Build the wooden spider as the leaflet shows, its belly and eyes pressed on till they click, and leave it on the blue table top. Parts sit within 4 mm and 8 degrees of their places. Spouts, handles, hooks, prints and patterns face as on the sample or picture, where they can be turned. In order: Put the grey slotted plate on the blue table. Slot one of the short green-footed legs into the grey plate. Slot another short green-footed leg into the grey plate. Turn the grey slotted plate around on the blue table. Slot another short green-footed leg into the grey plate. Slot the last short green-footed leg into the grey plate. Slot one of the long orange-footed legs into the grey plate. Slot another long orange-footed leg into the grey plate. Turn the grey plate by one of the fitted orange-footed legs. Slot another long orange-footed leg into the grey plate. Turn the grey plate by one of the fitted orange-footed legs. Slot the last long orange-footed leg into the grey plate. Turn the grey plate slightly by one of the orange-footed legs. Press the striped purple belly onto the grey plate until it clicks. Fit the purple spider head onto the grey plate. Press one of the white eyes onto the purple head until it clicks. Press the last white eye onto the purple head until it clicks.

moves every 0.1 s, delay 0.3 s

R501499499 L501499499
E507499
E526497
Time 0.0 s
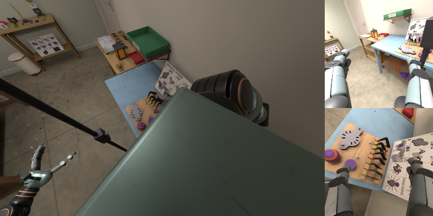C560 R496657348470575558552462576126t500425646i512574647m488574647e591601297 L365649269511517598596523485126t500575645i512426647m488426647e427624175 E446560

E553494
E585491
E615488
E640485
E658483
E667482
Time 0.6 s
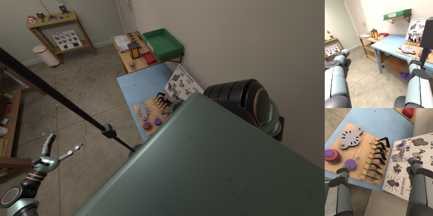C559 R522657345484575564568462563126t500425646i512574647m488574647e603602275 L377650297533517593590523464126t500575645i512426647m488426647e416624192 E459559

E672482
E665483
E652484
E630486
E603489
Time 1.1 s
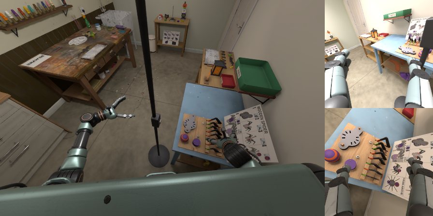C554 R597659290536575555592462493126t500425646i512574647m488574647e601603183 L464651364590517539535523409126t500575645i512426647m488426647e413626264 E506554

E570493
hold
hold
hold
hold
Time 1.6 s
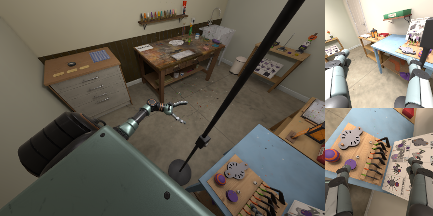C550 R614660224560575526572462442126t500425646i512574647m488574647e556605133 L545653360597517482478523405126t500575645i512426647m488426647e446627305 E540550

hold
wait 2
R494503499500501503500 L497511499498497501500
R487508500501501507500 L495526498495493503500
R477514502502502512500 L491544496491489505500
R470518503503502516500 L488556493488487507500
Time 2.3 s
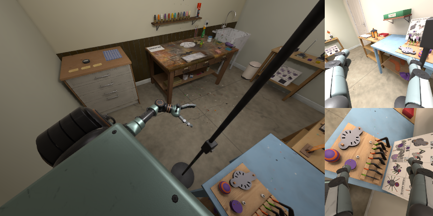C550 R613660219561576523570462440126t500425646i512574647m488574647e552605131 L549653359596517478475523406126t500575645i512426647m488426647e449627306 E542550

R466518506503502519500 L484564489487485509500
R464517508504502520500 L482566485488485510500
R464513510505501519500 L480561482489486510500
R463512512506501519500 L478562479489487511500
R462508514506500518500 L475559476490488511500
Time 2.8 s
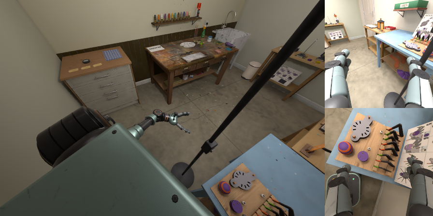C550 R600669222541588525575483436126t500425646i512574647m488574647e545609134 L544679356596526495494503400126t500575645i512426647m488426647e448631297 E542550

R462505516507500518500 L474557473490488511500
R462502518508499518500 L471555470490489512500
R463500519508499518500 L471553468491490512500
R464496520509499517500 L470549466492490512500
R465493521510499517500 L468549462492490512500
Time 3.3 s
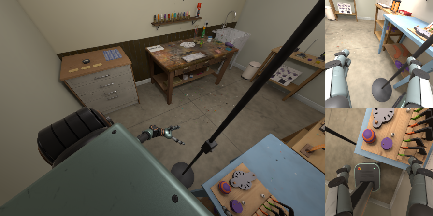C550 R580674229512593535575514435126t500425646i512574647m488574647e535613139 L532711344589544510518486403126t500575645i512426647m488426647e448633287 E542550

R467490521510498517500 L468544462492492512500
R467487522511498516500 L467542459492492512500
R469484523512498516500 L465539457492492513500
R470482523512498515500 L465537456492493513500
R472479523513498515500 L463535453492494513500
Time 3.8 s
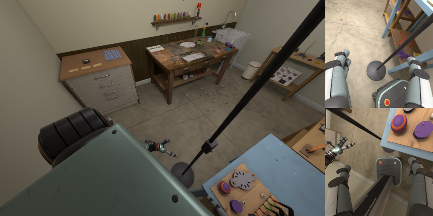C550 R562671240484586549567546442126t500425646i512574647m488574647e527616146 L516736326576563515537477410126t500575645i512426647m488426647e447634278 E542550

R474477523513499514500 L463532452493494513500
R476475522514498514500 L462529450493494513500
R479474521514498513500 L465525452493495512500
R484478517512499511500 L470519459494496510500
R490484512508500507500 L479512471496498507500
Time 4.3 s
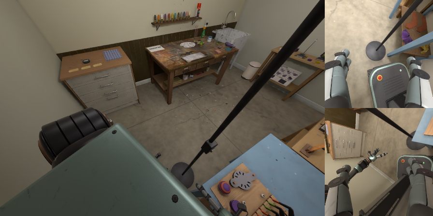C550 R547660253463566565553573457126t500425646i512574647m488574647e519618153 L497754303558580514552476418126t500575645i512426647m488426647e446634269 E542550

R495491506504499503500 L489506486498499504500
R498496502
hold
hold
hold
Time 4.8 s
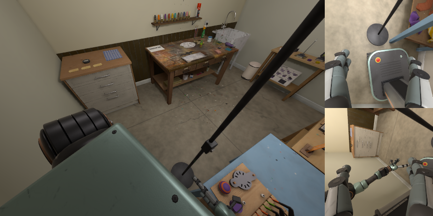C550 R541651259454550573544585470126t500425646i512574647m488574647e516619157 L485762288546588510560477423126t500575645i512426647m488426647e446634265 E542550

R500504500e501504499 L500503500e500504500
R500511500e500511499 L500510500e500511499
R500518500e500518499 L500519500e501519501
R500524500e500522499 L500525500e506524506
R500527500e500522499 L501527500e509525509
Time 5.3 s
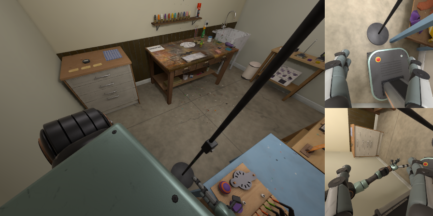C550 R540652259454550573544585470126t500425646i512574647m488574647e516619157 L485762288546588510560477423126t500575645i512426647m488426647e446634265 E542550

R500525500e500522500 L501525500e508523508
R500522500e500521499 L500523500e503522503
R500521500e500522499 L500522500e501522501
R500521500e500522499 L500522500e501522501
R500521500e500522499 L500522500e500522500
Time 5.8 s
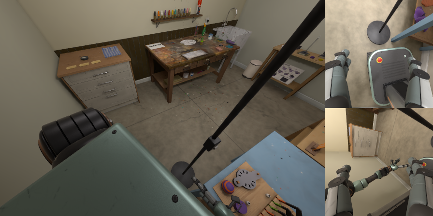C550 R540653259454550573544585470126t500425646i512574647m488574647e515619157 L485764288546588510560477423126t500575645i512426647m488426647e449634268 E542550

R500520500e500521499 L500520500e497521497
R500520500e500522499 L499520499e496521495
R500516500e500521499 L499516499e490520489
R500509500e500515499 L500510500e490513489
Le494505494
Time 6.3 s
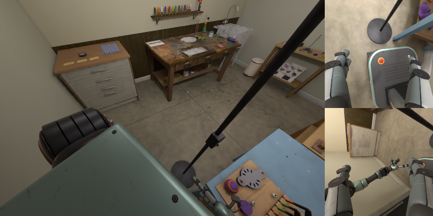C550 R540653259454550573544585470126t500425646i512574647m488574647e515619157 L485763288546588510560477423126t500575645i512426647m488426647e449634268 E542550

hold
R500500500
L500499500
hold
B500501499
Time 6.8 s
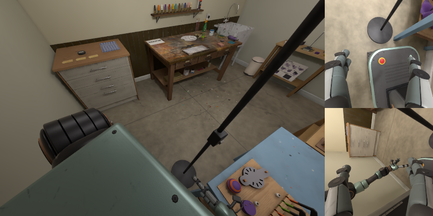C550 R540651259454550573544585470126t500425646i512574647m488574647e516619157 L485762288546588510560477423126t500575645i512426647m488426647e446634265 E542550

B500504495
B501509490
B501514484
B502519479
B502523475
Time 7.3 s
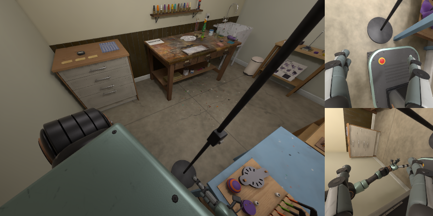C550 R540651259454550573544585470126t500425646i512574647m488574647e515619157 L485762288546588510560478423126t500575645i512426647m488426647e445634265 E542550

B503527470
B503531464
B504535460
B504540455
B505543452
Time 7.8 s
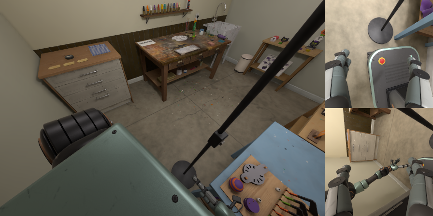C550 R540651259454550573544585470126t500425646i512574647m488574647e515619157 L485762288546588510560478423126t500575645i512426647m488426647e446634265 E542550

B506547447
B507551442
B507554438
B507557435
B508560431
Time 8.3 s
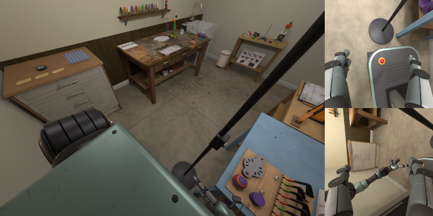C550 R540651259454550573544585470126t500425646i512574647m488574647e515619157 L485762288546588510560478423126t500575645i512426647m488426647e446634265 E542550

B509563428
B509565426
B510569422
B510571419
B511573417
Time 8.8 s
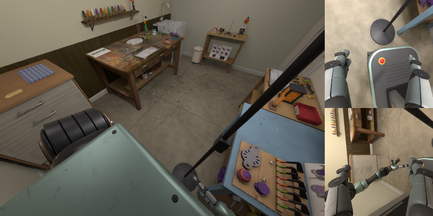C550 R540651259454550573544585470126t500425646i512574647m488574647e516619157 L485762288546588510560478423126t500575645i512426647m488426647e446634265 E542550

B511574416
B512575414
B512576412
B512578410
B512580409
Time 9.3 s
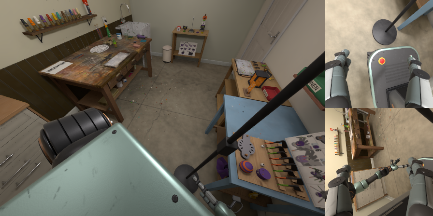C550 R541651259454550573544585470126t500425646i512574647m488574647e516619157 L486762288546588510560477423126t500575645i512426647m488426647e446634265 E542550

B512581408
B512580409
B512578411
B513578410
B513579409
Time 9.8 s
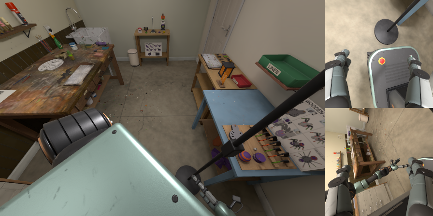C550 R541651259454550573544585470126t500425646i512574647m488574647e516619157 L486762288547588510559477423126t500575645i512426647m488426647e447634265 E542550

B512578410
B512577412
B511574416
B511573417
B510571418
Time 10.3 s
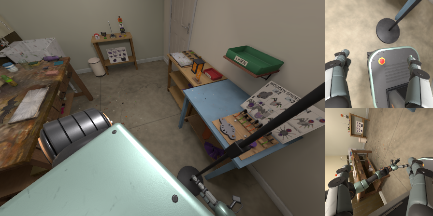C550 R541651259454550573544585470126t500425646i512574647m488574647e516619156 L486762288547588510559477423126t500575645i512426647m488426647e447634265 E542550

B510570420
B509567424
B509565426
B509562429
B508559432
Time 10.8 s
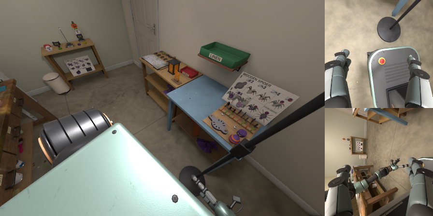C550 R541651259454550573544585470126t500425646i512574647m488574647e516619157 L485762288546588510560477423126t500575645i512426647m488426647e446634265 E542550

B507556437
B506552441
B506549444
B506544449
B505541453
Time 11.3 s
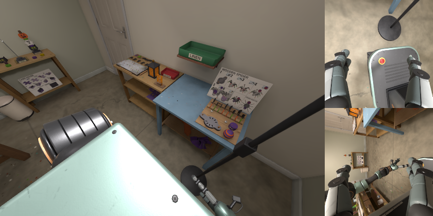C550 R540651259454550573544585470126t500425646i512574647m488574647e516619157 L485762288546588510560477423126t500575645i512426647m488426647e446634265 E542550

B504538457
B503533462
B503529467
B502525472
B502521477
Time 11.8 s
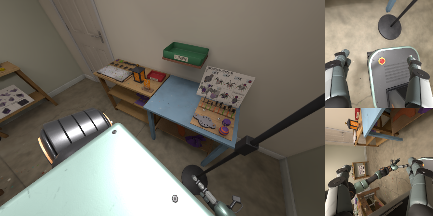C550 R541651259454550573544585470126t500425646i512574647m488574647e516619156 L485762287546588510560477423126t500575645i512426647m488426647e446634264 E542550

B501516482
B501510488
B501506493
hold
hold
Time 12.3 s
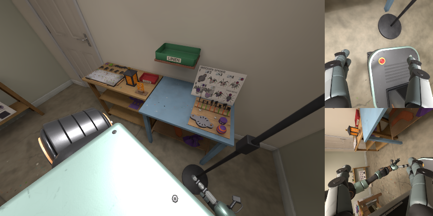C550 R541651259454550573544585470126t500425646i512574647m488574647e516619156 L486762287546588510559477423126t500575645i512426647m488426647e446634264 E542550

hold
hold
hold
E496500
E480500
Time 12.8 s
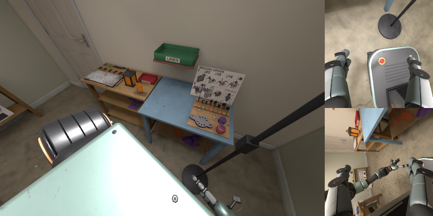C550 R540651259454550573544585470126t500425646i512574647m488574647e515619157 L485762288546588510560477423126t500575645i512426647m488426647e446634265 E542550

E454500
E422501
E391501
E364502
E344502
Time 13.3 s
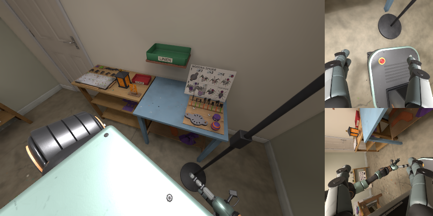C550 R536651265444550566548585476126t500425646i512574647m488574647e526619160 L477762285544588517570477432126t500575645i512426647m488426647e441634257 E534550

E334502
E332502
E340502
E356502
E380502
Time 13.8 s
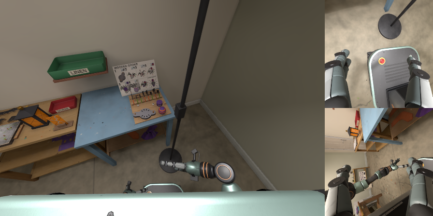C551 R500651281414550507551585517126t500425646i512574647m488574647e567619199 L444762254520588543597477501126t500575645i512426647m488426647e439634209 E489551

E411502
E445501
hold
hold
hold
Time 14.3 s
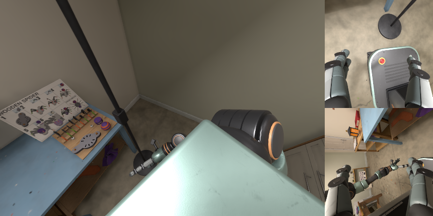C551 R471651273425550457532585543126t500425646i512574647m488574647e573619244 L440761219492588547580477556126t500575645i512426647m488426647e462633179 E454551

hold
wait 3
B502503503
B506510508
B511519514
B516528521
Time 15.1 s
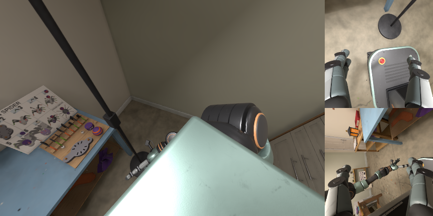C551 R469651272427550454530585544126t500425646i512574647m488574647e572619247 L441761217490588546577477559126t500575645i512426647m488426647e463633178 E452551

B521536527
B525544533
B527549536
B529554540
B532558544
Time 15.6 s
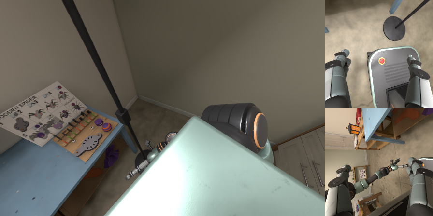C551 R469651272426550454530585544126t500425646i512574647m488574647e568619246 L440761217490588546577478559126t500575645i512426647m488426647e460633176 E452551

B534563547
B534564548
B535566549
B535564549
B534562547
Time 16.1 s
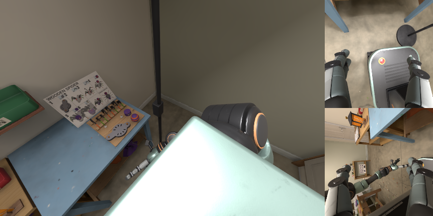C551 R469651272427550454530585544126t500425646i512574647m488574647e567619246 L440761217490588546577478559126t500575645i512426647m488426647e460633175 E452551

B532559545
B531557543
B528551538
B525545534
B521538529
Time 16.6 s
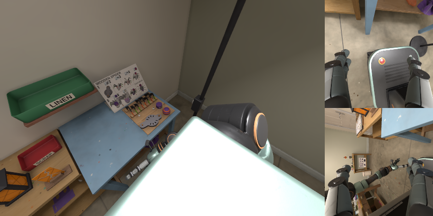C551 R470651272427550454530585544126t500425646i512574647m488574647e569619247 L441761217490588546577477559126t500575645i512426647m488426647e461633176 E452551

B517530523
B513522517
B508513510
hold
hold
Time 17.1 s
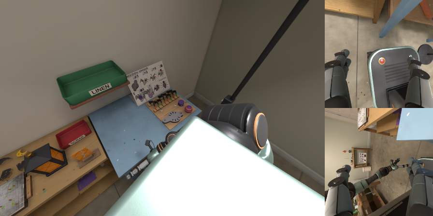C551 R470651273427550454531584544126t500425646i512574647m488574647e572619247 L441762218491588546577477559126t500575645i512426647m488426647e464633178 E452551

hold
hold
hold
hold
hold
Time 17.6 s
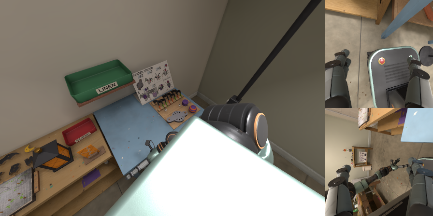C551 R469651272427550454530585544126t500425646i512574647m488574647e571619247 L440761217490588546577478559126t500575645i512426647m488426647e463633178 E452551

hold
R500500502
R496502511503498501500
R492505523507496501500
R487508541511495501500
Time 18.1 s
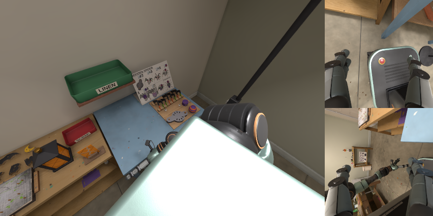C551 R469651272427550454530585544126t500425646i512574647m488574647e572619247 L441761217490588546577477559126t500575645i512426647m488426647e464633178 E452551

R483508555513495501500
R481504563515496501500
R482499563514498501500
R484494563514499501500
R486490562514500501500
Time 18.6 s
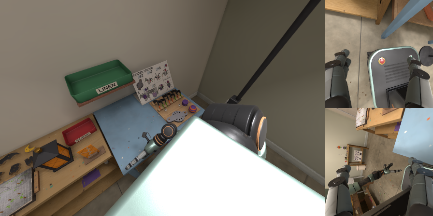C551 R464654291429556457525577559126t500425646i512574647m488574647e569627273 L441761217490588546577477559126t500575645i512426647m488426647e463633178 E452551

R487485562514501501500
R488482562513502500500
R490478561512503500500
R492475559512503501500
R494471557512503502500
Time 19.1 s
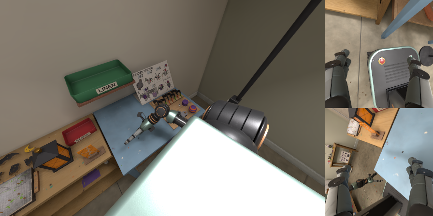C551 R456650323429564471523561576126t500425646i512574647m488574647e563626301 L441761217490588546577477559126t500575645i512426647m488426647e464633178 E452551

R496469556511504501500
R500472554510505500500
R507480552509506498500
R519497549506507493500
R530512548504509489500
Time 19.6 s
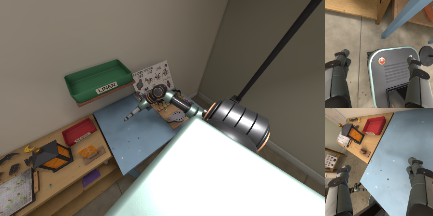C551 R453636354427567488527546585126t500425646i512574647m488574647e560617321 L441761217490588546577477559126t500575645i512426647m488426647e464633177 E452551

R537519546503510487500
R540518545503510487500
R543515544503510486500
R545512542503509487500
R548509542503510487500
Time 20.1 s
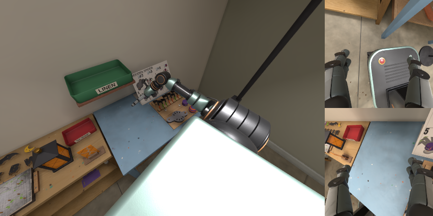C551 R466639380438578503545532583126t500425646i512574647m488574647e564608330 L441761217490588546577477559126t500575645i512426647m488426647e464633177 E452551

R549506540502510487500
R551503539502511487500
R551500536503510488500
R553497534503511488500
R552495531502510489500
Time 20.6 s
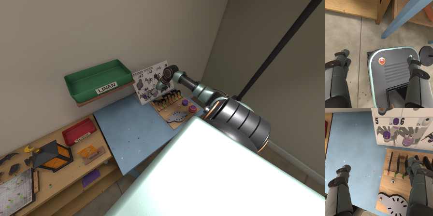C551 R490645402459590515564517575126t500425646i512574647m488574647e568599335 L441761217490588546577478559126t500575645i512426647m488426647e463633177 E452551

R544494525502509491500
R530494516501506494500
R515495507501503497500
R505497501
hold
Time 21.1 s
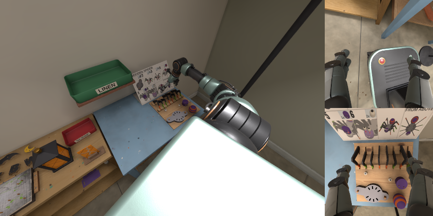C551 R515644418479595523578502563126t500425646i512574647m488574647e571591338 L441761217490588546577478559126t500575645i512426647m488426647e463633177 E452551

hold
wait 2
R500498498
hold
R500497498
R500498498
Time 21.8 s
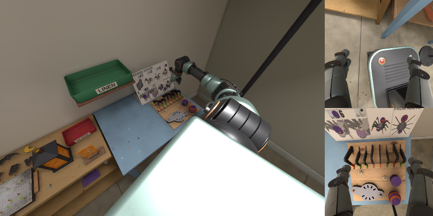C551 R518644420481595524579500562126t500425646i512574647m488574647e572590338 L441761217490588546577478559126t500575645i512426647m488426647e463633177 E452551

hold
hold
hold
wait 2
R500496499 L500498499e500498500
R500490499e499492500 L500492499e500492500
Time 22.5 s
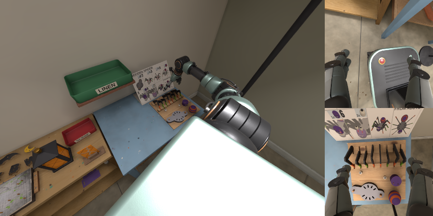C551 R518644420481595524579500562126t500425646i512574647m488574647e572590338 L441761217490588546577478559126t500575645i512426647m488426647e463633177 E452551

R500482499e499484500 L500483499e501484499
R500474498e500477500 L500475499e505477495
R501471498e501475501 L500472499e508475493
R501473498e500477501 L500474499e505477495
R500476498e499479500 L500476500e502478498
R499479499e499480500 L500478500e499479501
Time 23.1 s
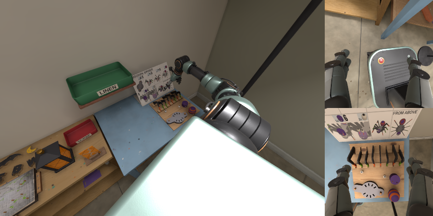C551 R518642420481595524579500562126t500425646i512574647m488574647e573588339 L441760217490588546577478559126t500575645i512426647m488426647e465632175 E452551

R500479499e499480500 L500480500e497479503
R500483498e498482499 L500485500e490481509
L500492499e492489508
hold
hold
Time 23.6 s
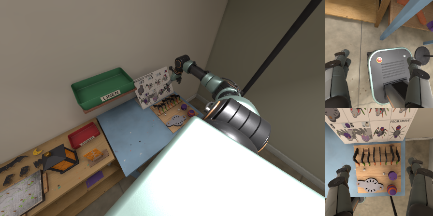C551 R518642420481595524579500562126t500425646i512574647m488574647e572589338 L441760217490588546577478559126t500575645i512426647m488426647e464632176 E452551

hold
hold
hold
B507500499
B515501498
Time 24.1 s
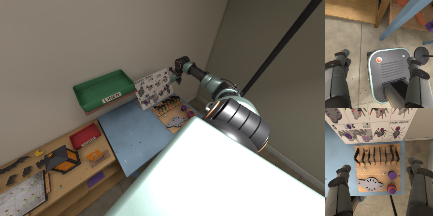C551 R518644419481595524579500562126t500425646i512574647m488574647e572590338 L441761217490588546577478559126t500575645i512426647m488426647e463633177 E452551

B517502497
B510501498
hold
hold
hold
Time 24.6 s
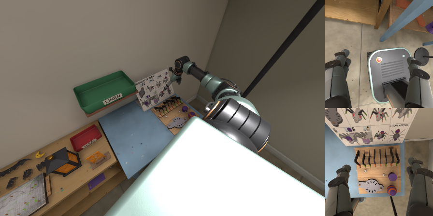C551 R518644419481595524579500562126t500425646i512574647m488574647e573590337 L441761216490588546577477559126t500575645i512426647m488426647e464633176 E452551

hold
hold
hold
hold
hold
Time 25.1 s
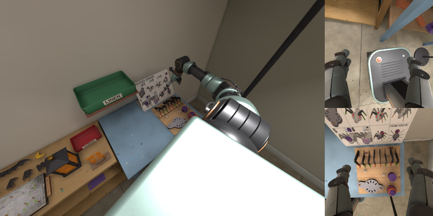C551 R517644420480595524579500562126t500425646i512574647m488574647e571590339 L440761217490588546577478559126t500575645i512426647m488426647e463633178 E452551

hold
R501499497t500501500i500499500m500499500
R500503493500496500500t500509500i500491500m500491500
R499508488499492499500t500512500i500488500m500488500
R500514480499486499500t500511500i500489500m500489500
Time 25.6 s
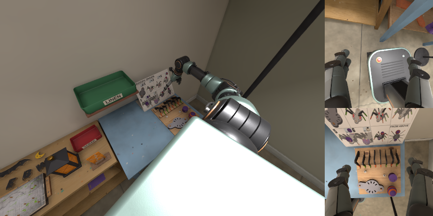C551 R518644419481595524579500562126t500425646i512574647m488574647e572590338 L441761217490588546577478559126t500575645i512426647m488426647e463633177 E452551

R501519472499480498500t500508499i500490499m500490499
R502523466499476498500t500507500i500489500m500489500
R501525463498474498500t500506500i500489500m500489500
R501527462498473498500t500506500i500488500m500488500
R500527463498473497500t500507500i500489500m500489500
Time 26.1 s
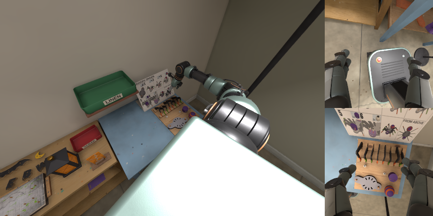C551 R518652409478596517559500581100t500440646i512557647m488557647e579588335 L441761217490588546577478559126t500575645i512426647m488426647e463633177 E452551

R501528462499473497500t500507500i500489500m500489500
R500528462499474497500t500508500i500490500m500490500
R501528461499473497500t500509500i500495500m500495500
R500527462500473497500t500509500i500496500m500496500
R500528462500473497500t500509500
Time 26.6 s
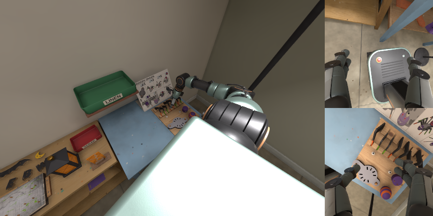C551 R518667390477597504515500599074t500450646i512541647m488541647e583591330 L441761217490588546577478559126t500575645i512426647m488426647e463633177 E452551

R500531462501473497500t500499500i500497500m500497500
R500534465501475497500t500509499i500490499m500490499
R500534471501479497500t500502500i500499500m500499500
R500530480500486498500t500511499i500494499m500494499
R500522489500493499500t500501500i500504500m500504500
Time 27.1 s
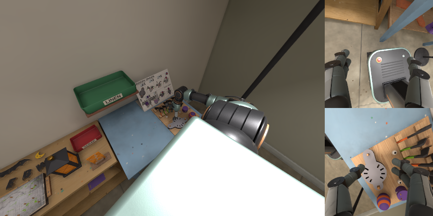C551 R518683371483598495469500595061t500458646i512535647m488535647e582602321 L441761217490588546577478559126t500575645i512426647m488426647e463633177 E452551

R499512496t500499500
Rt500497500
hold
R501499499500500500500
hold
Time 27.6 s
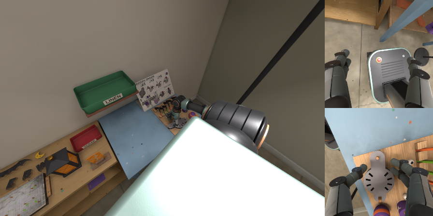C551 R518693366486599493456500590056t500463645i512535646m488535646e578611315 L441761217490588546577478559126t500575645i512426647m488426647e463633177 E452551

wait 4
R501506497
R503514495
R502521495
R501521498
R500519499
R500514499
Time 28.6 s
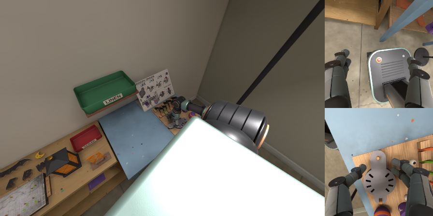C551 R519697365486599493456500590057t500462645i512536646m488536646e577613313 L441761217490588546577478559126t500575645i512426647m488426647e463633177 E452551

R500508499
hold
hold
R500499499
Rt500504500i500496500m500496500
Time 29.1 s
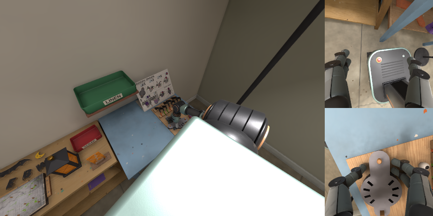C551 R519705364486599493456500590057t500462645i512536646m488536646e573617311 L441761217490588546577478559126t500575645i512426647m488426647e463633177 E452551

Rt500512500i500488500m500488500
Rt500512500
Rt500512500i500488500m500488500
Rt500503499i500498499m500498499
Rt500514495i500491497m500491497
Rt500524490i500483494m500483494
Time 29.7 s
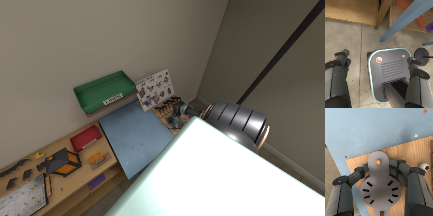C551 R519705365486599493456500590042t500470646i512528647m488529647e573617311 L441761217490588546577477559126t500575645i512426647m488426647e463633178 E452551

Rt500526490i500481494m500481494
Rt500527490i500478494m500478494
Rt500526490
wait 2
R500490499
R498481498500499500500
R486474495500494500500
R471472490500487500500
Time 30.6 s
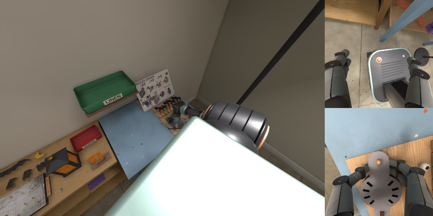C551 R519705364486599493456500590040t500472645i512528646m488529646e573616311 L441761217490588546577478559126t500575645i512426647m488426647e463633177 E452551

R454480485500480500500
R445492482500477499500
R438498480500474500500
R439499480500474500500
R439499480501473500500
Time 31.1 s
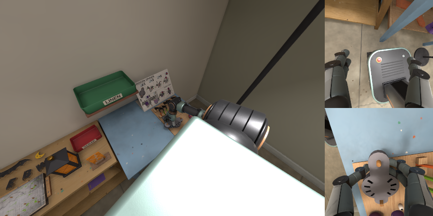C551 R506695360487599490439500579040t500472645i512528646m488528647e564622309 L440761217490588546577478559126t500575645i512426647m488426647e463633177 E452551

R441499480501474500500
R441500480500474500500
R445502482501476500500
R454506484500479500500
R466509488501485500500
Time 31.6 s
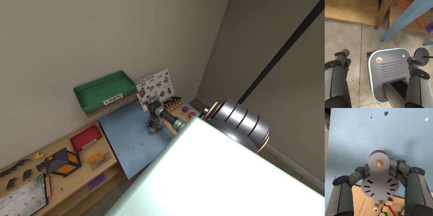C551 R476696350493599485410500544039t500472645i512528646m488528647e532631302 L441761217490588546577478559126t500575645i512426647m488426647e464633177 E452551

R480511493501490500500
R489511495501495501500
R496511498500498501500
R499512499
R501514499500499500500t500509498i500490498m500490498
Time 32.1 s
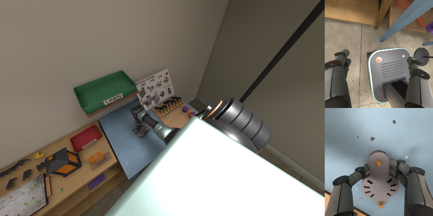C551 R457701345498599484401501516039t500472645i512528647m488528647e515629300 L441761217490588546577477559126t500575645i512426647m488426647e464633177 E452551

R501512499t500482510i500512506m500512506
R501499499500500500500i500514506m500515507
Rm500519508
Rt500486505i500509502m500520507
Rt500489502i500503500m500517505
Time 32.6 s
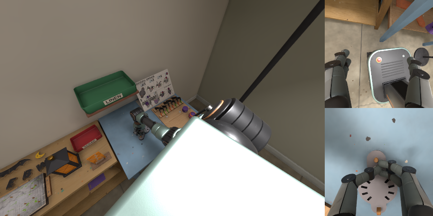C551 R455705345497599485401499515000t500493639i512509643m488506640e513628301 L441761217490588546577477559126t500575645i512426647m488426647e464633178 E452551

Rt500489502i500501500m500517505
Rt500490502m500518505
R502498499t500484501i500509500m500527503
R502488499t500476500i500516500m500537501
R501480499t500488499m500524499
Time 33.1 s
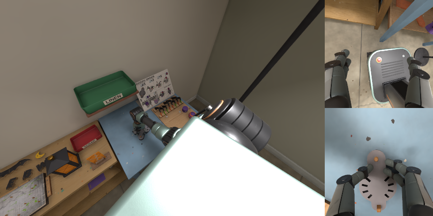C551 R455704345497599485401499515026t500476645i512521647m488518645e513628301 L441761217490588546577477559126t500575645i512426647m488426647e463633178 E452551

R501474499t500497499m500502498
R501481499t500504499i500504500m500491499
R501490499t500504500m500490500
Rm500494500
hold
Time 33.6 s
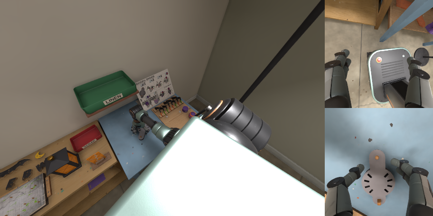C551 R456696344497599484401500515065t500459646i512536647m488546647e515629299 L441761217490588546577477559126t500575645i512426647m488426647e464633177 E452551

hold
Rm500499500
hold
hold
hold
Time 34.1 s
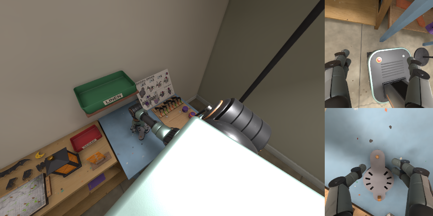C551 R456695344497599484401500515059t500462646i512537647m488538647e515629299 L441761217490588546577477559126t500575645i512426647m488426647e464633177 E452551

hold
R501500500
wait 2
R504498504499504500500t500502500i500498500m500498500
R508498508499509500500t500510500i500490500m500490500
R513497513497517501500t500512500i500488500m500488500
R516497516496522502500t500512500i500488500m500488500
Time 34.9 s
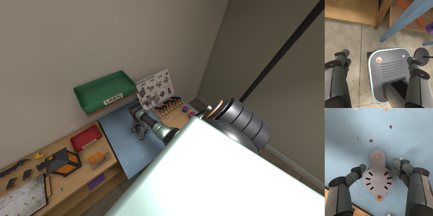C551 R456695344497599484401500515058t500462646i512537647m488537647e515629300 L441761217490588546577477559126t500575645i512426647m488426647e464633177 E452551

R520496521496526502500t500513500i500487500m500488500
R522495522496528502500t500512500i500487500m500487500
R522495522496529503500t500504499i500497499m500497499
R522495522496529503500t500512496i500490497m500490497
R522495522496529504500t500502499i500498499m500498499
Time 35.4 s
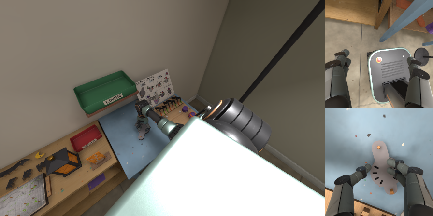C551 R463694353489597481412500548028t500478646i512522647m488523647e526628307 L441761217490588546577477559126t500575645i512426647m488426647e464633177 E452551

R522495522497529504500t500511497i500491498m500491498
R522496521497528504500t500498502i500500501m500500501
R522495521497528505500t500503499i500498499m500497499
R521495521498529505500t500510496i500492497m500492497
R522496521499529505500t500497501i500502501m500501501
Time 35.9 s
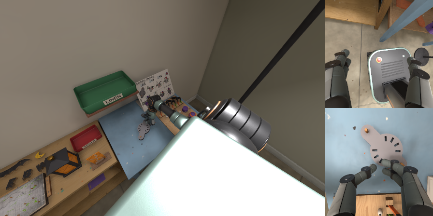C551 R474692364474595484448500585008t500488643i512512645m488513645e542625314 L441761217490588546577477559126t500575645i512426647m488426647e464633177 E452551

R522496521499529505500
R522495520500529505500
R521495520501528505500
R520495520501528505500
R520495520501528505500
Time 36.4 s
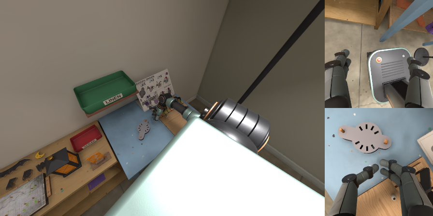C551 R484690376460592498496501600008t500487644i512513646m488512646e558621316 L441761217490588546577477559126t500575645i512426647m488426647e464633177 E452551

R520495520502529505500
R521496520503529505500
R520496519503528505500
R519496519503527504500
R517495517503525503500
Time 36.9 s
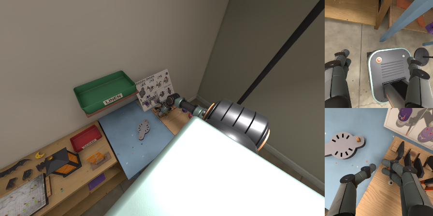C551 R495688387457588521545500589012t500485645i512514646m488514646e570615316 L441761217490588546577478559126t500575645i512426647m488426647e463633177 E452551

R513496514503519502500
R509497509502513502500
R505499504501507501500
hold
R500499499
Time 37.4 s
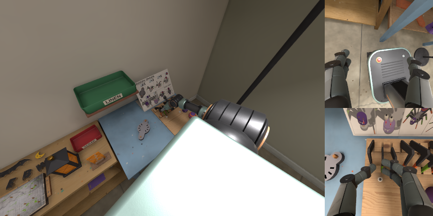C551 R503686397465584541576500565012t500485645i512514646m488514646e574614315 L441761217490588546577478559126t500575645i512426647m488426647e463633177 E452551

hold
hold
hold
hold
R499498498
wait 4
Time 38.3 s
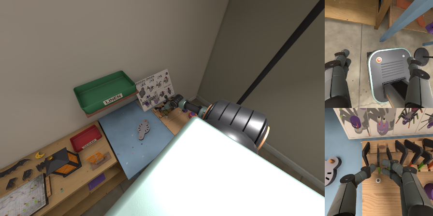C551 R504686397466584543579501562012t500485645i512514646m488514646e574614315 L441761217490588546577478559126t500575645i512426647m488426647e463633177 E452551

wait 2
R497504502500501499500
R494509505
R492513507
R493514508
R495513506
R496510505
hold
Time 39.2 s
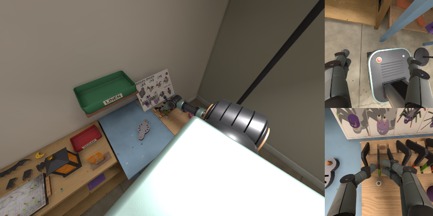C551 R502690400467584543579500561012t500485645i512514646m488514646e567618315 L441761217490588546577478559126t500575645i512426647m488426647e463633177 E452551

R499501500
R500499499
hold
hold
hold
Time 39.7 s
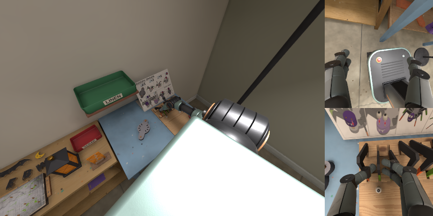C551 R500694402467584543579500561012t500485645i512514646m488514646e563619315 L441761217490588546577478559126t500575645i512426647m488426647e463633177 E452551

Rt500504500i500496500m500496500
hold
Ri500496500m500496500
Rt500504500i500496500m500496500
Rt500504500i500496500m500496500
Rt500499500i500495500m500498500
Rt500504498i500497498m500496498
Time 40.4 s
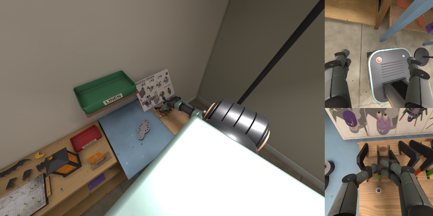C551 R500694402467584543579500561004t500489645i512510647m488510647e563619315 L441761217490588546577478559126t500575645i512426647m488426647e463633177 E452551

Rt500514493i500490495m500489495
Rt500524487i500485492m500483492
Rt500525486i500483491m500482491
Ri500482491m500481491
hold
hold
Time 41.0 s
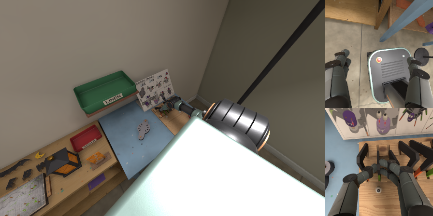C551 R500694402467584543579500561000t500491645i512508646m488508646e563619315 L441761217490588546577478559126t500575645i512426647m488426647e463633177 E452551

R500489499
R500477499
R499461497
R498451493501499500500
R494446483501496501500
R490450471502493501500
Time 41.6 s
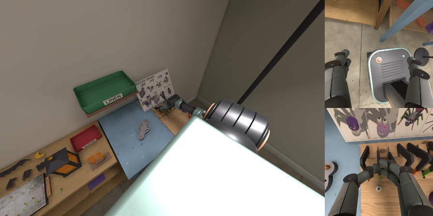C551 R500686401467584543579500561000t500491645i512508646m488508646e568616316 L441761217490588546577478559126t500575645i512426647m488426647e464633177 E452551

R484469456502489502500
R479491446503486503500
R478510443503485503500
R478521443503485503500
R478528444503485503500
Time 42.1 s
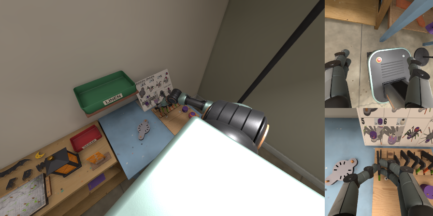C551 R494668385459581541570499571000t500491645i512508646m488508646e582606317 L441761217490588546577478559126t500575645i512426647m488426647e463633177 E452551

R480529448502486503500
R482532452502487503500
R485534460502489503500
R490530474501493502500
R495523487500496501500
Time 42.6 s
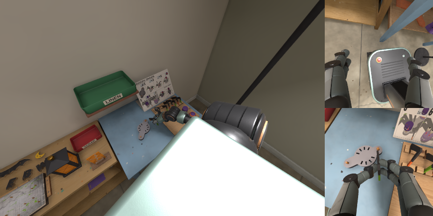C551 R483681358446577533550498587000t500491645i512508646m488508646e578620294 L441761217490588546577478559126t500575645i512426647m488426647e463633178 E452551

R498513496
hold
hold
hold
hold
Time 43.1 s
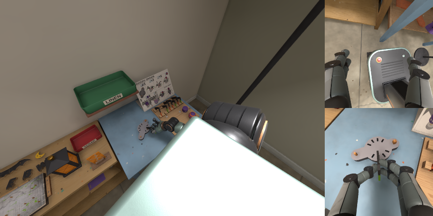C551 R480692351442576530544498590000t500491645i512508646m488508646e573625285 L441761217490588546577477559126t500575645i512426647m488426647e463633178 E452551

hold
hold
R501500500
hold
hold
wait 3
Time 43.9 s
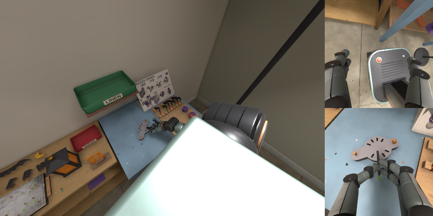C551 R480692351442576530544498590000t500491645i512508646m488508646e573625285 L441761217490588546577477559126t500575645i512426647m488426647e463633178 E452551

hold
R498500500501501500500
R498501500502501500500
R498502499502501500500
R499503499
R500504499
R500504500
R501504500
R500503500
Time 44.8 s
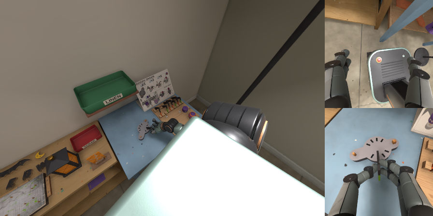C551 R479693351442575532545496589000t500491645i512508646m488508646e571626283 L441761217490588546577477559126t500575645i512426647m488426647e463633178 E452551

hold
hold
Rm500481490
hold
hold
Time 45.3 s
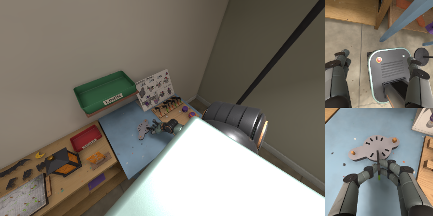C551 R479694351442575532545496589000t500491644i512508646m488508646e570626283 L441761217490588546577477559126t500575645i512426647m488426647e463633178 E452551

R500504500
R499508500500500499500
R498510500499500498500
R498511501498500496500
R497513502497500495500
R496513503497500494500
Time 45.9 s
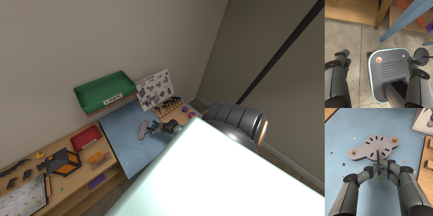C551 R479695352443575532545496589000t500491644i512508646m488508646e569627284 L440761218490588546577477559126t500575645i512426647m488426647e463633179 E452551

R495513503496500494500
R494513503496500493500
R493512503496500493500
R493511504496500494500
R495509503497500496500
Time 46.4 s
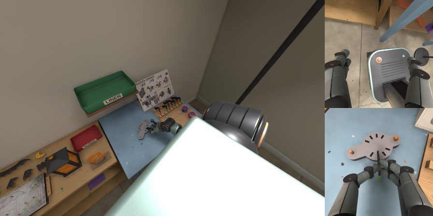C551 R477697353449580530545496589000t500492644i512509646m488509646e564629285 L440761218490588547577477559126t500575645i512426647m488426647e463633179 E452551

hold
hold
hold
hold
R498504501t500511495i500490496m500490496
R500500500500500500500t500499500i500499500m500499500
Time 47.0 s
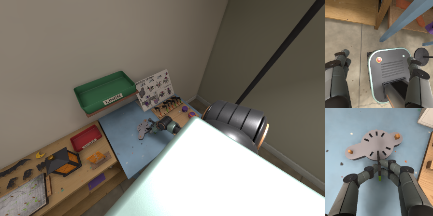C551 R476697353453584527544495590000t500493643i512509646m488509646e561630287 L440761218490588547577477559126t500575645i512426647m488426647e463633179 E452551

R500499500t500499500i500501500m500501500
Rt500498500i500502500m500502500
Ri500502500m500502500
hold
R500497500
R500494500
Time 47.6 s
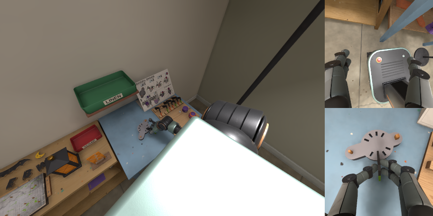C551 R477697352453584527544495590005t500490644i512511646m488511646e563629285 L441761217490588546577477559126t500575645i512426647m488426647e464633177 E452551

R500488500
R502481501500501500500
R508475510501503502500
R517474521501506503500
R526483535502509505500t500498501i500501500m500501500
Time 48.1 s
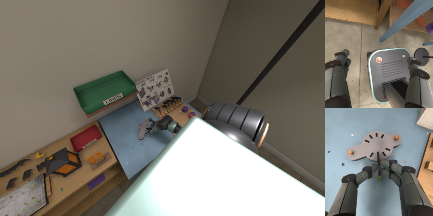C551 R477693352453584527544496590006t500489644i512512646m488512646e564629286 L441761217490588546577477559126t500575645i512426647m488426647e464633178 E452551

R533494545503512507500t500497501i500502500m500502500
R536501549503513507500t500496501
R536502549504514507500t500497501
R536501549504514507500
R535502546505513507500
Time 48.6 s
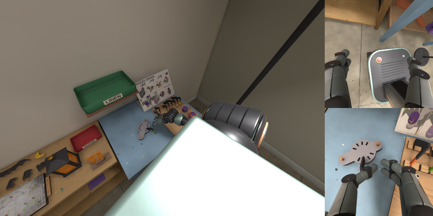C551 R488685368451579537557497582008t500488645i512513646m488513646e578618300 L441761217490588546577477559126t500575645i512426647m488426647e463633178 E452551

R533502546505512506500t500499500
R530502541505511505500
R523501532504509504500
R515500520503506503500
R507499510
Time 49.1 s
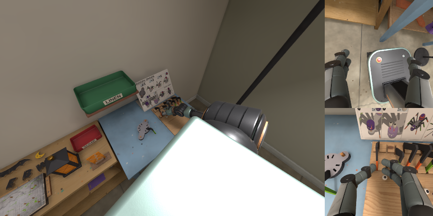C551 R506686393452570553574500567012t500485645i512514646m488514646e582611309 L441761217490588546577478559126t500575645i512426647m488426647e463633178 E452551

hold
R500499499500501500500
hold
hold
hold
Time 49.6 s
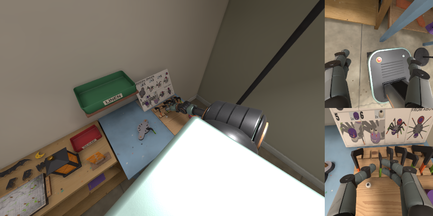C551 R512687401454567558579500562012t500485645i512514646m488514646e582610311 L441761217490588546577478559126t500575645i512426647m488426647e463633177 E452551

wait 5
R499499499
hold
hold
hold
R499502501502500497500
R498506505504500495500
R494512510503500496500
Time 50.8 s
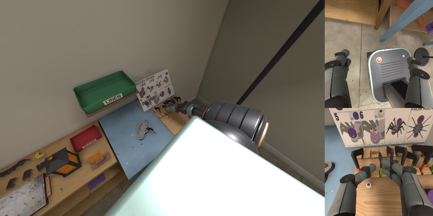C551 R511687401454567559579501561012t500485645i512514646m488514646e581611311 L441761217490588546577478559126t500575645i512426647m488426647e463633177 E452551

R491515513502500497500
R490515513
R492511510
R496505505
hold
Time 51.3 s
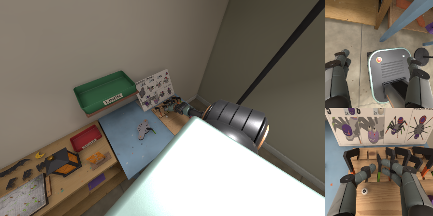C551 R509693406458567561579494561012t500485645i512514646m488514646e572617310 L441761217490588546577478559126t500575645i512426647m488426647e463633177 E452551

hold
hold
hold
R500499499
Rt500504500i500496500m500496500
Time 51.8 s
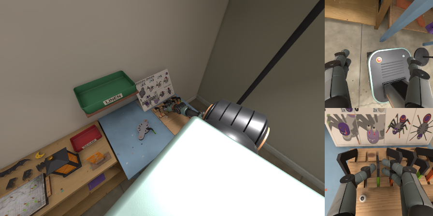C551 R507694407458567561579494561012t500485645i512514646m488514646e569619311 L441761217490588546577478559126t500575645i512426647m488426647e463633177 E452551

hold
Rt500504500i500496500m500496500
Rt500504500i500495500m500496500
Rt500504500m500496500
Rt500499500i500501500m500496500
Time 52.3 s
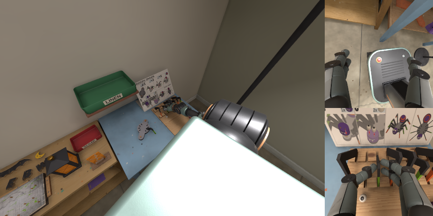C551 R507694407458567561579494561006t500488645i512511646m488510646e569619311 L441761217490588546577478559126t500575645i512426647m488426647e463633177 E452551

Rt500501499i500499499m500500499
Rt500512494i500491496m500492496
Rt500522489i500483493m500486493
Rt500526485i500480490m500481490
Rt500524486i500480490
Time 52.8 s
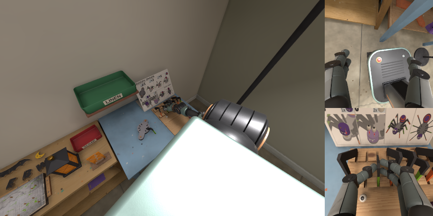C551 R507695407458567561579494561003t500489645i512509646m488508646e569619311 L441761217490588546577478559126t500575645i512426647m488426647e463633177 E452551

Rm500482491
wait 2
R500490499
R500479499
R500464497500499500500
R497453494501496501500
R491450483502489501500
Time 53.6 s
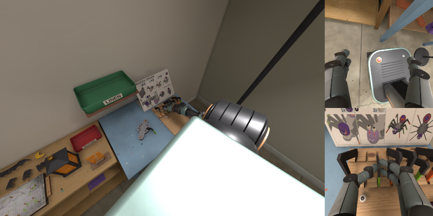C551 R508692407458567561579494561000t500491644i512509646m488507646e571617311 L441761217490588546577478559126t500575645i512426647m488426647e464633177 E452551

R485456473502482502500
R482470468502478503500
R481484467502478503500
R482494469502479503500
R484499472502481502500
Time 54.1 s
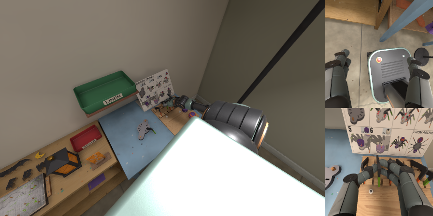C551 R503671400447565554567493574000t500491644i512508646m488508646e587600317 L441761217490588546577478559126t500575645i512426647m488426647e463633177 E452551

R486502475501482502500
R486504475501483502500
R483506472501481503500
R481511468501478503500
R480517466501476504500
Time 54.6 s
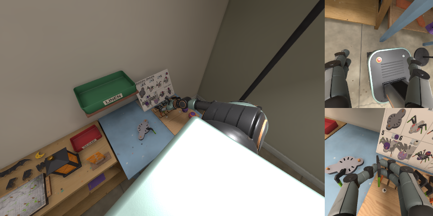C551 R494670385429561534539493592000t500491644i512508646m488508646e588600316 L441761217490588546577478559126t500575645i512426647m488426647e463633177 E452551

R479524466501476504500
R482530471501480503500
R487532479501485502500
R492530487501491501500
R496525493500495500500
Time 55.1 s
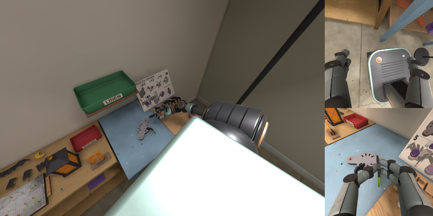C551 R484679368417556506502493600000t500491644i512508646m488508646e578614309 L441761217490588546577478559126t500575645i512426647m488426647e463633177 E452551

R499516497
R500507499
R501501499
hold
hold
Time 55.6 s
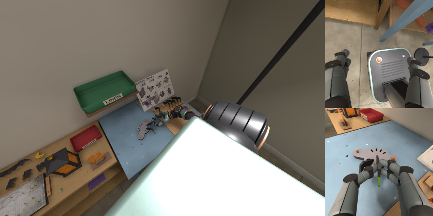C551 R481691364416555496491493599000t500491644i512508646m488508646e568621307 L441761217490588546577478559126t500575645i512426647m488426647e464633177 E452551

hold
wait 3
R499501498500501501500
R499504497501502502500
R499505497501502501500
R500503499
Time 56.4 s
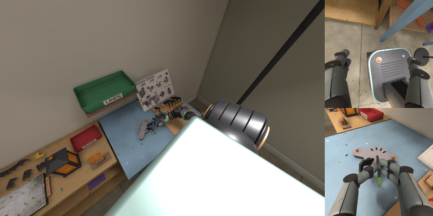C551 R482692364417555496491493599000t500491644i512508646m488508646e568621307 L441761217490588546577478559126t500575645i512426647m488426647e463633177 E452551

R500503499t500523487i500479489
R500503499
R499503499
R499502499
R500501499
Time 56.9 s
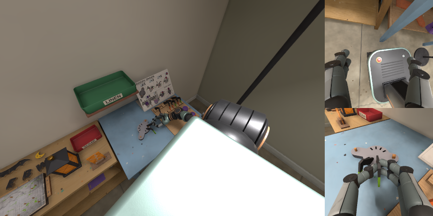C551 R481694363416554498493492599000t500491644i512508646m488508646e567622306 L441761217490588546577478559126t500575645i512426647m488426647e463633178 E452551

hold
hold
hold
hold
R499504499
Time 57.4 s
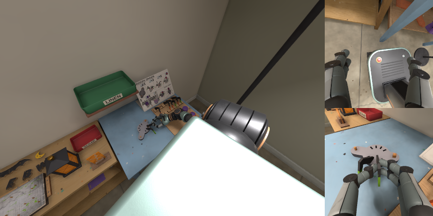C551 R481695363416554498493492599000t500491644i512508646m488508646e566622306 L441761217490588546577478559126t500575645i512426647m488426647e463633178 E452551

R499507499500500499500
R498509499500500498500
R498511499500500496500
R497512499500500495500i500481491
R496513499500501494500
R496512499500501493500
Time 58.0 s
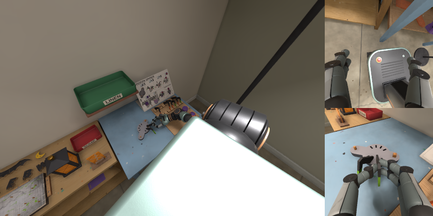C551 R480696364416555498492491599000t500491644i512508646m488508646e564623307 L440761218490588546577477559126t500575645i512426647m488426647e463633179 E452551

R496512498500500492500
R496510498501500492500
R495509498500500493500
hold
hold
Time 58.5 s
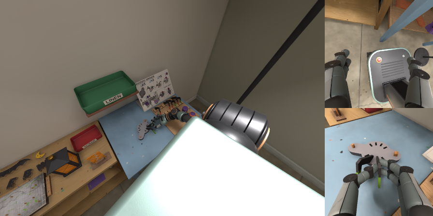C551 R478698364422563500492491599000t500492644i512509646m488508646e563624307 L440761218490588547577477559126t500575645i512426647m488426647e463633179 E452551

hold
R496510499500500499500
hold
hold
R498504499t500517491i500484493m500485493
R500500499500500500500t500506497i500494498m500495498
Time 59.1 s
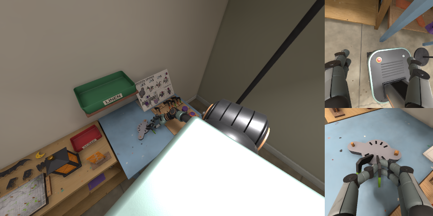C551 R477698364424565500492491599000t500492644i512509646m488508646e562624307 L440761218490588547577478559126t500575645i512426647m488426647e463633179 E452551

R500499500t500499500i500501500m500501500
Rt500498500i500502500m500502500
Rt500497500i500503500m500503500
R499499498
R500494499
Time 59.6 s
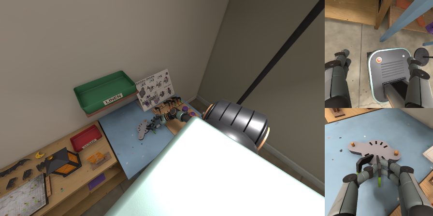C551 R479697363424565500492490599003t500491644i512510647m488510646e565623305 L441761217490588546577477559126t500575645i512426647m488426647e464633177 E452551

R500487499t500501500
R500482499t500500501i500501500m500501500
R500480499t500498501
R500486499t500497501i500501500m500502500
Rt500497501i500501500
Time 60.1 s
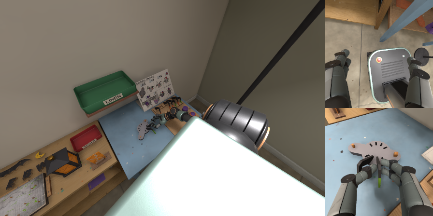C551 R479694363424565500492490599007t500489644i512513647m488512646e567622305 L441761217490588546577477559126t500575645i512426647m488426647e464633177 E452551

hold
hold
Rt500499500
hold
hold
R499494498500504498500t500491500i500508500m500508500
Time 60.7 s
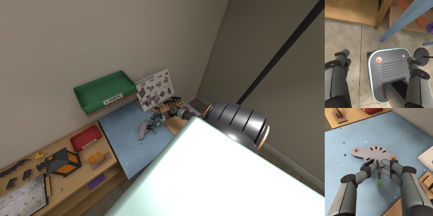C551 R478690363424565500492491599012t500485645i512514647m488514646e569621306 L441761217490588546577478559126t500575645i512426647m488426647e463633177 E452551

R497489496499509496500t500483500i500517500m500517500
R494489492499515494500t500480500i500521500m500520500
R491492489498520492500t500485500i500516500
R489495488498523492500m500509500
R487496489497525491500
R488499490496526491500
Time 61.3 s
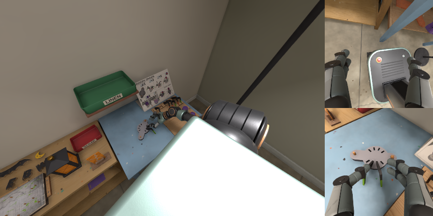C551 R476687360431571512509492599049t500467645i512532647m488532646e572621301 L441761217490588546577478559126t500575645i512426647m488426647e463633177 E452551

R487499490495528490500
R488500489494528490500
R487500489493529491500
R487501490492528492500
R487501490492527492500
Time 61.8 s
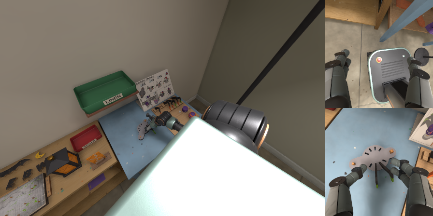C551 R470686356454582533552495585055t500464645i512535647m488535646e558631285 L441761217490588546577478559126t500575645i512426647m488426647e463633178 E452551

R487501490491528493500
R487502490490527494500
R487502490489527495500
R488502490489527496500
R488504491489527497500
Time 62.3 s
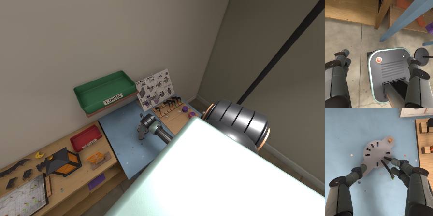C551 R464687351483592535586497551055t500464645i512536647m488535646e533635277 L441761217490588546577477559126t500575645i512426647m488426647e464633178 E452551

R488505490489527498500
R489508491489526500500
R490510491490524501500
R493513494492519501500
R494515495494514501500
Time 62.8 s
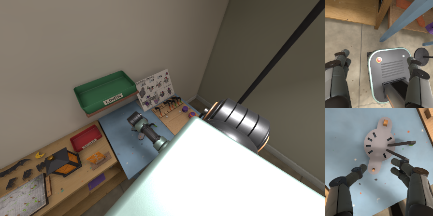C551 R458690345500598520600499506055t500464645i512536647m488535646e518633281 L441761217490588546577477559126t500575645i512426647m488426647e464633178 E452551

R498512497496508501500
R500506498
hold
hold
hold
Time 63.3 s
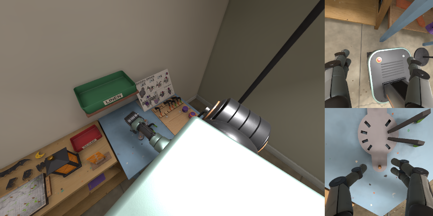C551 R456697343502599510599499484055t500464645i512536647m488535646e514632285 L441761217490588546577477559126t500575645i512426647m488426647e464633177 E452551

hold
hold
R501499501
hold
hold
R501499499
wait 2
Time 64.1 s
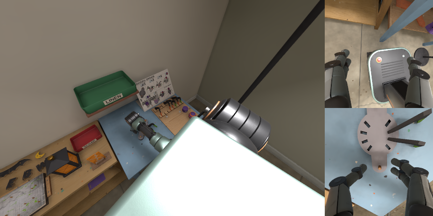C551 R456697343502599510599500485055t500464645i512536647m488535646e515632286 L441761217490588546577477559126t500575645i512426647m488426647e464633178 E452551

hold
R502506499
R503514499
R503520499
R501520500
R501518500
R501514500
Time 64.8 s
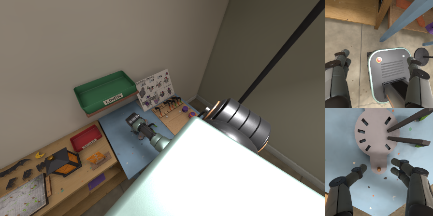C551 R456702343502599510599499485055t500464645i512536647m488535646e515632286 L441761217490588546577477559126t500575645i512426647m488426647e464633178 E452551

R501508500
hold
hold
Rt500504500i500496500m500496500
Rt500512500i500488500m500488500
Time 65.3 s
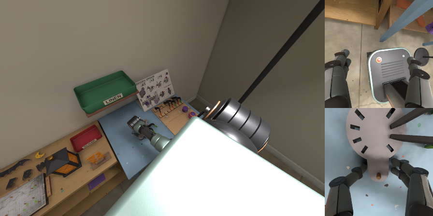C551 R456708343502599510599500485055t500464645i512536647m488536646e514631287 L441761217490588546577477559126t500575645i512426647m488426647e464633178 E452551

Rt500512500i500488500
Rt500511500i500489500m500488500
Rt500505499i500496499m500498500
Rt500515495i500488496m500491497
Rt500525490i500480493m500483495
Rt500528489i500478493m500480494
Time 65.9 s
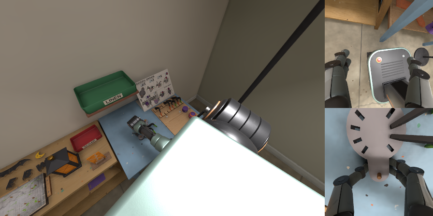C551 R456708344502599510599499485042t500470646i512529648m488529647e514631288 L441761217490588546577477559126t500575645i512426647m488426647e464633178 E452551

Rt500528489i500476492m500479494
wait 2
R503499499501496501500
R506499499501491501500
R511499499500483500500
R515499501500478500500
R516499502500474500500
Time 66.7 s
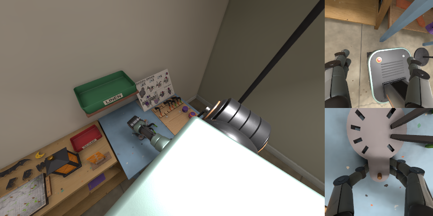C551 R457708343502599510599500488039t500472645i512528647m488528646e516632286 L441761217490588546577477559126t500575645i512426647m488426647e464633178 E452551

R516499503500474501500
R515499504500474501500
R515499505500474500500
R514499507500474500500
R514499508500474500500
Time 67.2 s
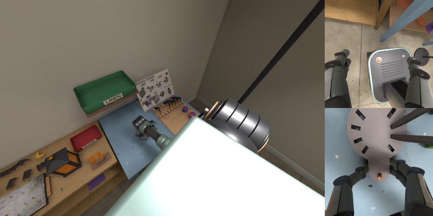C551 R464708344497599510596500528039t500472645i512528647m488528646e524633286 L441761217490588546577477559126t500575645i512426647m488426647e464633178 E452551

R513499509500474501500
R512499510500474501500
R511499511500474500500
R510500512500474500500
R508499513500474500500
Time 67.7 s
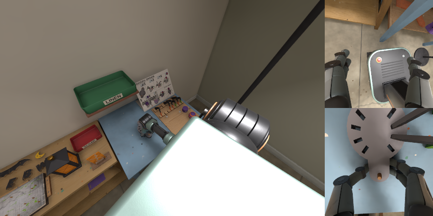C551 R471708348493599508574500567039t500472645i512528647m488528646e532634290 L441761217490588546577477559126t500575645i512426647m488426647e464633178 E452551

R507499514500474500500
R506499515500475501500
R505499515500474501500
R504499515500474500500
R502499515500474500500
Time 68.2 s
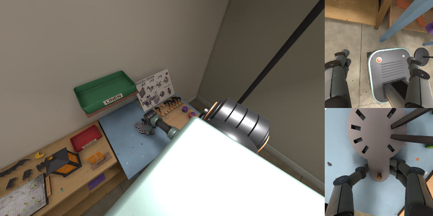C551 R475708355491599504537499593039t500472645i512528647m488528646e535632298 L441761217490588546577477559126t500575645i512426647m488426647e464633178 E452551

R500499515500474500500
R499499515500474500500
R498499515500474500500
R497499514499474500500
R495499514499474500500
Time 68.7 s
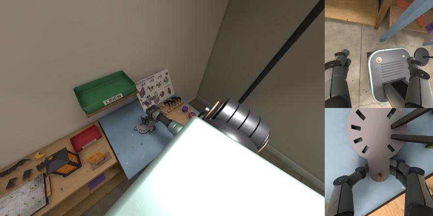C551 R476708363490599500493499600039t500472645i512528647m488528646e532629306 L441761217490588546577477559126t500575645i512426647m488426647e464633177 E452551

R494499514500474500500
R492499513500474500500
R491499512500474500500
R489499511500473500500
R489499510500474500500
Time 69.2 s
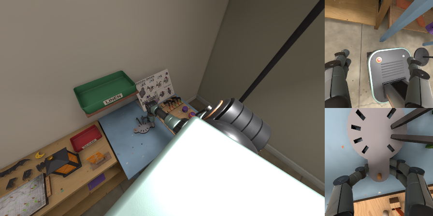C551 R474708370491599495450500587039t500472645i512528647m488528646e525625314 L441761217490588546577477559126t500575645i512426647m488426647e464633177 E452551

R490499507500478500500
R493499505500484500500
R496499502500491500500
R499499500
hold
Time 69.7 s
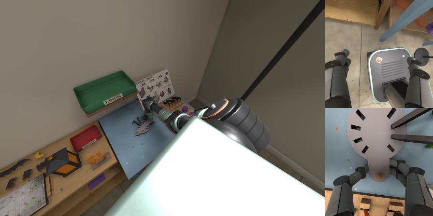C551 R469708376494599492419500559039t500472645i512528647m488528646e515618321 L441761217490588546577477559126t500575645i512426647m488426647e464633177 E452551

hold
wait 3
R501499498
hold
hold
hold
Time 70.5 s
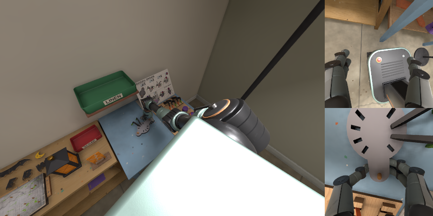C551 R468708376494599492416499555039t500472645i512528647m488528646e514618322 L441761217490588546577477559126t500575645i512426647m488426647e464633177 E452551

Rt500514496i500488497m500490498
Rt500501500i500499500m500499500
Rt500498500i500501500m500501500
Rt500498500i500503500m500503500
Rt500497500i500504500m500504500
Rt500494500i500506500m500507501
Rt500494500m500508501
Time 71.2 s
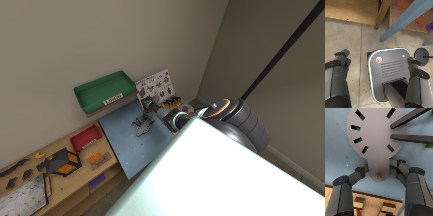C551 R468708376494599492416500555043t500469646i512530647m488530646e514618322 L441761217490588546577477559126t500575645i512426647m488426647e464633177 E452551

Rt500496500m500509501
Rm500508501
Rm500507501
hold
Rm500505500
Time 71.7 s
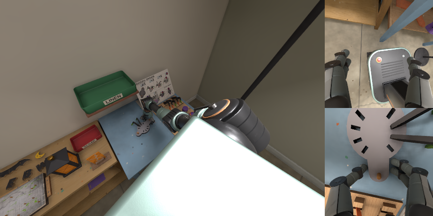C551 R468708376494599492416500555055t500464646i512535647m488536646e514618322 L441761217490588546577477559126t500575645i512426647m488426647e464633177 E452551

Rm500504500
hold
R500498499m500502500
R500493499
R501487499m500498500
R501480500m500495500
R501479499
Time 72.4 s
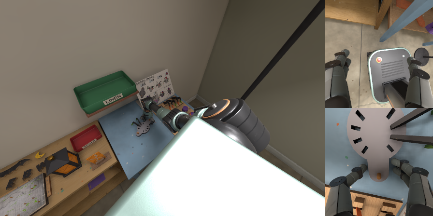C551 R468707376494599492416500555058t500463646i512536647m488541647e514618321 L441761217490588546577477559126t500575645i512426647m488426647e464633177 E452551

R500481499m500496500
R501487499
hold
R500497499
hold
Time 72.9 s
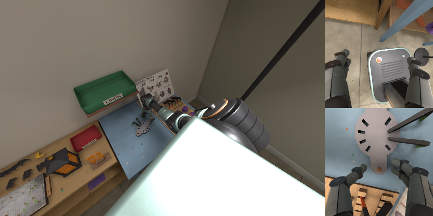C551 R468698376494599492416500555056t500463646i512536647m488536647e518620320 L441761217490588546577477559126t500575645i512426647m488426647e464633177 E452551

hold
hold
R502490500500501500500t500509500i500491500m500492500
R504480502499503501500t500512500i500488500m500488500
R513470507497510503500t500512500i500488500m500488500
R522466512495517504500t500513500i500487500m500488500
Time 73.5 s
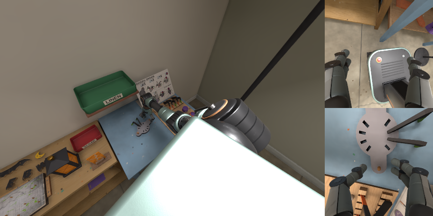C551 R468698376494599491416500555055t500464646i512536647m488536647e519621320 L441761217490588546577477559126t500575645i512426647m488426647e464633177 E452551

R530470516493523506500t500511500i500488500m500488500
R533478518493526507500t500507498i500494498m500495499
R535487519493527508500t500503500i500496500m500497500
R534492518494527509500t500505499i500496499m500496499
R533495518495526509500t500513496i500490497m500490497
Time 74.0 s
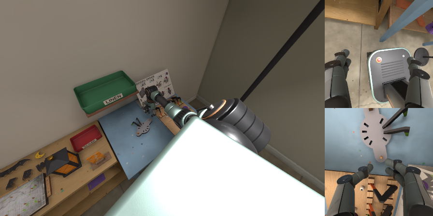C551 R477684381485598487433500575020t500482646i512518647m488519647e535619325 L441761217490588546577477559126t500575645i512426647m488426647e464633177 E452551

R533497518496526510500t500502500i500498500m500498500
R534499518497527510500t500507497i500494498m500494498
R535500517498527510500t500493503i500504502m500503502
R534501516499527510500t500495502
R533502516501526510500
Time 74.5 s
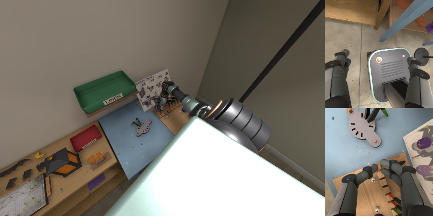C551 R494681391463593490475500597005t500490644i512511645m488512645e556612329 L441761217490588546577477559126t500575645i512426647m488426647e464633177 E452551

R533503516502526511500
R533502516503526511500
R533502516503526510500
R532502516504526509500
R532503516505526509500
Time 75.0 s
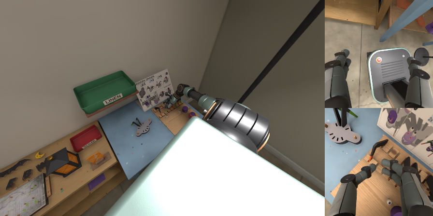C551 R511682401447584512522500598012t500485646i512514647m488514647e574605326 L441761217490588546577478559126t500575645i512426647m488426647e463633177 E452551

R531503516506525508500
R530504516507524507500
R525504516507522506500
R516506514505517505500
R507507512503511503500
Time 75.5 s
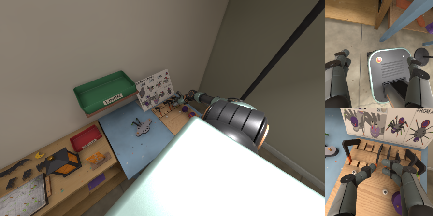C551 R527684411447573543563501578012t500485646i512514647m488514647e583601321 L441761217490588546577478559126t500575645i512426647m488426647e463633177 E452551

R501505507502505501500
R500502502
hold
hold
hold
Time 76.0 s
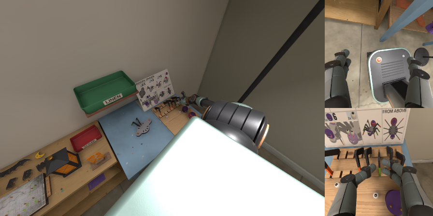C551 R533687417454567558578500562013t500485646i512514647m488514647e581605319 L441761217490588546577478559126t500575645i512426647m488426647e463633177 E452551

hold
R498498499
hold
hold
hold
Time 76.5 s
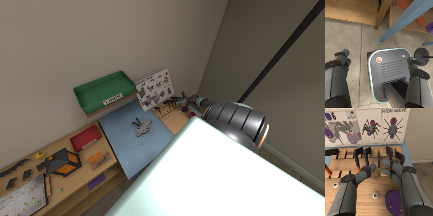C551 R533687417454567558578500562013t500485646i512514647m488514647e581605319 L441761217490588546577478559126t500575645i512426647m488426647e463633177 E452551

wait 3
R497503503500501500500
R493509507500502500500
R490513510
R490513511
R492511509
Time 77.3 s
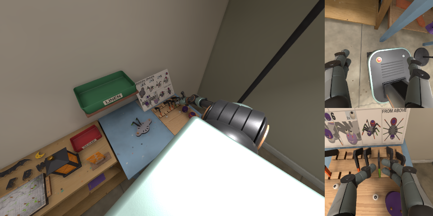C551 R532688419454567558579500562013t500485646i512514647m488514647e577607320 L440761217490588546577478559126t500575645i512426647m488426647e463633178 E452551

R493509507
R496504503
hold
hold
hold
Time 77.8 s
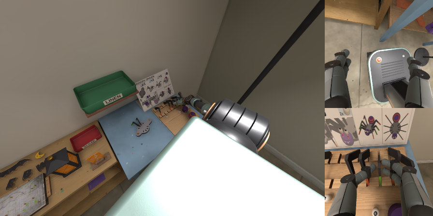C551 R528694423454567559579500561013t500485646i512514647m488514647e567612323 L441761217490588546577478559126t500575645i512426647m488426647e463633177 E452551

hold
hold
R501499499
hold
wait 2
Rt500505500i500495500m500495500
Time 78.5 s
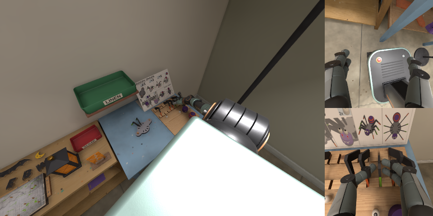C551 R528694423455567559579500561013t500485646i512514647m488514647e567612323 L441761217490588546577478559126t500575645i512426647m488426647e463633177 E452551

hold
Rt500505500i500495500m500495500
Rt500505500i500494500m500494500
Rt500501500i500494500m500494500
Rt500506497i500495498m500495498
Rt500516492i500489494m500489494
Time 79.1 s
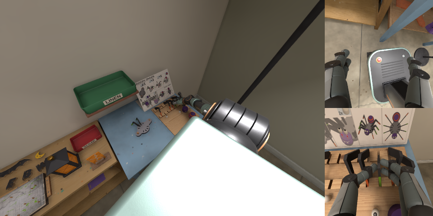C551 R528694423455567559579500561004t500489646i512510647m488510647e567612323 L441761217490588546577478559126t500575645i512426647m488426647e463633177 E452551

Rt500526485i500483490m500483490
Rt500526484i500482490m500481490
Rt500526485i500481490
hold
Rt500525486
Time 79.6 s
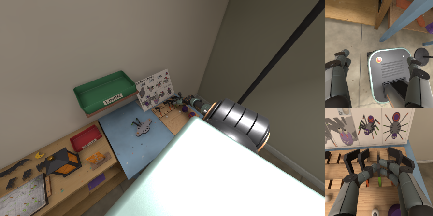C551 R528694423455567559579500561000t500491645i512508646m488508646e567612323 L441761217490588546577478559126t500575645i512426647m488426647e463633177 E452551

hold
R500493499
R500485499
R500472498
R499458496500499500500
R494448490501497501500
R487446481501495501500
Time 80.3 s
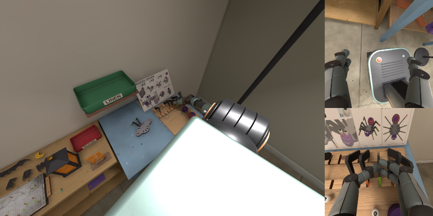C551 R528691423455567559579500561000t500491645i512508646m488508646e572610322 L441761217490588546577478559126t500575645i512426647m488426647e463633177 E452551

R482457474501494502500
R480472473501494502500
R481483474501494502500
R483487475501494501500
R482490474500494502500
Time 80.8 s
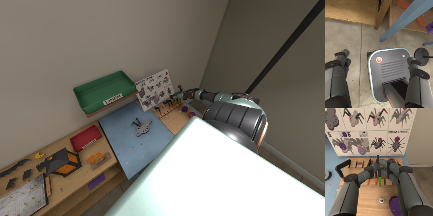C551 R523668416450566556575500567000t500491645i512508646m488508646e589588325 L440761217490588546577478559126t500575645i512426647m488426647e463633177 E452551

R481494471500493502500
R481497470501493502500
R480499469502493501500e503498497 Le500500500
R477501465502492502500e504506493
R472505458501489502500
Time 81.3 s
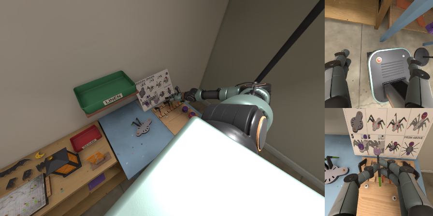C551 R514664403442564551566501575000t500491645i512508646m488508646e593580326 L441761217490588546577478559126t500575645i512426647m488426647e462633178 E452551

R471506456501489502500
R474508461501490502500
R475509463501491502500
R475512462501490502500
R472516458501489502500
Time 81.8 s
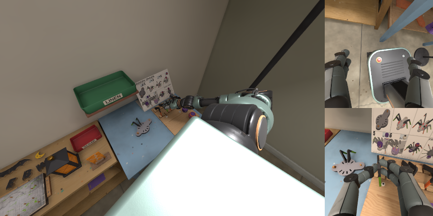C551 R501667384433561543554501584000t500491645i512508646m488508646e594590318 L441761217490588546577478559126t500575645i512426647m488426647e463633177 E452551

R471521457501489502500
R473526460502490502500
R477530466502491502500
R483531475501493501500
R489529484500495500500
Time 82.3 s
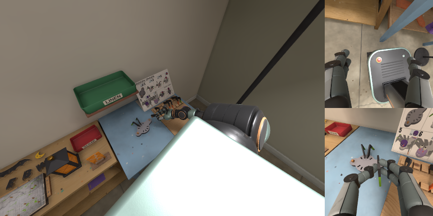C551 R487675364424557532539501592000t500491645i512508646m488508646e587611300 L441761217490588546577478559126t500575645i512426647m488426647e463633178 E452551

R494526492500497500500
R498518496
R500508498
hold
hold
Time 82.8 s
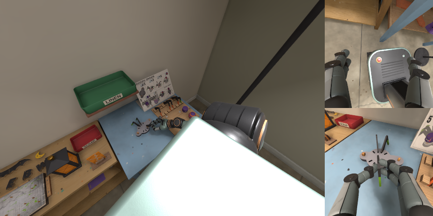C551 R480690355421555525531501595000t500491645i512508646m488508646e577622290 L441761217490588546577477559126t500575645i512426647m488426647e463633178 E452551

hold
hold
hold
R501500501
hold
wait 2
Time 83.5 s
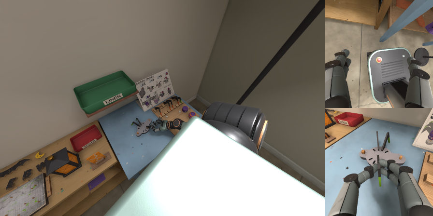C551 R480691354421555525531501595000t500491645i512508646m488508646e576622290 L441761217490588546577477559126t500575645i512426647m488426647e463633178 E452551

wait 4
Rt500524486i500480490m500480490
hold
R499499499
hold
hold
hold
R499503499501501500500
R499505498502502499500
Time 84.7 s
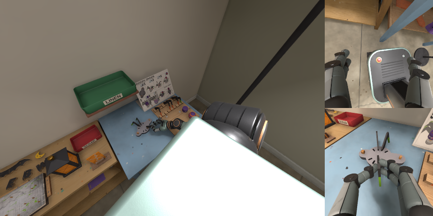C551 R480691355421555525531501595000t500491645i512508646m488508646e576622290 L441761217490588546577477559126t500575645i512426647m488426647e463633178 E452551

R499506498
R499504499
R500504500
R501504500
hold
R500500499
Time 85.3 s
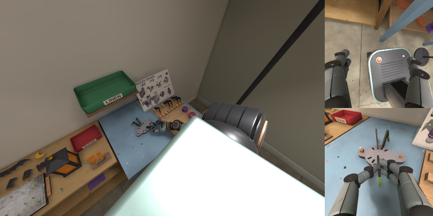C551 R480694355422556528533499595000t500491645i512508646m488508646e574623289 L441761217490588546577477559126t500575645i512426647m488426647e463633178 E452551

hold
hold
hold
R499504500
R499508500500500499500
R498509500500500498500
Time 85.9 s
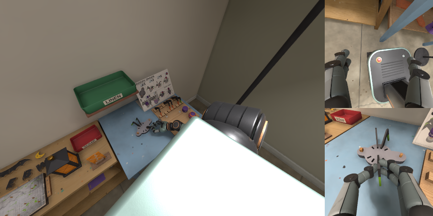C551 R480695355422556528533499595000t500491645i512508646m488508646e574624289 L441761217490588546577477559126t500575645i512426647m488426647e463633178 E452551

R498511500499500497500
R496512500498500495500
R495513501497500494500
R494514502497500493500
R494513502497500493500
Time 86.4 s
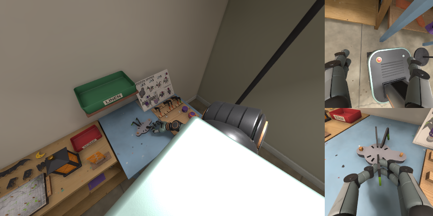C551 R479696356423557528533498595000t500492645i512508646m488508646e571625290 L440761218490588547577477559126t500575645i512426647m488426647e463633179 E452551

R494511501497500492500
R495510501497500493500
R496509501
hold
hold
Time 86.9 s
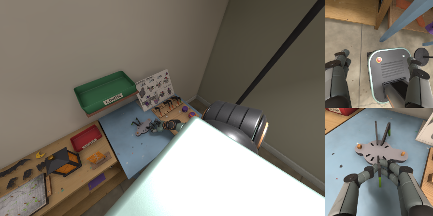C551 R476697356429566526532497595000t500492644i512508646m488509646e568626290 L440761218490588547577477559126t500575645i512426647m488426647e463633179 E452551

hold
hold
hold
hold
R500504500499500499500t500513494i500490496m500490496
R501500499500501500500t500501500i500499500m500499500
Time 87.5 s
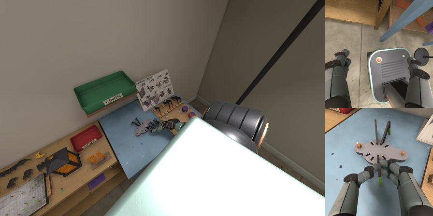C551 R476697357429566526532497595000t500492644i512508646m488509646e568626291 L440761218490588547577477559126t500575645i512426647m488426647e463633179 E452551

R501499499t500498500i500501500m500501500
R500500499500500500500t500497500i500502500m500502500
Rt500497499i500503499m500503499
R500499499
R500493500i500502500
R500487500t500498500i500502500m500502500
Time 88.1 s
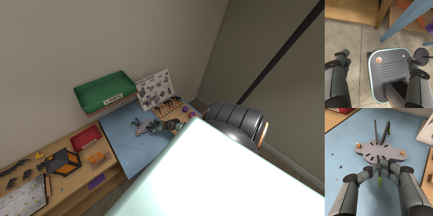C551 R476697355430566526533497594005t500489645i512511647m488511647e569626289 L441761217490588546577477559126t500575645i512426647m488426647e464633177 E452551

R500482500t500498501
R500481499t500498501
R500486499i500501500
hold
Rt500499500
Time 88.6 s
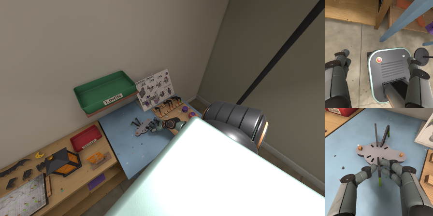C551 R476692356430566526533497594011t500486645i512513646m488514646e572624290 L441761217490588546577477559126t500575645i512426647m488426647e464633178 E452551

hold
hold
R500491500
R500480500
R500468500
R500462499
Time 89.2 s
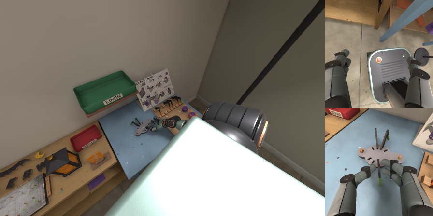C551 R476688355430566526533498594013t500485645i512514646m488514646e574623291 L441761217490588546577477559126t500575645i512426647m488426647e463633178 E452551

R500465499
R500474499
R500485499
hold
hold
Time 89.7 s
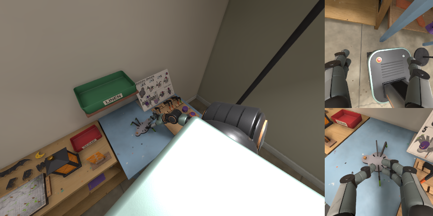C551 R476673355430566526533497594013t500485645i512514646m488514646e582616297 L441761217490588546577477559126t500575645i512426647m488426647e463633178 E452551

hold
R500502500 L500502499e500502500
R500508500e500510500 L500509500e500509500
R500517499e500518500 L500517500e500518500
R500521499e500522499 L500522500e500522501
R500520500e500521500 L500521499e501521499
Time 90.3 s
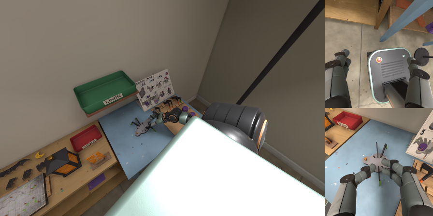C551 R476671356430566526533497594013t500485645i512514646m488514646e583615298 L441761217490588546577478559126t500575645i512426647m488426647e463633178 E452551

R500514500e500516501 L500515499e501516499
Le501508499
R500500499
hold
L500500500
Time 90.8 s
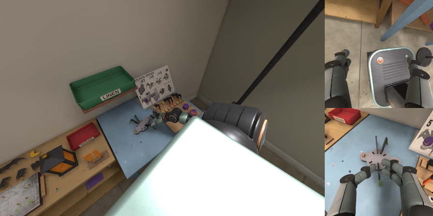C551 R476671356430566526533498594013t500485645i512514646m488514646e583615298 L441761217490588546577477559126t500575645i512426647m488426647e464633177 E452551

hold
R502500501500501500500
R508500508500502499500
R517500517500504499500
R527500528499506498500
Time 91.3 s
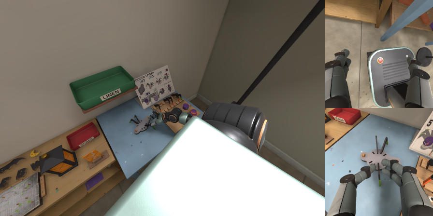C551 R477671356430566526533498594013t500485645i512514646m488514646e583615298 L441761217490588546577478559126t500575645i512426647m488426647e463633178 E452551

R536501538498509497500
R542502544498510497500
R544502547498511497500
R545502548498511497500
R543501547499511497500
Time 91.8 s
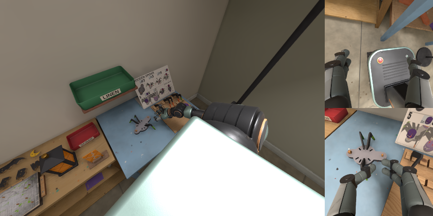C551 R491672371436569533544498590013t500485645i512514646m488514646e590602311 L441761217490588546577477559126t500575645i512426647m488426647e463633178 E452551

R545501547499511496500
R545501547498511497500
R545501548498511497500
R544502549498511497500
R544502547497511497500
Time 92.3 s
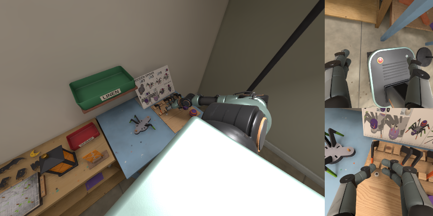C551 R514673396447574541560499580013t500485645i512514646m488514646e592588323 L441761217490588546577478559126t500575645i512426647m488426647e463633178 E452551

R543501546497511498500
R541501544498510498500
R538501540498509497500
R529501529498507498500
R519500519499505499500
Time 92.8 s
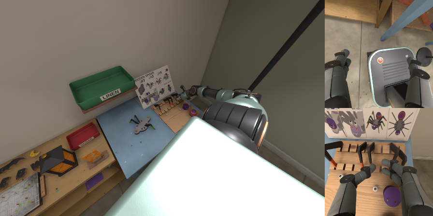C551 R537675421458578546574500568013t500485645i512514646m488514646e585592327 L441761217490588546577478559126t500575645i512426647m488426647e463633177 E452551

R509499508500503499500
hold
hold
hold
R500499499
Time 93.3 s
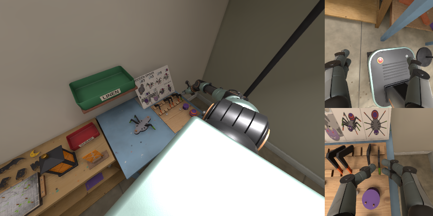C551 R546675430463580547578500562013t500485645i512514646m488514646e578596330 L441761217490588546577478559126t500575645i512426647m488426647e463633177 E452551

hold
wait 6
R500498498
hold
hold
hold
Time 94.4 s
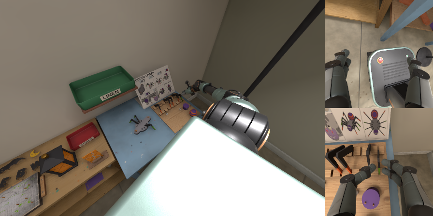C551 R546675430463580547579500562013t500485645i512514646m488514646e579596330 L441761217490588546577478559126t500575645i512426647m488426647e463633177 E452551

R498501501498500498500
R496504503496501497500
R494511507496501497500
R492517510497501498500
R491518509
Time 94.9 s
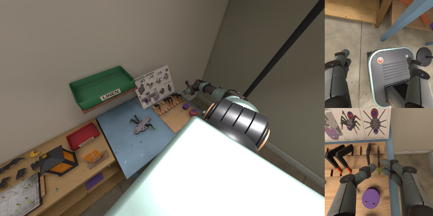C551 R545676430465582545579500562013t500485645i512514646m488514646e576597331 L440761217490588546577478559126t500575645i512426647m488426647e463633178 E452551

R493514506
R496507502500500499500
hold
hold
hold
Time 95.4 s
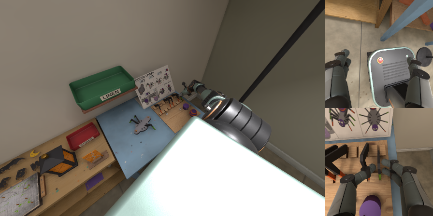C551 R542684434467584543579500561013t500485645i512514646m488514646e561602336 L441761217490588546577478559126t500575645i512426647m488426647e463633177 E452551

hold
Rt500504500i500496500m500496500
hold
Rt500504500i500496500m500496500
Rt500504500i500495500m500495500
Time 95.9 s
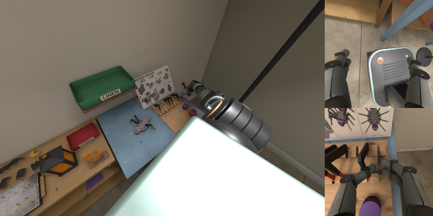C551 R542684434467584543579500561012t500485645i512514646m488514646e561602336 L441761217490588546577478559126t500575645i512426647m488426647e463633177 E452551

Rt500504500
Rt500499500i500495500m500500501
Rt500506497i500496498m500496498
Rt500515492i500489494m500488494
Rt500525486i500484491m500481490
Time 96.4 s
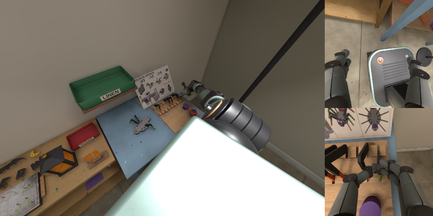C551 R542684434467584543579500561004t500489646i512509647m488510647e561602337 L441761217490588546577478559126t500575645i512426647m488426647e463633177 E452551

Rt500525486i500482491
Rm500482491
Rt500523487i500482491
hold
hold
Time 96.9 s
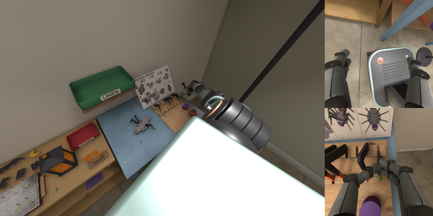C551 R542684434467584543579500561000t500491644i512508646m488508646e561602336 L441761217490588546577478559126t500575645i512426647m488426647e463633177 E452551

R501489499
R500478499
R499462498
R495451495
R485447488501500501500
R473452481
R459465473501499502500
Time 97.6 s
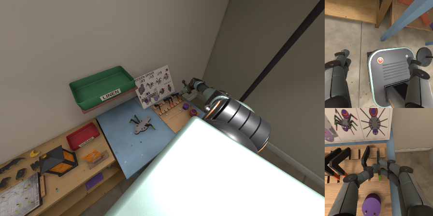C551 R542674434467584543579499561000t500491644i512508646m488508646e573596334 L441761217490588546577478559126t500575645i512426647m488426647e463633177 E452551

R450481467501499502500
R447494463501499502500
R448500461501499502500
R451504457501499502500
R455505453502499502500
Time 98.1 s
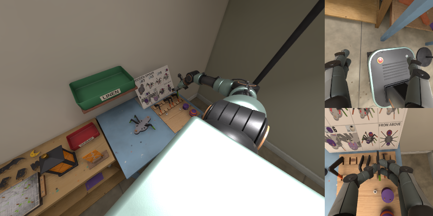C551 R524657423466583545579499561000t500491644i512508646m488508646e585584333 L441761217490588546577478559126t500575645i512426647m488426647e463633178 E452551

R460504451502499502500
R462504448501499502500
R464504445501499502500
R468504444502499502500
R470504442502499502500
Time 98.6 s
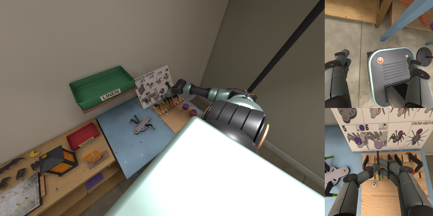C551 R500659400463580547578500563000t500491644i512508646m488508646e584597324 L441761217490588546577478559126t500575645i512426647m488426647e463633177 E452551

R472504442501499502500
R474507444501499501500
R474510444501499501500
R475516446501499502500
R477522450501499502500
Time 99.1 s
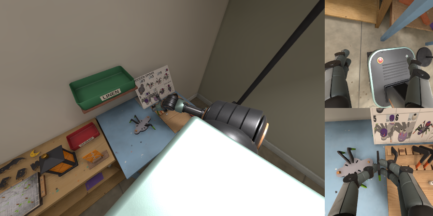C551 R485662372459578548577501564000t500491644i512508646m488508646e577618302 L441761217490588546577478559126t500575645i512426647m488426647e463633178 E452551

R482527461501499501500
R487530471
R493529483
R497525492
R499515497
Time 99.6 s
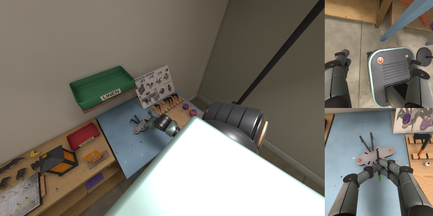C551 R474672348457576549576501565000t500491644i512508646m488508646e559630268 L441762217490588546577477559126t500575645i512426647m488426647e464633178 E452551

R500506499
hold
R501500500501500500500
hold
hold
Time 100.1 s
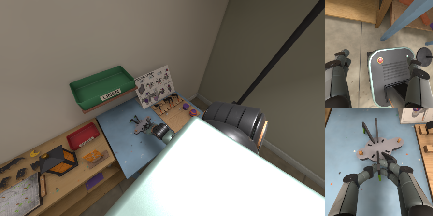C551 R472681345457576549576501565000t500491644i512508646m488508646e556631264 L441761217490588546577477559126t500575645i512426647m488426647e463633178 E452551

hold
R500499500
hold
R500499501
hold
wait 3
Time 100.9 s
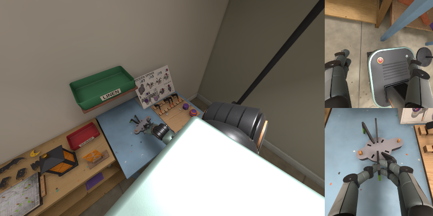C551 R472681345457575550576500565000t500491644i512508646m488508646e556631264 L441761217490588546577477559126t500575645i512426647m488426647e463633178 E452551

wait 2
R499503499501501500500
R499507498502502500500
R499507498
R500505499
R500504500
R500503500
R500502500m500481490
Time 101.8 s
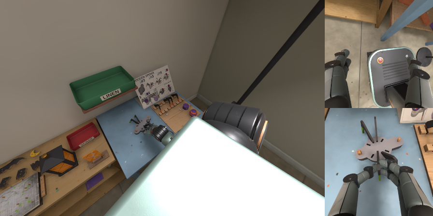C551 R472683345458575552577499563000t500491644i512508646m488508646e555631262 L441762217490588546577477559126t500575645i512426647m488426647e463633178 E452551

hold
hold
hold
hold
R500505501
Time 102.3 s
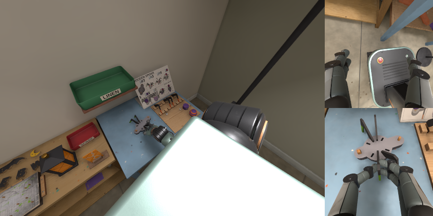C551 R472684345458574552577499563000t500491644i512508646m488508646e554631262 L441761217490588546577477559126t500575645i512426647m488426647e463633178 E452551

R499509501499500499500
R499510501498500498500
R499511502497500497500
R498513503496500496500
R498513504495500496500
R497514505494501495500
R496514507493500495500
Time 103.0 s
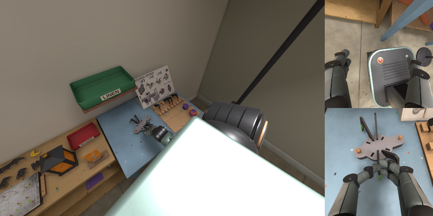C551 R471686346459575551577499563000t500491644i512508645m488508646e553631264 L440762218490588547577477559126t500575645i512426647m488426647e463633179 E452551

R494514508493500494500
R494513508494500495500
hold
R499511503497500498500
R500511502
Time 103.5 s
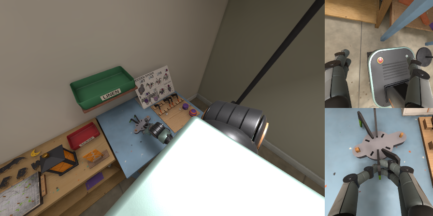C551 R469687348465582545577498563000t500492644i512508646m488509645e548633270 L440762218490588547577477559126t500575645i512426647m488426647e462634179 E452551

hold
hold
hold
hold
R501504500500500499500t500517491i500486493m500486494
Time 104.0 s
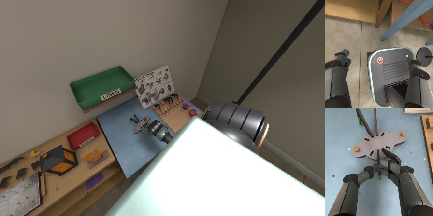C551 R468687348466583544577499563000t500492644i512509646m488509645e547633270 L441762218490588547577477559126t500575645i512426647m488426647e463633179 E452551

R500500500500500500500t500506497i500495498m500495498
R500499500t500499500i500501500m500501500
Rt500498500i500502500m500502500
R500500500t500498500i500502500m500502500
hold
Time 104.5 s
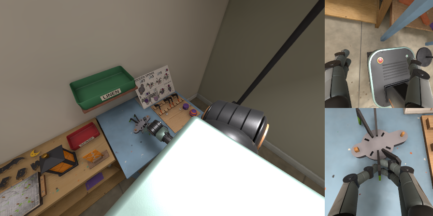C551 R469687348466583544577499563002t500491644i512510646m488510646e548633269 L441761217490588546577477559126t500575645i512426647m488426647e464633178 E452551

R501497499502499502500
R503494498503498504500
R503495498503498504500
hold
hold
hold
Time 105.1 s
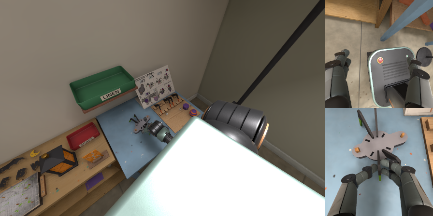C551 R469686347462581545576499565006t500489644i512512646m488512646e551633268 L441761217490588546577477559126t500575645i512426647m488426647e464633178 E452551

hold
R500499500499500499500t500502501i500496500m500497501
hold
Ri500496500
Rt500499501i500499500m500499500
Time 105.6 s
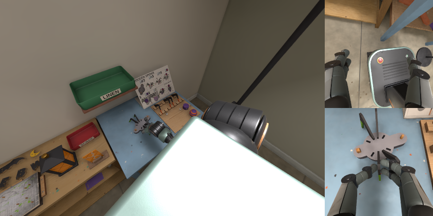C551 R469685347461580546576500565006t500489644i512512646m488512646e551633268 L441761217490588546577477559126t500575645i512426647m488426647e464633178 E452551

Rt500508496i500493497m500493497
Rt500518490i500486493m500486493
Rt500525485i500480490m500481490
hold
R500503500499500500500t500523487
R499509501498500499500t500522487
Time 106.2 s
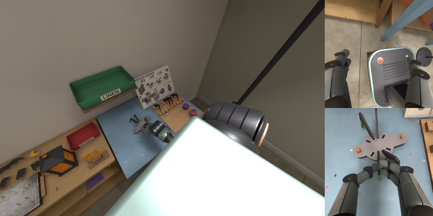C551 R469685347462581545576500565000t500491644i512508646m488508646e551633268 L441761217490588546577477559126t500575645i512426647m488426647e464633178 E452551

R498512502498500498500
R497512503498500498500
R497512504497500498500
R496511506497500497500
R496511506497500497500
hold
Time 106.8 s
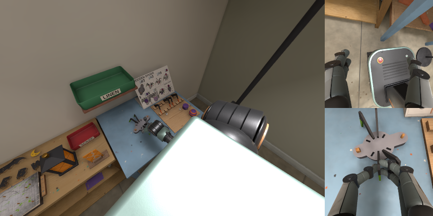C551 R468686349463582544576500565000t500492643i512508646m488508645e548633272 L440762218490588547577477559126t500575645i512426647m488426647e463634179 E452551

hold
hold
hold
hold
R500505501499500500500t500511495i500490496m500491496
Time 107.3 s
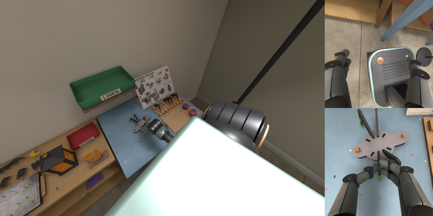C551 R467686350464583543576499565000t500492643i512508646m488508645e547634273 L440762218490588547577477559126t500575645i512426647m488426647e463633179 E452551

R500500500500500500500t500499500i500499500m500499500
R500499500t500499500i500501500m500501500
Rt500498500i500502500m500502500
hold
hold
R500498500
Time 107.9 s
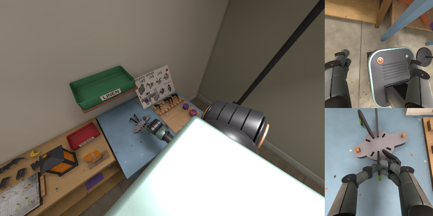C551 R468686348465583543576499565004t500489644i512510646m488510646e548633270 L441761217490588546577477559126t500575645i512426647m488426647e464633178 E452551

R500494500
R500486500
R502478502
R509472515499501499500
R516470530498501498500i500502500m500501500
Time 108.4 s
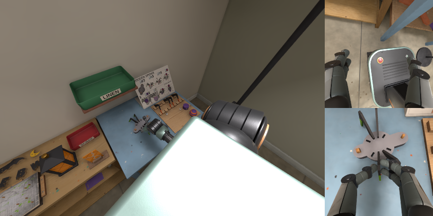C551 R468684348464583543576499565006t500489644i512511646m488511645e548633271 L441761217490588546577477559126t500575645i512426647m488426647e464633178 E452551

R524477547497501497500t500498501i500503500m500502501
R530488555496501497500t500497501m500503501
R532493559495502497500
R532493558496502497500t500497501
R531492557496502497500
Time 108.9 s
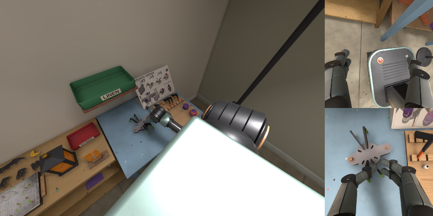C551 R477672365468586540577499564008t500488644i512513646m488512646e559629295 L441761217490588546577477559126t500575645i512426647m488426647e463633178 E452551

R528493550496501497500
R521494539497501498500
R515496527499501498500
R508497513
R503498503
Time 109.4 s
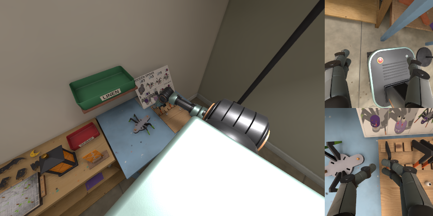C551 R491670392473590534579500562012t500485645i512514646m488514646e566615319 L441761217490588546577478559126t500575645i512426647m488426647e463633177 E452551

R500499499500500500500
hold
hold
hold
hold
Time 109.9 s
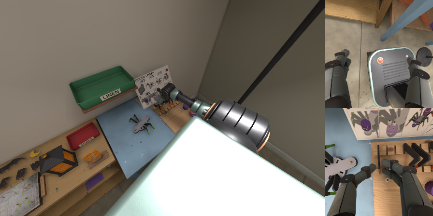C551 R493669396474591533579500561012t500485645i512514646m488514646e566614321 L441761217490588546577478559126t500575645i512426647m488426647e463633178 E452551

R500498498
R500498497
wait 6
R499506501
R498513504499499501500
R496518505
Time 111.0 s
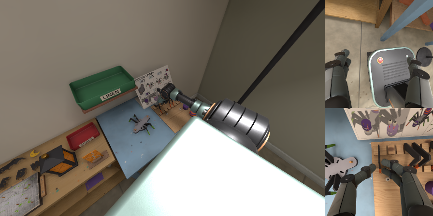C551 R493669395474591533579500561012t500485645i512514646m488514646e566614321 L441761217490588546577478559126t500575645i512426647m488426647e463633178 E452551

R495518506
R495516505
R496512504
R498506502
hold
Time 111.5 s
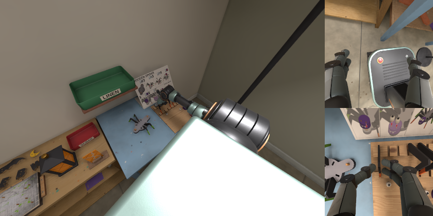C551 R491678398473591532578501562012t500485645i512514646m488514646e560618320 L441761217490588546577478559126t500575645i512426647m488426647e463633177 E452551

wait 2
Rt500504500i500496500m500496500
hold
Rt500504500m500496500
Rt500504500i500496500m500495500
Rt500504500i500496500
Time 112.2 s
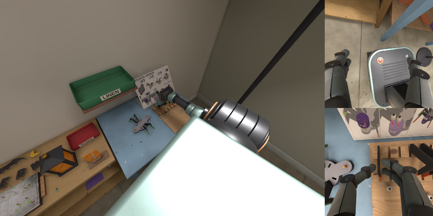C551 R491680399473591532578501562009t500486645i512513646m488513646e558618320 L441761217490588546577478559126t500575645i512426647m488426647e463633178 E452551

Rt500499500i500496500m500500501
Rt500505497i500497498m500496498
Rt500515492i500490495m500489494
Rt500524487i500484492m500482491
Rt500525486i500482491m500482491
Rm500482491
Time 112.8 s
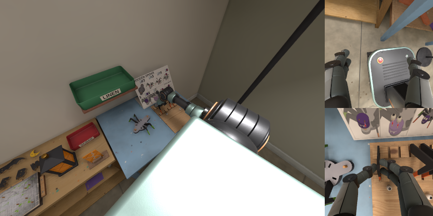C551 R491679399473591532578501562003t500489645i512509646m488509647e558618320 L441761217490588546577477559126t500575645i512426647m488426647e463633178 E452551

Rt500523487
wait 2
R500490498
R500482497501498500500
R498482491501491501500
R495489484501483502500
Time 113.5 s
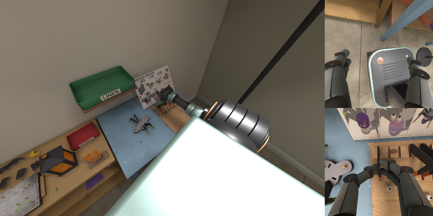C551 R491679399473591532578501562000t500491644i512508646m488508646e558618320 L441761217490588546577478559126t500575645i512426647m488426647e463633177 E452551

R493492479502476502500
R492493478502474502500
R492494477502473502500
R492495477501473502500
R492495477501473503500
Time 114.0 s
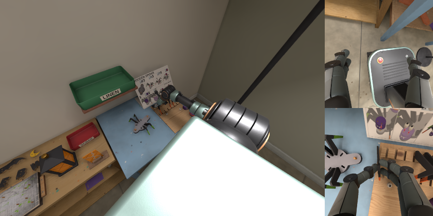C551 R488673391463589525556500583000t500491644i512508646m488508646e565615320 L441761217490588546577478559126t500575645i512426647m488426647e463633178 E452551

R491495477501472503500
R492497477501473503500
R492499477500473503500
R492502478500474503500
R492506481500477502500
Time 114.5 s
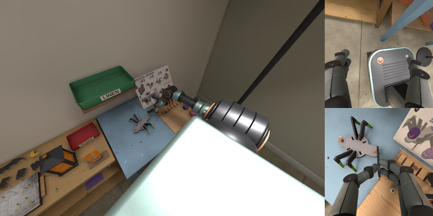C551 R483671379451587506511500599000t500491644i512508646m488508646e568613320 L441761217490588546577478559126t500575645i512426647m488426647e463633178 E452551

R494511486500483501500
R496513490500489501500
R499509495
hold
R500499499500500500500
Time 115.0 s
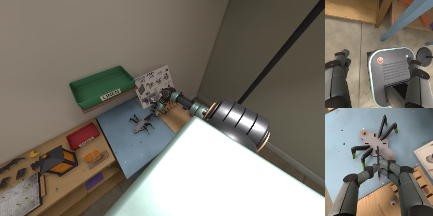C551 R480675371449585488477500597000t500491644i512508646m488508646e563617319 L441761217490588546577478559126t500575645i512426647m488426647e463633178 E452551

R500499499
hold
Ri500481490
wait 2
R501498500
hold
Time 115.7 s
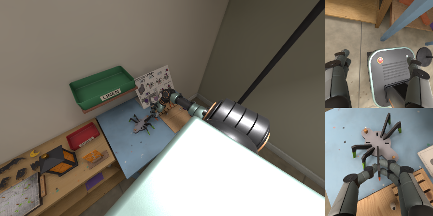C551 R480676371449585487475500597000t500491644i512508646m488508646e562617319 L441761217490588546577477559126t500575645i512426647m488426647e463633178 E452551

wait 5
R500503497501501500500
R499506495502501500500
R499507495502501500500
R500505497
R500504499
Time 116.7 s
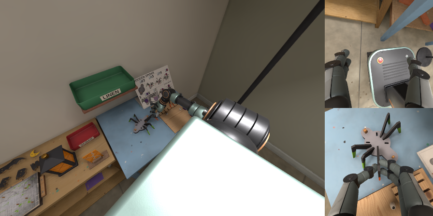C551 R480677370449585488476499597000t500491644i512508646m488508646e562618318 L441761217490588546577478559126t500575645i512426647m488426647e463633178 E452551

R500503500
hold
hold
hold
hold
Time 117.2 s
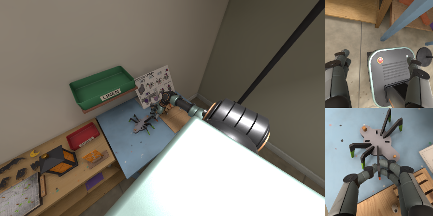C551 R480680370449585490477498597000t500491644i512508645m488508646e562619317 L441761217490588546577478559126t500575645i512426647m488426647e463633178 E452551

hold
R500504498
R499508498
R498510498500500498500
R498511498501500497500
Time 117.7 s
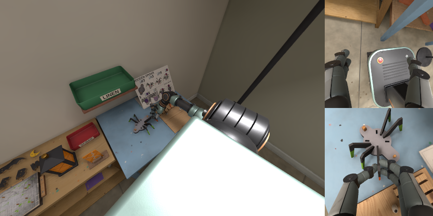C551 R480680370449585490477498597000t500491644i512508645m488508646e561619317 L441761217490588546577478559126t500575645i512426647m488426647e463633178 E452551

R497513498501500496500i500483492m500481491
R495514498500500496500
R494514497500500495500
R493514497500500494500
R493513497500500494500
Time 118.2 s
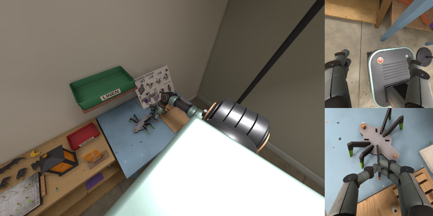C551 R478681371451587492476496597000t500492644i512509645m488508646e558620318 L440761218490588547577477559126t500575645i512426647m488426647e462633179 E452551

R494511497500501495500
R496510497
hold
hold
hold
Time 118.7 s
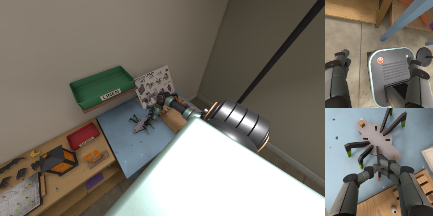C551 R476683370458590493477496597000t500492643i512509645m488509646e553622316 L440761218490588546577477559126t500575645i512426647m488426647e463633179 E452551

hold
R499504499
R500500500500499500500
R500499503501496500500
R500499506500491501500
R499500511500483500500
R498500515500477500500
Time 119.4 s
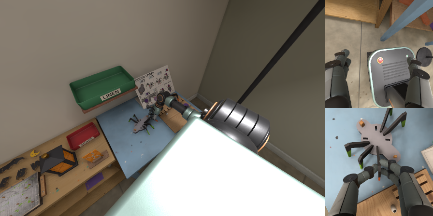C551 R477682370458591493475496597000t500492644i512509646m488509646e555622316 L441761217490588546577477559126t500575645i512426647m488426647e463633178 E452551

R496500515500474500500
R494500514500474500500
R494500510500478500500
R495500507501483500500i500480491m500483492
R497500503501491500500
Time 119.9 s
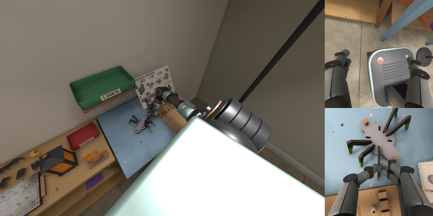C551 R476682377463590477441496580000t500492644i512510646m488507646e541619325 L441761217490588546577478559126t500575645i512426647m488426647e463633178 E452551

hold
hold
hold
hold
Rt500512494i500489495m500491496
Rt500501500i500499500m500499500
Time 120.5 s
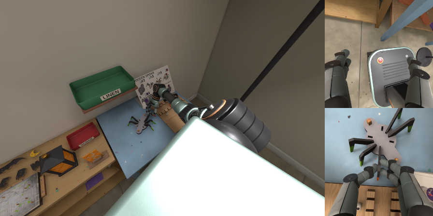C551 R474682379467590472429496570001t500491644i512510646m488508646e535617328 L441761217490588546577477559126t500575645i512426647m488426647e464633178 E452551

Rt500498500i500501500m500502500
Rt500497500i500503500m500503500
Ri500503500m500503500
Rt500498500
Rt500499500
Rt500498500m500503500
Rt500498501
Rt500498501
hold
Rt500499500m500501500
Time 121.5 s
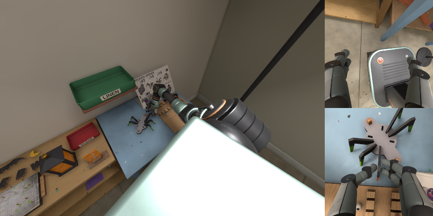C551 R474682378467590472429496570009t500487645i512514647m488512646e535617328 L441761217490588546577477559126t500575645i512426647m488426647e464633177 E452551

R501497499
R501495499
R500490499
R500482499
R505480503501505499500
R513484510502515498500
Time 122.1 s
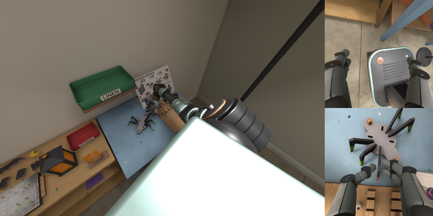C551 R474681378467590473429496570012t500485645i512514647m488514646e536617328 L441761217490588546577477559126t500575645i512426647m488426647e464633177 E452551

R520490515502524497500
R522493519503528496500
R523495520503530496500
R522495520502530496500
R523495520502530495500
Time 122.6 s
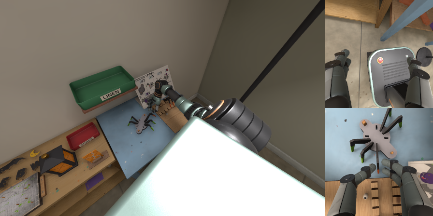C551 R480674384465592483447496585012t500485645i512514647m488514646e547615328 L441761217490588546577477559126t500575645i512426647m488426647e464633177 E452551

R522494520502529495500
R522495519501529495500
R523494520500530495500
R523495520500530495500
R522495520500530495500
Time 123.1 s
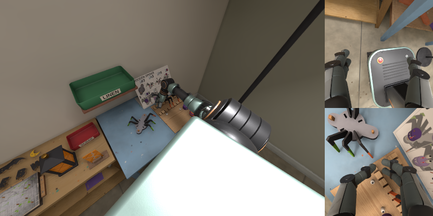C551 R491672395470595504497495600012t500485645i512514647m488514646e556612328 L441761217490588546577477559126t500575645i512426647m488426647e463633177 E452551

R522494521499530494500
R521494520498529495500
R521494520498529495500
R520495519498527496500
R517495516498523496500
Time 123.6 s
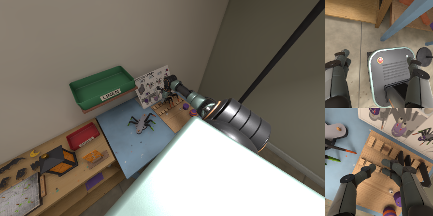C551 R503670406484598515547494588012t500485645i512514647m488514646e556609332 L441761217490588546577478559126t500575645i512426647m488426647e463633178 E452551

R512496511498517497500
R508497506499511498500
hold
hold
hold
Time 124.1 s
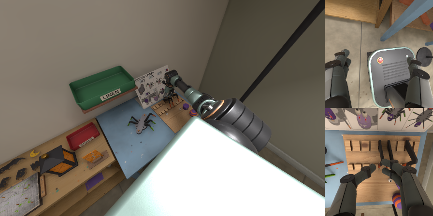C551 R512668415496599515578494563012t500485645i512514647m488514646e551607336 L441761217490588546577478559126t500575645i512426647m488426647e463633177 E452551

hold
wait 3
R499499498
hold
hold
hold
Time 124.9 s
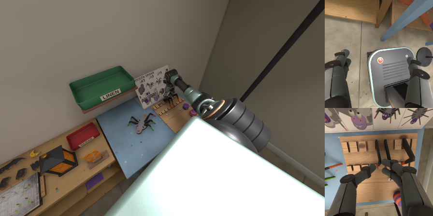C551 R512668415497599515579493561012t500485645i512514647m488514646e551607336 L441761217490588546577478559126t500575645i512426647m488426647e463633177 E452551

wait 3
R501505500
R502513500
R501519501
R500520502
R499517501
R499513500
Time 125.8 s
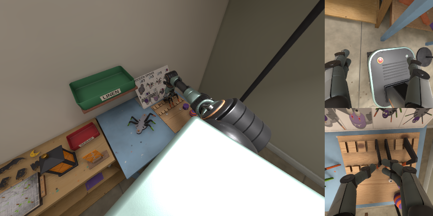C551 R513673416497599515579493561012t500485645i512514647m488514646e549608335 L441761217490588546577478559126t500575645i512426647m488426647e463633177 E452551

R500506500
hold
R501499499
hold
Rt500504500i500496500m500496500
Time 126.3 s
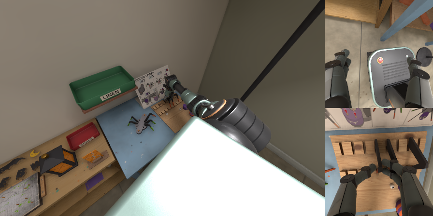C551 R512680417497599515579493561012t500485645i512514647m488514646e545608335 L441761217490588546577478559126t500575645i512426647m488426647e463633177 E452551

Ri500495500
Rt500504500i500495500m500495500
Rt500504500i500495500m500495500
Rt500504500i500495500m500495500
Rt500499500i500499500m500495500
Rt500509496i500493497m500494497
Rt500519490i500486492m500487493
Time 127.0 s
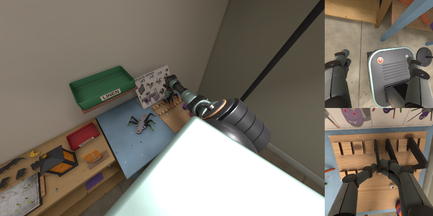C551 R512680416497599515579493561004t500489646i512510647m488509647e545609335 L441761217490588546577478559126t500575645i512426647m488426647e463633177 E452551

Rt500527484i500480489m500482489
Rt500525485i500481490m500482490
hold
Rt500524486
hold
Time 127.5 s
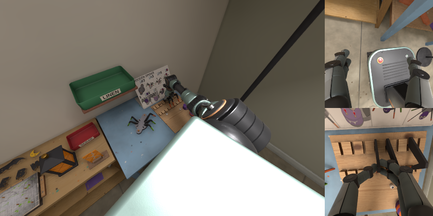C551 R513680416497599515579493561000t500491645i512508646m488507646e545609335 L441761217490588546577478559126t500575645i512426647m488426647e463633177 E452551

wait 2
R500489498
R497480494
R489476479501501501500
R478478461501502501500
R472479449502502501500
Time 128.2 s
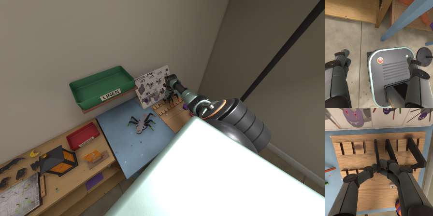C551 R512676416497599515579493561000t500491644i512508646m488508646e547608335 L441761217490588546577478559126t500575645i512426647m488426647e464633177 E452551

R469478445502503501500
R468478444502503501500
R467478443502503501500
R468480444501503501500
R467480443501503501500
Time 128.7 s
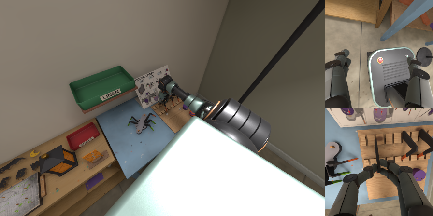C551 R498665393496598519581492558000t500491644i512508646m488507646e556615325 L441761217490588546577478559126t500575645i512426647m488426647e463633178 E452551

R467483443502503501500
R467488443502503501500
R468497444502503501500
R470506447502503501500
R477516457
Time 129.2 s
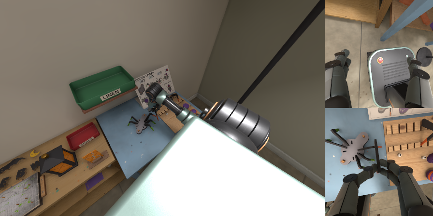C551 R482657364495597523584491553000t500491644i512508646m488507646e545628307 L441761217490588546577478559126t500575645i512426647m488426647e463633178 E452551

R482523468501501500500
R489530479501501500500
R493534486
R497532493
R499525497
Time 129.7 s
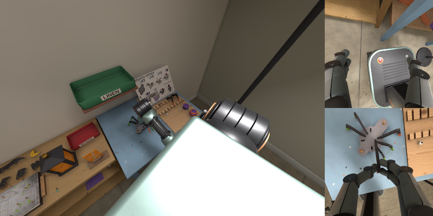C551 R470666345495597526586491550000t500491644i512508646m488507646e528634278 L441762217490588546577477559126t500575645i512426647m488426647e464633178 E452551

R500515499
hold
hold
hold
hold
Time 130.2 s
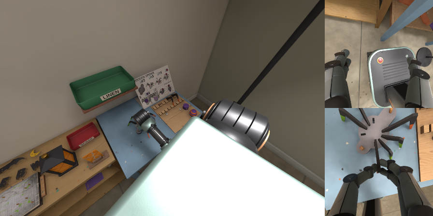C551 R469677343495596526586491550000t500491644i512508646m488507646e528634274 L441761217490588546577477559126t500575645i512426647m488426647e464633178 E452551

hold
R502499500
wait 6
R498502499501501499500
R496504498502502499500
R496504498
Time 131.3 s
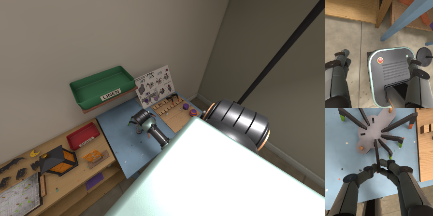C551 R470677343495596526586491550000t500491644i512508646m488507646e529634274 L441762217490588546577477559126t500575645i512426647m488426647e464633178 E452551

R499503499
R501503500
R502504500
R501504500
hold
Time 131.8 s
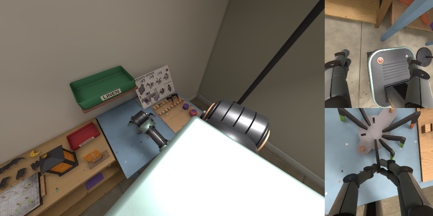C551 R468679343497596528587489548000t500491644i512508646m488507646e527634272 L441762217490588546577477559126t500575645i512426647m488426647e464633178 E452551

R500501500
R500501500
hold
hold
hold
R500504500
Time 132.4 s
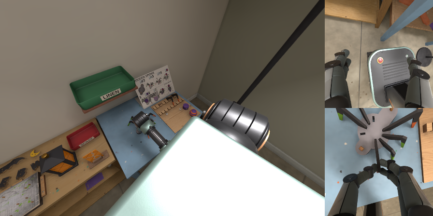C551 R468680343497596528587489548000t500491644i512508646m488508646e527634272 L441762217490588546577477559126t500575645i512426647m488426647e463633178 E452551

R500508501499500499500
R500510501
R500512502497500498500t500523487i500480490m500481490
R500513503496500498500
R499514505496500497500
R498515507495500497500
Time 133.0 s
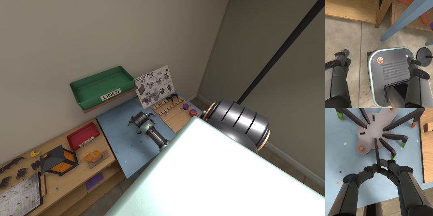C551 R468681344497596527587489548000t500492644i512508646m488508646e526634275 L441762218490588547577477559126t500575645i512426647m488426647e463633179 E452551

R497515508495500497500
R496513510495500498500
R496512510496500498500
R498511509497500498500
R500511504
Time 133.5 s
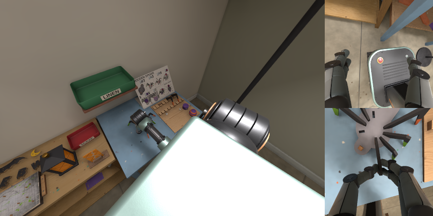C551 R467682346501598521587489548000t500493642i512509646m488509646e523634281 L440762218490588547577477559126t500575645i512426647m488426647e463634180 E452551

hold
hold
hold
R500508502
R500504501
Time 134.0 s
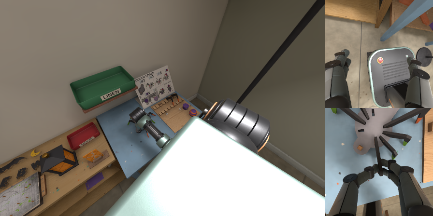C551 R466682347503598519587488548000t500494642i512510646m488510646e522634283 L440762218490588547577477559126t500575645i512426647m488426647e463633179 E452551

R500501501
R501497500
R501495499
R502493497
hold
R501497498
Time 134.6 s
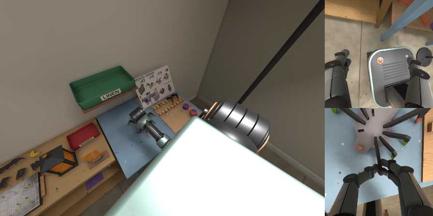C551 R467681345503598518587488549000t500493643i512510647m488510646e523634281 L441761217490588546577477559126t500575645i512426647m488426647e464633178 E452551

hold
hold
hold
R499499499500500498500
R498498499500501496500
R498499499
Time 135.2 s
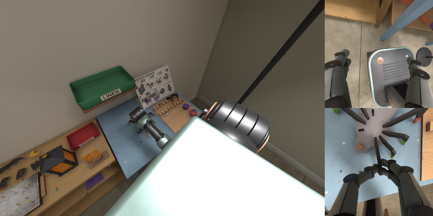C551 R467680345503598518587488549000t500493643i512510647m488510646e523634281 L441761217490588546577477559126t500575645i512426647m488426647e464633178 E452551

R499501499
R501503499
R501503500
R501503500
R501503500
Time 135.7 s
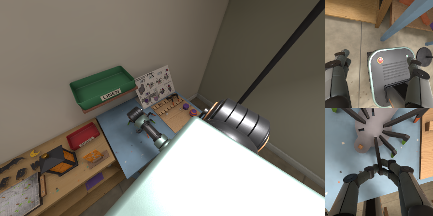C551 R466681345507598518587485548000t500493643i512510647m488510646e521633280 L441762217490588546577477559126t500575645i512426647m488426647e464633178 E452551

hold
hold
R500501500
hold
hold
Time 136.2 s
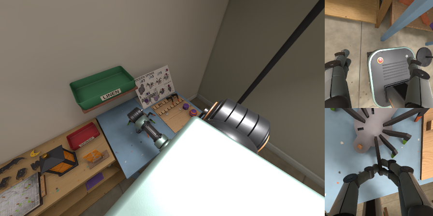C551 R467682345507598518587485548000t500493643i512510647m488510646e521633281 L441762217490588546577477559126t500575645i512426647m488426647e464633178 E452551

R500500500t500511495i500489495m500489496
R500499500t500501500i500499500m500499500
Rt500498500i500501500m500501500
Rt500497500i500502500m500502500
Ri500502499m500502499
R501500500501500500500
R502499499504500504500
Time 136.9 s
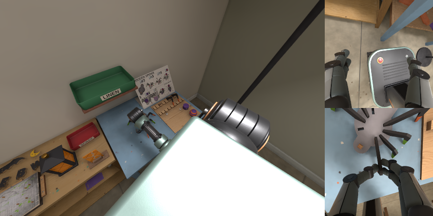C551 R466682345507598518587485548004t500491643i512512647m488512647e521633280 L441761217490588546577477559126t500575645i512426647m488426647e464633178 E452551

R503498497506499508500t500499500i500502500m500501500
R504497496508499510500t500497501
R505497497509499511500t500496501m500501500
R504497497510499512500t500496502
R504497498510498512500
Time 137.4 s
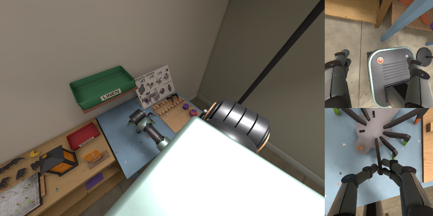C551 R467681344498597525587489548008t500489643i512514647m488513646e526634275 L441761217490588546577477559126t500575645i512426647m488426647e464633178 E452551

R504497497509498511500
R504497498508498510500
R502498498505499507500
R501499499
hold
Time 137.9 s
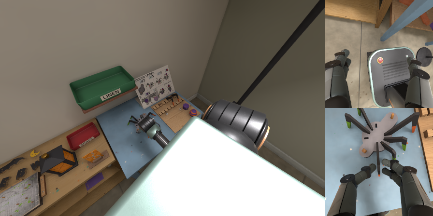C551 R468680343479589540587499549012t500485645i512515647m488514646e538634265 L441761217490588546577477559126t500575645i512426647m488426647e464633178 E452551

hold
hold
hold
hold
R500500501t500504500i500495500m500497500
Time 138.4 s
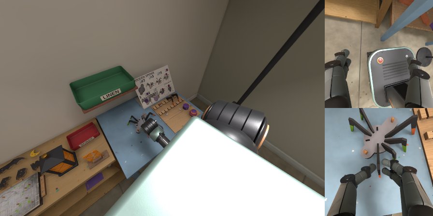C551 R468680343476588541587500549012t500485645i512515647m488514646e539633264 L441761217490588546577477559126t500575645i512426647m488426647e463633178 E452551

R500501501499499499500t500505500m500496500
R500501501i500495500
Rt500505500i500494500m500496500
R500499500t500501500i500494500m500496500
Rt500499500i500499499m500496500
Rt500510495i500493496m500494497
Rt500520490i500487493m500488494
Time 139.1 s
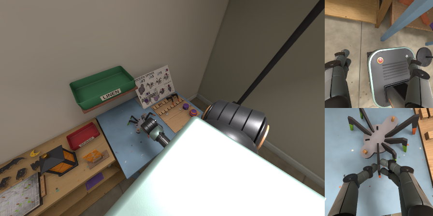C551 R468680344477589540586500550003t500489646i512509648m488510647e539634265 L441761217490588546577477559126t500575645i512426647m488426647e463633178 E452551

Rt500528484i500481490m500483491
R500500500t500525485i500481490
Ri500480490m500482491
Rt500524486
hold
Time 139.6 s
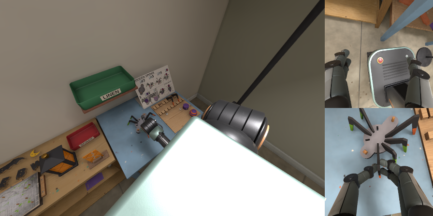C551 R468680344477589540586500550000t500492645i512508646m488509646e539634265 L441761217490588546577477559126t500575645i512426647m488426647e464633178 E452551

hold
R500503500
R500506500499500500500
R500508501498500499500
R499509503497500498500
R499510504496500498500
R498512505496500497500
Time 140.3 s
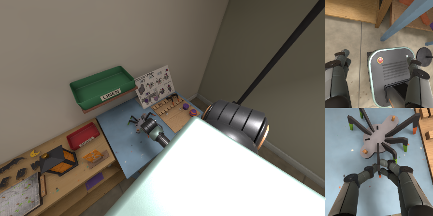C551 R468681344477589540587500550000t500492645i512508646m488509646e538634266 L441762217490588546577477559126t500575645i512426647m488426647e463633178 E452551

R497513507495500497500
R496513509494500496500
R496512509494500496500
R496510508495500497500
R497509506496500498500
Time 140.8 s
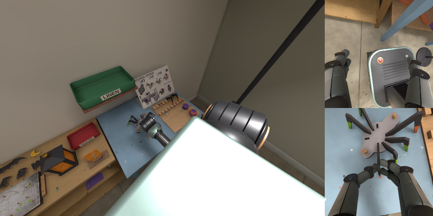C551 R466682346480591535587500550000t500492644i512508646m488508645e535635273 L440762218490588547577477559126t500575645i512426647m488426647e463633179 E452551

hold
R500509503
hold
hold
R500504502
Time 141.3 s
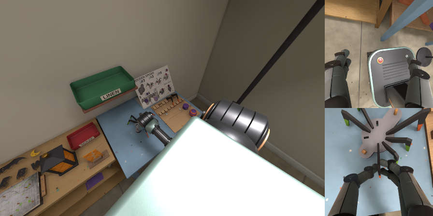C551 R465683348483594530587500550000t500492644i512508646m488508645e533635277 L440762218490588547577477559126t500575645i512426647m488426647e463633179 E452551

R501500501500499500500
R503500502500496500500
R508500504500491500500
R514500507500483500500
R518501510500477500500
R519501512500474500500
R518500514500474500500
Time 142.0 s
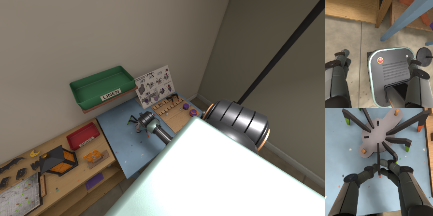C551 R468682348481594529582500557000t500492645i512508646m488509646e540635279 L441762217490588546577477559126t500575645i512426647m488426647e464633178 E452551

R517500516500474500500
R515500516500474500500
R512500516500475500500
R510500517500475500500
R508500518500474500500
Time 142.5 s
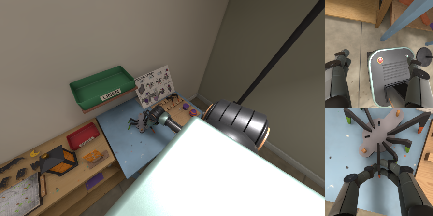C551 R476682354470594518549499587000t500492645i512509646m488508646e556630295 L441761217490588546577477559126t500575645i512426647m488426647e463633178 E452551

R506500519500474500500
R504500519500474500500
R502500518500475500500
R500500518500474500500
R497500518500474500500
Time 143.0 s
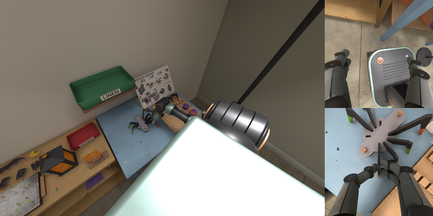C551 R480682363465594503506499600000t500492645i512509646m488508645e559624310 L441761217490588546577477559126t500575645i512426647m488426647e463633178 E452551

R495500518500474500500
R493500517500474500500
R492501516500473500500
R491500514501474500500
R491500511501478499500
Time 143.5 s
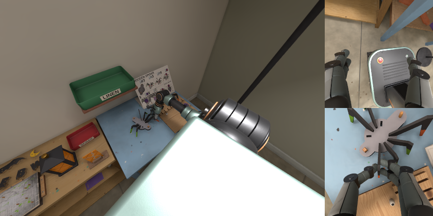C551 R479682372467594487463500593000t500492645i512509646m488508645e548621320 L441761217490588546577478559126t500575645i512426647m488426647e463633178 E452551

R492500507500483499500
R496500503500491500500
R499500500
R500500498501499500500
Ri500478489m500484492
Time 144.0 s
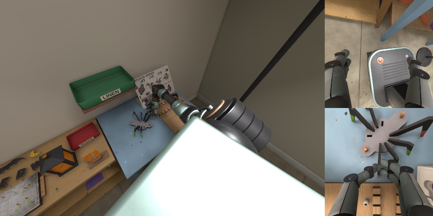C551 R476682378474594476432500573000t500492645i512509646m488507645e534618326 L441761217490588546577477559126t500575645i512426647m488426647e464633178 E452551

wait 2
Rt500513494i500488495m500492496
Rt500501500i500499500m500499500
Rt500498500i500501500m500501500
Rt500497500i500503500m500503500
Rt500497500i500503500m500504500
Rt500498500
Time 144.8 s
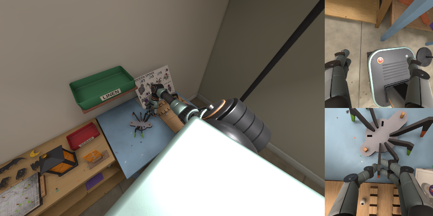C551 R475682378474594476431499572003t500490645i512511647m488509646e534618326 L441761217490588546577477559126t500575645i512426647m488426647e463633178 E452551

Rm500501500
Rt500498500i500501500m500501501
Rm500502501
R501499500t500498500
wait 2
R500497499
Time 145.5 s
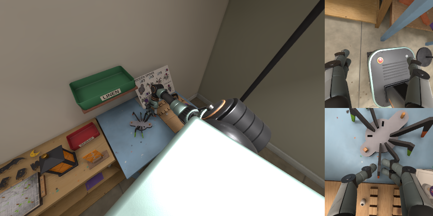C551 R475683378474594476431499572011t500486645i512514647m488513647e534618326 L441761217490588546577477559126t500575645i512426647m488426647e464633177 E452551

R500495499
R500490499
R501483499
R506481503499505500500
R515484512499515500500
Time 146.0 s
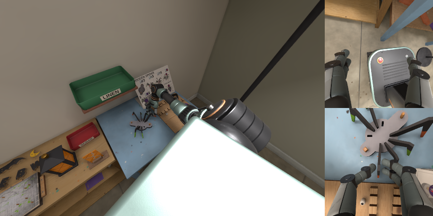C551 R475682378474594476431499572012t500485645i512514647m488514647e535618326 L441761217490588546577477559126t500575645i512426647m488426647e464633177 E452551

R524489519498523500500
R529493522498527500500
R530495523498529500500
R530496523498529501500
R529495524499529501500
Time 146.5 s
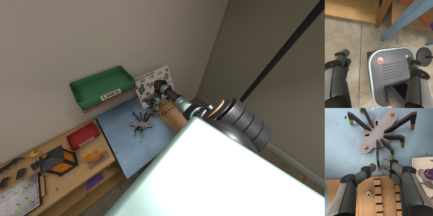C551 R482675384470593481449501586012t500485645i512514647m488514647e546615329 L441761217490588546577477559126t500575645i512426647m488426647e464633177 E452551

R530495524499529501500
R529495523499529501500
R530495523499529501500
R530495524499529502500
R529495523499529502500
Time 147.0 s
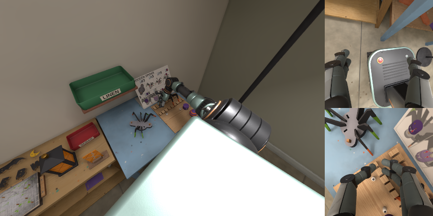C551 R497673397462593496498504600012t500485645i512514647m488514647e560608331 L441761217490588546577477559126t500575645i512426647m488426647e463633177 E452551

R529495523499530502500
R529495523499530502500
R528495522500528502500
R526495521500526501500
R522496517500522501500
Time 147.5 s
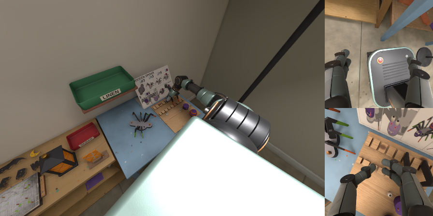C551 R512671410462591514548507588012t500485645i512514647m488514647e570601332 L441761217490588546577478559126t500575645i512426647m488426647e463633177 E452551

R515496512500516501500
R509498507501510501500
R504498502501505500500
hold
R500498499
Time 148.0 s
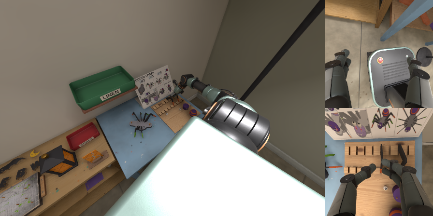C551 R523670419467591527577509563012t500485645i512514647m488514647e573598332 L441761217490588546577478559126t500575645i512426647m488426647e463633177 E452551

hold
hold
hold
hold
hold
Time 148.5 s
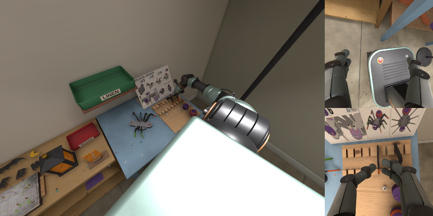C551 R524670420468590528578509561012t500485645i512514647m488514647e573598332 L441761217490588546577478559126t500575645i512426647m488426647e463633177 E452551

hold
hold
R500498498
R500498497
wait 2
R500498499
hold
R499501500499500501500
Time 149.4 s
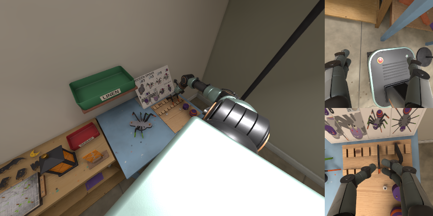C551 R524669419468590528578509561012t500485645i512514647m488514647e574598332 L441761217490588546577478559126t500575645i512426647m488426647e463633177 E452551

R498508501498500502500
R496514502
R494518503
R493518504
R494514503500500500500
R495509502
hold
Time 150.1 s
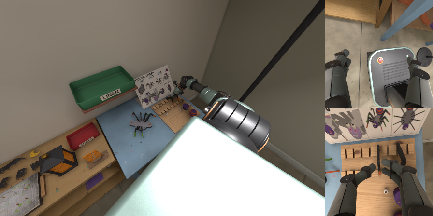C551 R522676421466590526578511561012t500485645i512514647m488514647e566603333 L441761217490588546577478559126t500575645i512426647m488426647e463633177 E452551

R500500499
hold
hold
Rt500505500i500494500m500495500
hold
Ri500494500m500495500
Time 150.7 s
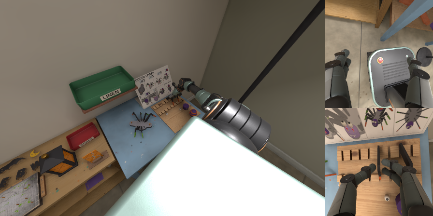C551 R520680422466590526578512561012t500485645i512514647m488514647e562605333 L441761217490588546577478559126t500575645i512426647m488426647e463633177 E452551

Rt500505500i500494499m500494500
Rt500501499i500498499m500499499
Rt500510495i500492496m500492496
Rt500520489i500485492m500485492
Rt500525485i500480490m500480490
Rm500481491
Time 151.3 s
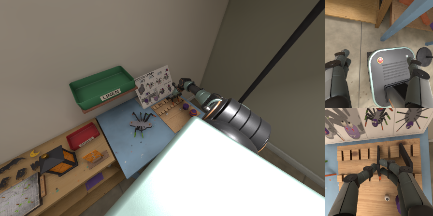C551 R520680422466590526578512561004t500489646i512509647m488509647e562605333 L441761217490588546577478559126t500575645i512426647m488426647e463633178 E452551

hold
Rt500523487
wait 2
R499489498
R498481495
R491477482501500500500
R481479466502500500500
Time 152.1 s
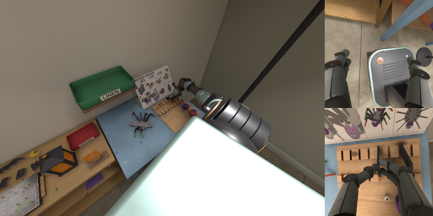C551 R520679422466590526578512561000t500491644i512508646m488508646e563604333 L441761217490588546577478559126t500575645i512426647m488426647e463633177 E452551

R473480453503499500500
R470480448503499500500
R468481446502499500500
R468481447502499501500
R468481447502499501500
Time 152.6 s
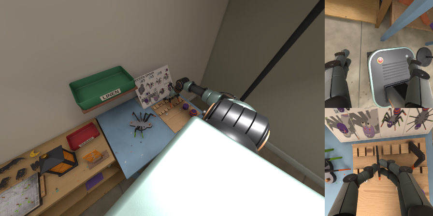C551 R510669406467590530578508562000t500491644i512507646m488508646e578599328 L441761217490588546577478559126t500575645i512426647m488426647e463633178 E452551

R468480447503499500500
R468482446503499500500
R468484446503498500500
R469489449502498500500
R470493451502499500500
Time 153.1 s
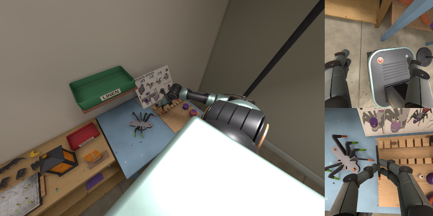C551 R494659379466588534577505563000t500491644i512507646m488508646e584599322 L441761217490588546577478559126t500575645i512426647m488426647e463633177 E452551

R472501453502499500500
R474507456502499500500
R478515461502499500500
R483521470
R488528478501500499500
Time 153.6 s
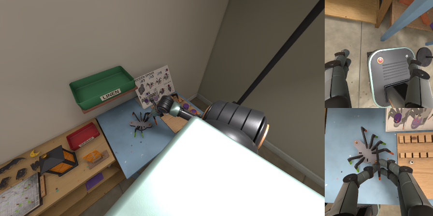C551 R480658355466586537576503565000t500491644i512507646m488508646e568625296 L441761217490588546577478559126t500575645i512426647m488426647e463633178 E452551

R491532485
R495532490
R498526496
R500518498
hold
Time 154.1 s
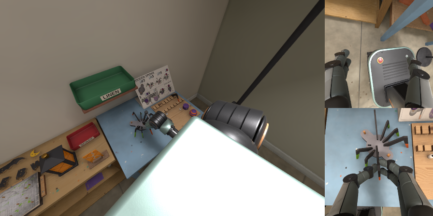C551 R473672345466586538576501565000t500491644i512507646m488508646e554632272 L441762217490588546577477559126t500575645i512426647m488426647e464633178 E452551

hold
R500499500
hold
hold
hold
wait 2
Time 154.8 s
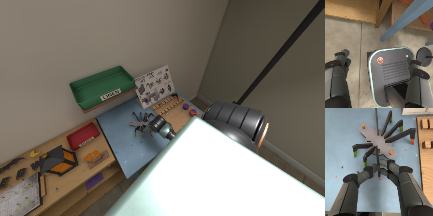C551 R473677344466586538576501565000t500491644i512507646m488508646e553632271 L441761217490588546577477559126t500575645i512426647m488426647e463633178 E452551

hold
hold
R501500500i500481490m500481490
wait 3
R500500501503502499500
R499500501504504497500
R499500500
hold
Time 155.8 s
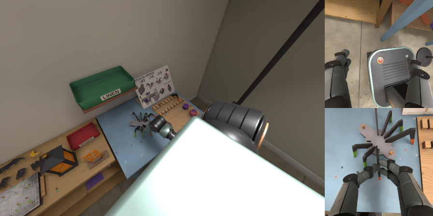C551 R473677345467586539576500565000t500491644i512508646m488508646e553632270 L441761217490588546577477559126t500575645i512426647m488426647e463633178 E452551

hold
hold
R501499500
hold
hold
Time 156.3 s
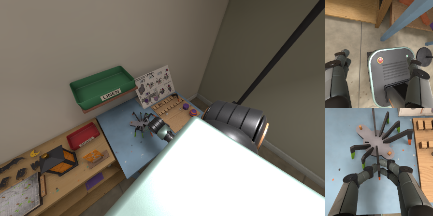C551 R473677345470586542578497563000t500491644i512507646m488508646e550633268 L441761217490588546577477559126t500575645i512426647m488426647e463633178 E452551

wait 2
R500502499501501500500
R500504499
R500505499
R500505499
R501505499
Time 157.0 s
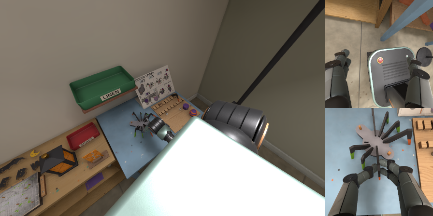C551 R473678345470585543578496562000t500491644i512507646m488508646e549633267 L441761217490588546577477559126t500575645i512426647m488426647e463633178 E452551

R501503500
hold
hold
hold
hold
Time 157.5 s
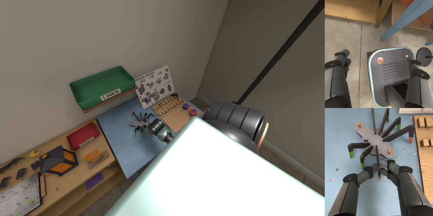C551 R473680345470585543578496562000t500491644i512507646m488508646e550633267 L441761217490588546577477559126t500575645i512426647m488426647e463633178 E452551

hold
R500504500500500499500
R499508500
R499510501499500499500
R499512502497500498500
R499513503496500497500
R498514504496500497500
R496515506495500496500
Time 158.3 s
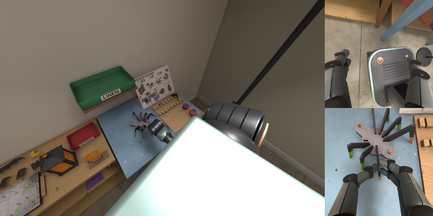C551 R473681346471585543578495562000t500491644i512507646m488508646e548633268 L441762218490588547577477559126t500575645i512426647m488426647e463633179 E452551

R495515507495500496500
R496513506495500496500
R497511505495500496500
R498510503
hold
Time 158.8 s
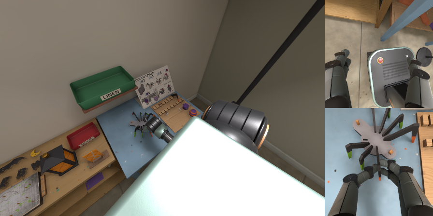C551 R471683347475589539578495562000t500492644i512508646m488509646e544634273 L441762218490588547577477559126t500575645i512426647m488426647e463633179 E452551

hold
hold
hold
hold
hold
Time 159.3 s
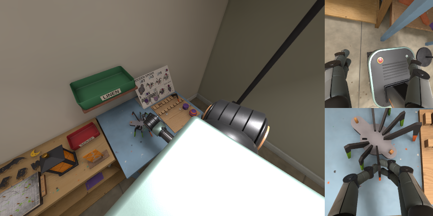C551 R470683348477590536578495562000t500492643i512508646m488509646e543634275 L441762218490588547577477559126t500575645i512426647m488426647e463633179 E452551

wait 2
R501505500499500499500
R501500500500499500500
R504500502500495500500
R507500505500490500500
R512500509500483500500
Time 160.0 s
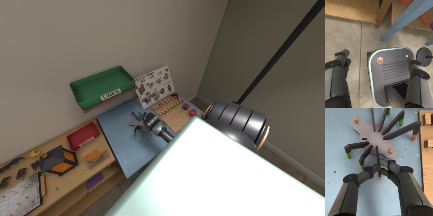C551 R471682348477590537578495563000t500492644i512508646m488509646e543634274 L441762217490588546577477559126t500575645i512426647m488426647e463633178 E452551

R515500513500478500500
R516500516500475500500
R514500518500473500500
R512500519500473500500
R510500519500474500500
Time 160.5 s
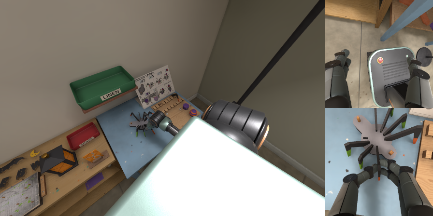C551 R476682352467590528556495583000t500492644i512508646m488508646e557631287 L441761217490588546577477559126t500575645i512426647m488426647e463633178 E452551

R507500520500473500500
R505500521500473500500m500482491
R503500521500474501500
R501500520500474500500
R498500520500473500500
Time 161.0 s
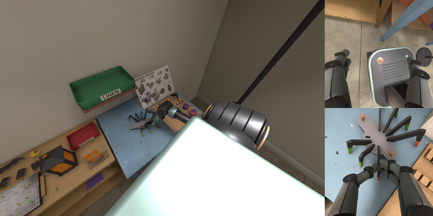C551 R480682362458590510512494599000t500491644i512509646m488507646e565623306 L441761217490588546577477559126t500575645i512426647m488426647e463633178 E452551

R496500519500473500500
R494500518500473500500
R493500517500473500500i500478489m500483492
R490500517501473500500
R489500515501474500500
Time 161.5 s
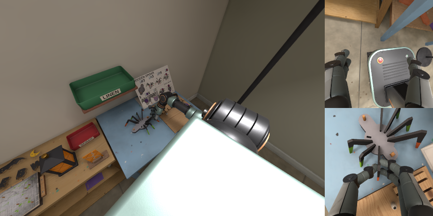C551 R479682372457590490467495594000t500491644i512509647m488507645e556620318 L441761217490588546577478559126t500575645i512426647m488426647e463633178 E452551

R489500512501477500500
R492500507500483499500
R496500503500490499500
R499500500
hold
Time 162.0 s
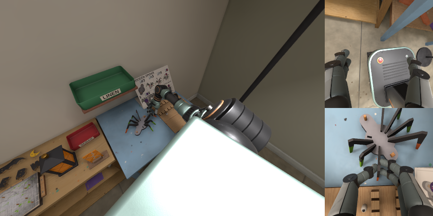C551 R475682379465590474432495573000t500491644i512509647m488507646e537617327 L441761217490588546577477559126t500575645i512426647m488426647e464633178 E452551

R501500499501500500500
hold
hold
Rt500518490i500483492m500488494
Rt500506497i500494498m500496498
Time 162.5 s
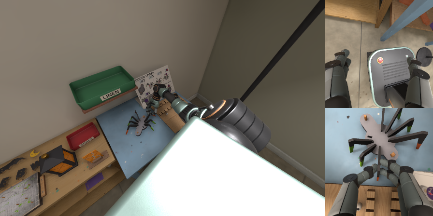C551 R474682379466590473430495571000t500491644i512509647m488507646e535617328 L441761217490588546577477559126t500575645i512426647m488426647e464633178 E452551

Rt500499500i500501500m500501500
Rt500498500i500502500m500502500
Rt500497500i500503500m500503500
hold
R500499499t500498500m500502500
Ri500502500m500503500
Rt500499501
Rt500498501m500503501
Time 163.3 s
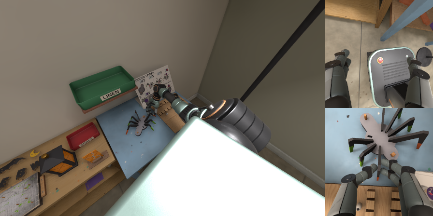C551 R475683379466590473430495571008t500487644i512513647m488511646e535617328 L441761217490588546577477559126t500575645i512426647m488426647e464633177 E452551

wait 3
R500497499
R500493499
R501486499
R503480500500502500500
R513481508500510500500
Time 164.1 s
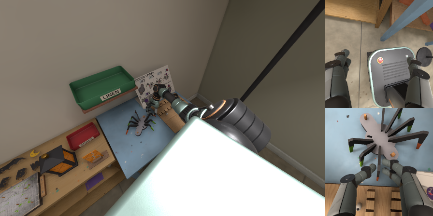C551 R474682379466590473430495571012t500485645i512515647m488514647e536617328 L441761217490588546577477559126t500575645i512426647m488426647e464633177 E452551

R525487518500519499500
R533492526500525499500
R535494528500528498500
R537495529500529498500
R537495528500529498500
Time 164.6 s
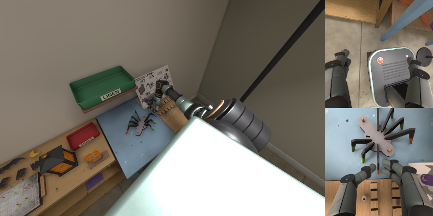C551 R481675384463591480444495582012t500485645i512515647m488514647e547614329 L441761217490588546577477559126t500575645i512426647m488426647e464633178 E452551

R537495529500529498500
R536495528500529498500
R537495529500530498500
R536495528500529498500
R536494529499529499500
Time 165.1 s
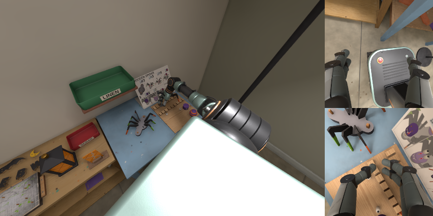C551 R499673400460592499492497600012t500485645i512515647m488514647e562607331 L441761217490588546577477559126t500575645i512426647m488426647e463633177 E452551

R536494529499529499500
R536495529499529499500
R535495529499529498500
R533494528499528499500
R531495525499526499500
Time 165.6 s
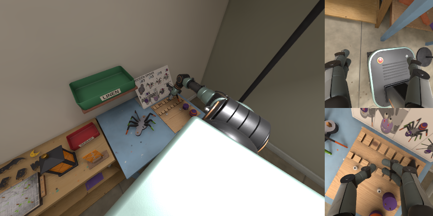C551 R518671416467593516542499591012t500485645i512515647m488514647e567601334 L441761217490588546577478559126t500575645i512426647m488426647e463633177 E452551

R523496518499520499500
R516497512500514499500
R508498506500507499500
R503498501
hold
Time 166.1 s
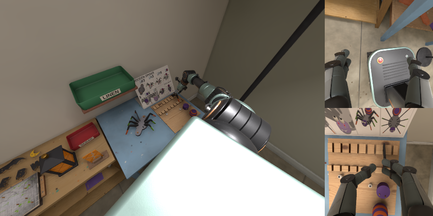C551 R533669429478594526576500565012t500485645i512515647m488514647e565598337 L441761217490588546577478559126t500575645i512426647m488426647e463633177 E452551

hold
hold
hold
hold
R500498498
hold
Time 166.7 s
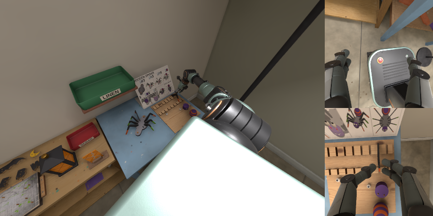C551 R535669430479594527578499562012t500485645i512515647m488514647e564598338 L441761217490588546577478559126t500575645i512426647m488426647e463633177 E452551

hold
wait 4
R499505500500500501500
R498512502499501501500
R496518504499501501500
R495518505
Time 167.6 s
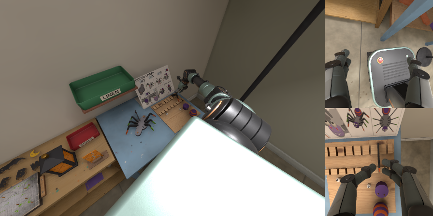C551 R535670430479594527578500562012t500485645i512515647m488514647e564598338 L441761217490588546577478559126t500575645i512426647m488426647e463633177 E452551

R496517504
R497513502
R498506500
hold
hold
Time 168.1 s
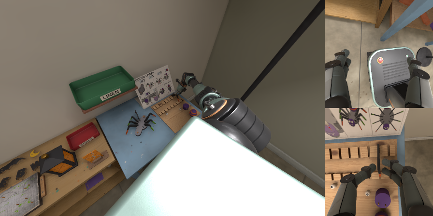C551 R533679432478594526579501562012t500485645i512515647m488514647e552599341 L441761217490588546577478559126t500575645i512426647m488426647e463633177 E452551

hold
Rt500504500i500494500m500495500
hold
Rt500505500i500494500m500494500
Rt500505500i500494499m500494499
Rt500499500i500494499m500497499
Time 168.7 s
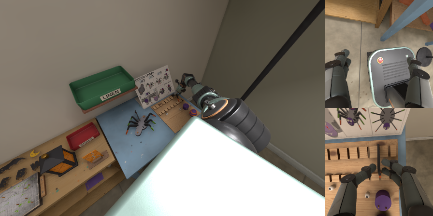C551 R533679432478594526579501561007t500488645i512511647m488511647e551599341 L441761217490588546577478559126t500575645i512426647m488426647e463633177 E452551

Rt500509496i500492497m500492497
Rt500519490i500486493m500486493
Rt500527485i500482490m500481490
Rt500525485i500482490
Rt500525485i500480489m500481490
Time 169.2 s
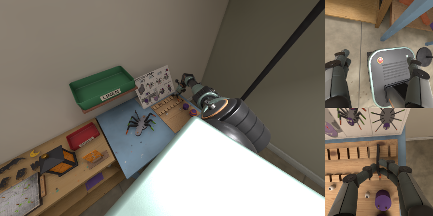C551 R533679432478594526579501561001t500489645i512507647m488508647e551599342 L441761217490588546577478559126t500575645i512426647m488426647e463633177 E452551

Ri500480490
Rt500524486
hold
R500493498
R500485498
R496480493
R488482482501501500500
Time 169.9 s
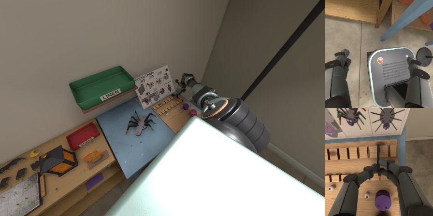C551 R533679432478594526579501561000t500491645i512507647m488508646e552599341 L441761217490588546577478559126t500575645i512426647m488426647e463633177 E452551

R482487472501501501500
R477488465501502501500
R472486460501502501500
R466484453501502502500
R465483450501502502500
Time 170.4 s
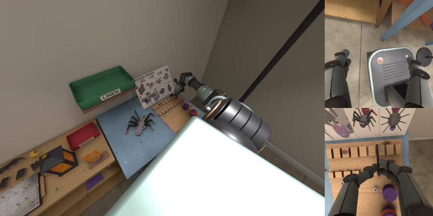C551 R526671423479594528580500560000t500491645i512507647m488508646e567601334 L441761217490588546577478559126t500575645i512426647m488426647e463633177 E452551

R463482448501502502500
R463483448501502501500
R463483448501502501500
R463483448501502501500
R464484449501502502500
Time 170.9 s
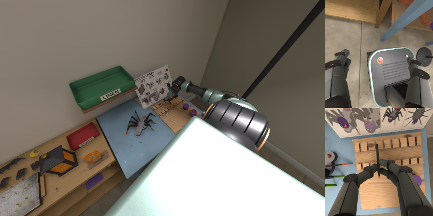C551 R508664398478593531582500557000t500491645i512507647m488508646e579598327 L441761217490588546577478559126t500575645i512426647m488426647e463633178 E452551

R463486447501503502500
R463489447501503501500
R465493451501502501500
R467497454501502501500
R469503456502502500500
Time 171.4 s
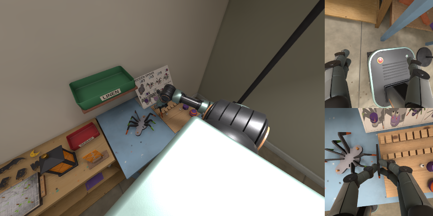C551 R490657372478591534585501553000t500491645i512507647m488508646e572614315 L441761217490588546577478559126t500575645i512426647m488426647e463633178 E452551

R469508457502502500500
R473515460501502500500
R479520468
R484527476500501501500
R490531484501501501500
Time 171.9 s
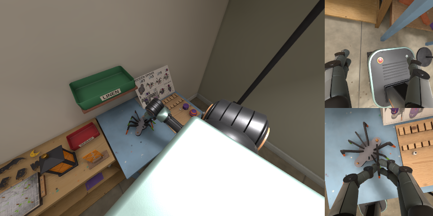C551 R474659351478590537587500550000t500491645i512507647m488508646e545634283 L441762217490588546577477559126t500575645i512426647m488426647e464633178 E452551

R494531490
R497528494
R499518498
R501508499
R501501500
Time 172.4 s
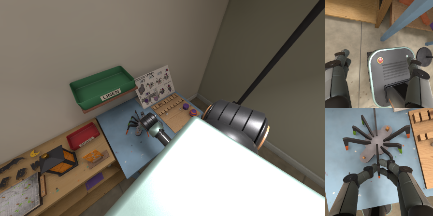C551 R469674343478590538587500549000t500491645i512507647m488508646e537634266 L441762217490588546577477559126t500575645i512426647m488426647e463633178 E452551

hold
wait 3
R501500501
hold
hold
hold
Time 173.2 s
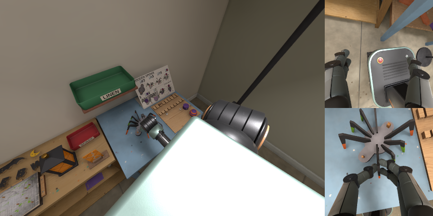C551 R469676343478590538587500549000t500491645i512507647m488508646e538634266 L441761217490588546577477559126t500575645i512426647m488426647e464633178 E452551

hold
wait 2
R499502499501501498500
R498505499502501497500
R498506499
R500505499
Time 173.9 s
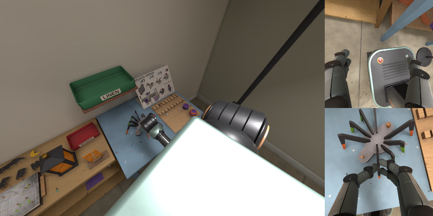C551 R469677343479590539588499548000t500491645i512507647m488508646e537634265 L441761217490588546577477559126t500575645i512426647m488426647e463633178 E452551

R501504500
R501503500
R501502499
hold
hold
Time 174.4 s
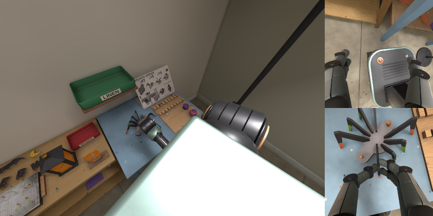C551 R468679343481590540588497548000t500491645i512507647m488508646e536634264 L441761217490588546577477559126t500575645i512426647m488426647e463633178 E452551

hold
hold
R500504501
R500508501499500499500
R499510502
R499512502498500499500
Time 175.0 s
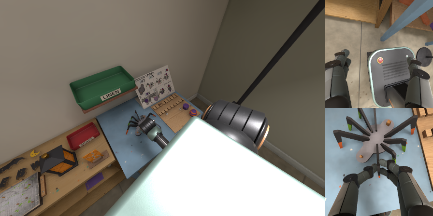C551 R468680343481590540588497548000t500491645i512507646m488508646e536634264 L441762217490588546577477559126t500575645i512426647m488426647e463633178 E452551

R499513504496500498500
R498514505495500497500
R497515507495500497500
R497515508495500497500
R497513507494500497500
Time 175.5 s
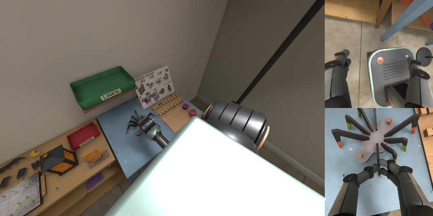C551 R467681345482591538588497548000t500492644i512508646m488508646e534634269 L440762218490588547577477559126t500575645i512426647m488426647e463634180 E452551

R498512506495500497500
R499510505496500498500
hold
hold
R500510502
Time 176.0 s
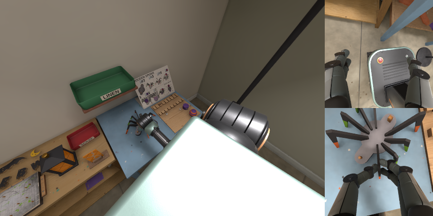C551 R466682347486594532588497548000t500492644i512508647m488508646e532635275 L441762218490588547577477559126t500575645i512426647m488426647e463633179 E452551

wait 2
R500505501t500517491i500484492m500484493
R501500500500500500500t500506497i500494498m500494498
R501499500t500499500i500501500m500501500
Rt500498500i500502500m500502500
Rt500498500i500503500m500503500
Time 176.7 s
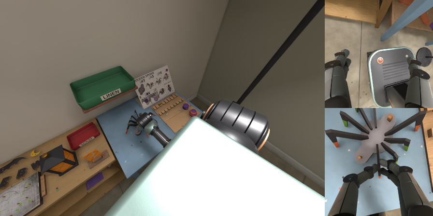C551 R466682347486594532588497548000t500492644i512508647m488509646e532635274 L441762218490588546577477559126t500575645i512426647m488426647e463633179 E452551

Rt500498500
R500497500i500502500m500502500
R500494500
R500487500i500503500m500502500
R500482500500499500500t500498501
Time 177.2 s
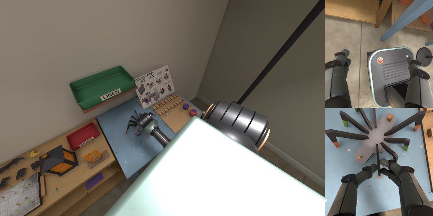C551 R467682346486594532588497548007t500488644i512511647m488512646e533635273 L441761217490588546577477559126t500575645i512426647m488426647e464633178 E452551

R502477505501493501500
R505477511502486501500t500498501m500501500
R508483516502480502500
R508491520502475502500t500499500
R509497521502473503500
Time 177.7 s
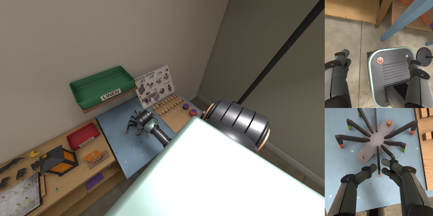C551 R467674347483593532585497553011t500486645i512514647m488514646e535635277 L441762217490588546577477559126t500575645i512426647m488426647e464633178 E452551

R509499521501473503500
R509501521501474503500
R508501522501473504500
R508501521501473504500
R508500521500473504500
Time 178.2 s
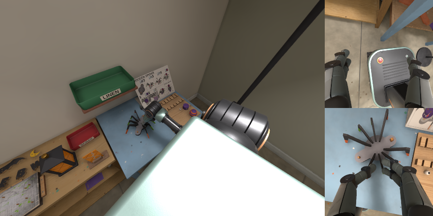C551 R470671357467591524553497585012t500485645i512514647m488514646e553630298 L441761217490588546577477559126t500575645i512426647m488426647e463633178 E452551

R508500520500473504500
R507500522500473504500
R507501522500473504500
R507500521499473504500
R507500521499472504500
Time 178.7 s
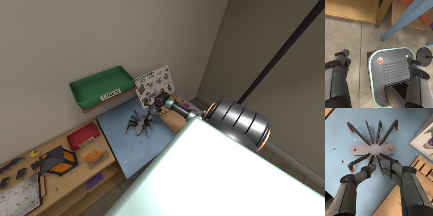C551 R474672368454589505508499600012t500485645i512514647m488514646e561620315 L441761217490588546577477559126t500575645i512426647m488426647e463633178 E452551

R507500521499473503500
R506500520499474503500
R505500517499476502500
R504500512499482502500
R503500507499488501500
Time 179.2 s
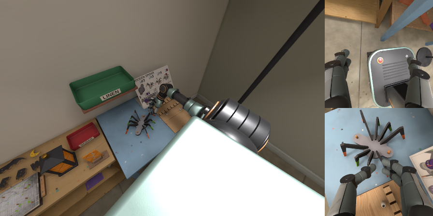C551 R478672379452585481462500593012t500485645i512514647m488514646e550615327 L441761217490588546577478559126t500575645i512426647m488426647e463633177 E452551

R503499503500494500500
hold
hold
R500499499
hold
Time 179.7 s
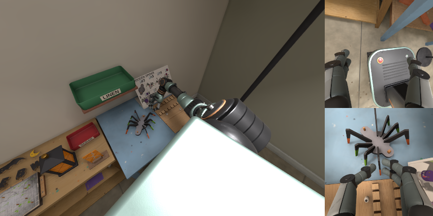C551 R479672384456584468441500581012t500485645i512514647m488514646e542612332 L441761217490588546577478559126t500575645i512426647m488426647e464633177 E452551

hold
R499499498
hold
hold
hold
hold
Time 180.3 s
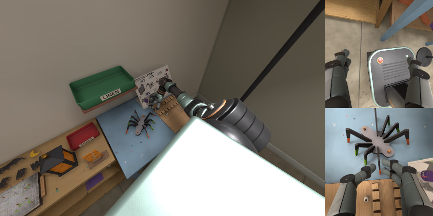C551 R479672384456584468442500581012t500485645i512514647m488514646e542612332 L441761217490588546577478559126t500575645i512426647m488426647e464633177 E452551

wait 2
R496504497500498500500
R492510494500496500500
R489515492
R490517492
R492515492
R494512494
R497507496
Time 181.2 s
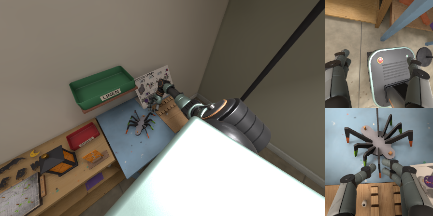C551 R476677382457584466439500579012t500485645i512514647m488514646e536613331 L441761217490588546577478559126t500575645i512426647m488426647e464633177 E452551

hold
hold
hold
hold
hold
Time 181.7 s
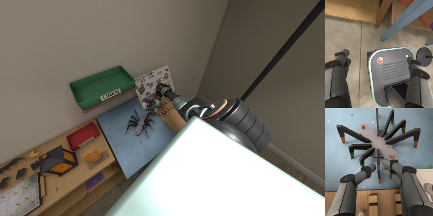C551 R474682380457584467439500579012t500485645i512514647m488514646e534614331 L441761217490588546577477559126t500575645i512426647m488426647e464633177 E452551

R501498499
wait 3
Rt500504500i500494499m500495500
hold
hold
Rt500504500i500495500m500495500
Rt500499500i500501500m500495500
Rt500501500i500499500m500499500
Rt500510495i500493496m500493496
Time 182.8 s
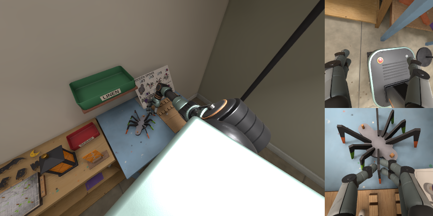C551 R474682380457584467439500579004t500489645i512509647m488509647e535614331 L441761217490588546577477559126t500575645i512426647m488426647e464633177 E452551

Rt500520490i500485493m500487493
Rt500525485i500481490m500481490
Rt500524486i500482491
Rt500523487
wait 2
R504499495501504500500
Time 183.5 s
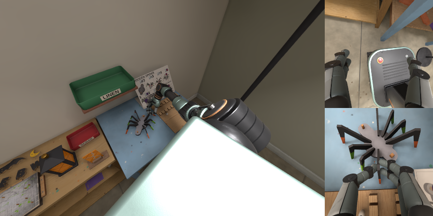C551 R474682380457584467439500579000t500491644i512508646m488508646e535614331 L441761217490588546577477559126t500575645i512426647m488426647e464633177 E452551

R508499489501510500500
R513499481500517500500
R515499475500523500500
R515499470500526500500
R513499469500525501500
R509499474499521501500
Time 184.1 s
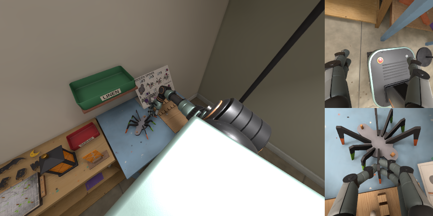C551 R478682374451584478458499591000t500491644i512508646m488508646e551619322 L441761217490588546577477559126t500575645i512426647m488426647e464633177 E452551

R505499480499517501500
R502498489
R501499495500503500500
R500499499
hold
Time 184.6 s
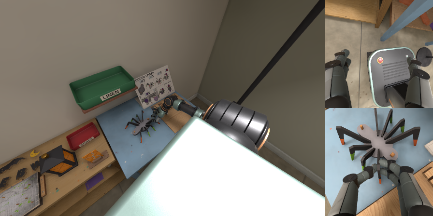C551 R482682364446584495490499599000t500491644i512508646m488508646e569618312 L441761217490588546577477559126t500575645i512426647m488426647e463633178 E452551

hold
Rt500512494i500491496m500490495
Rt500501500i500499500m500499500
Rt500498500i500501500m500501500
Rt500497500i500503500m500503500
hold
Rm500502500
hold
Rt500499500i500502500m500503500
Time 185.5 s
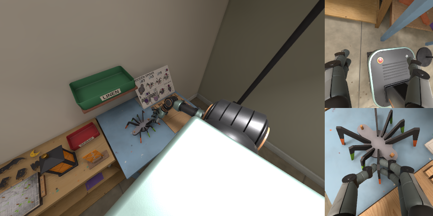C551 R482682363446584495490499599005t500488645i512510646m488510646e569618312 L441761217490588546577478559126t500575645i512426647m488426647e463633178 E452551

Rt500498500
Rt500498501i500503501
Rt500498501
hold
R500496499
R500490499
R500484499
R501480499
R501482499
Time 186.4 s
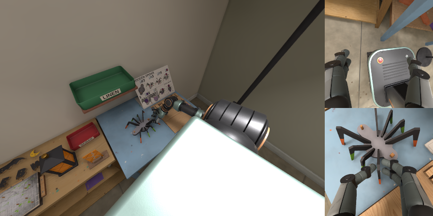C551 R482681363446584495490499599012t500485645i512514647m488514646e570617312 L441761217490588546577477559126t500575645i512426647m488426647e463633178 E452551

R500490499
hold
hold
hold
hold
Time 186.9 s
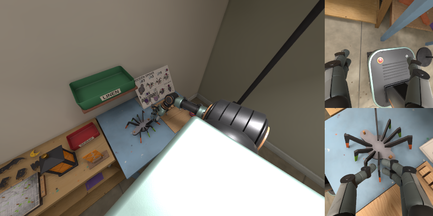C551 R482674363446584495490499599012t500485645i512514647m488514646e573614315 L441761217490588546577478559126t500575645i512426647m488426647e463633178 E452551

R503500500501497499500t500491500i500509500m500509500
R506501501502493497500t500483500i500517500m500517500
R510503503505487494500t500476500i500524500m500525501
R514506504507483492500t500477500i500524500m500524500
R517508505509480491500m500517500
R518507505511478492500
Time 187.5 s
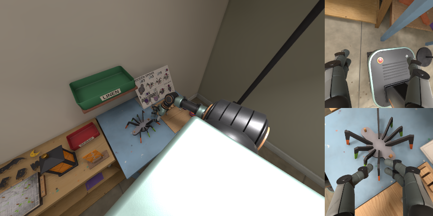C551 R484675364450586493480497598040t500471646i512528647m488527647e572614316 L441761217490588546577478559126t500575645i512426647m488426647e463633178 E452551

R519507505512477493500
R520508505512476493500
R520508505511476493500t500499500
R520507505510475494500
R520507505509475494500
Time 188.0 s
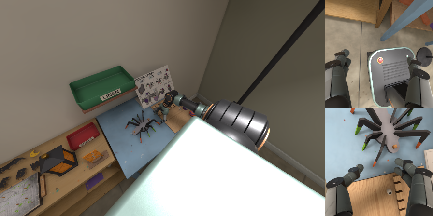C551 R494680367465594494444485581072t500455646i512544647m488544647e571614317 L441761217490588546577478559126t500575645i512426647m488426647e463633178 E452551

R521507506509474494500
R521506506508474494500
R522505506507473493500
R521504506506474492500
R521503506506474492500
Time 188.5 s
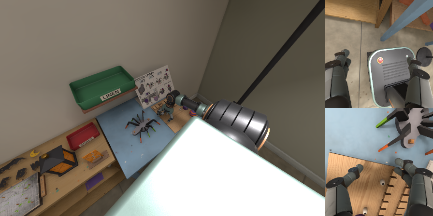C551 R504684371478597496413482546072t500455646i512544647m488544647e573612318 L441761217490588546577478559126t500575645i512426647m488426647e463633178 E452551

R521503506506474492500
R522503506506474492500
R522503506505473492500
R522502505503474492500
R523501505502473492500
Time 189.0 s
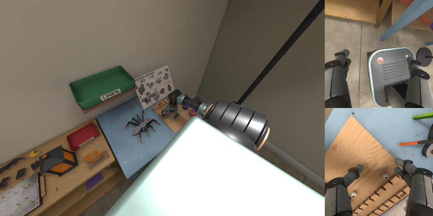C551 R516687374493600500400493499072t500455646i512544647m488544647e574611318 L441761217490588546577478559126t500575645i512426647m488426647e463633178 E452551

R523500506501473492500
R522499506501474492500
R522499506500474491500
R522498506499475490500
R522498506499474489500
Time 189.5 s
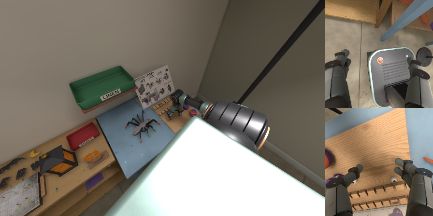C551 R528688378506600503412507454072t500455646i512544647m488544647e576609319 L441761217490588546577478559126t500575645i512426647m488426647e463633178 E452551

R522497506498474489500
R522497506498474490500
R523495506497475490500
R522495505496475490500
R522494505495475490500
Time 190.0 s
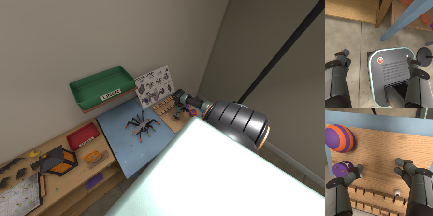C551 R540687381522597507444518419072t500455646i512544647m488544647e577608320 L441761217490588546577478559126t500575645i512426647m488426647e463633178 E452551

R521494506494476490500
R522493506493476489500
R521493506493477488500
R520493505493477488500
R520493505493477487500
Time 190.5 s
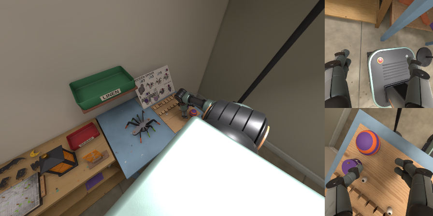C551 R551684385535593510486515402072t500455646i512544647m488544647e579606321 L441761217490588546577478559126t500575645i512426647m488426647e463633178 E452551

R519493504494479487500
R517493503496480488500
R513494502498485490500
R509496501499490493500
R505498500499494496500
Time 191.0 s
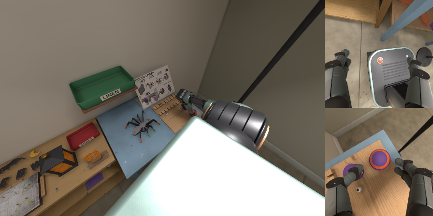C551 R561681388550585516527503404072t500455646i512544647m488544647e580605320 L441761217490588546577478559126t500575645i512426647m488426647e463633178 E452551

hold
hold
hold
hold
hold
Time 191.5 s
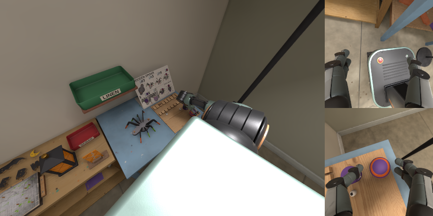C551 R564680389554582520536499407072t500455646i512544647m488544647e580605319 L441761217490588546577478559126t500575645i512426647m488426647e463633178 E452551

hold
R499499499
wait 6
R501505498
R503512497
R502518497
R501520498
R500518499
R500513499
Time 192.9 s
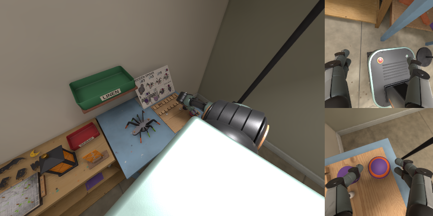C551 R565685388554582520536499407072t500455646i512544647m488544647e578608318 L441761217490588546577478559126t500575645i512426647m488426647e463633178 E452551

R499506499
hold
R500499499
hold
Rt500504500i500496500m500496500
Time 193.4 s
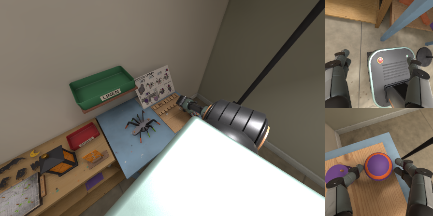C551 R565691388554582520536499407072t500455646i512544647m488544647e575612316 L441761217490588546577478559126t500575645i512426647m488426647e463633178 E452551

Rt500512500i500488500m500488500
Rm500488500
Rt500502500i500498500m500498500
Rt500509498i500494499m500494499
Rt500521495i500486497m500486497
Rt500528493i500480496m500479496
Rt500526493
Rt500529492i500477495m500476495
hold
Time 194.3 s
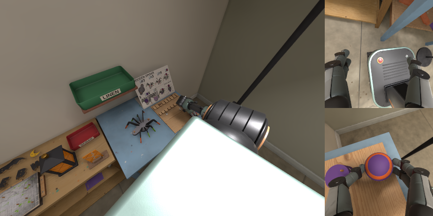C551 R565691388554582520536499407057t500463645i512537646m488537646e575612316 L441761217490588546577478559126t500575645i512426647m488426647e463633178 E452551

Rt500528492
R500497499
R500489499
R499478498501501501500
R495464496502506504500
R489456492502511506500
R482464488503516510500
R478480485505520512500
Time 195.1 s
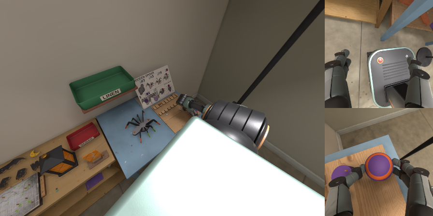C551 R564684387552583520533501406057t500463645i512536646m488537646e580607318 L441761217490588546577478559126t500575645i512426647m488426647e463633177 E452551

R476494483507523513500
R476503482508523513500
R475509482509523512500
R475511482509523512500
R474511482509523511500
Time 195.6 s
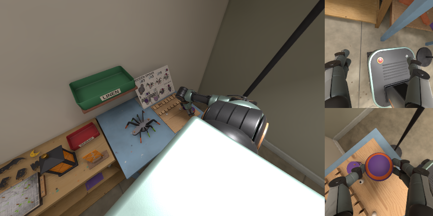C551 R553675380540591513499515401057t500463645i512536646m488537646e586597322 L441761217490588546577478559126t500575645i512426647m488426647e463633177 E452551

R475510483509523510500
R474509483508524509500
R473508483506525510500
R473506483505525510500
R473505483505525510500
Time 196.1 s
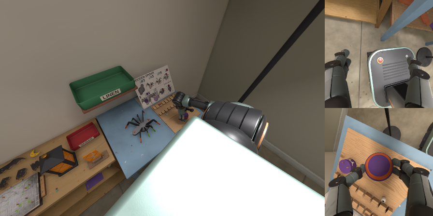C551 R540682372528595513456525414057t500463645i512536646m488537646e583605316 L441761217490588546577478559126t500575645i512426647m488426647e463633178 E452551

R474503484504525510500
R474502484503525511500
R474501485503525511500
R474501484504525511500
R474500485504525511500
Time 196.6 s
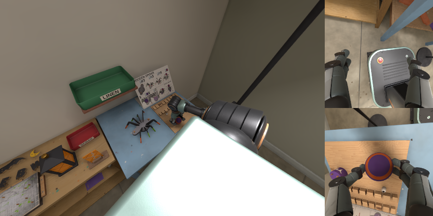C551 R526685364516598511419519444057t500463645i512536646m488537646e579612311 L441761217490588546577478559126t500575645i512426647m488426647e463633178 E452551

R474500485503525510500
R475498485502525509500
R474497485501526509500
R475496487500526509500
R475495487499527509500
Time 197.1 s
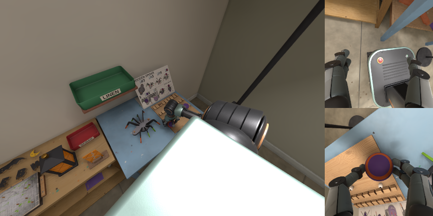C551 R512685356503599512401505486057t500463645i512536646m488537646e575618304 L441761217490588546577478559126t500575645i512426647m488426647e463633178 E452551

R475494487499527510500
R475493487498526510500
R476493488497525511500
R477492489497525511500
R477491489497526511500
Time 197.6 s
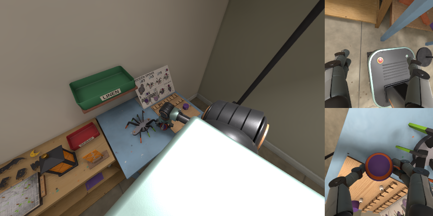C551 R499683350492599512406489533057t500463645i512536646m488537646e569624298 L441761217490588546577478559126t500575645i512426647m488426647e463633178 E452551

R478490489497526510500
R478489489497526510500
R478489490497525509500
R478488491496525509500
R479488491494526509500
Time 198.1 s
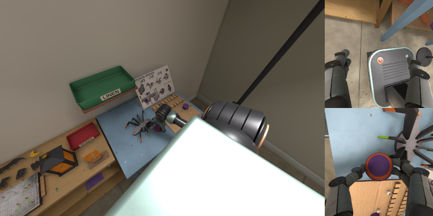C551 R487679345479597513434476571057t500463645i512536646m488537646e564628292 L441761217490588546577478559126t500575645i512426647m488426647e463633178 E452551

R481487491494525509500
R481486492493525509500
R481486492493525509500
R482486493492524510500
R484486493493523511500
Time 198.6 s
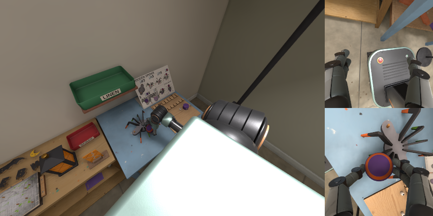C551 R476673341470594515476477594057t500463645i512536646m488537646e557631286 L441761217490588546577477559126t500575645i512426647m488426647e463633178 E452551

R484486494493523512500
R484488493494523512500
R484490493495522513500
R485494493496521512500
R486498494497519511500
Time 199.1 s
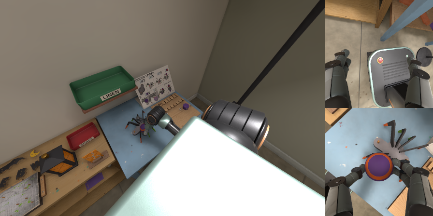C551 R467666338459589518520490597057t500463645i512536646m488537646e551633280 L441761217490588546577477559126t500575645i512426647m488426647e463633178 E452551

R490505495499514509500
R494510496500509506500
R498508498
hold
hold
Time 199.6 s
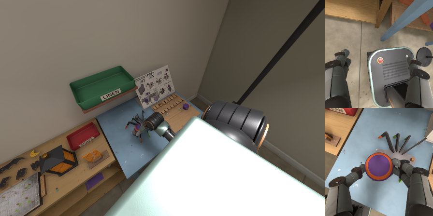C551 R461667336451583528548500588057t500463645i512536646m488537646e547633267 L441762217490588546577477559126t500575645i512426647m488426647e464633178 E452551

hold
hold
R500499499
hold
hold
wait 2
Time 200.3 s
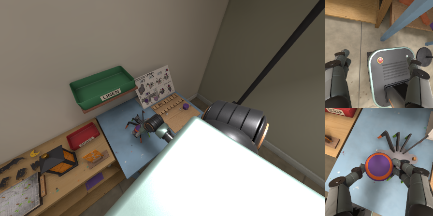C551 R460668336451582528549500587057t500463645i512536646m488537646e547633266 L441761217490588546577477559126t500575645i512426647m488426647e463633178 E452551

hold
hold
R501499500
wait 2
R501499500
hold
R499499501
R492498505
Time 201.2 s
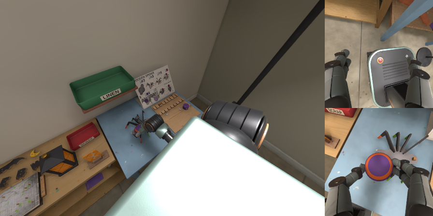C551 R460668336451582528549500587057t500463645i512536646m488537646e547633267 L441761217490588546577477559126t500575645i512426647m488426647e463633178 E452551

R484499510500501500500
R475503515
R470509518
R475515515
R483520510
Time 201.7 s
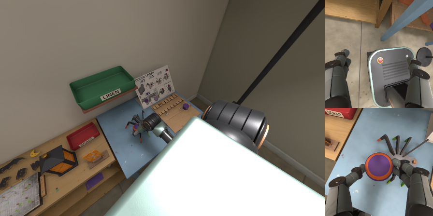C551 R454668340451582528550500587057t500463645i512536646m488537646e540634270 L441761217490588546577477559126t500575645i512426647m488426647e463633178 E452551

R491523505500500500500
R495525503
R498524501
R500520500
R501514500
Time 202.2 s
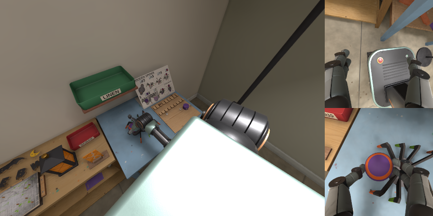C551 R446679345451583528550500587057t500463645i512536646m488537646e532635275 L441761217490588546577477559126t500575645i512426647m488426647e464633178 E452551

R501508500
R501505499
R501505499
R501506499
R500504500
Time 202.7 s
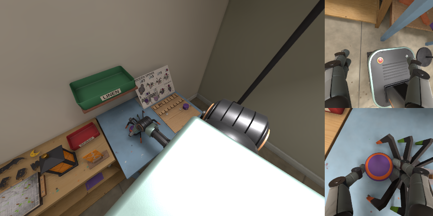C551 R445686345451583528550500587057t500463645i512536646m488537646e532635275 L441761217490588546577477559126t500575645i512426647m488426647e464633178 E452551

R501502500
hold
hold
hold
R500502500
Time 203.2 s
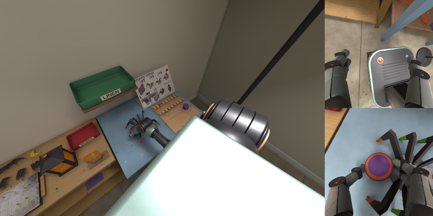C551 R446689345451583528550500587057t500463645i512536646m488537646e533635275 L441762217490588546577477559126t500575645i512426647m488426647e464633178 E452551

R500505500
R501507499
R501510499
R501513499
R501514499
R501514500
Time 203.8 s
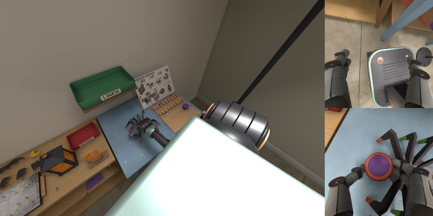C551 R445689346450582529550499587057t500463645i512536646m488537646e532635276 L441762218490588546577477559126t500575645i512426647m488426647e463633179 E452551

hold
hold
R501507499t500515498i500489499m500488499
R501501499t500501500i500500501m500500501
R501500500t500499500i500501500m500501500
R501499499t500497500i500502500m500502500
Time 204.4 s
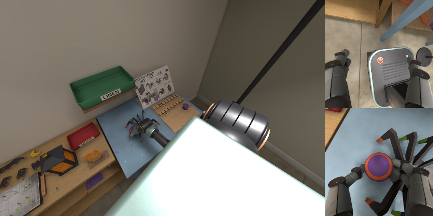C551 R445690346450581529550499587057t500463645i512536646m488536646e532635276 L440762218490588547577477559126t500575645i512426647m488426647e463634179 E452551

R501495499t500497500i500503500m500503500
R501489499t500497500i500504500m500504500
R501480500
R501475499m500501500
R500474499
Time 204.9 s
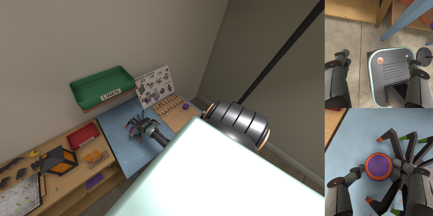C551 R445688345451583528550500587063t500459645i512539647m488540647e533635275 L441761217490588546577477559126t500575645i512426647m488426647e464633178 E452551

R500480499
R500487500
hold
hold
hold
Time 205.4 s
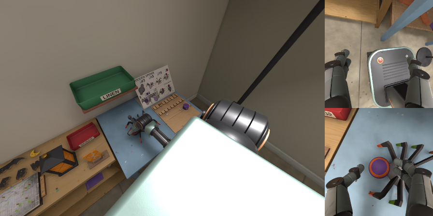C551 R445677345451583528550500587067t500457645i512541647m488541647e532635275 L441761217490588546577477559126t500575645i512426647m488426647e464633178 E452551

hold
R501490500t500503500i500498500m500498500
R501479500500500499500t500506500i500495500m500495500
R502462501500498498500t500502500i500498500m500498500
R503452503500494496500t500499500
R506451507501488492500i500501500m500501500
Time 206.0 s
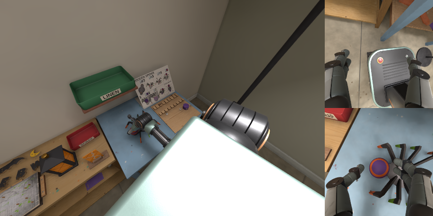C551 R446675345451583528550500587066t500458645i512541647m488541647e532635275 L441761217490588546577477559126t500575645i512426647m488426647e464633178 E452551

R509458510502483489500
R511475512503480487500i500501500m500501500
R511490512504479487500
R512502511506479487500
R512508510507479488500
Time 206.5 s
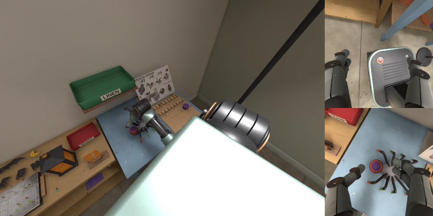C551 R448654348457588522532493594063t500459645i512539647m488539647e527633289 L441761217490588546577477559126t500575645i512426647m488426647e464633178 E452551

R512512510508478488500
R512514511508478488500
R513514511508478489500
R514514512507477490500
R516514512506476491500
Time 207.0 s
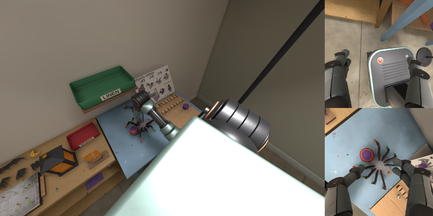C551 R455657354471594518491478597064t500459645i512539647m488539647e527632296 L441761217490588546577477559126t500575645i512426647m488426647e464633178 E452551

R516514513506475491500
R518513513506475491500
R518513513505475490500
R519512514503475490500
R519512514503475489500
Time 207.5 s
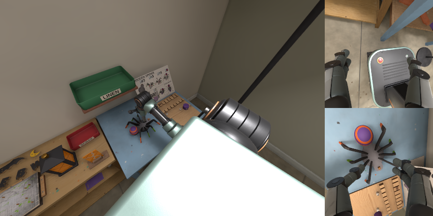C551 R462664361480596519448473581064t500459645i512539647m488539647e532631301 L441761217490588546577477559126t500575645i512426647m488426647e464633178 E452551

R520510515503476489500
R519510514502477488500
R520509514502476488500
R521509514502476489500
R523509515502475489500
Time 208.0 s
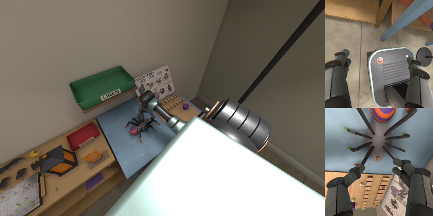C551 R472671368490598518415483549064t500459645i512539647m488539647e536629307 L441761217490588546577477559126t500575645i512426647m488426647e464633178 E452551

R524508515502475489500
R525507515501475490500
R526507515500475490500
R526506515499475490500
R525505515497476490500
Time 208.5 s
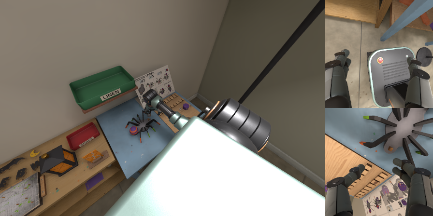C551 R483676376502598519400501507064t500459645i512540647m488539647e540627311 L441761217490588546577477559126t500575645i512426647m488426647e464633178 E452551

R526503515496477490500
R527502515496477489500
R527502514496477488500
R526502514496477488500
R527501514496477488500
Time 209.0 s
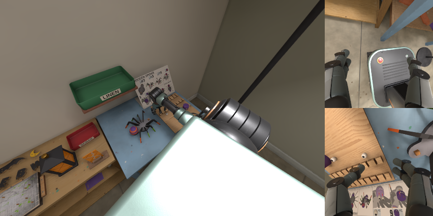C551 R497679384512598517408517465064t500459645i512540647m488539647e545623317 L441761217490588546577477559126t500575645i512426647m488426647e464633178 E452551

R529500514496477488500
R530499514495477489500
R531499514494477490500
R531498513493477490500
R532496513492477491500
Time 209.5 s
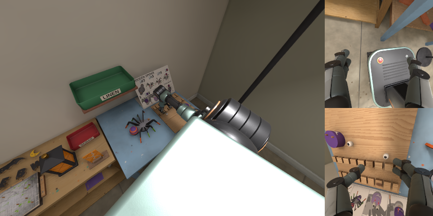C551 R512680392525595517435530430064t500459645i512540647m488539647e548620321 L441761217490588546577477559126t500575645i512426647m488426647e464633178 E452551

R532495513490478491500
R532494513489479491500
R532493512489479490500
R532493512489479489500
R531494511490480488500
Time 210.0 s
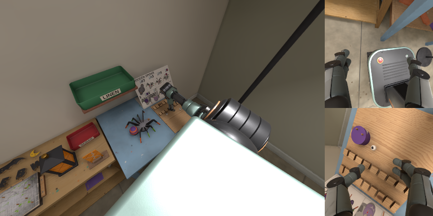C551 R528679400534593515473525407064t500459645i512540647m488539647e553615326 L441761217490588546577478559126t500575645i512426647m488426647e463633178 E452551

R531496511491480487500
R530500510492480487500
R526505509493482488500
R520510506495486491500
R511514503498491494500
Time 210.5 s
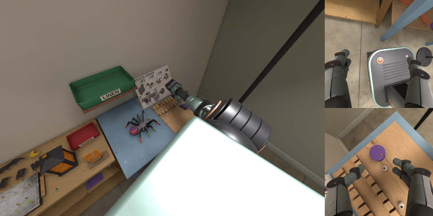C551 R544677406548587513512508401064t500459645i512540647m488539647e554612329 L441761217490588546577478559126t500575645i512426647m488426647e463633177 E452551

R505510500
hold
R500498499500500500500
R500498499
hold
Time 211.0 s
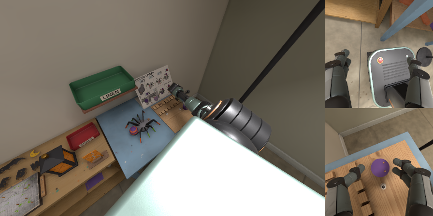C551 R552682409555582517530500405064t500459645i512540647m488539647e552613329 L441761217490588546577478559126t500575645i512426647m488426647e463633177 E452551

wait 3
R500498498
hold
hold
R500498499
hold
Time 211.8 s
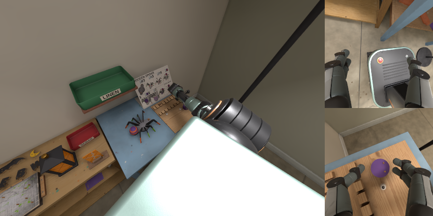C551 R552682409555582517530499405064t500459645i512540647m488539647e552613329 L441761217490588546577478559126t500575645i512426647m488426647e463633177 E452551

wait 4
R502506498
R503513497500501500500
R502519497
R500520498
R500518499
R500513499
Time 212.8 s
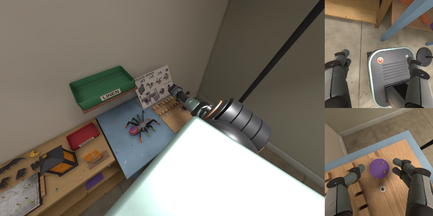C551 R553687408555582516529499404064t500459645i512540647m488539647e549614329 L441761217490588546577478559126t500575645i512426647m488426647e463633178 E452551

R500506499
hold
hold
hold
R500499499t500504500i500496500m500496500
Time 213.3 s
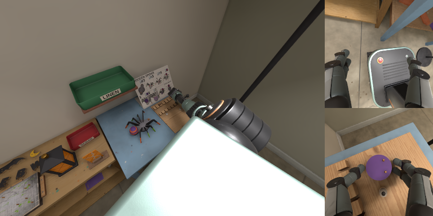C551 R553693408555582516529499404064t500459645i512540647m488539647e545614330 L441761217490588546577478559126t500575645i512426647m488426647e463633177 E452551

Rt500512500i500488500m500488500
hold
Rt500503500i500498500m500498500
Rt500510498i500494498m500493498
Rt500521494i500486496m500485496
Rt500527491i500480494m500479494
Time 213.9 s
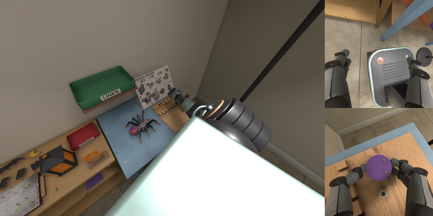C551 R553693408555582516529499404050t500466646i512532647m488533647e544614330 L441761217490588546577478559126t500575645i512426647m488426647e463633177 E452551

Ri500481496
Rt500527491i500479495m500477494
hold
hold
R500489499
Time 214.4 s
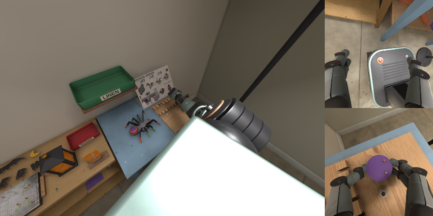C551 R553693408555582516529499404047t500468645i512531646m488532646e544614330 L441761217490588546577478559126t500575645i512426647m488426647e463633177 E452551

R499479499501502502500
R496473498504508505500
R492474497506514509500
R489480496508518512500
R487487496509520513500
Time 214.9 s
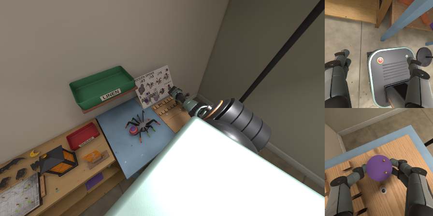C551 R552687408553583516525502403047t500468645i512531646m488532646e550614329 L441761217490588546577478559126t500575645i512426647m488426647e463633177 E452551

R486494496511520513500
R487496496512520512500
R486498495513520510500
R486499495513519509500
R486500495513520509500
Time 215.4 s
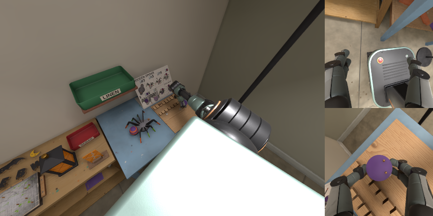C551 R545682407539591515489521403047t500468645i512531646m488532646e558612328 L441761217490588546577478559126t500575645i512426647m488426647e463633177 E452551

R486500495513520508500
R485499495512521508500
R485499494511521508500
R485499493510522508500
R485499493509522509500
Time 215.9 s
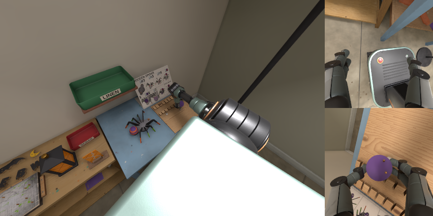C551 R537682405533592523453537420047t500468645i512531646m488532646e560613325 L441761217490588546577478559126t500575645i512426647m488426647e463633177 E452551

R485498493508522510500
R485498492507522511500
R486497491506521512500
R486497491506521512500
R486497492507521513500
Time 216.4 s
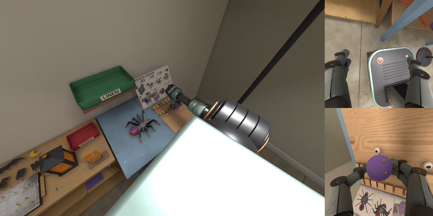C551 R529682402527593526421537451047t500468645i512531646m488532646e559615323 L441761217490588546577478559126t500575645i512426647m488426647e463633177 E452551

R486498491507521513500
R487497491508521513500
R486496490508521512500
R485496490507521511500
R485496489506522511500
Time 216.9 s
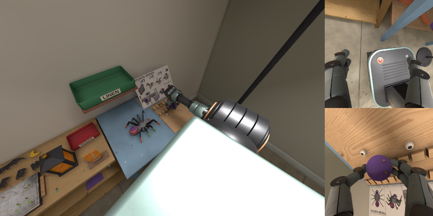C551 R522681398516594529403520489047t500468645i512531646m488532646e563616321 L441761217490588546577478559126t500575645i512426647m488426647e463633177 E452551

R485496489505523511500
R485496488504524512500
R486495488502523512500
R486494488501523512500
R486494488501523513500
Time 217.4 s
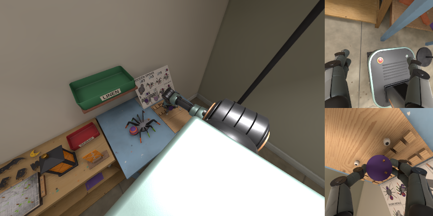C551 R514680393510594534404500529047t500468645i512531646m488532646e564618317 L441761217490588546577478559126t500575645i512426647m488426647e463633178 E452551

R486494488500522514500
R487494487500521515500
R488494488501522515500
R488494487501522515500
R487493486501522515500
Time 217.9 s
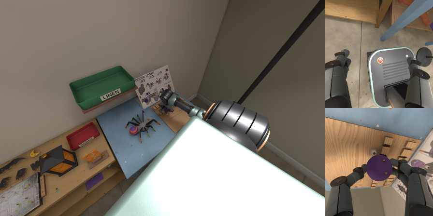C551 R506678388501595532425479563047t500468645i512531646m488532646e565618315 L441761217490588546577477559126t500575645i512426647m488426647e463633178 E452551

R487493485501522514500
R486493486501522513500
R486492486499523513500
R487491485498523512500
R488491485497523512500
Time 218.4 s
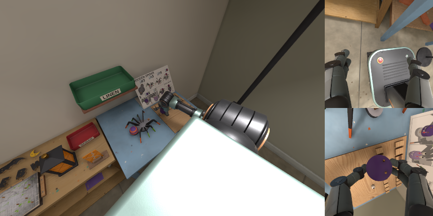C551 R500675381491593536462463585047t500468645i512531646m488532646e568619312 L441761217490588546577478559126t500575645i512426647m488426647e463633178 E452551

R488491485496523512500
R489491485494522513500
R489491485493521513500
R490491486493521514500
R490491486494520514500
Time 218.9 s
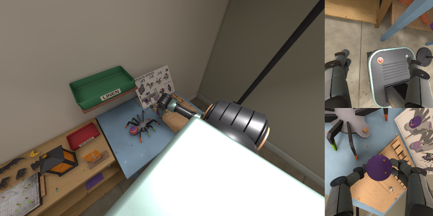C551 R493671374485592535506466594047t500468645i512531646m488532646e567621308 L441761217490588546577477559126t500575645i512426647m488426647e463633178 E452551

R491491486495519515500
R490491485495519515500
R490493485497519516500
R490496485498519516500
R491499485500518515500
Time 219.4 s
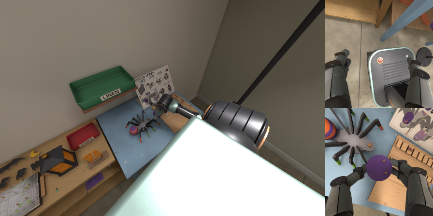C551 R488667367473591533546482587047t500468645i512531646m488532646e571619307 L441761217490588546577477559126t500575645i512426647m488426647e463633178 E452551

R492502487501515513500
R494508490501511510500
R496512494501507506500
R498509496501504503500
R500503498
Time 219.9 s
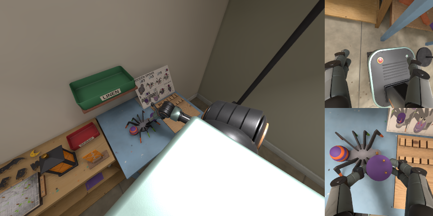C551 R483667361462583541571497570047t500468645i512531646m488532646e573622297 L441761217490588546577477559126t500575645i512426647m488426647e463633178 E452551

R500500499500500500500
hold
hold
hold
hold
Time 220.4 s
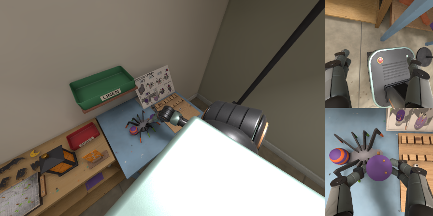C551 R482670360462582543573499568047t500468645i512531646m488532646e572624293 L441761217490588546577477559126t500575645i512426647m488426647e463633178 E452551

hold
R494498507
R487498514
R478503523500501500500
R474509526
R478516522
R485520514
R492524508
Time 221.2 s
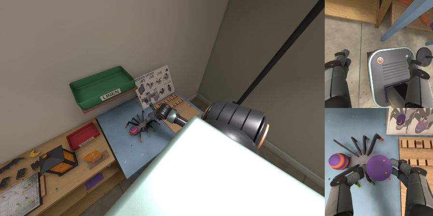C551 R476671367462582543574499567047t500468645i512531646m488532646e560628296 L441761217490588546577478559126t500575645i512426647m488426647e463633178 E452551

R495525504
R498524502
R500521500
R501514499500501500500
R501508499
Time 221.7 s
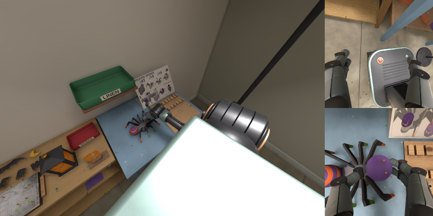C551 R470683373462582543574499567047t500468645i512531646m488532646e551631295 L441761217490588546577477559126t500575645i512426647m488426647e463633178 E452551

R500505499
R500505499
R500506499
R500505500
hold
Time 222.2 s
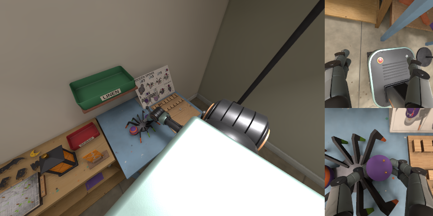C551 R470689374463582543575499567047t500468645i512531646m488532646e549632294 L441761217490588546577477559126t500575645i512426647m488426647e463633178 E452551

R500502500
hold
hold
R500503500
R500505500
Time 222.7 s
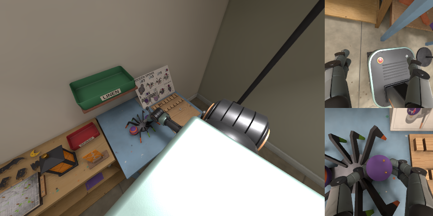C551 R470691374463582543575499567047t500468645i512531646m488532646e549632294 L441761217490588546577477559126t500575645i512426647m488426647e463633178 E452551

R500507500
R500508500
hold
hold
hold
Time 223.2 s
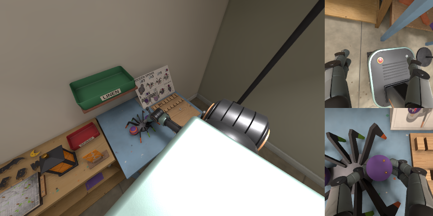C551 R469692374462582544574499567047t500468644i512531646m488533646e548632294 L441761217490588546577477559126t500575645i512426647m488426647e463633178 E452551

R501503499t500520495i500484497m500482497
R501500499t500507499i500494499m500494499
R501499500t500499500i500501500m500501500
R501499500t500498500i500502500m500502500
R501495500t500497500i500503500m500503500
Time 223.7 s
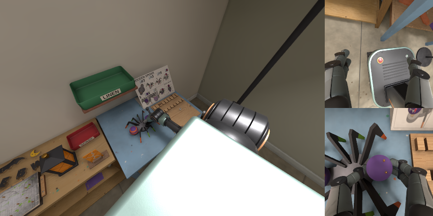C551 R469691374462582544574498567048t500468645i512532646m488533646e548632294 L441761217490588546577477559126t500575645i512426647m488426647e463633178 E452551

R501489500t500497500i500503500m500503500
R500480500i500503500
R500474499m500501500
R500473499t500499500i500502500
R501478499m500501500
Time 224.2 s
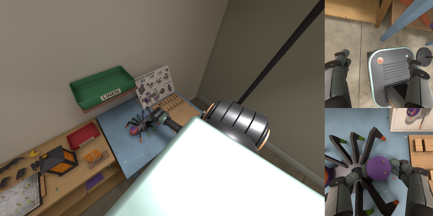C551 R470688374463582543575498567056t500463645i512535646m488536646e550631294 L441761217490588546577477559126t500575645i512426647m488426647e464633178 E452551

R501487499t500499500
hold
hold
hold
Rt500499501
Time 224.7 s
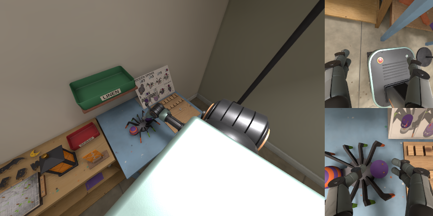C551 R470679373463582543575499567059t500461645i512537646m488537646e552631296 L441761217490588546577477559126t500575645i512426647m488426647e463633178 E452551

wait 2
R509500504499500499500t500508500i500492500m500492500
R520500508497500497500t500512500i500488500m500488500
R536502515495501495500t500512500i500488500m500488500
R548503520493502494500t500511500i500489500m500489500
R557504525491502493500t500507498i500495499m500495499
R560504526490502493500t500503500i500498500m500498500
R562504526490501492500t500506498i500496499m500497499
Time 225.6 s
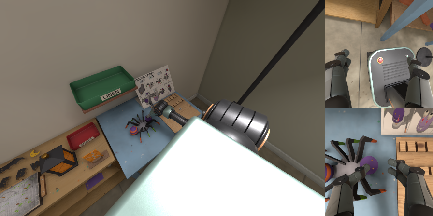C551 R483680379468587538575498566035t500474646i512525646m488526646e562625305 L441761217490588546577477559126t500575645i512426647m488426647e464633178 E452551

R561504525490501492500t500513496i500490498m500490498
R560504525491501492500t500501500i500499500m500499500
R561504526491501492500t500506499i500495499m500495499
R556504524491501492500t500493503i500504502m500503502
R553503523491501493500i500503501
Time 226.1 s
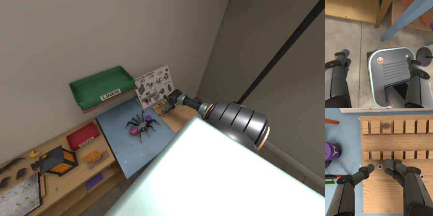C551 R514683392481596523577500564015t500485643i512517645m488518645e576608321 L441761217490588546577477559126t500575645i512426647m488426647e463633178 E452551

R541502517493501495500
R528501511496500496500
R514500504
hold
hold
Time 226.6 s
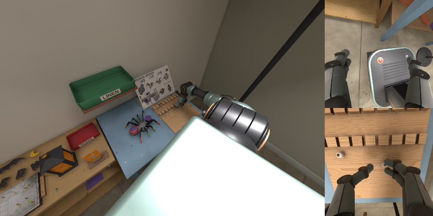C551 R538685402491599510577501563025t500479645i512521646m488520647e575602328 L441761217490588546577478559126t500575645i512426647m488426647e463633177 E452551

hold
hold
hold
hold
hold
hold
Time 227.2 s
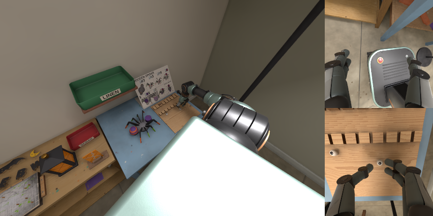C551 R539685402492599510577500563025t500478645i512521646m488520647e575602328 L441761217490588546577478559126t500575645i512426647m488426647e463633177 E452551

R501505498
R502512497
R501517497
R500517499
R500515499
R500512499
R500506499
hold
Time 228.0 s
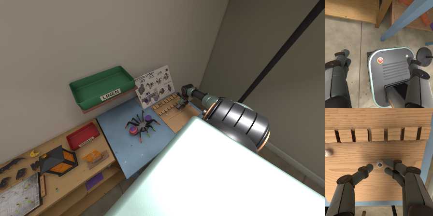C551 R540693402492599510577500563025t500478646i512521646m488520647e570606327 L441761217490588546577478559126t500575645i512426647m488426647e463633177 E452551

Rm500501500
hold
Rt500504500i500496500m500495500
Rt500505500
Rt500505500i500496500
Rt500505500i500495500m500495500
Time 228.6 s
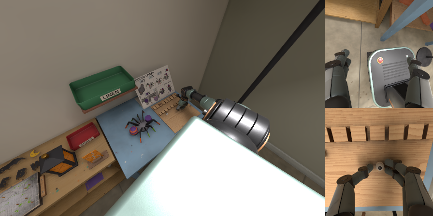C551 R540695402492599510577500564025t500479646i512520646m488520647e569607327 L441761217490588546577478559126t500575645i512426647m488426647e463633178 E452551

Rt500505500i500495500m500495500
Rt500505500m500495500
Rt500505500i500495500m500494500
Rt500505498i500497499m500496498
Rt500514493i500489495m500489495
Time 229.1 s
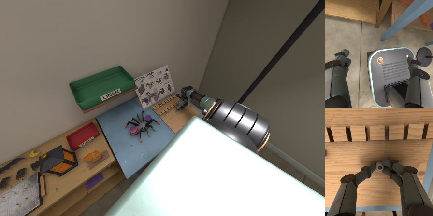C551 R540695402492599510577500564011t500486646i512514647m488514647e569607327 L441761217490588546577478559126t500575645i512426647m488426647e463633178 E452551

Rt500523487i500482492m500482491
Rt500525486i500480491m500481491
Rm500480491
hold
hold
R496493497
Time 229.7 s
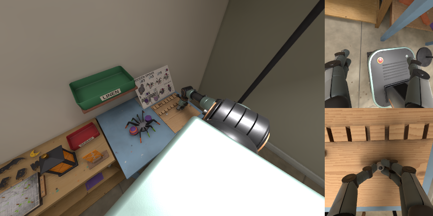C551 R540696402492599510577500563006t500489644i512512646m488512646e569607327 L441761217490588546577478559126t500575645i512426647m488426647e463633177 E452551

R491487495
R479484489
R466485483
R454484477501499500500
R451484475
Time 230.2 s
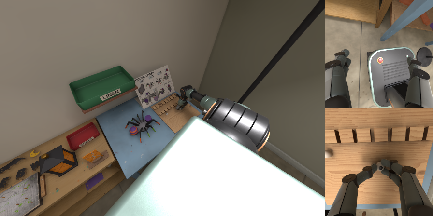C551 R536692400492599510577500563006t500489644i512512646m488512646e571607326 L441761217490588546577478559126t500575645i512426647m488426647e463633177 E452551

R448483474501499501500
R447482475501499501500
R449483475501498500500
R448483475501498500500
R447483474501499501500
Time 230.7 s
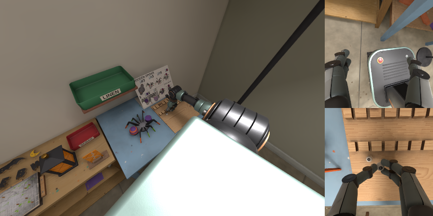C551 R511684388492599512576499565006t500489644i512512646m488512646e566614321 L441761217490588546577478559126t500575645i512426647m488426647e463633178 E452551

R448483475501499501500
R452484476501499501500
R459486479501499500500
R469489483501499500500
R479492489
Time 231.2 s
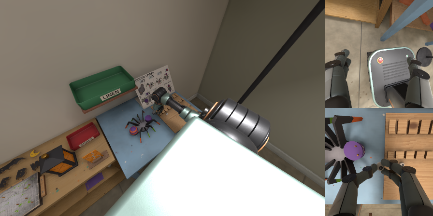C551 R485676376490599514575498566006t500489644i512512646m488512646e548624314 L441761217490588546577477559126t500575645i512426647m488426647e464633178 E452551

R490496494
R497498498
Ri500480491
hold
hold
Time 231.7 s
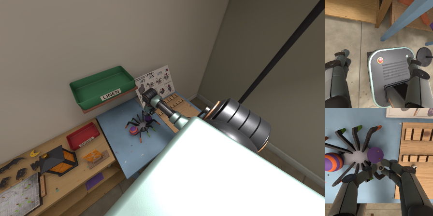C551 R475673372490599514574498567006t500489644i512512646m488512646e538628310 L441761217490588546577477559126t500575645i512426647m488426647e464633178 E452551

hold
hold
R501500499
hold
hold
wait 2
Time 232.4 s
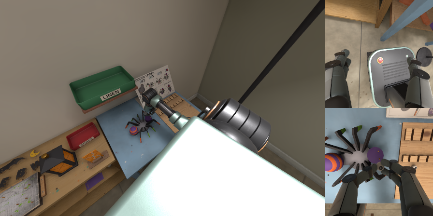C551 R475673372490599514574498567006t500489644i512512646m488512646e538628310 L441761217490588546577477559126t500575645i512426647m488426647e464633178 E452551

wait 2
R497508502500501499500
R495517504499501497500
R495523503499501497500
R497522501
R500516499
R501508499t500522488i500480490
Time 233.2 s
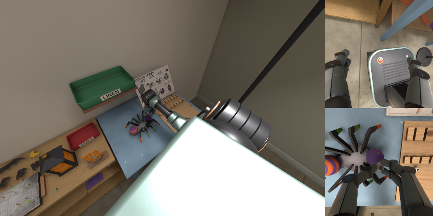C551 R473679373493599513575496566006t500489644i512512646m488512646e534628310 L441761217490588546577477559126t500575645i512426647m488426647e464633178 E452551

R501505499
R500504499
R500502499
hold
hold
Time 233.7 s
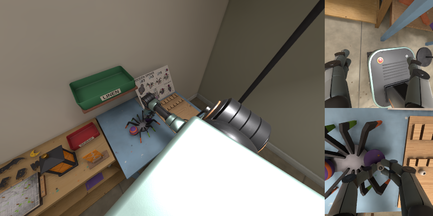C551 R473685373494599513575496566006t500489644i512512646m488512646e533628309 L441761217490588546577477559126t500575645i512426647m488426647e463633178 E452551

hold
R500502499
R500505499
R500506499
R500508499
R500510499
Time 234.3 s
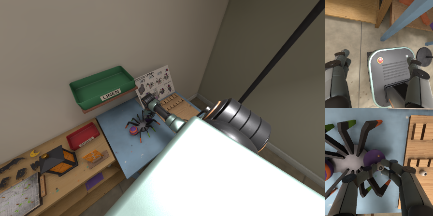C551 R473686373494599514575496566006t500489644i512512646m488512646e532628309 L441761217490588546577477559126t500575645i512426647m488426647e463633178 E452551

R501513499
R501513499t500523487i500481491
hold
hold
R501506499t500517491i500485494m500485494
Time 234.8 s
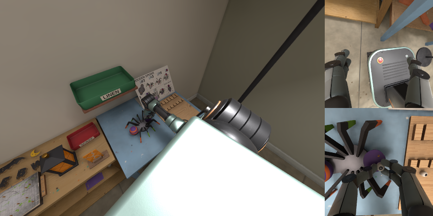C551 R473686375493599514575495566006t500490644i512512646m488512646e532628310 L441762218490588547577477559126t500575645i512426647m488426647e463633179 E452551

R502501499t500506498i500495499m500495499
R501500499t500499500i500501500m500501500
R501500499t500498500i500502500m500502500
Rt500497500i500503500m500503500
R501500499i500503500m500503500
R501496499t500498500m500503500
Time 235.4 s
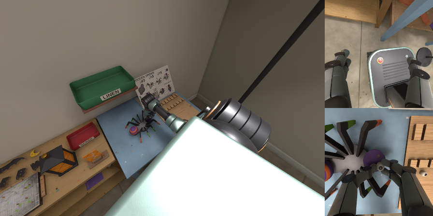C551 R473686373494599513575496566009t500488644i512514646m488513646e532628308 L441761217490588546577477559126t500575645i512426647m488426647e464633178 E452551

R501491500m500503500
R501483500t500498500
R500478499t500497500
R500479499t500497501i500501500m500501501
R500483499t500497501
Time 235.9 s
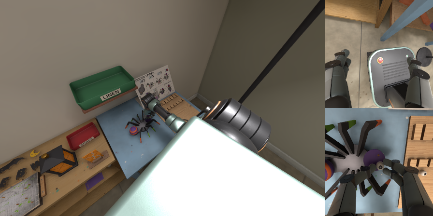C551 R473684373494599513575496566015t500485644i512517646m488517646e533628309 L441761217490588546577477559126t500575645i512426647m488426647e464633177 E452551

R501490499
hold
hold
Rt500499500
hold
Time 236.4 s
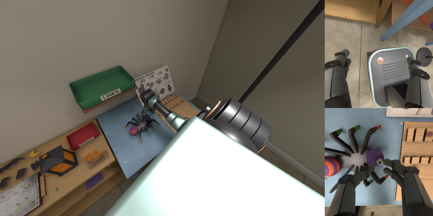C551 R473676373494599513575496566020t500481645i512518646m488518647e534627310 L441761217490588546577477559126t500575645i512426647m488426647e464633178 E452551

Rm500501500
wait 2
R507501503500501500500t500497500i500503500m500503500
R516503507501503501500
R528507512501506502500t500498500m500502500
R538509515502508503500
R546512519502509504500
R549513520503509504500
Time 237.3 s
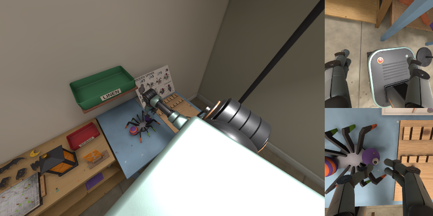C551 R479678376493599514578496563026t500478645i512521646m488521647e540627312 L441761217490588546577477559126t500575645i512426647m488426647e464633178 E452551

R549513521503510504500
R542510518503509503500
R532507514502507502500
R522505508501504502500
R512502504501502501500
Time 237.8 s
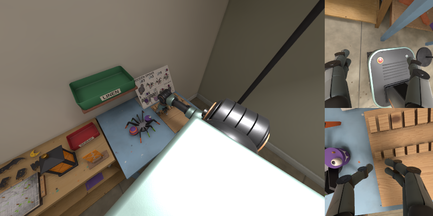C551 R502684386490597520587499549026t500478645i512521646m488521647e562619317 L441761217490588546577478559126t500575645i512426647m488426647e463633178 E452551

hold
R500499499
hold
hold
hold
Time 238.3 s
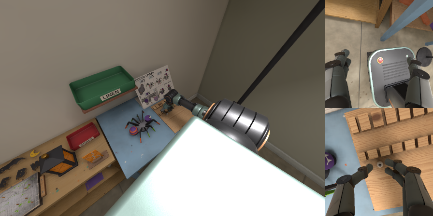C551 R508686389489597522589500546026t500478645i512521646m488521647e567616318 L441761217490588546577478559126t500575645i512426647m488426647e463633178 E452551

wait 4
R501505498
R503512497
R503517497
R501518498
R500516499
R499512499
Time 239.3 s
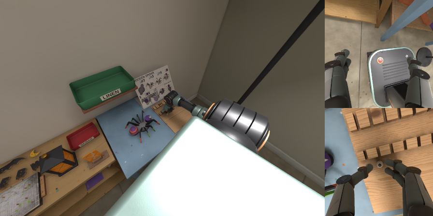C551 R509690388489597522589500546026t500478645i512521646m488521647e566617316 L441761217490588546577478559126t500575645i512426647m488426647e463633178 E452551

R500506499
hold
hold
hold
Rt500504500i500495500m500496500
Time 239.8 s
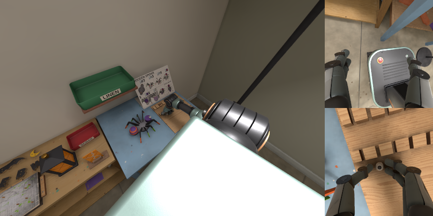C551 R508695388489597522589499546026t500478645i512521646m488521646e563619315 L441761217490588546577477559126t500575645i512426647m488426647e463633178 E452551

hold
Rt500504500
Rt500504500i500495500m500495500
Rt500504500i500495500
Rt500504500
Rt500504500i500495500m500496500
Rt500502500i500495500m500496500
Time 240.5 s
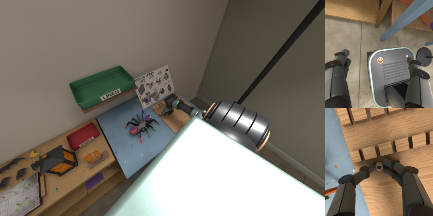C551 R509695388490597522589499546017t500483645i512515646m488518646e563619315 L441761217490588546577477559126t500575645i512426647m488426647e463633178 E452551

Rt500499500i500500499m500496500
Ri500501500m500496501
Rm500496501
Rm500496500
Rt500505499i500496499m500497499
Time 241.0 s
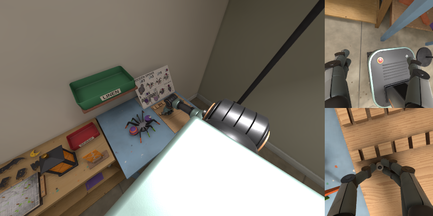C551 R509695388489597522589499546012t500485646i512513647m488514646e563619315 L441761217490588546577477559126t500575645i512426647m488426647e463633178 E452551

Rt500515493i500488495m500490495
Rt500524488i500482491m500483492
Rt500525486i500480490m500481491
Rt500523488i500481491
hold
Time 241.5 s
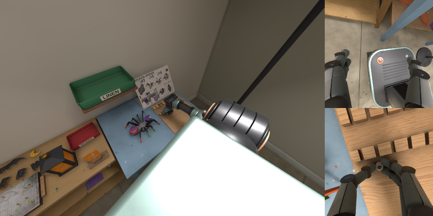C551 R509695388489597522589499546008t500487645i512512646m488512646e563619315 L441761217490588546577477559126t500575645i512426647m488426647e463633178 E452551

hold
R496493497500499500500
R490486495500496501500
R476478491502489501500t500519490i500483492m500483492
R464474485503483501500t500514494i500487495m500487495
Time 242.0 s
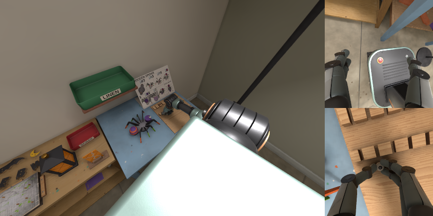C551 R508695388489597522589499546006t500488644i512511646m488512646e563619315 L441761217490588546577477559126t500575645i512426647m488426647e463633178 E452551

R453470481503478502500
R450469480503476502500
R451470480503477502500
R456473482503480502500
R465479486502484502500
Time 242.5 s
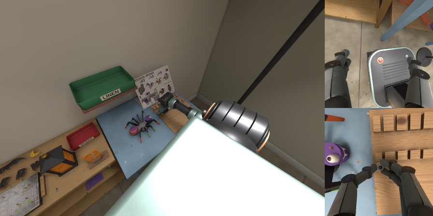C551 R492683382481596522574499568007t500488644i512511646m488511646e558622313 L441761217490588546577478559126t500575645i512426647m488426647e463633178 E452551

R477486490501489502500
R489492495501494501500
hold
R500499499
hold
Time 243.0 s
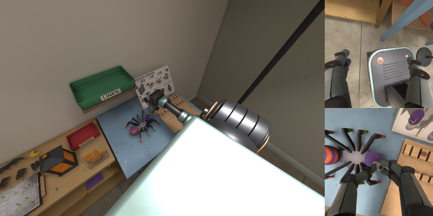C551 R474673375473594519552498586007t500488644i512511646m488511646e549626311 L441761217490588546577477559126t500575645i512426647m488426647e464633178 E452551

hold
hold
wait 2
R496503501501500498500
R491508503503500496500
R488514504504500495500
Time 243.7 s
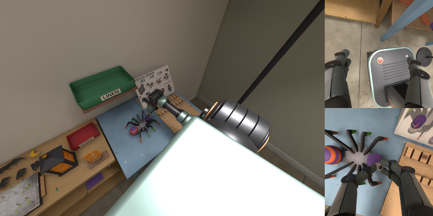C551 R473673375473594519551497586007t500488644i512511646m488511646e548626311 L441761217490588546577477559126t500575645i512426647m488426647e463633178 E452551

R489518504504500495500
R493518502
R498516500501500498500
R501510499
R501506499
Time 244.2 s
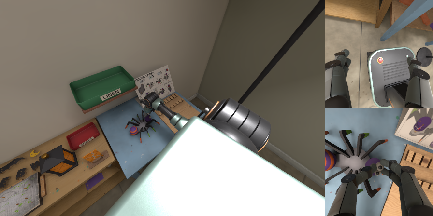C551 R469680377479595524550490586007t500488644i512511646m488511646e538628308 L441762217490588546577477559126t500575645i512426647m488426647e464633178 E452551

R501505499
R500504499
R500502499
hold
hold
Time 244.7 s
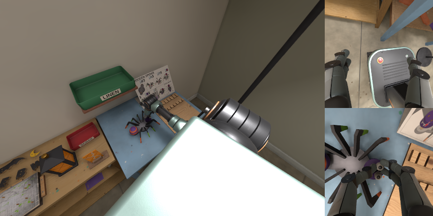C551 R469685377480595524550489586007t500488644i512511646m488511646e537629307 L441761217490588546577477559126t500575645i512426647m488426647e464633178 E452551

R501502499
R501505499
R500507499
R500509499t500517492i500484493m500485494
R501511499t500520490i500483492m500484493
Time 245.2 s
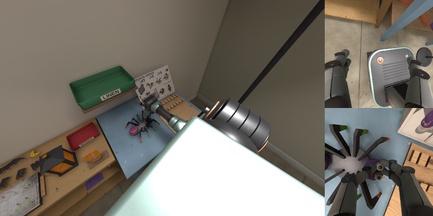C551 R469685377480595524550489586007t500488644i512511646m488511646e536629307 L441761217490588546577477559126t500575645i512426647m488426647e463633178 E452551

R501514499t500522488i500481490m500482491
Rt500523488i500482491m500482492
Rt500522488
hold
hold
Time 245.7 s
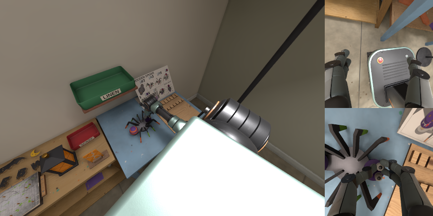C551 R468686379480595525550488586006t500489644i512511646m488512645e535629308 L441762218490588547577477559126t500575645i512426647m488426647e463633179 E452551

R501507499t500511495i500490496m500490497
R501501499t500500501i500499500m500499500
R501500500t500498500i500501500m500501500
Rt500497500i500502500m500503500
Ri500503500m500503500
R501499499t500498500i500502500m500503500
R501496499i500502500
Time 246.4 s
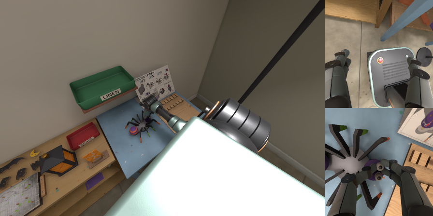C551 R469685377480595524550489586009t500487644i512512646m488513645e536629307 L441761217490588546577477559126t500575645i512426647m488426647e464633178 E452551

R501491499
R501484499t500499500i500503500
R500478499t500498501m500501501
R501479499t500497501i500503500m500502501
R500483499t500497501
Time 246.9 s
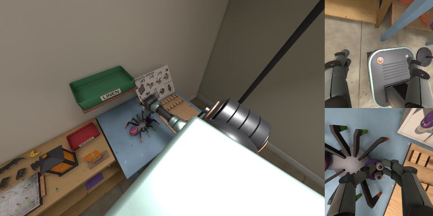C551 R469683377480595524550489586014t500484644i512515646m488516645e537629307 L441761217490588546577477559126t500575645i512426647m488426647e464633177 E452551

R500490500
hold
hold
hold
hold
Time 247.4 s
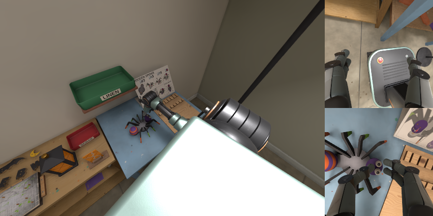C551 R469676377480595524550489586020t500481645i512518646m488518646e538628309 L441761217490588546577477559126t500575645i512426647m488426647e464633178 E452551

R501490498t500490500i500509500m500509500
R502480497500500501500t500482500i500517500m500518500
R505467494500500504500t500475500i500525500m500525500
R509459489501500508500t500473500i500528500m500528500
R514456483502500512500t500475500i500526500m500526500
R517460479501500515500t500483500i500518500
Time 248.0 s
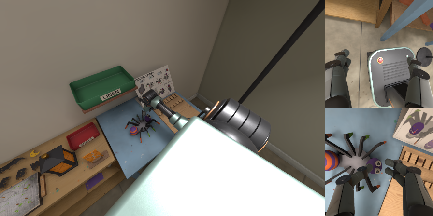C551 R469671377479595524550490586041t500470645i512528646m488528646e541627310 L441761217490588546577477559126t500575645i512426647m488426647e464633178 E452551

R515470479501499514500
R510482484500499510500
R505491491500499505500
hold
R499499499
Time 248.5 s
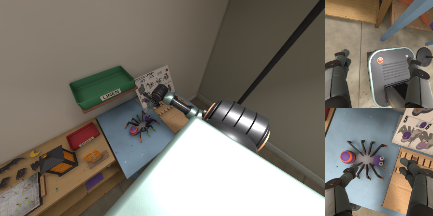C551 R475652368460588526551498586098t500442646i512557647m488557647e567617316 L441761217490588546577478559126t500575645i512426647m488426647e463633178 E452551

hold
hold
hold
hold
hold
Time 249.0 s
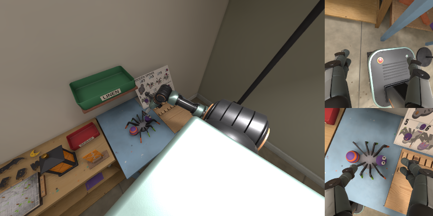C551 R476651367457587526551500586099t500441646i512558647m488557647e570615316 L441761217490588546577477559126t500575645i512426647m488426647e463633178 E452551

hold
hold
hold
hold
hold
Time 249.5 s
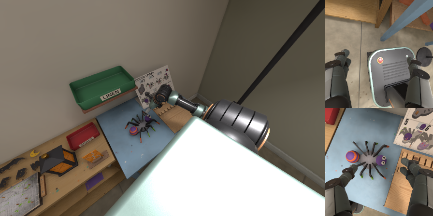C551 R476651367457587526551499586099t500441646i512558647m488557647e570615316 L441761217490588546577477559126t500575645i512426647m488426647e463633178 E452551

hold
hold
hold
hold
hold
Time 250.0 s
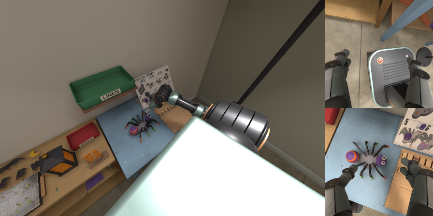C551 R476651367457587526551499586099t500441646i512558647m488557647e570615316 L441761217490588546577477559126t500575645i512426647m488426647e463633178 E452551

done
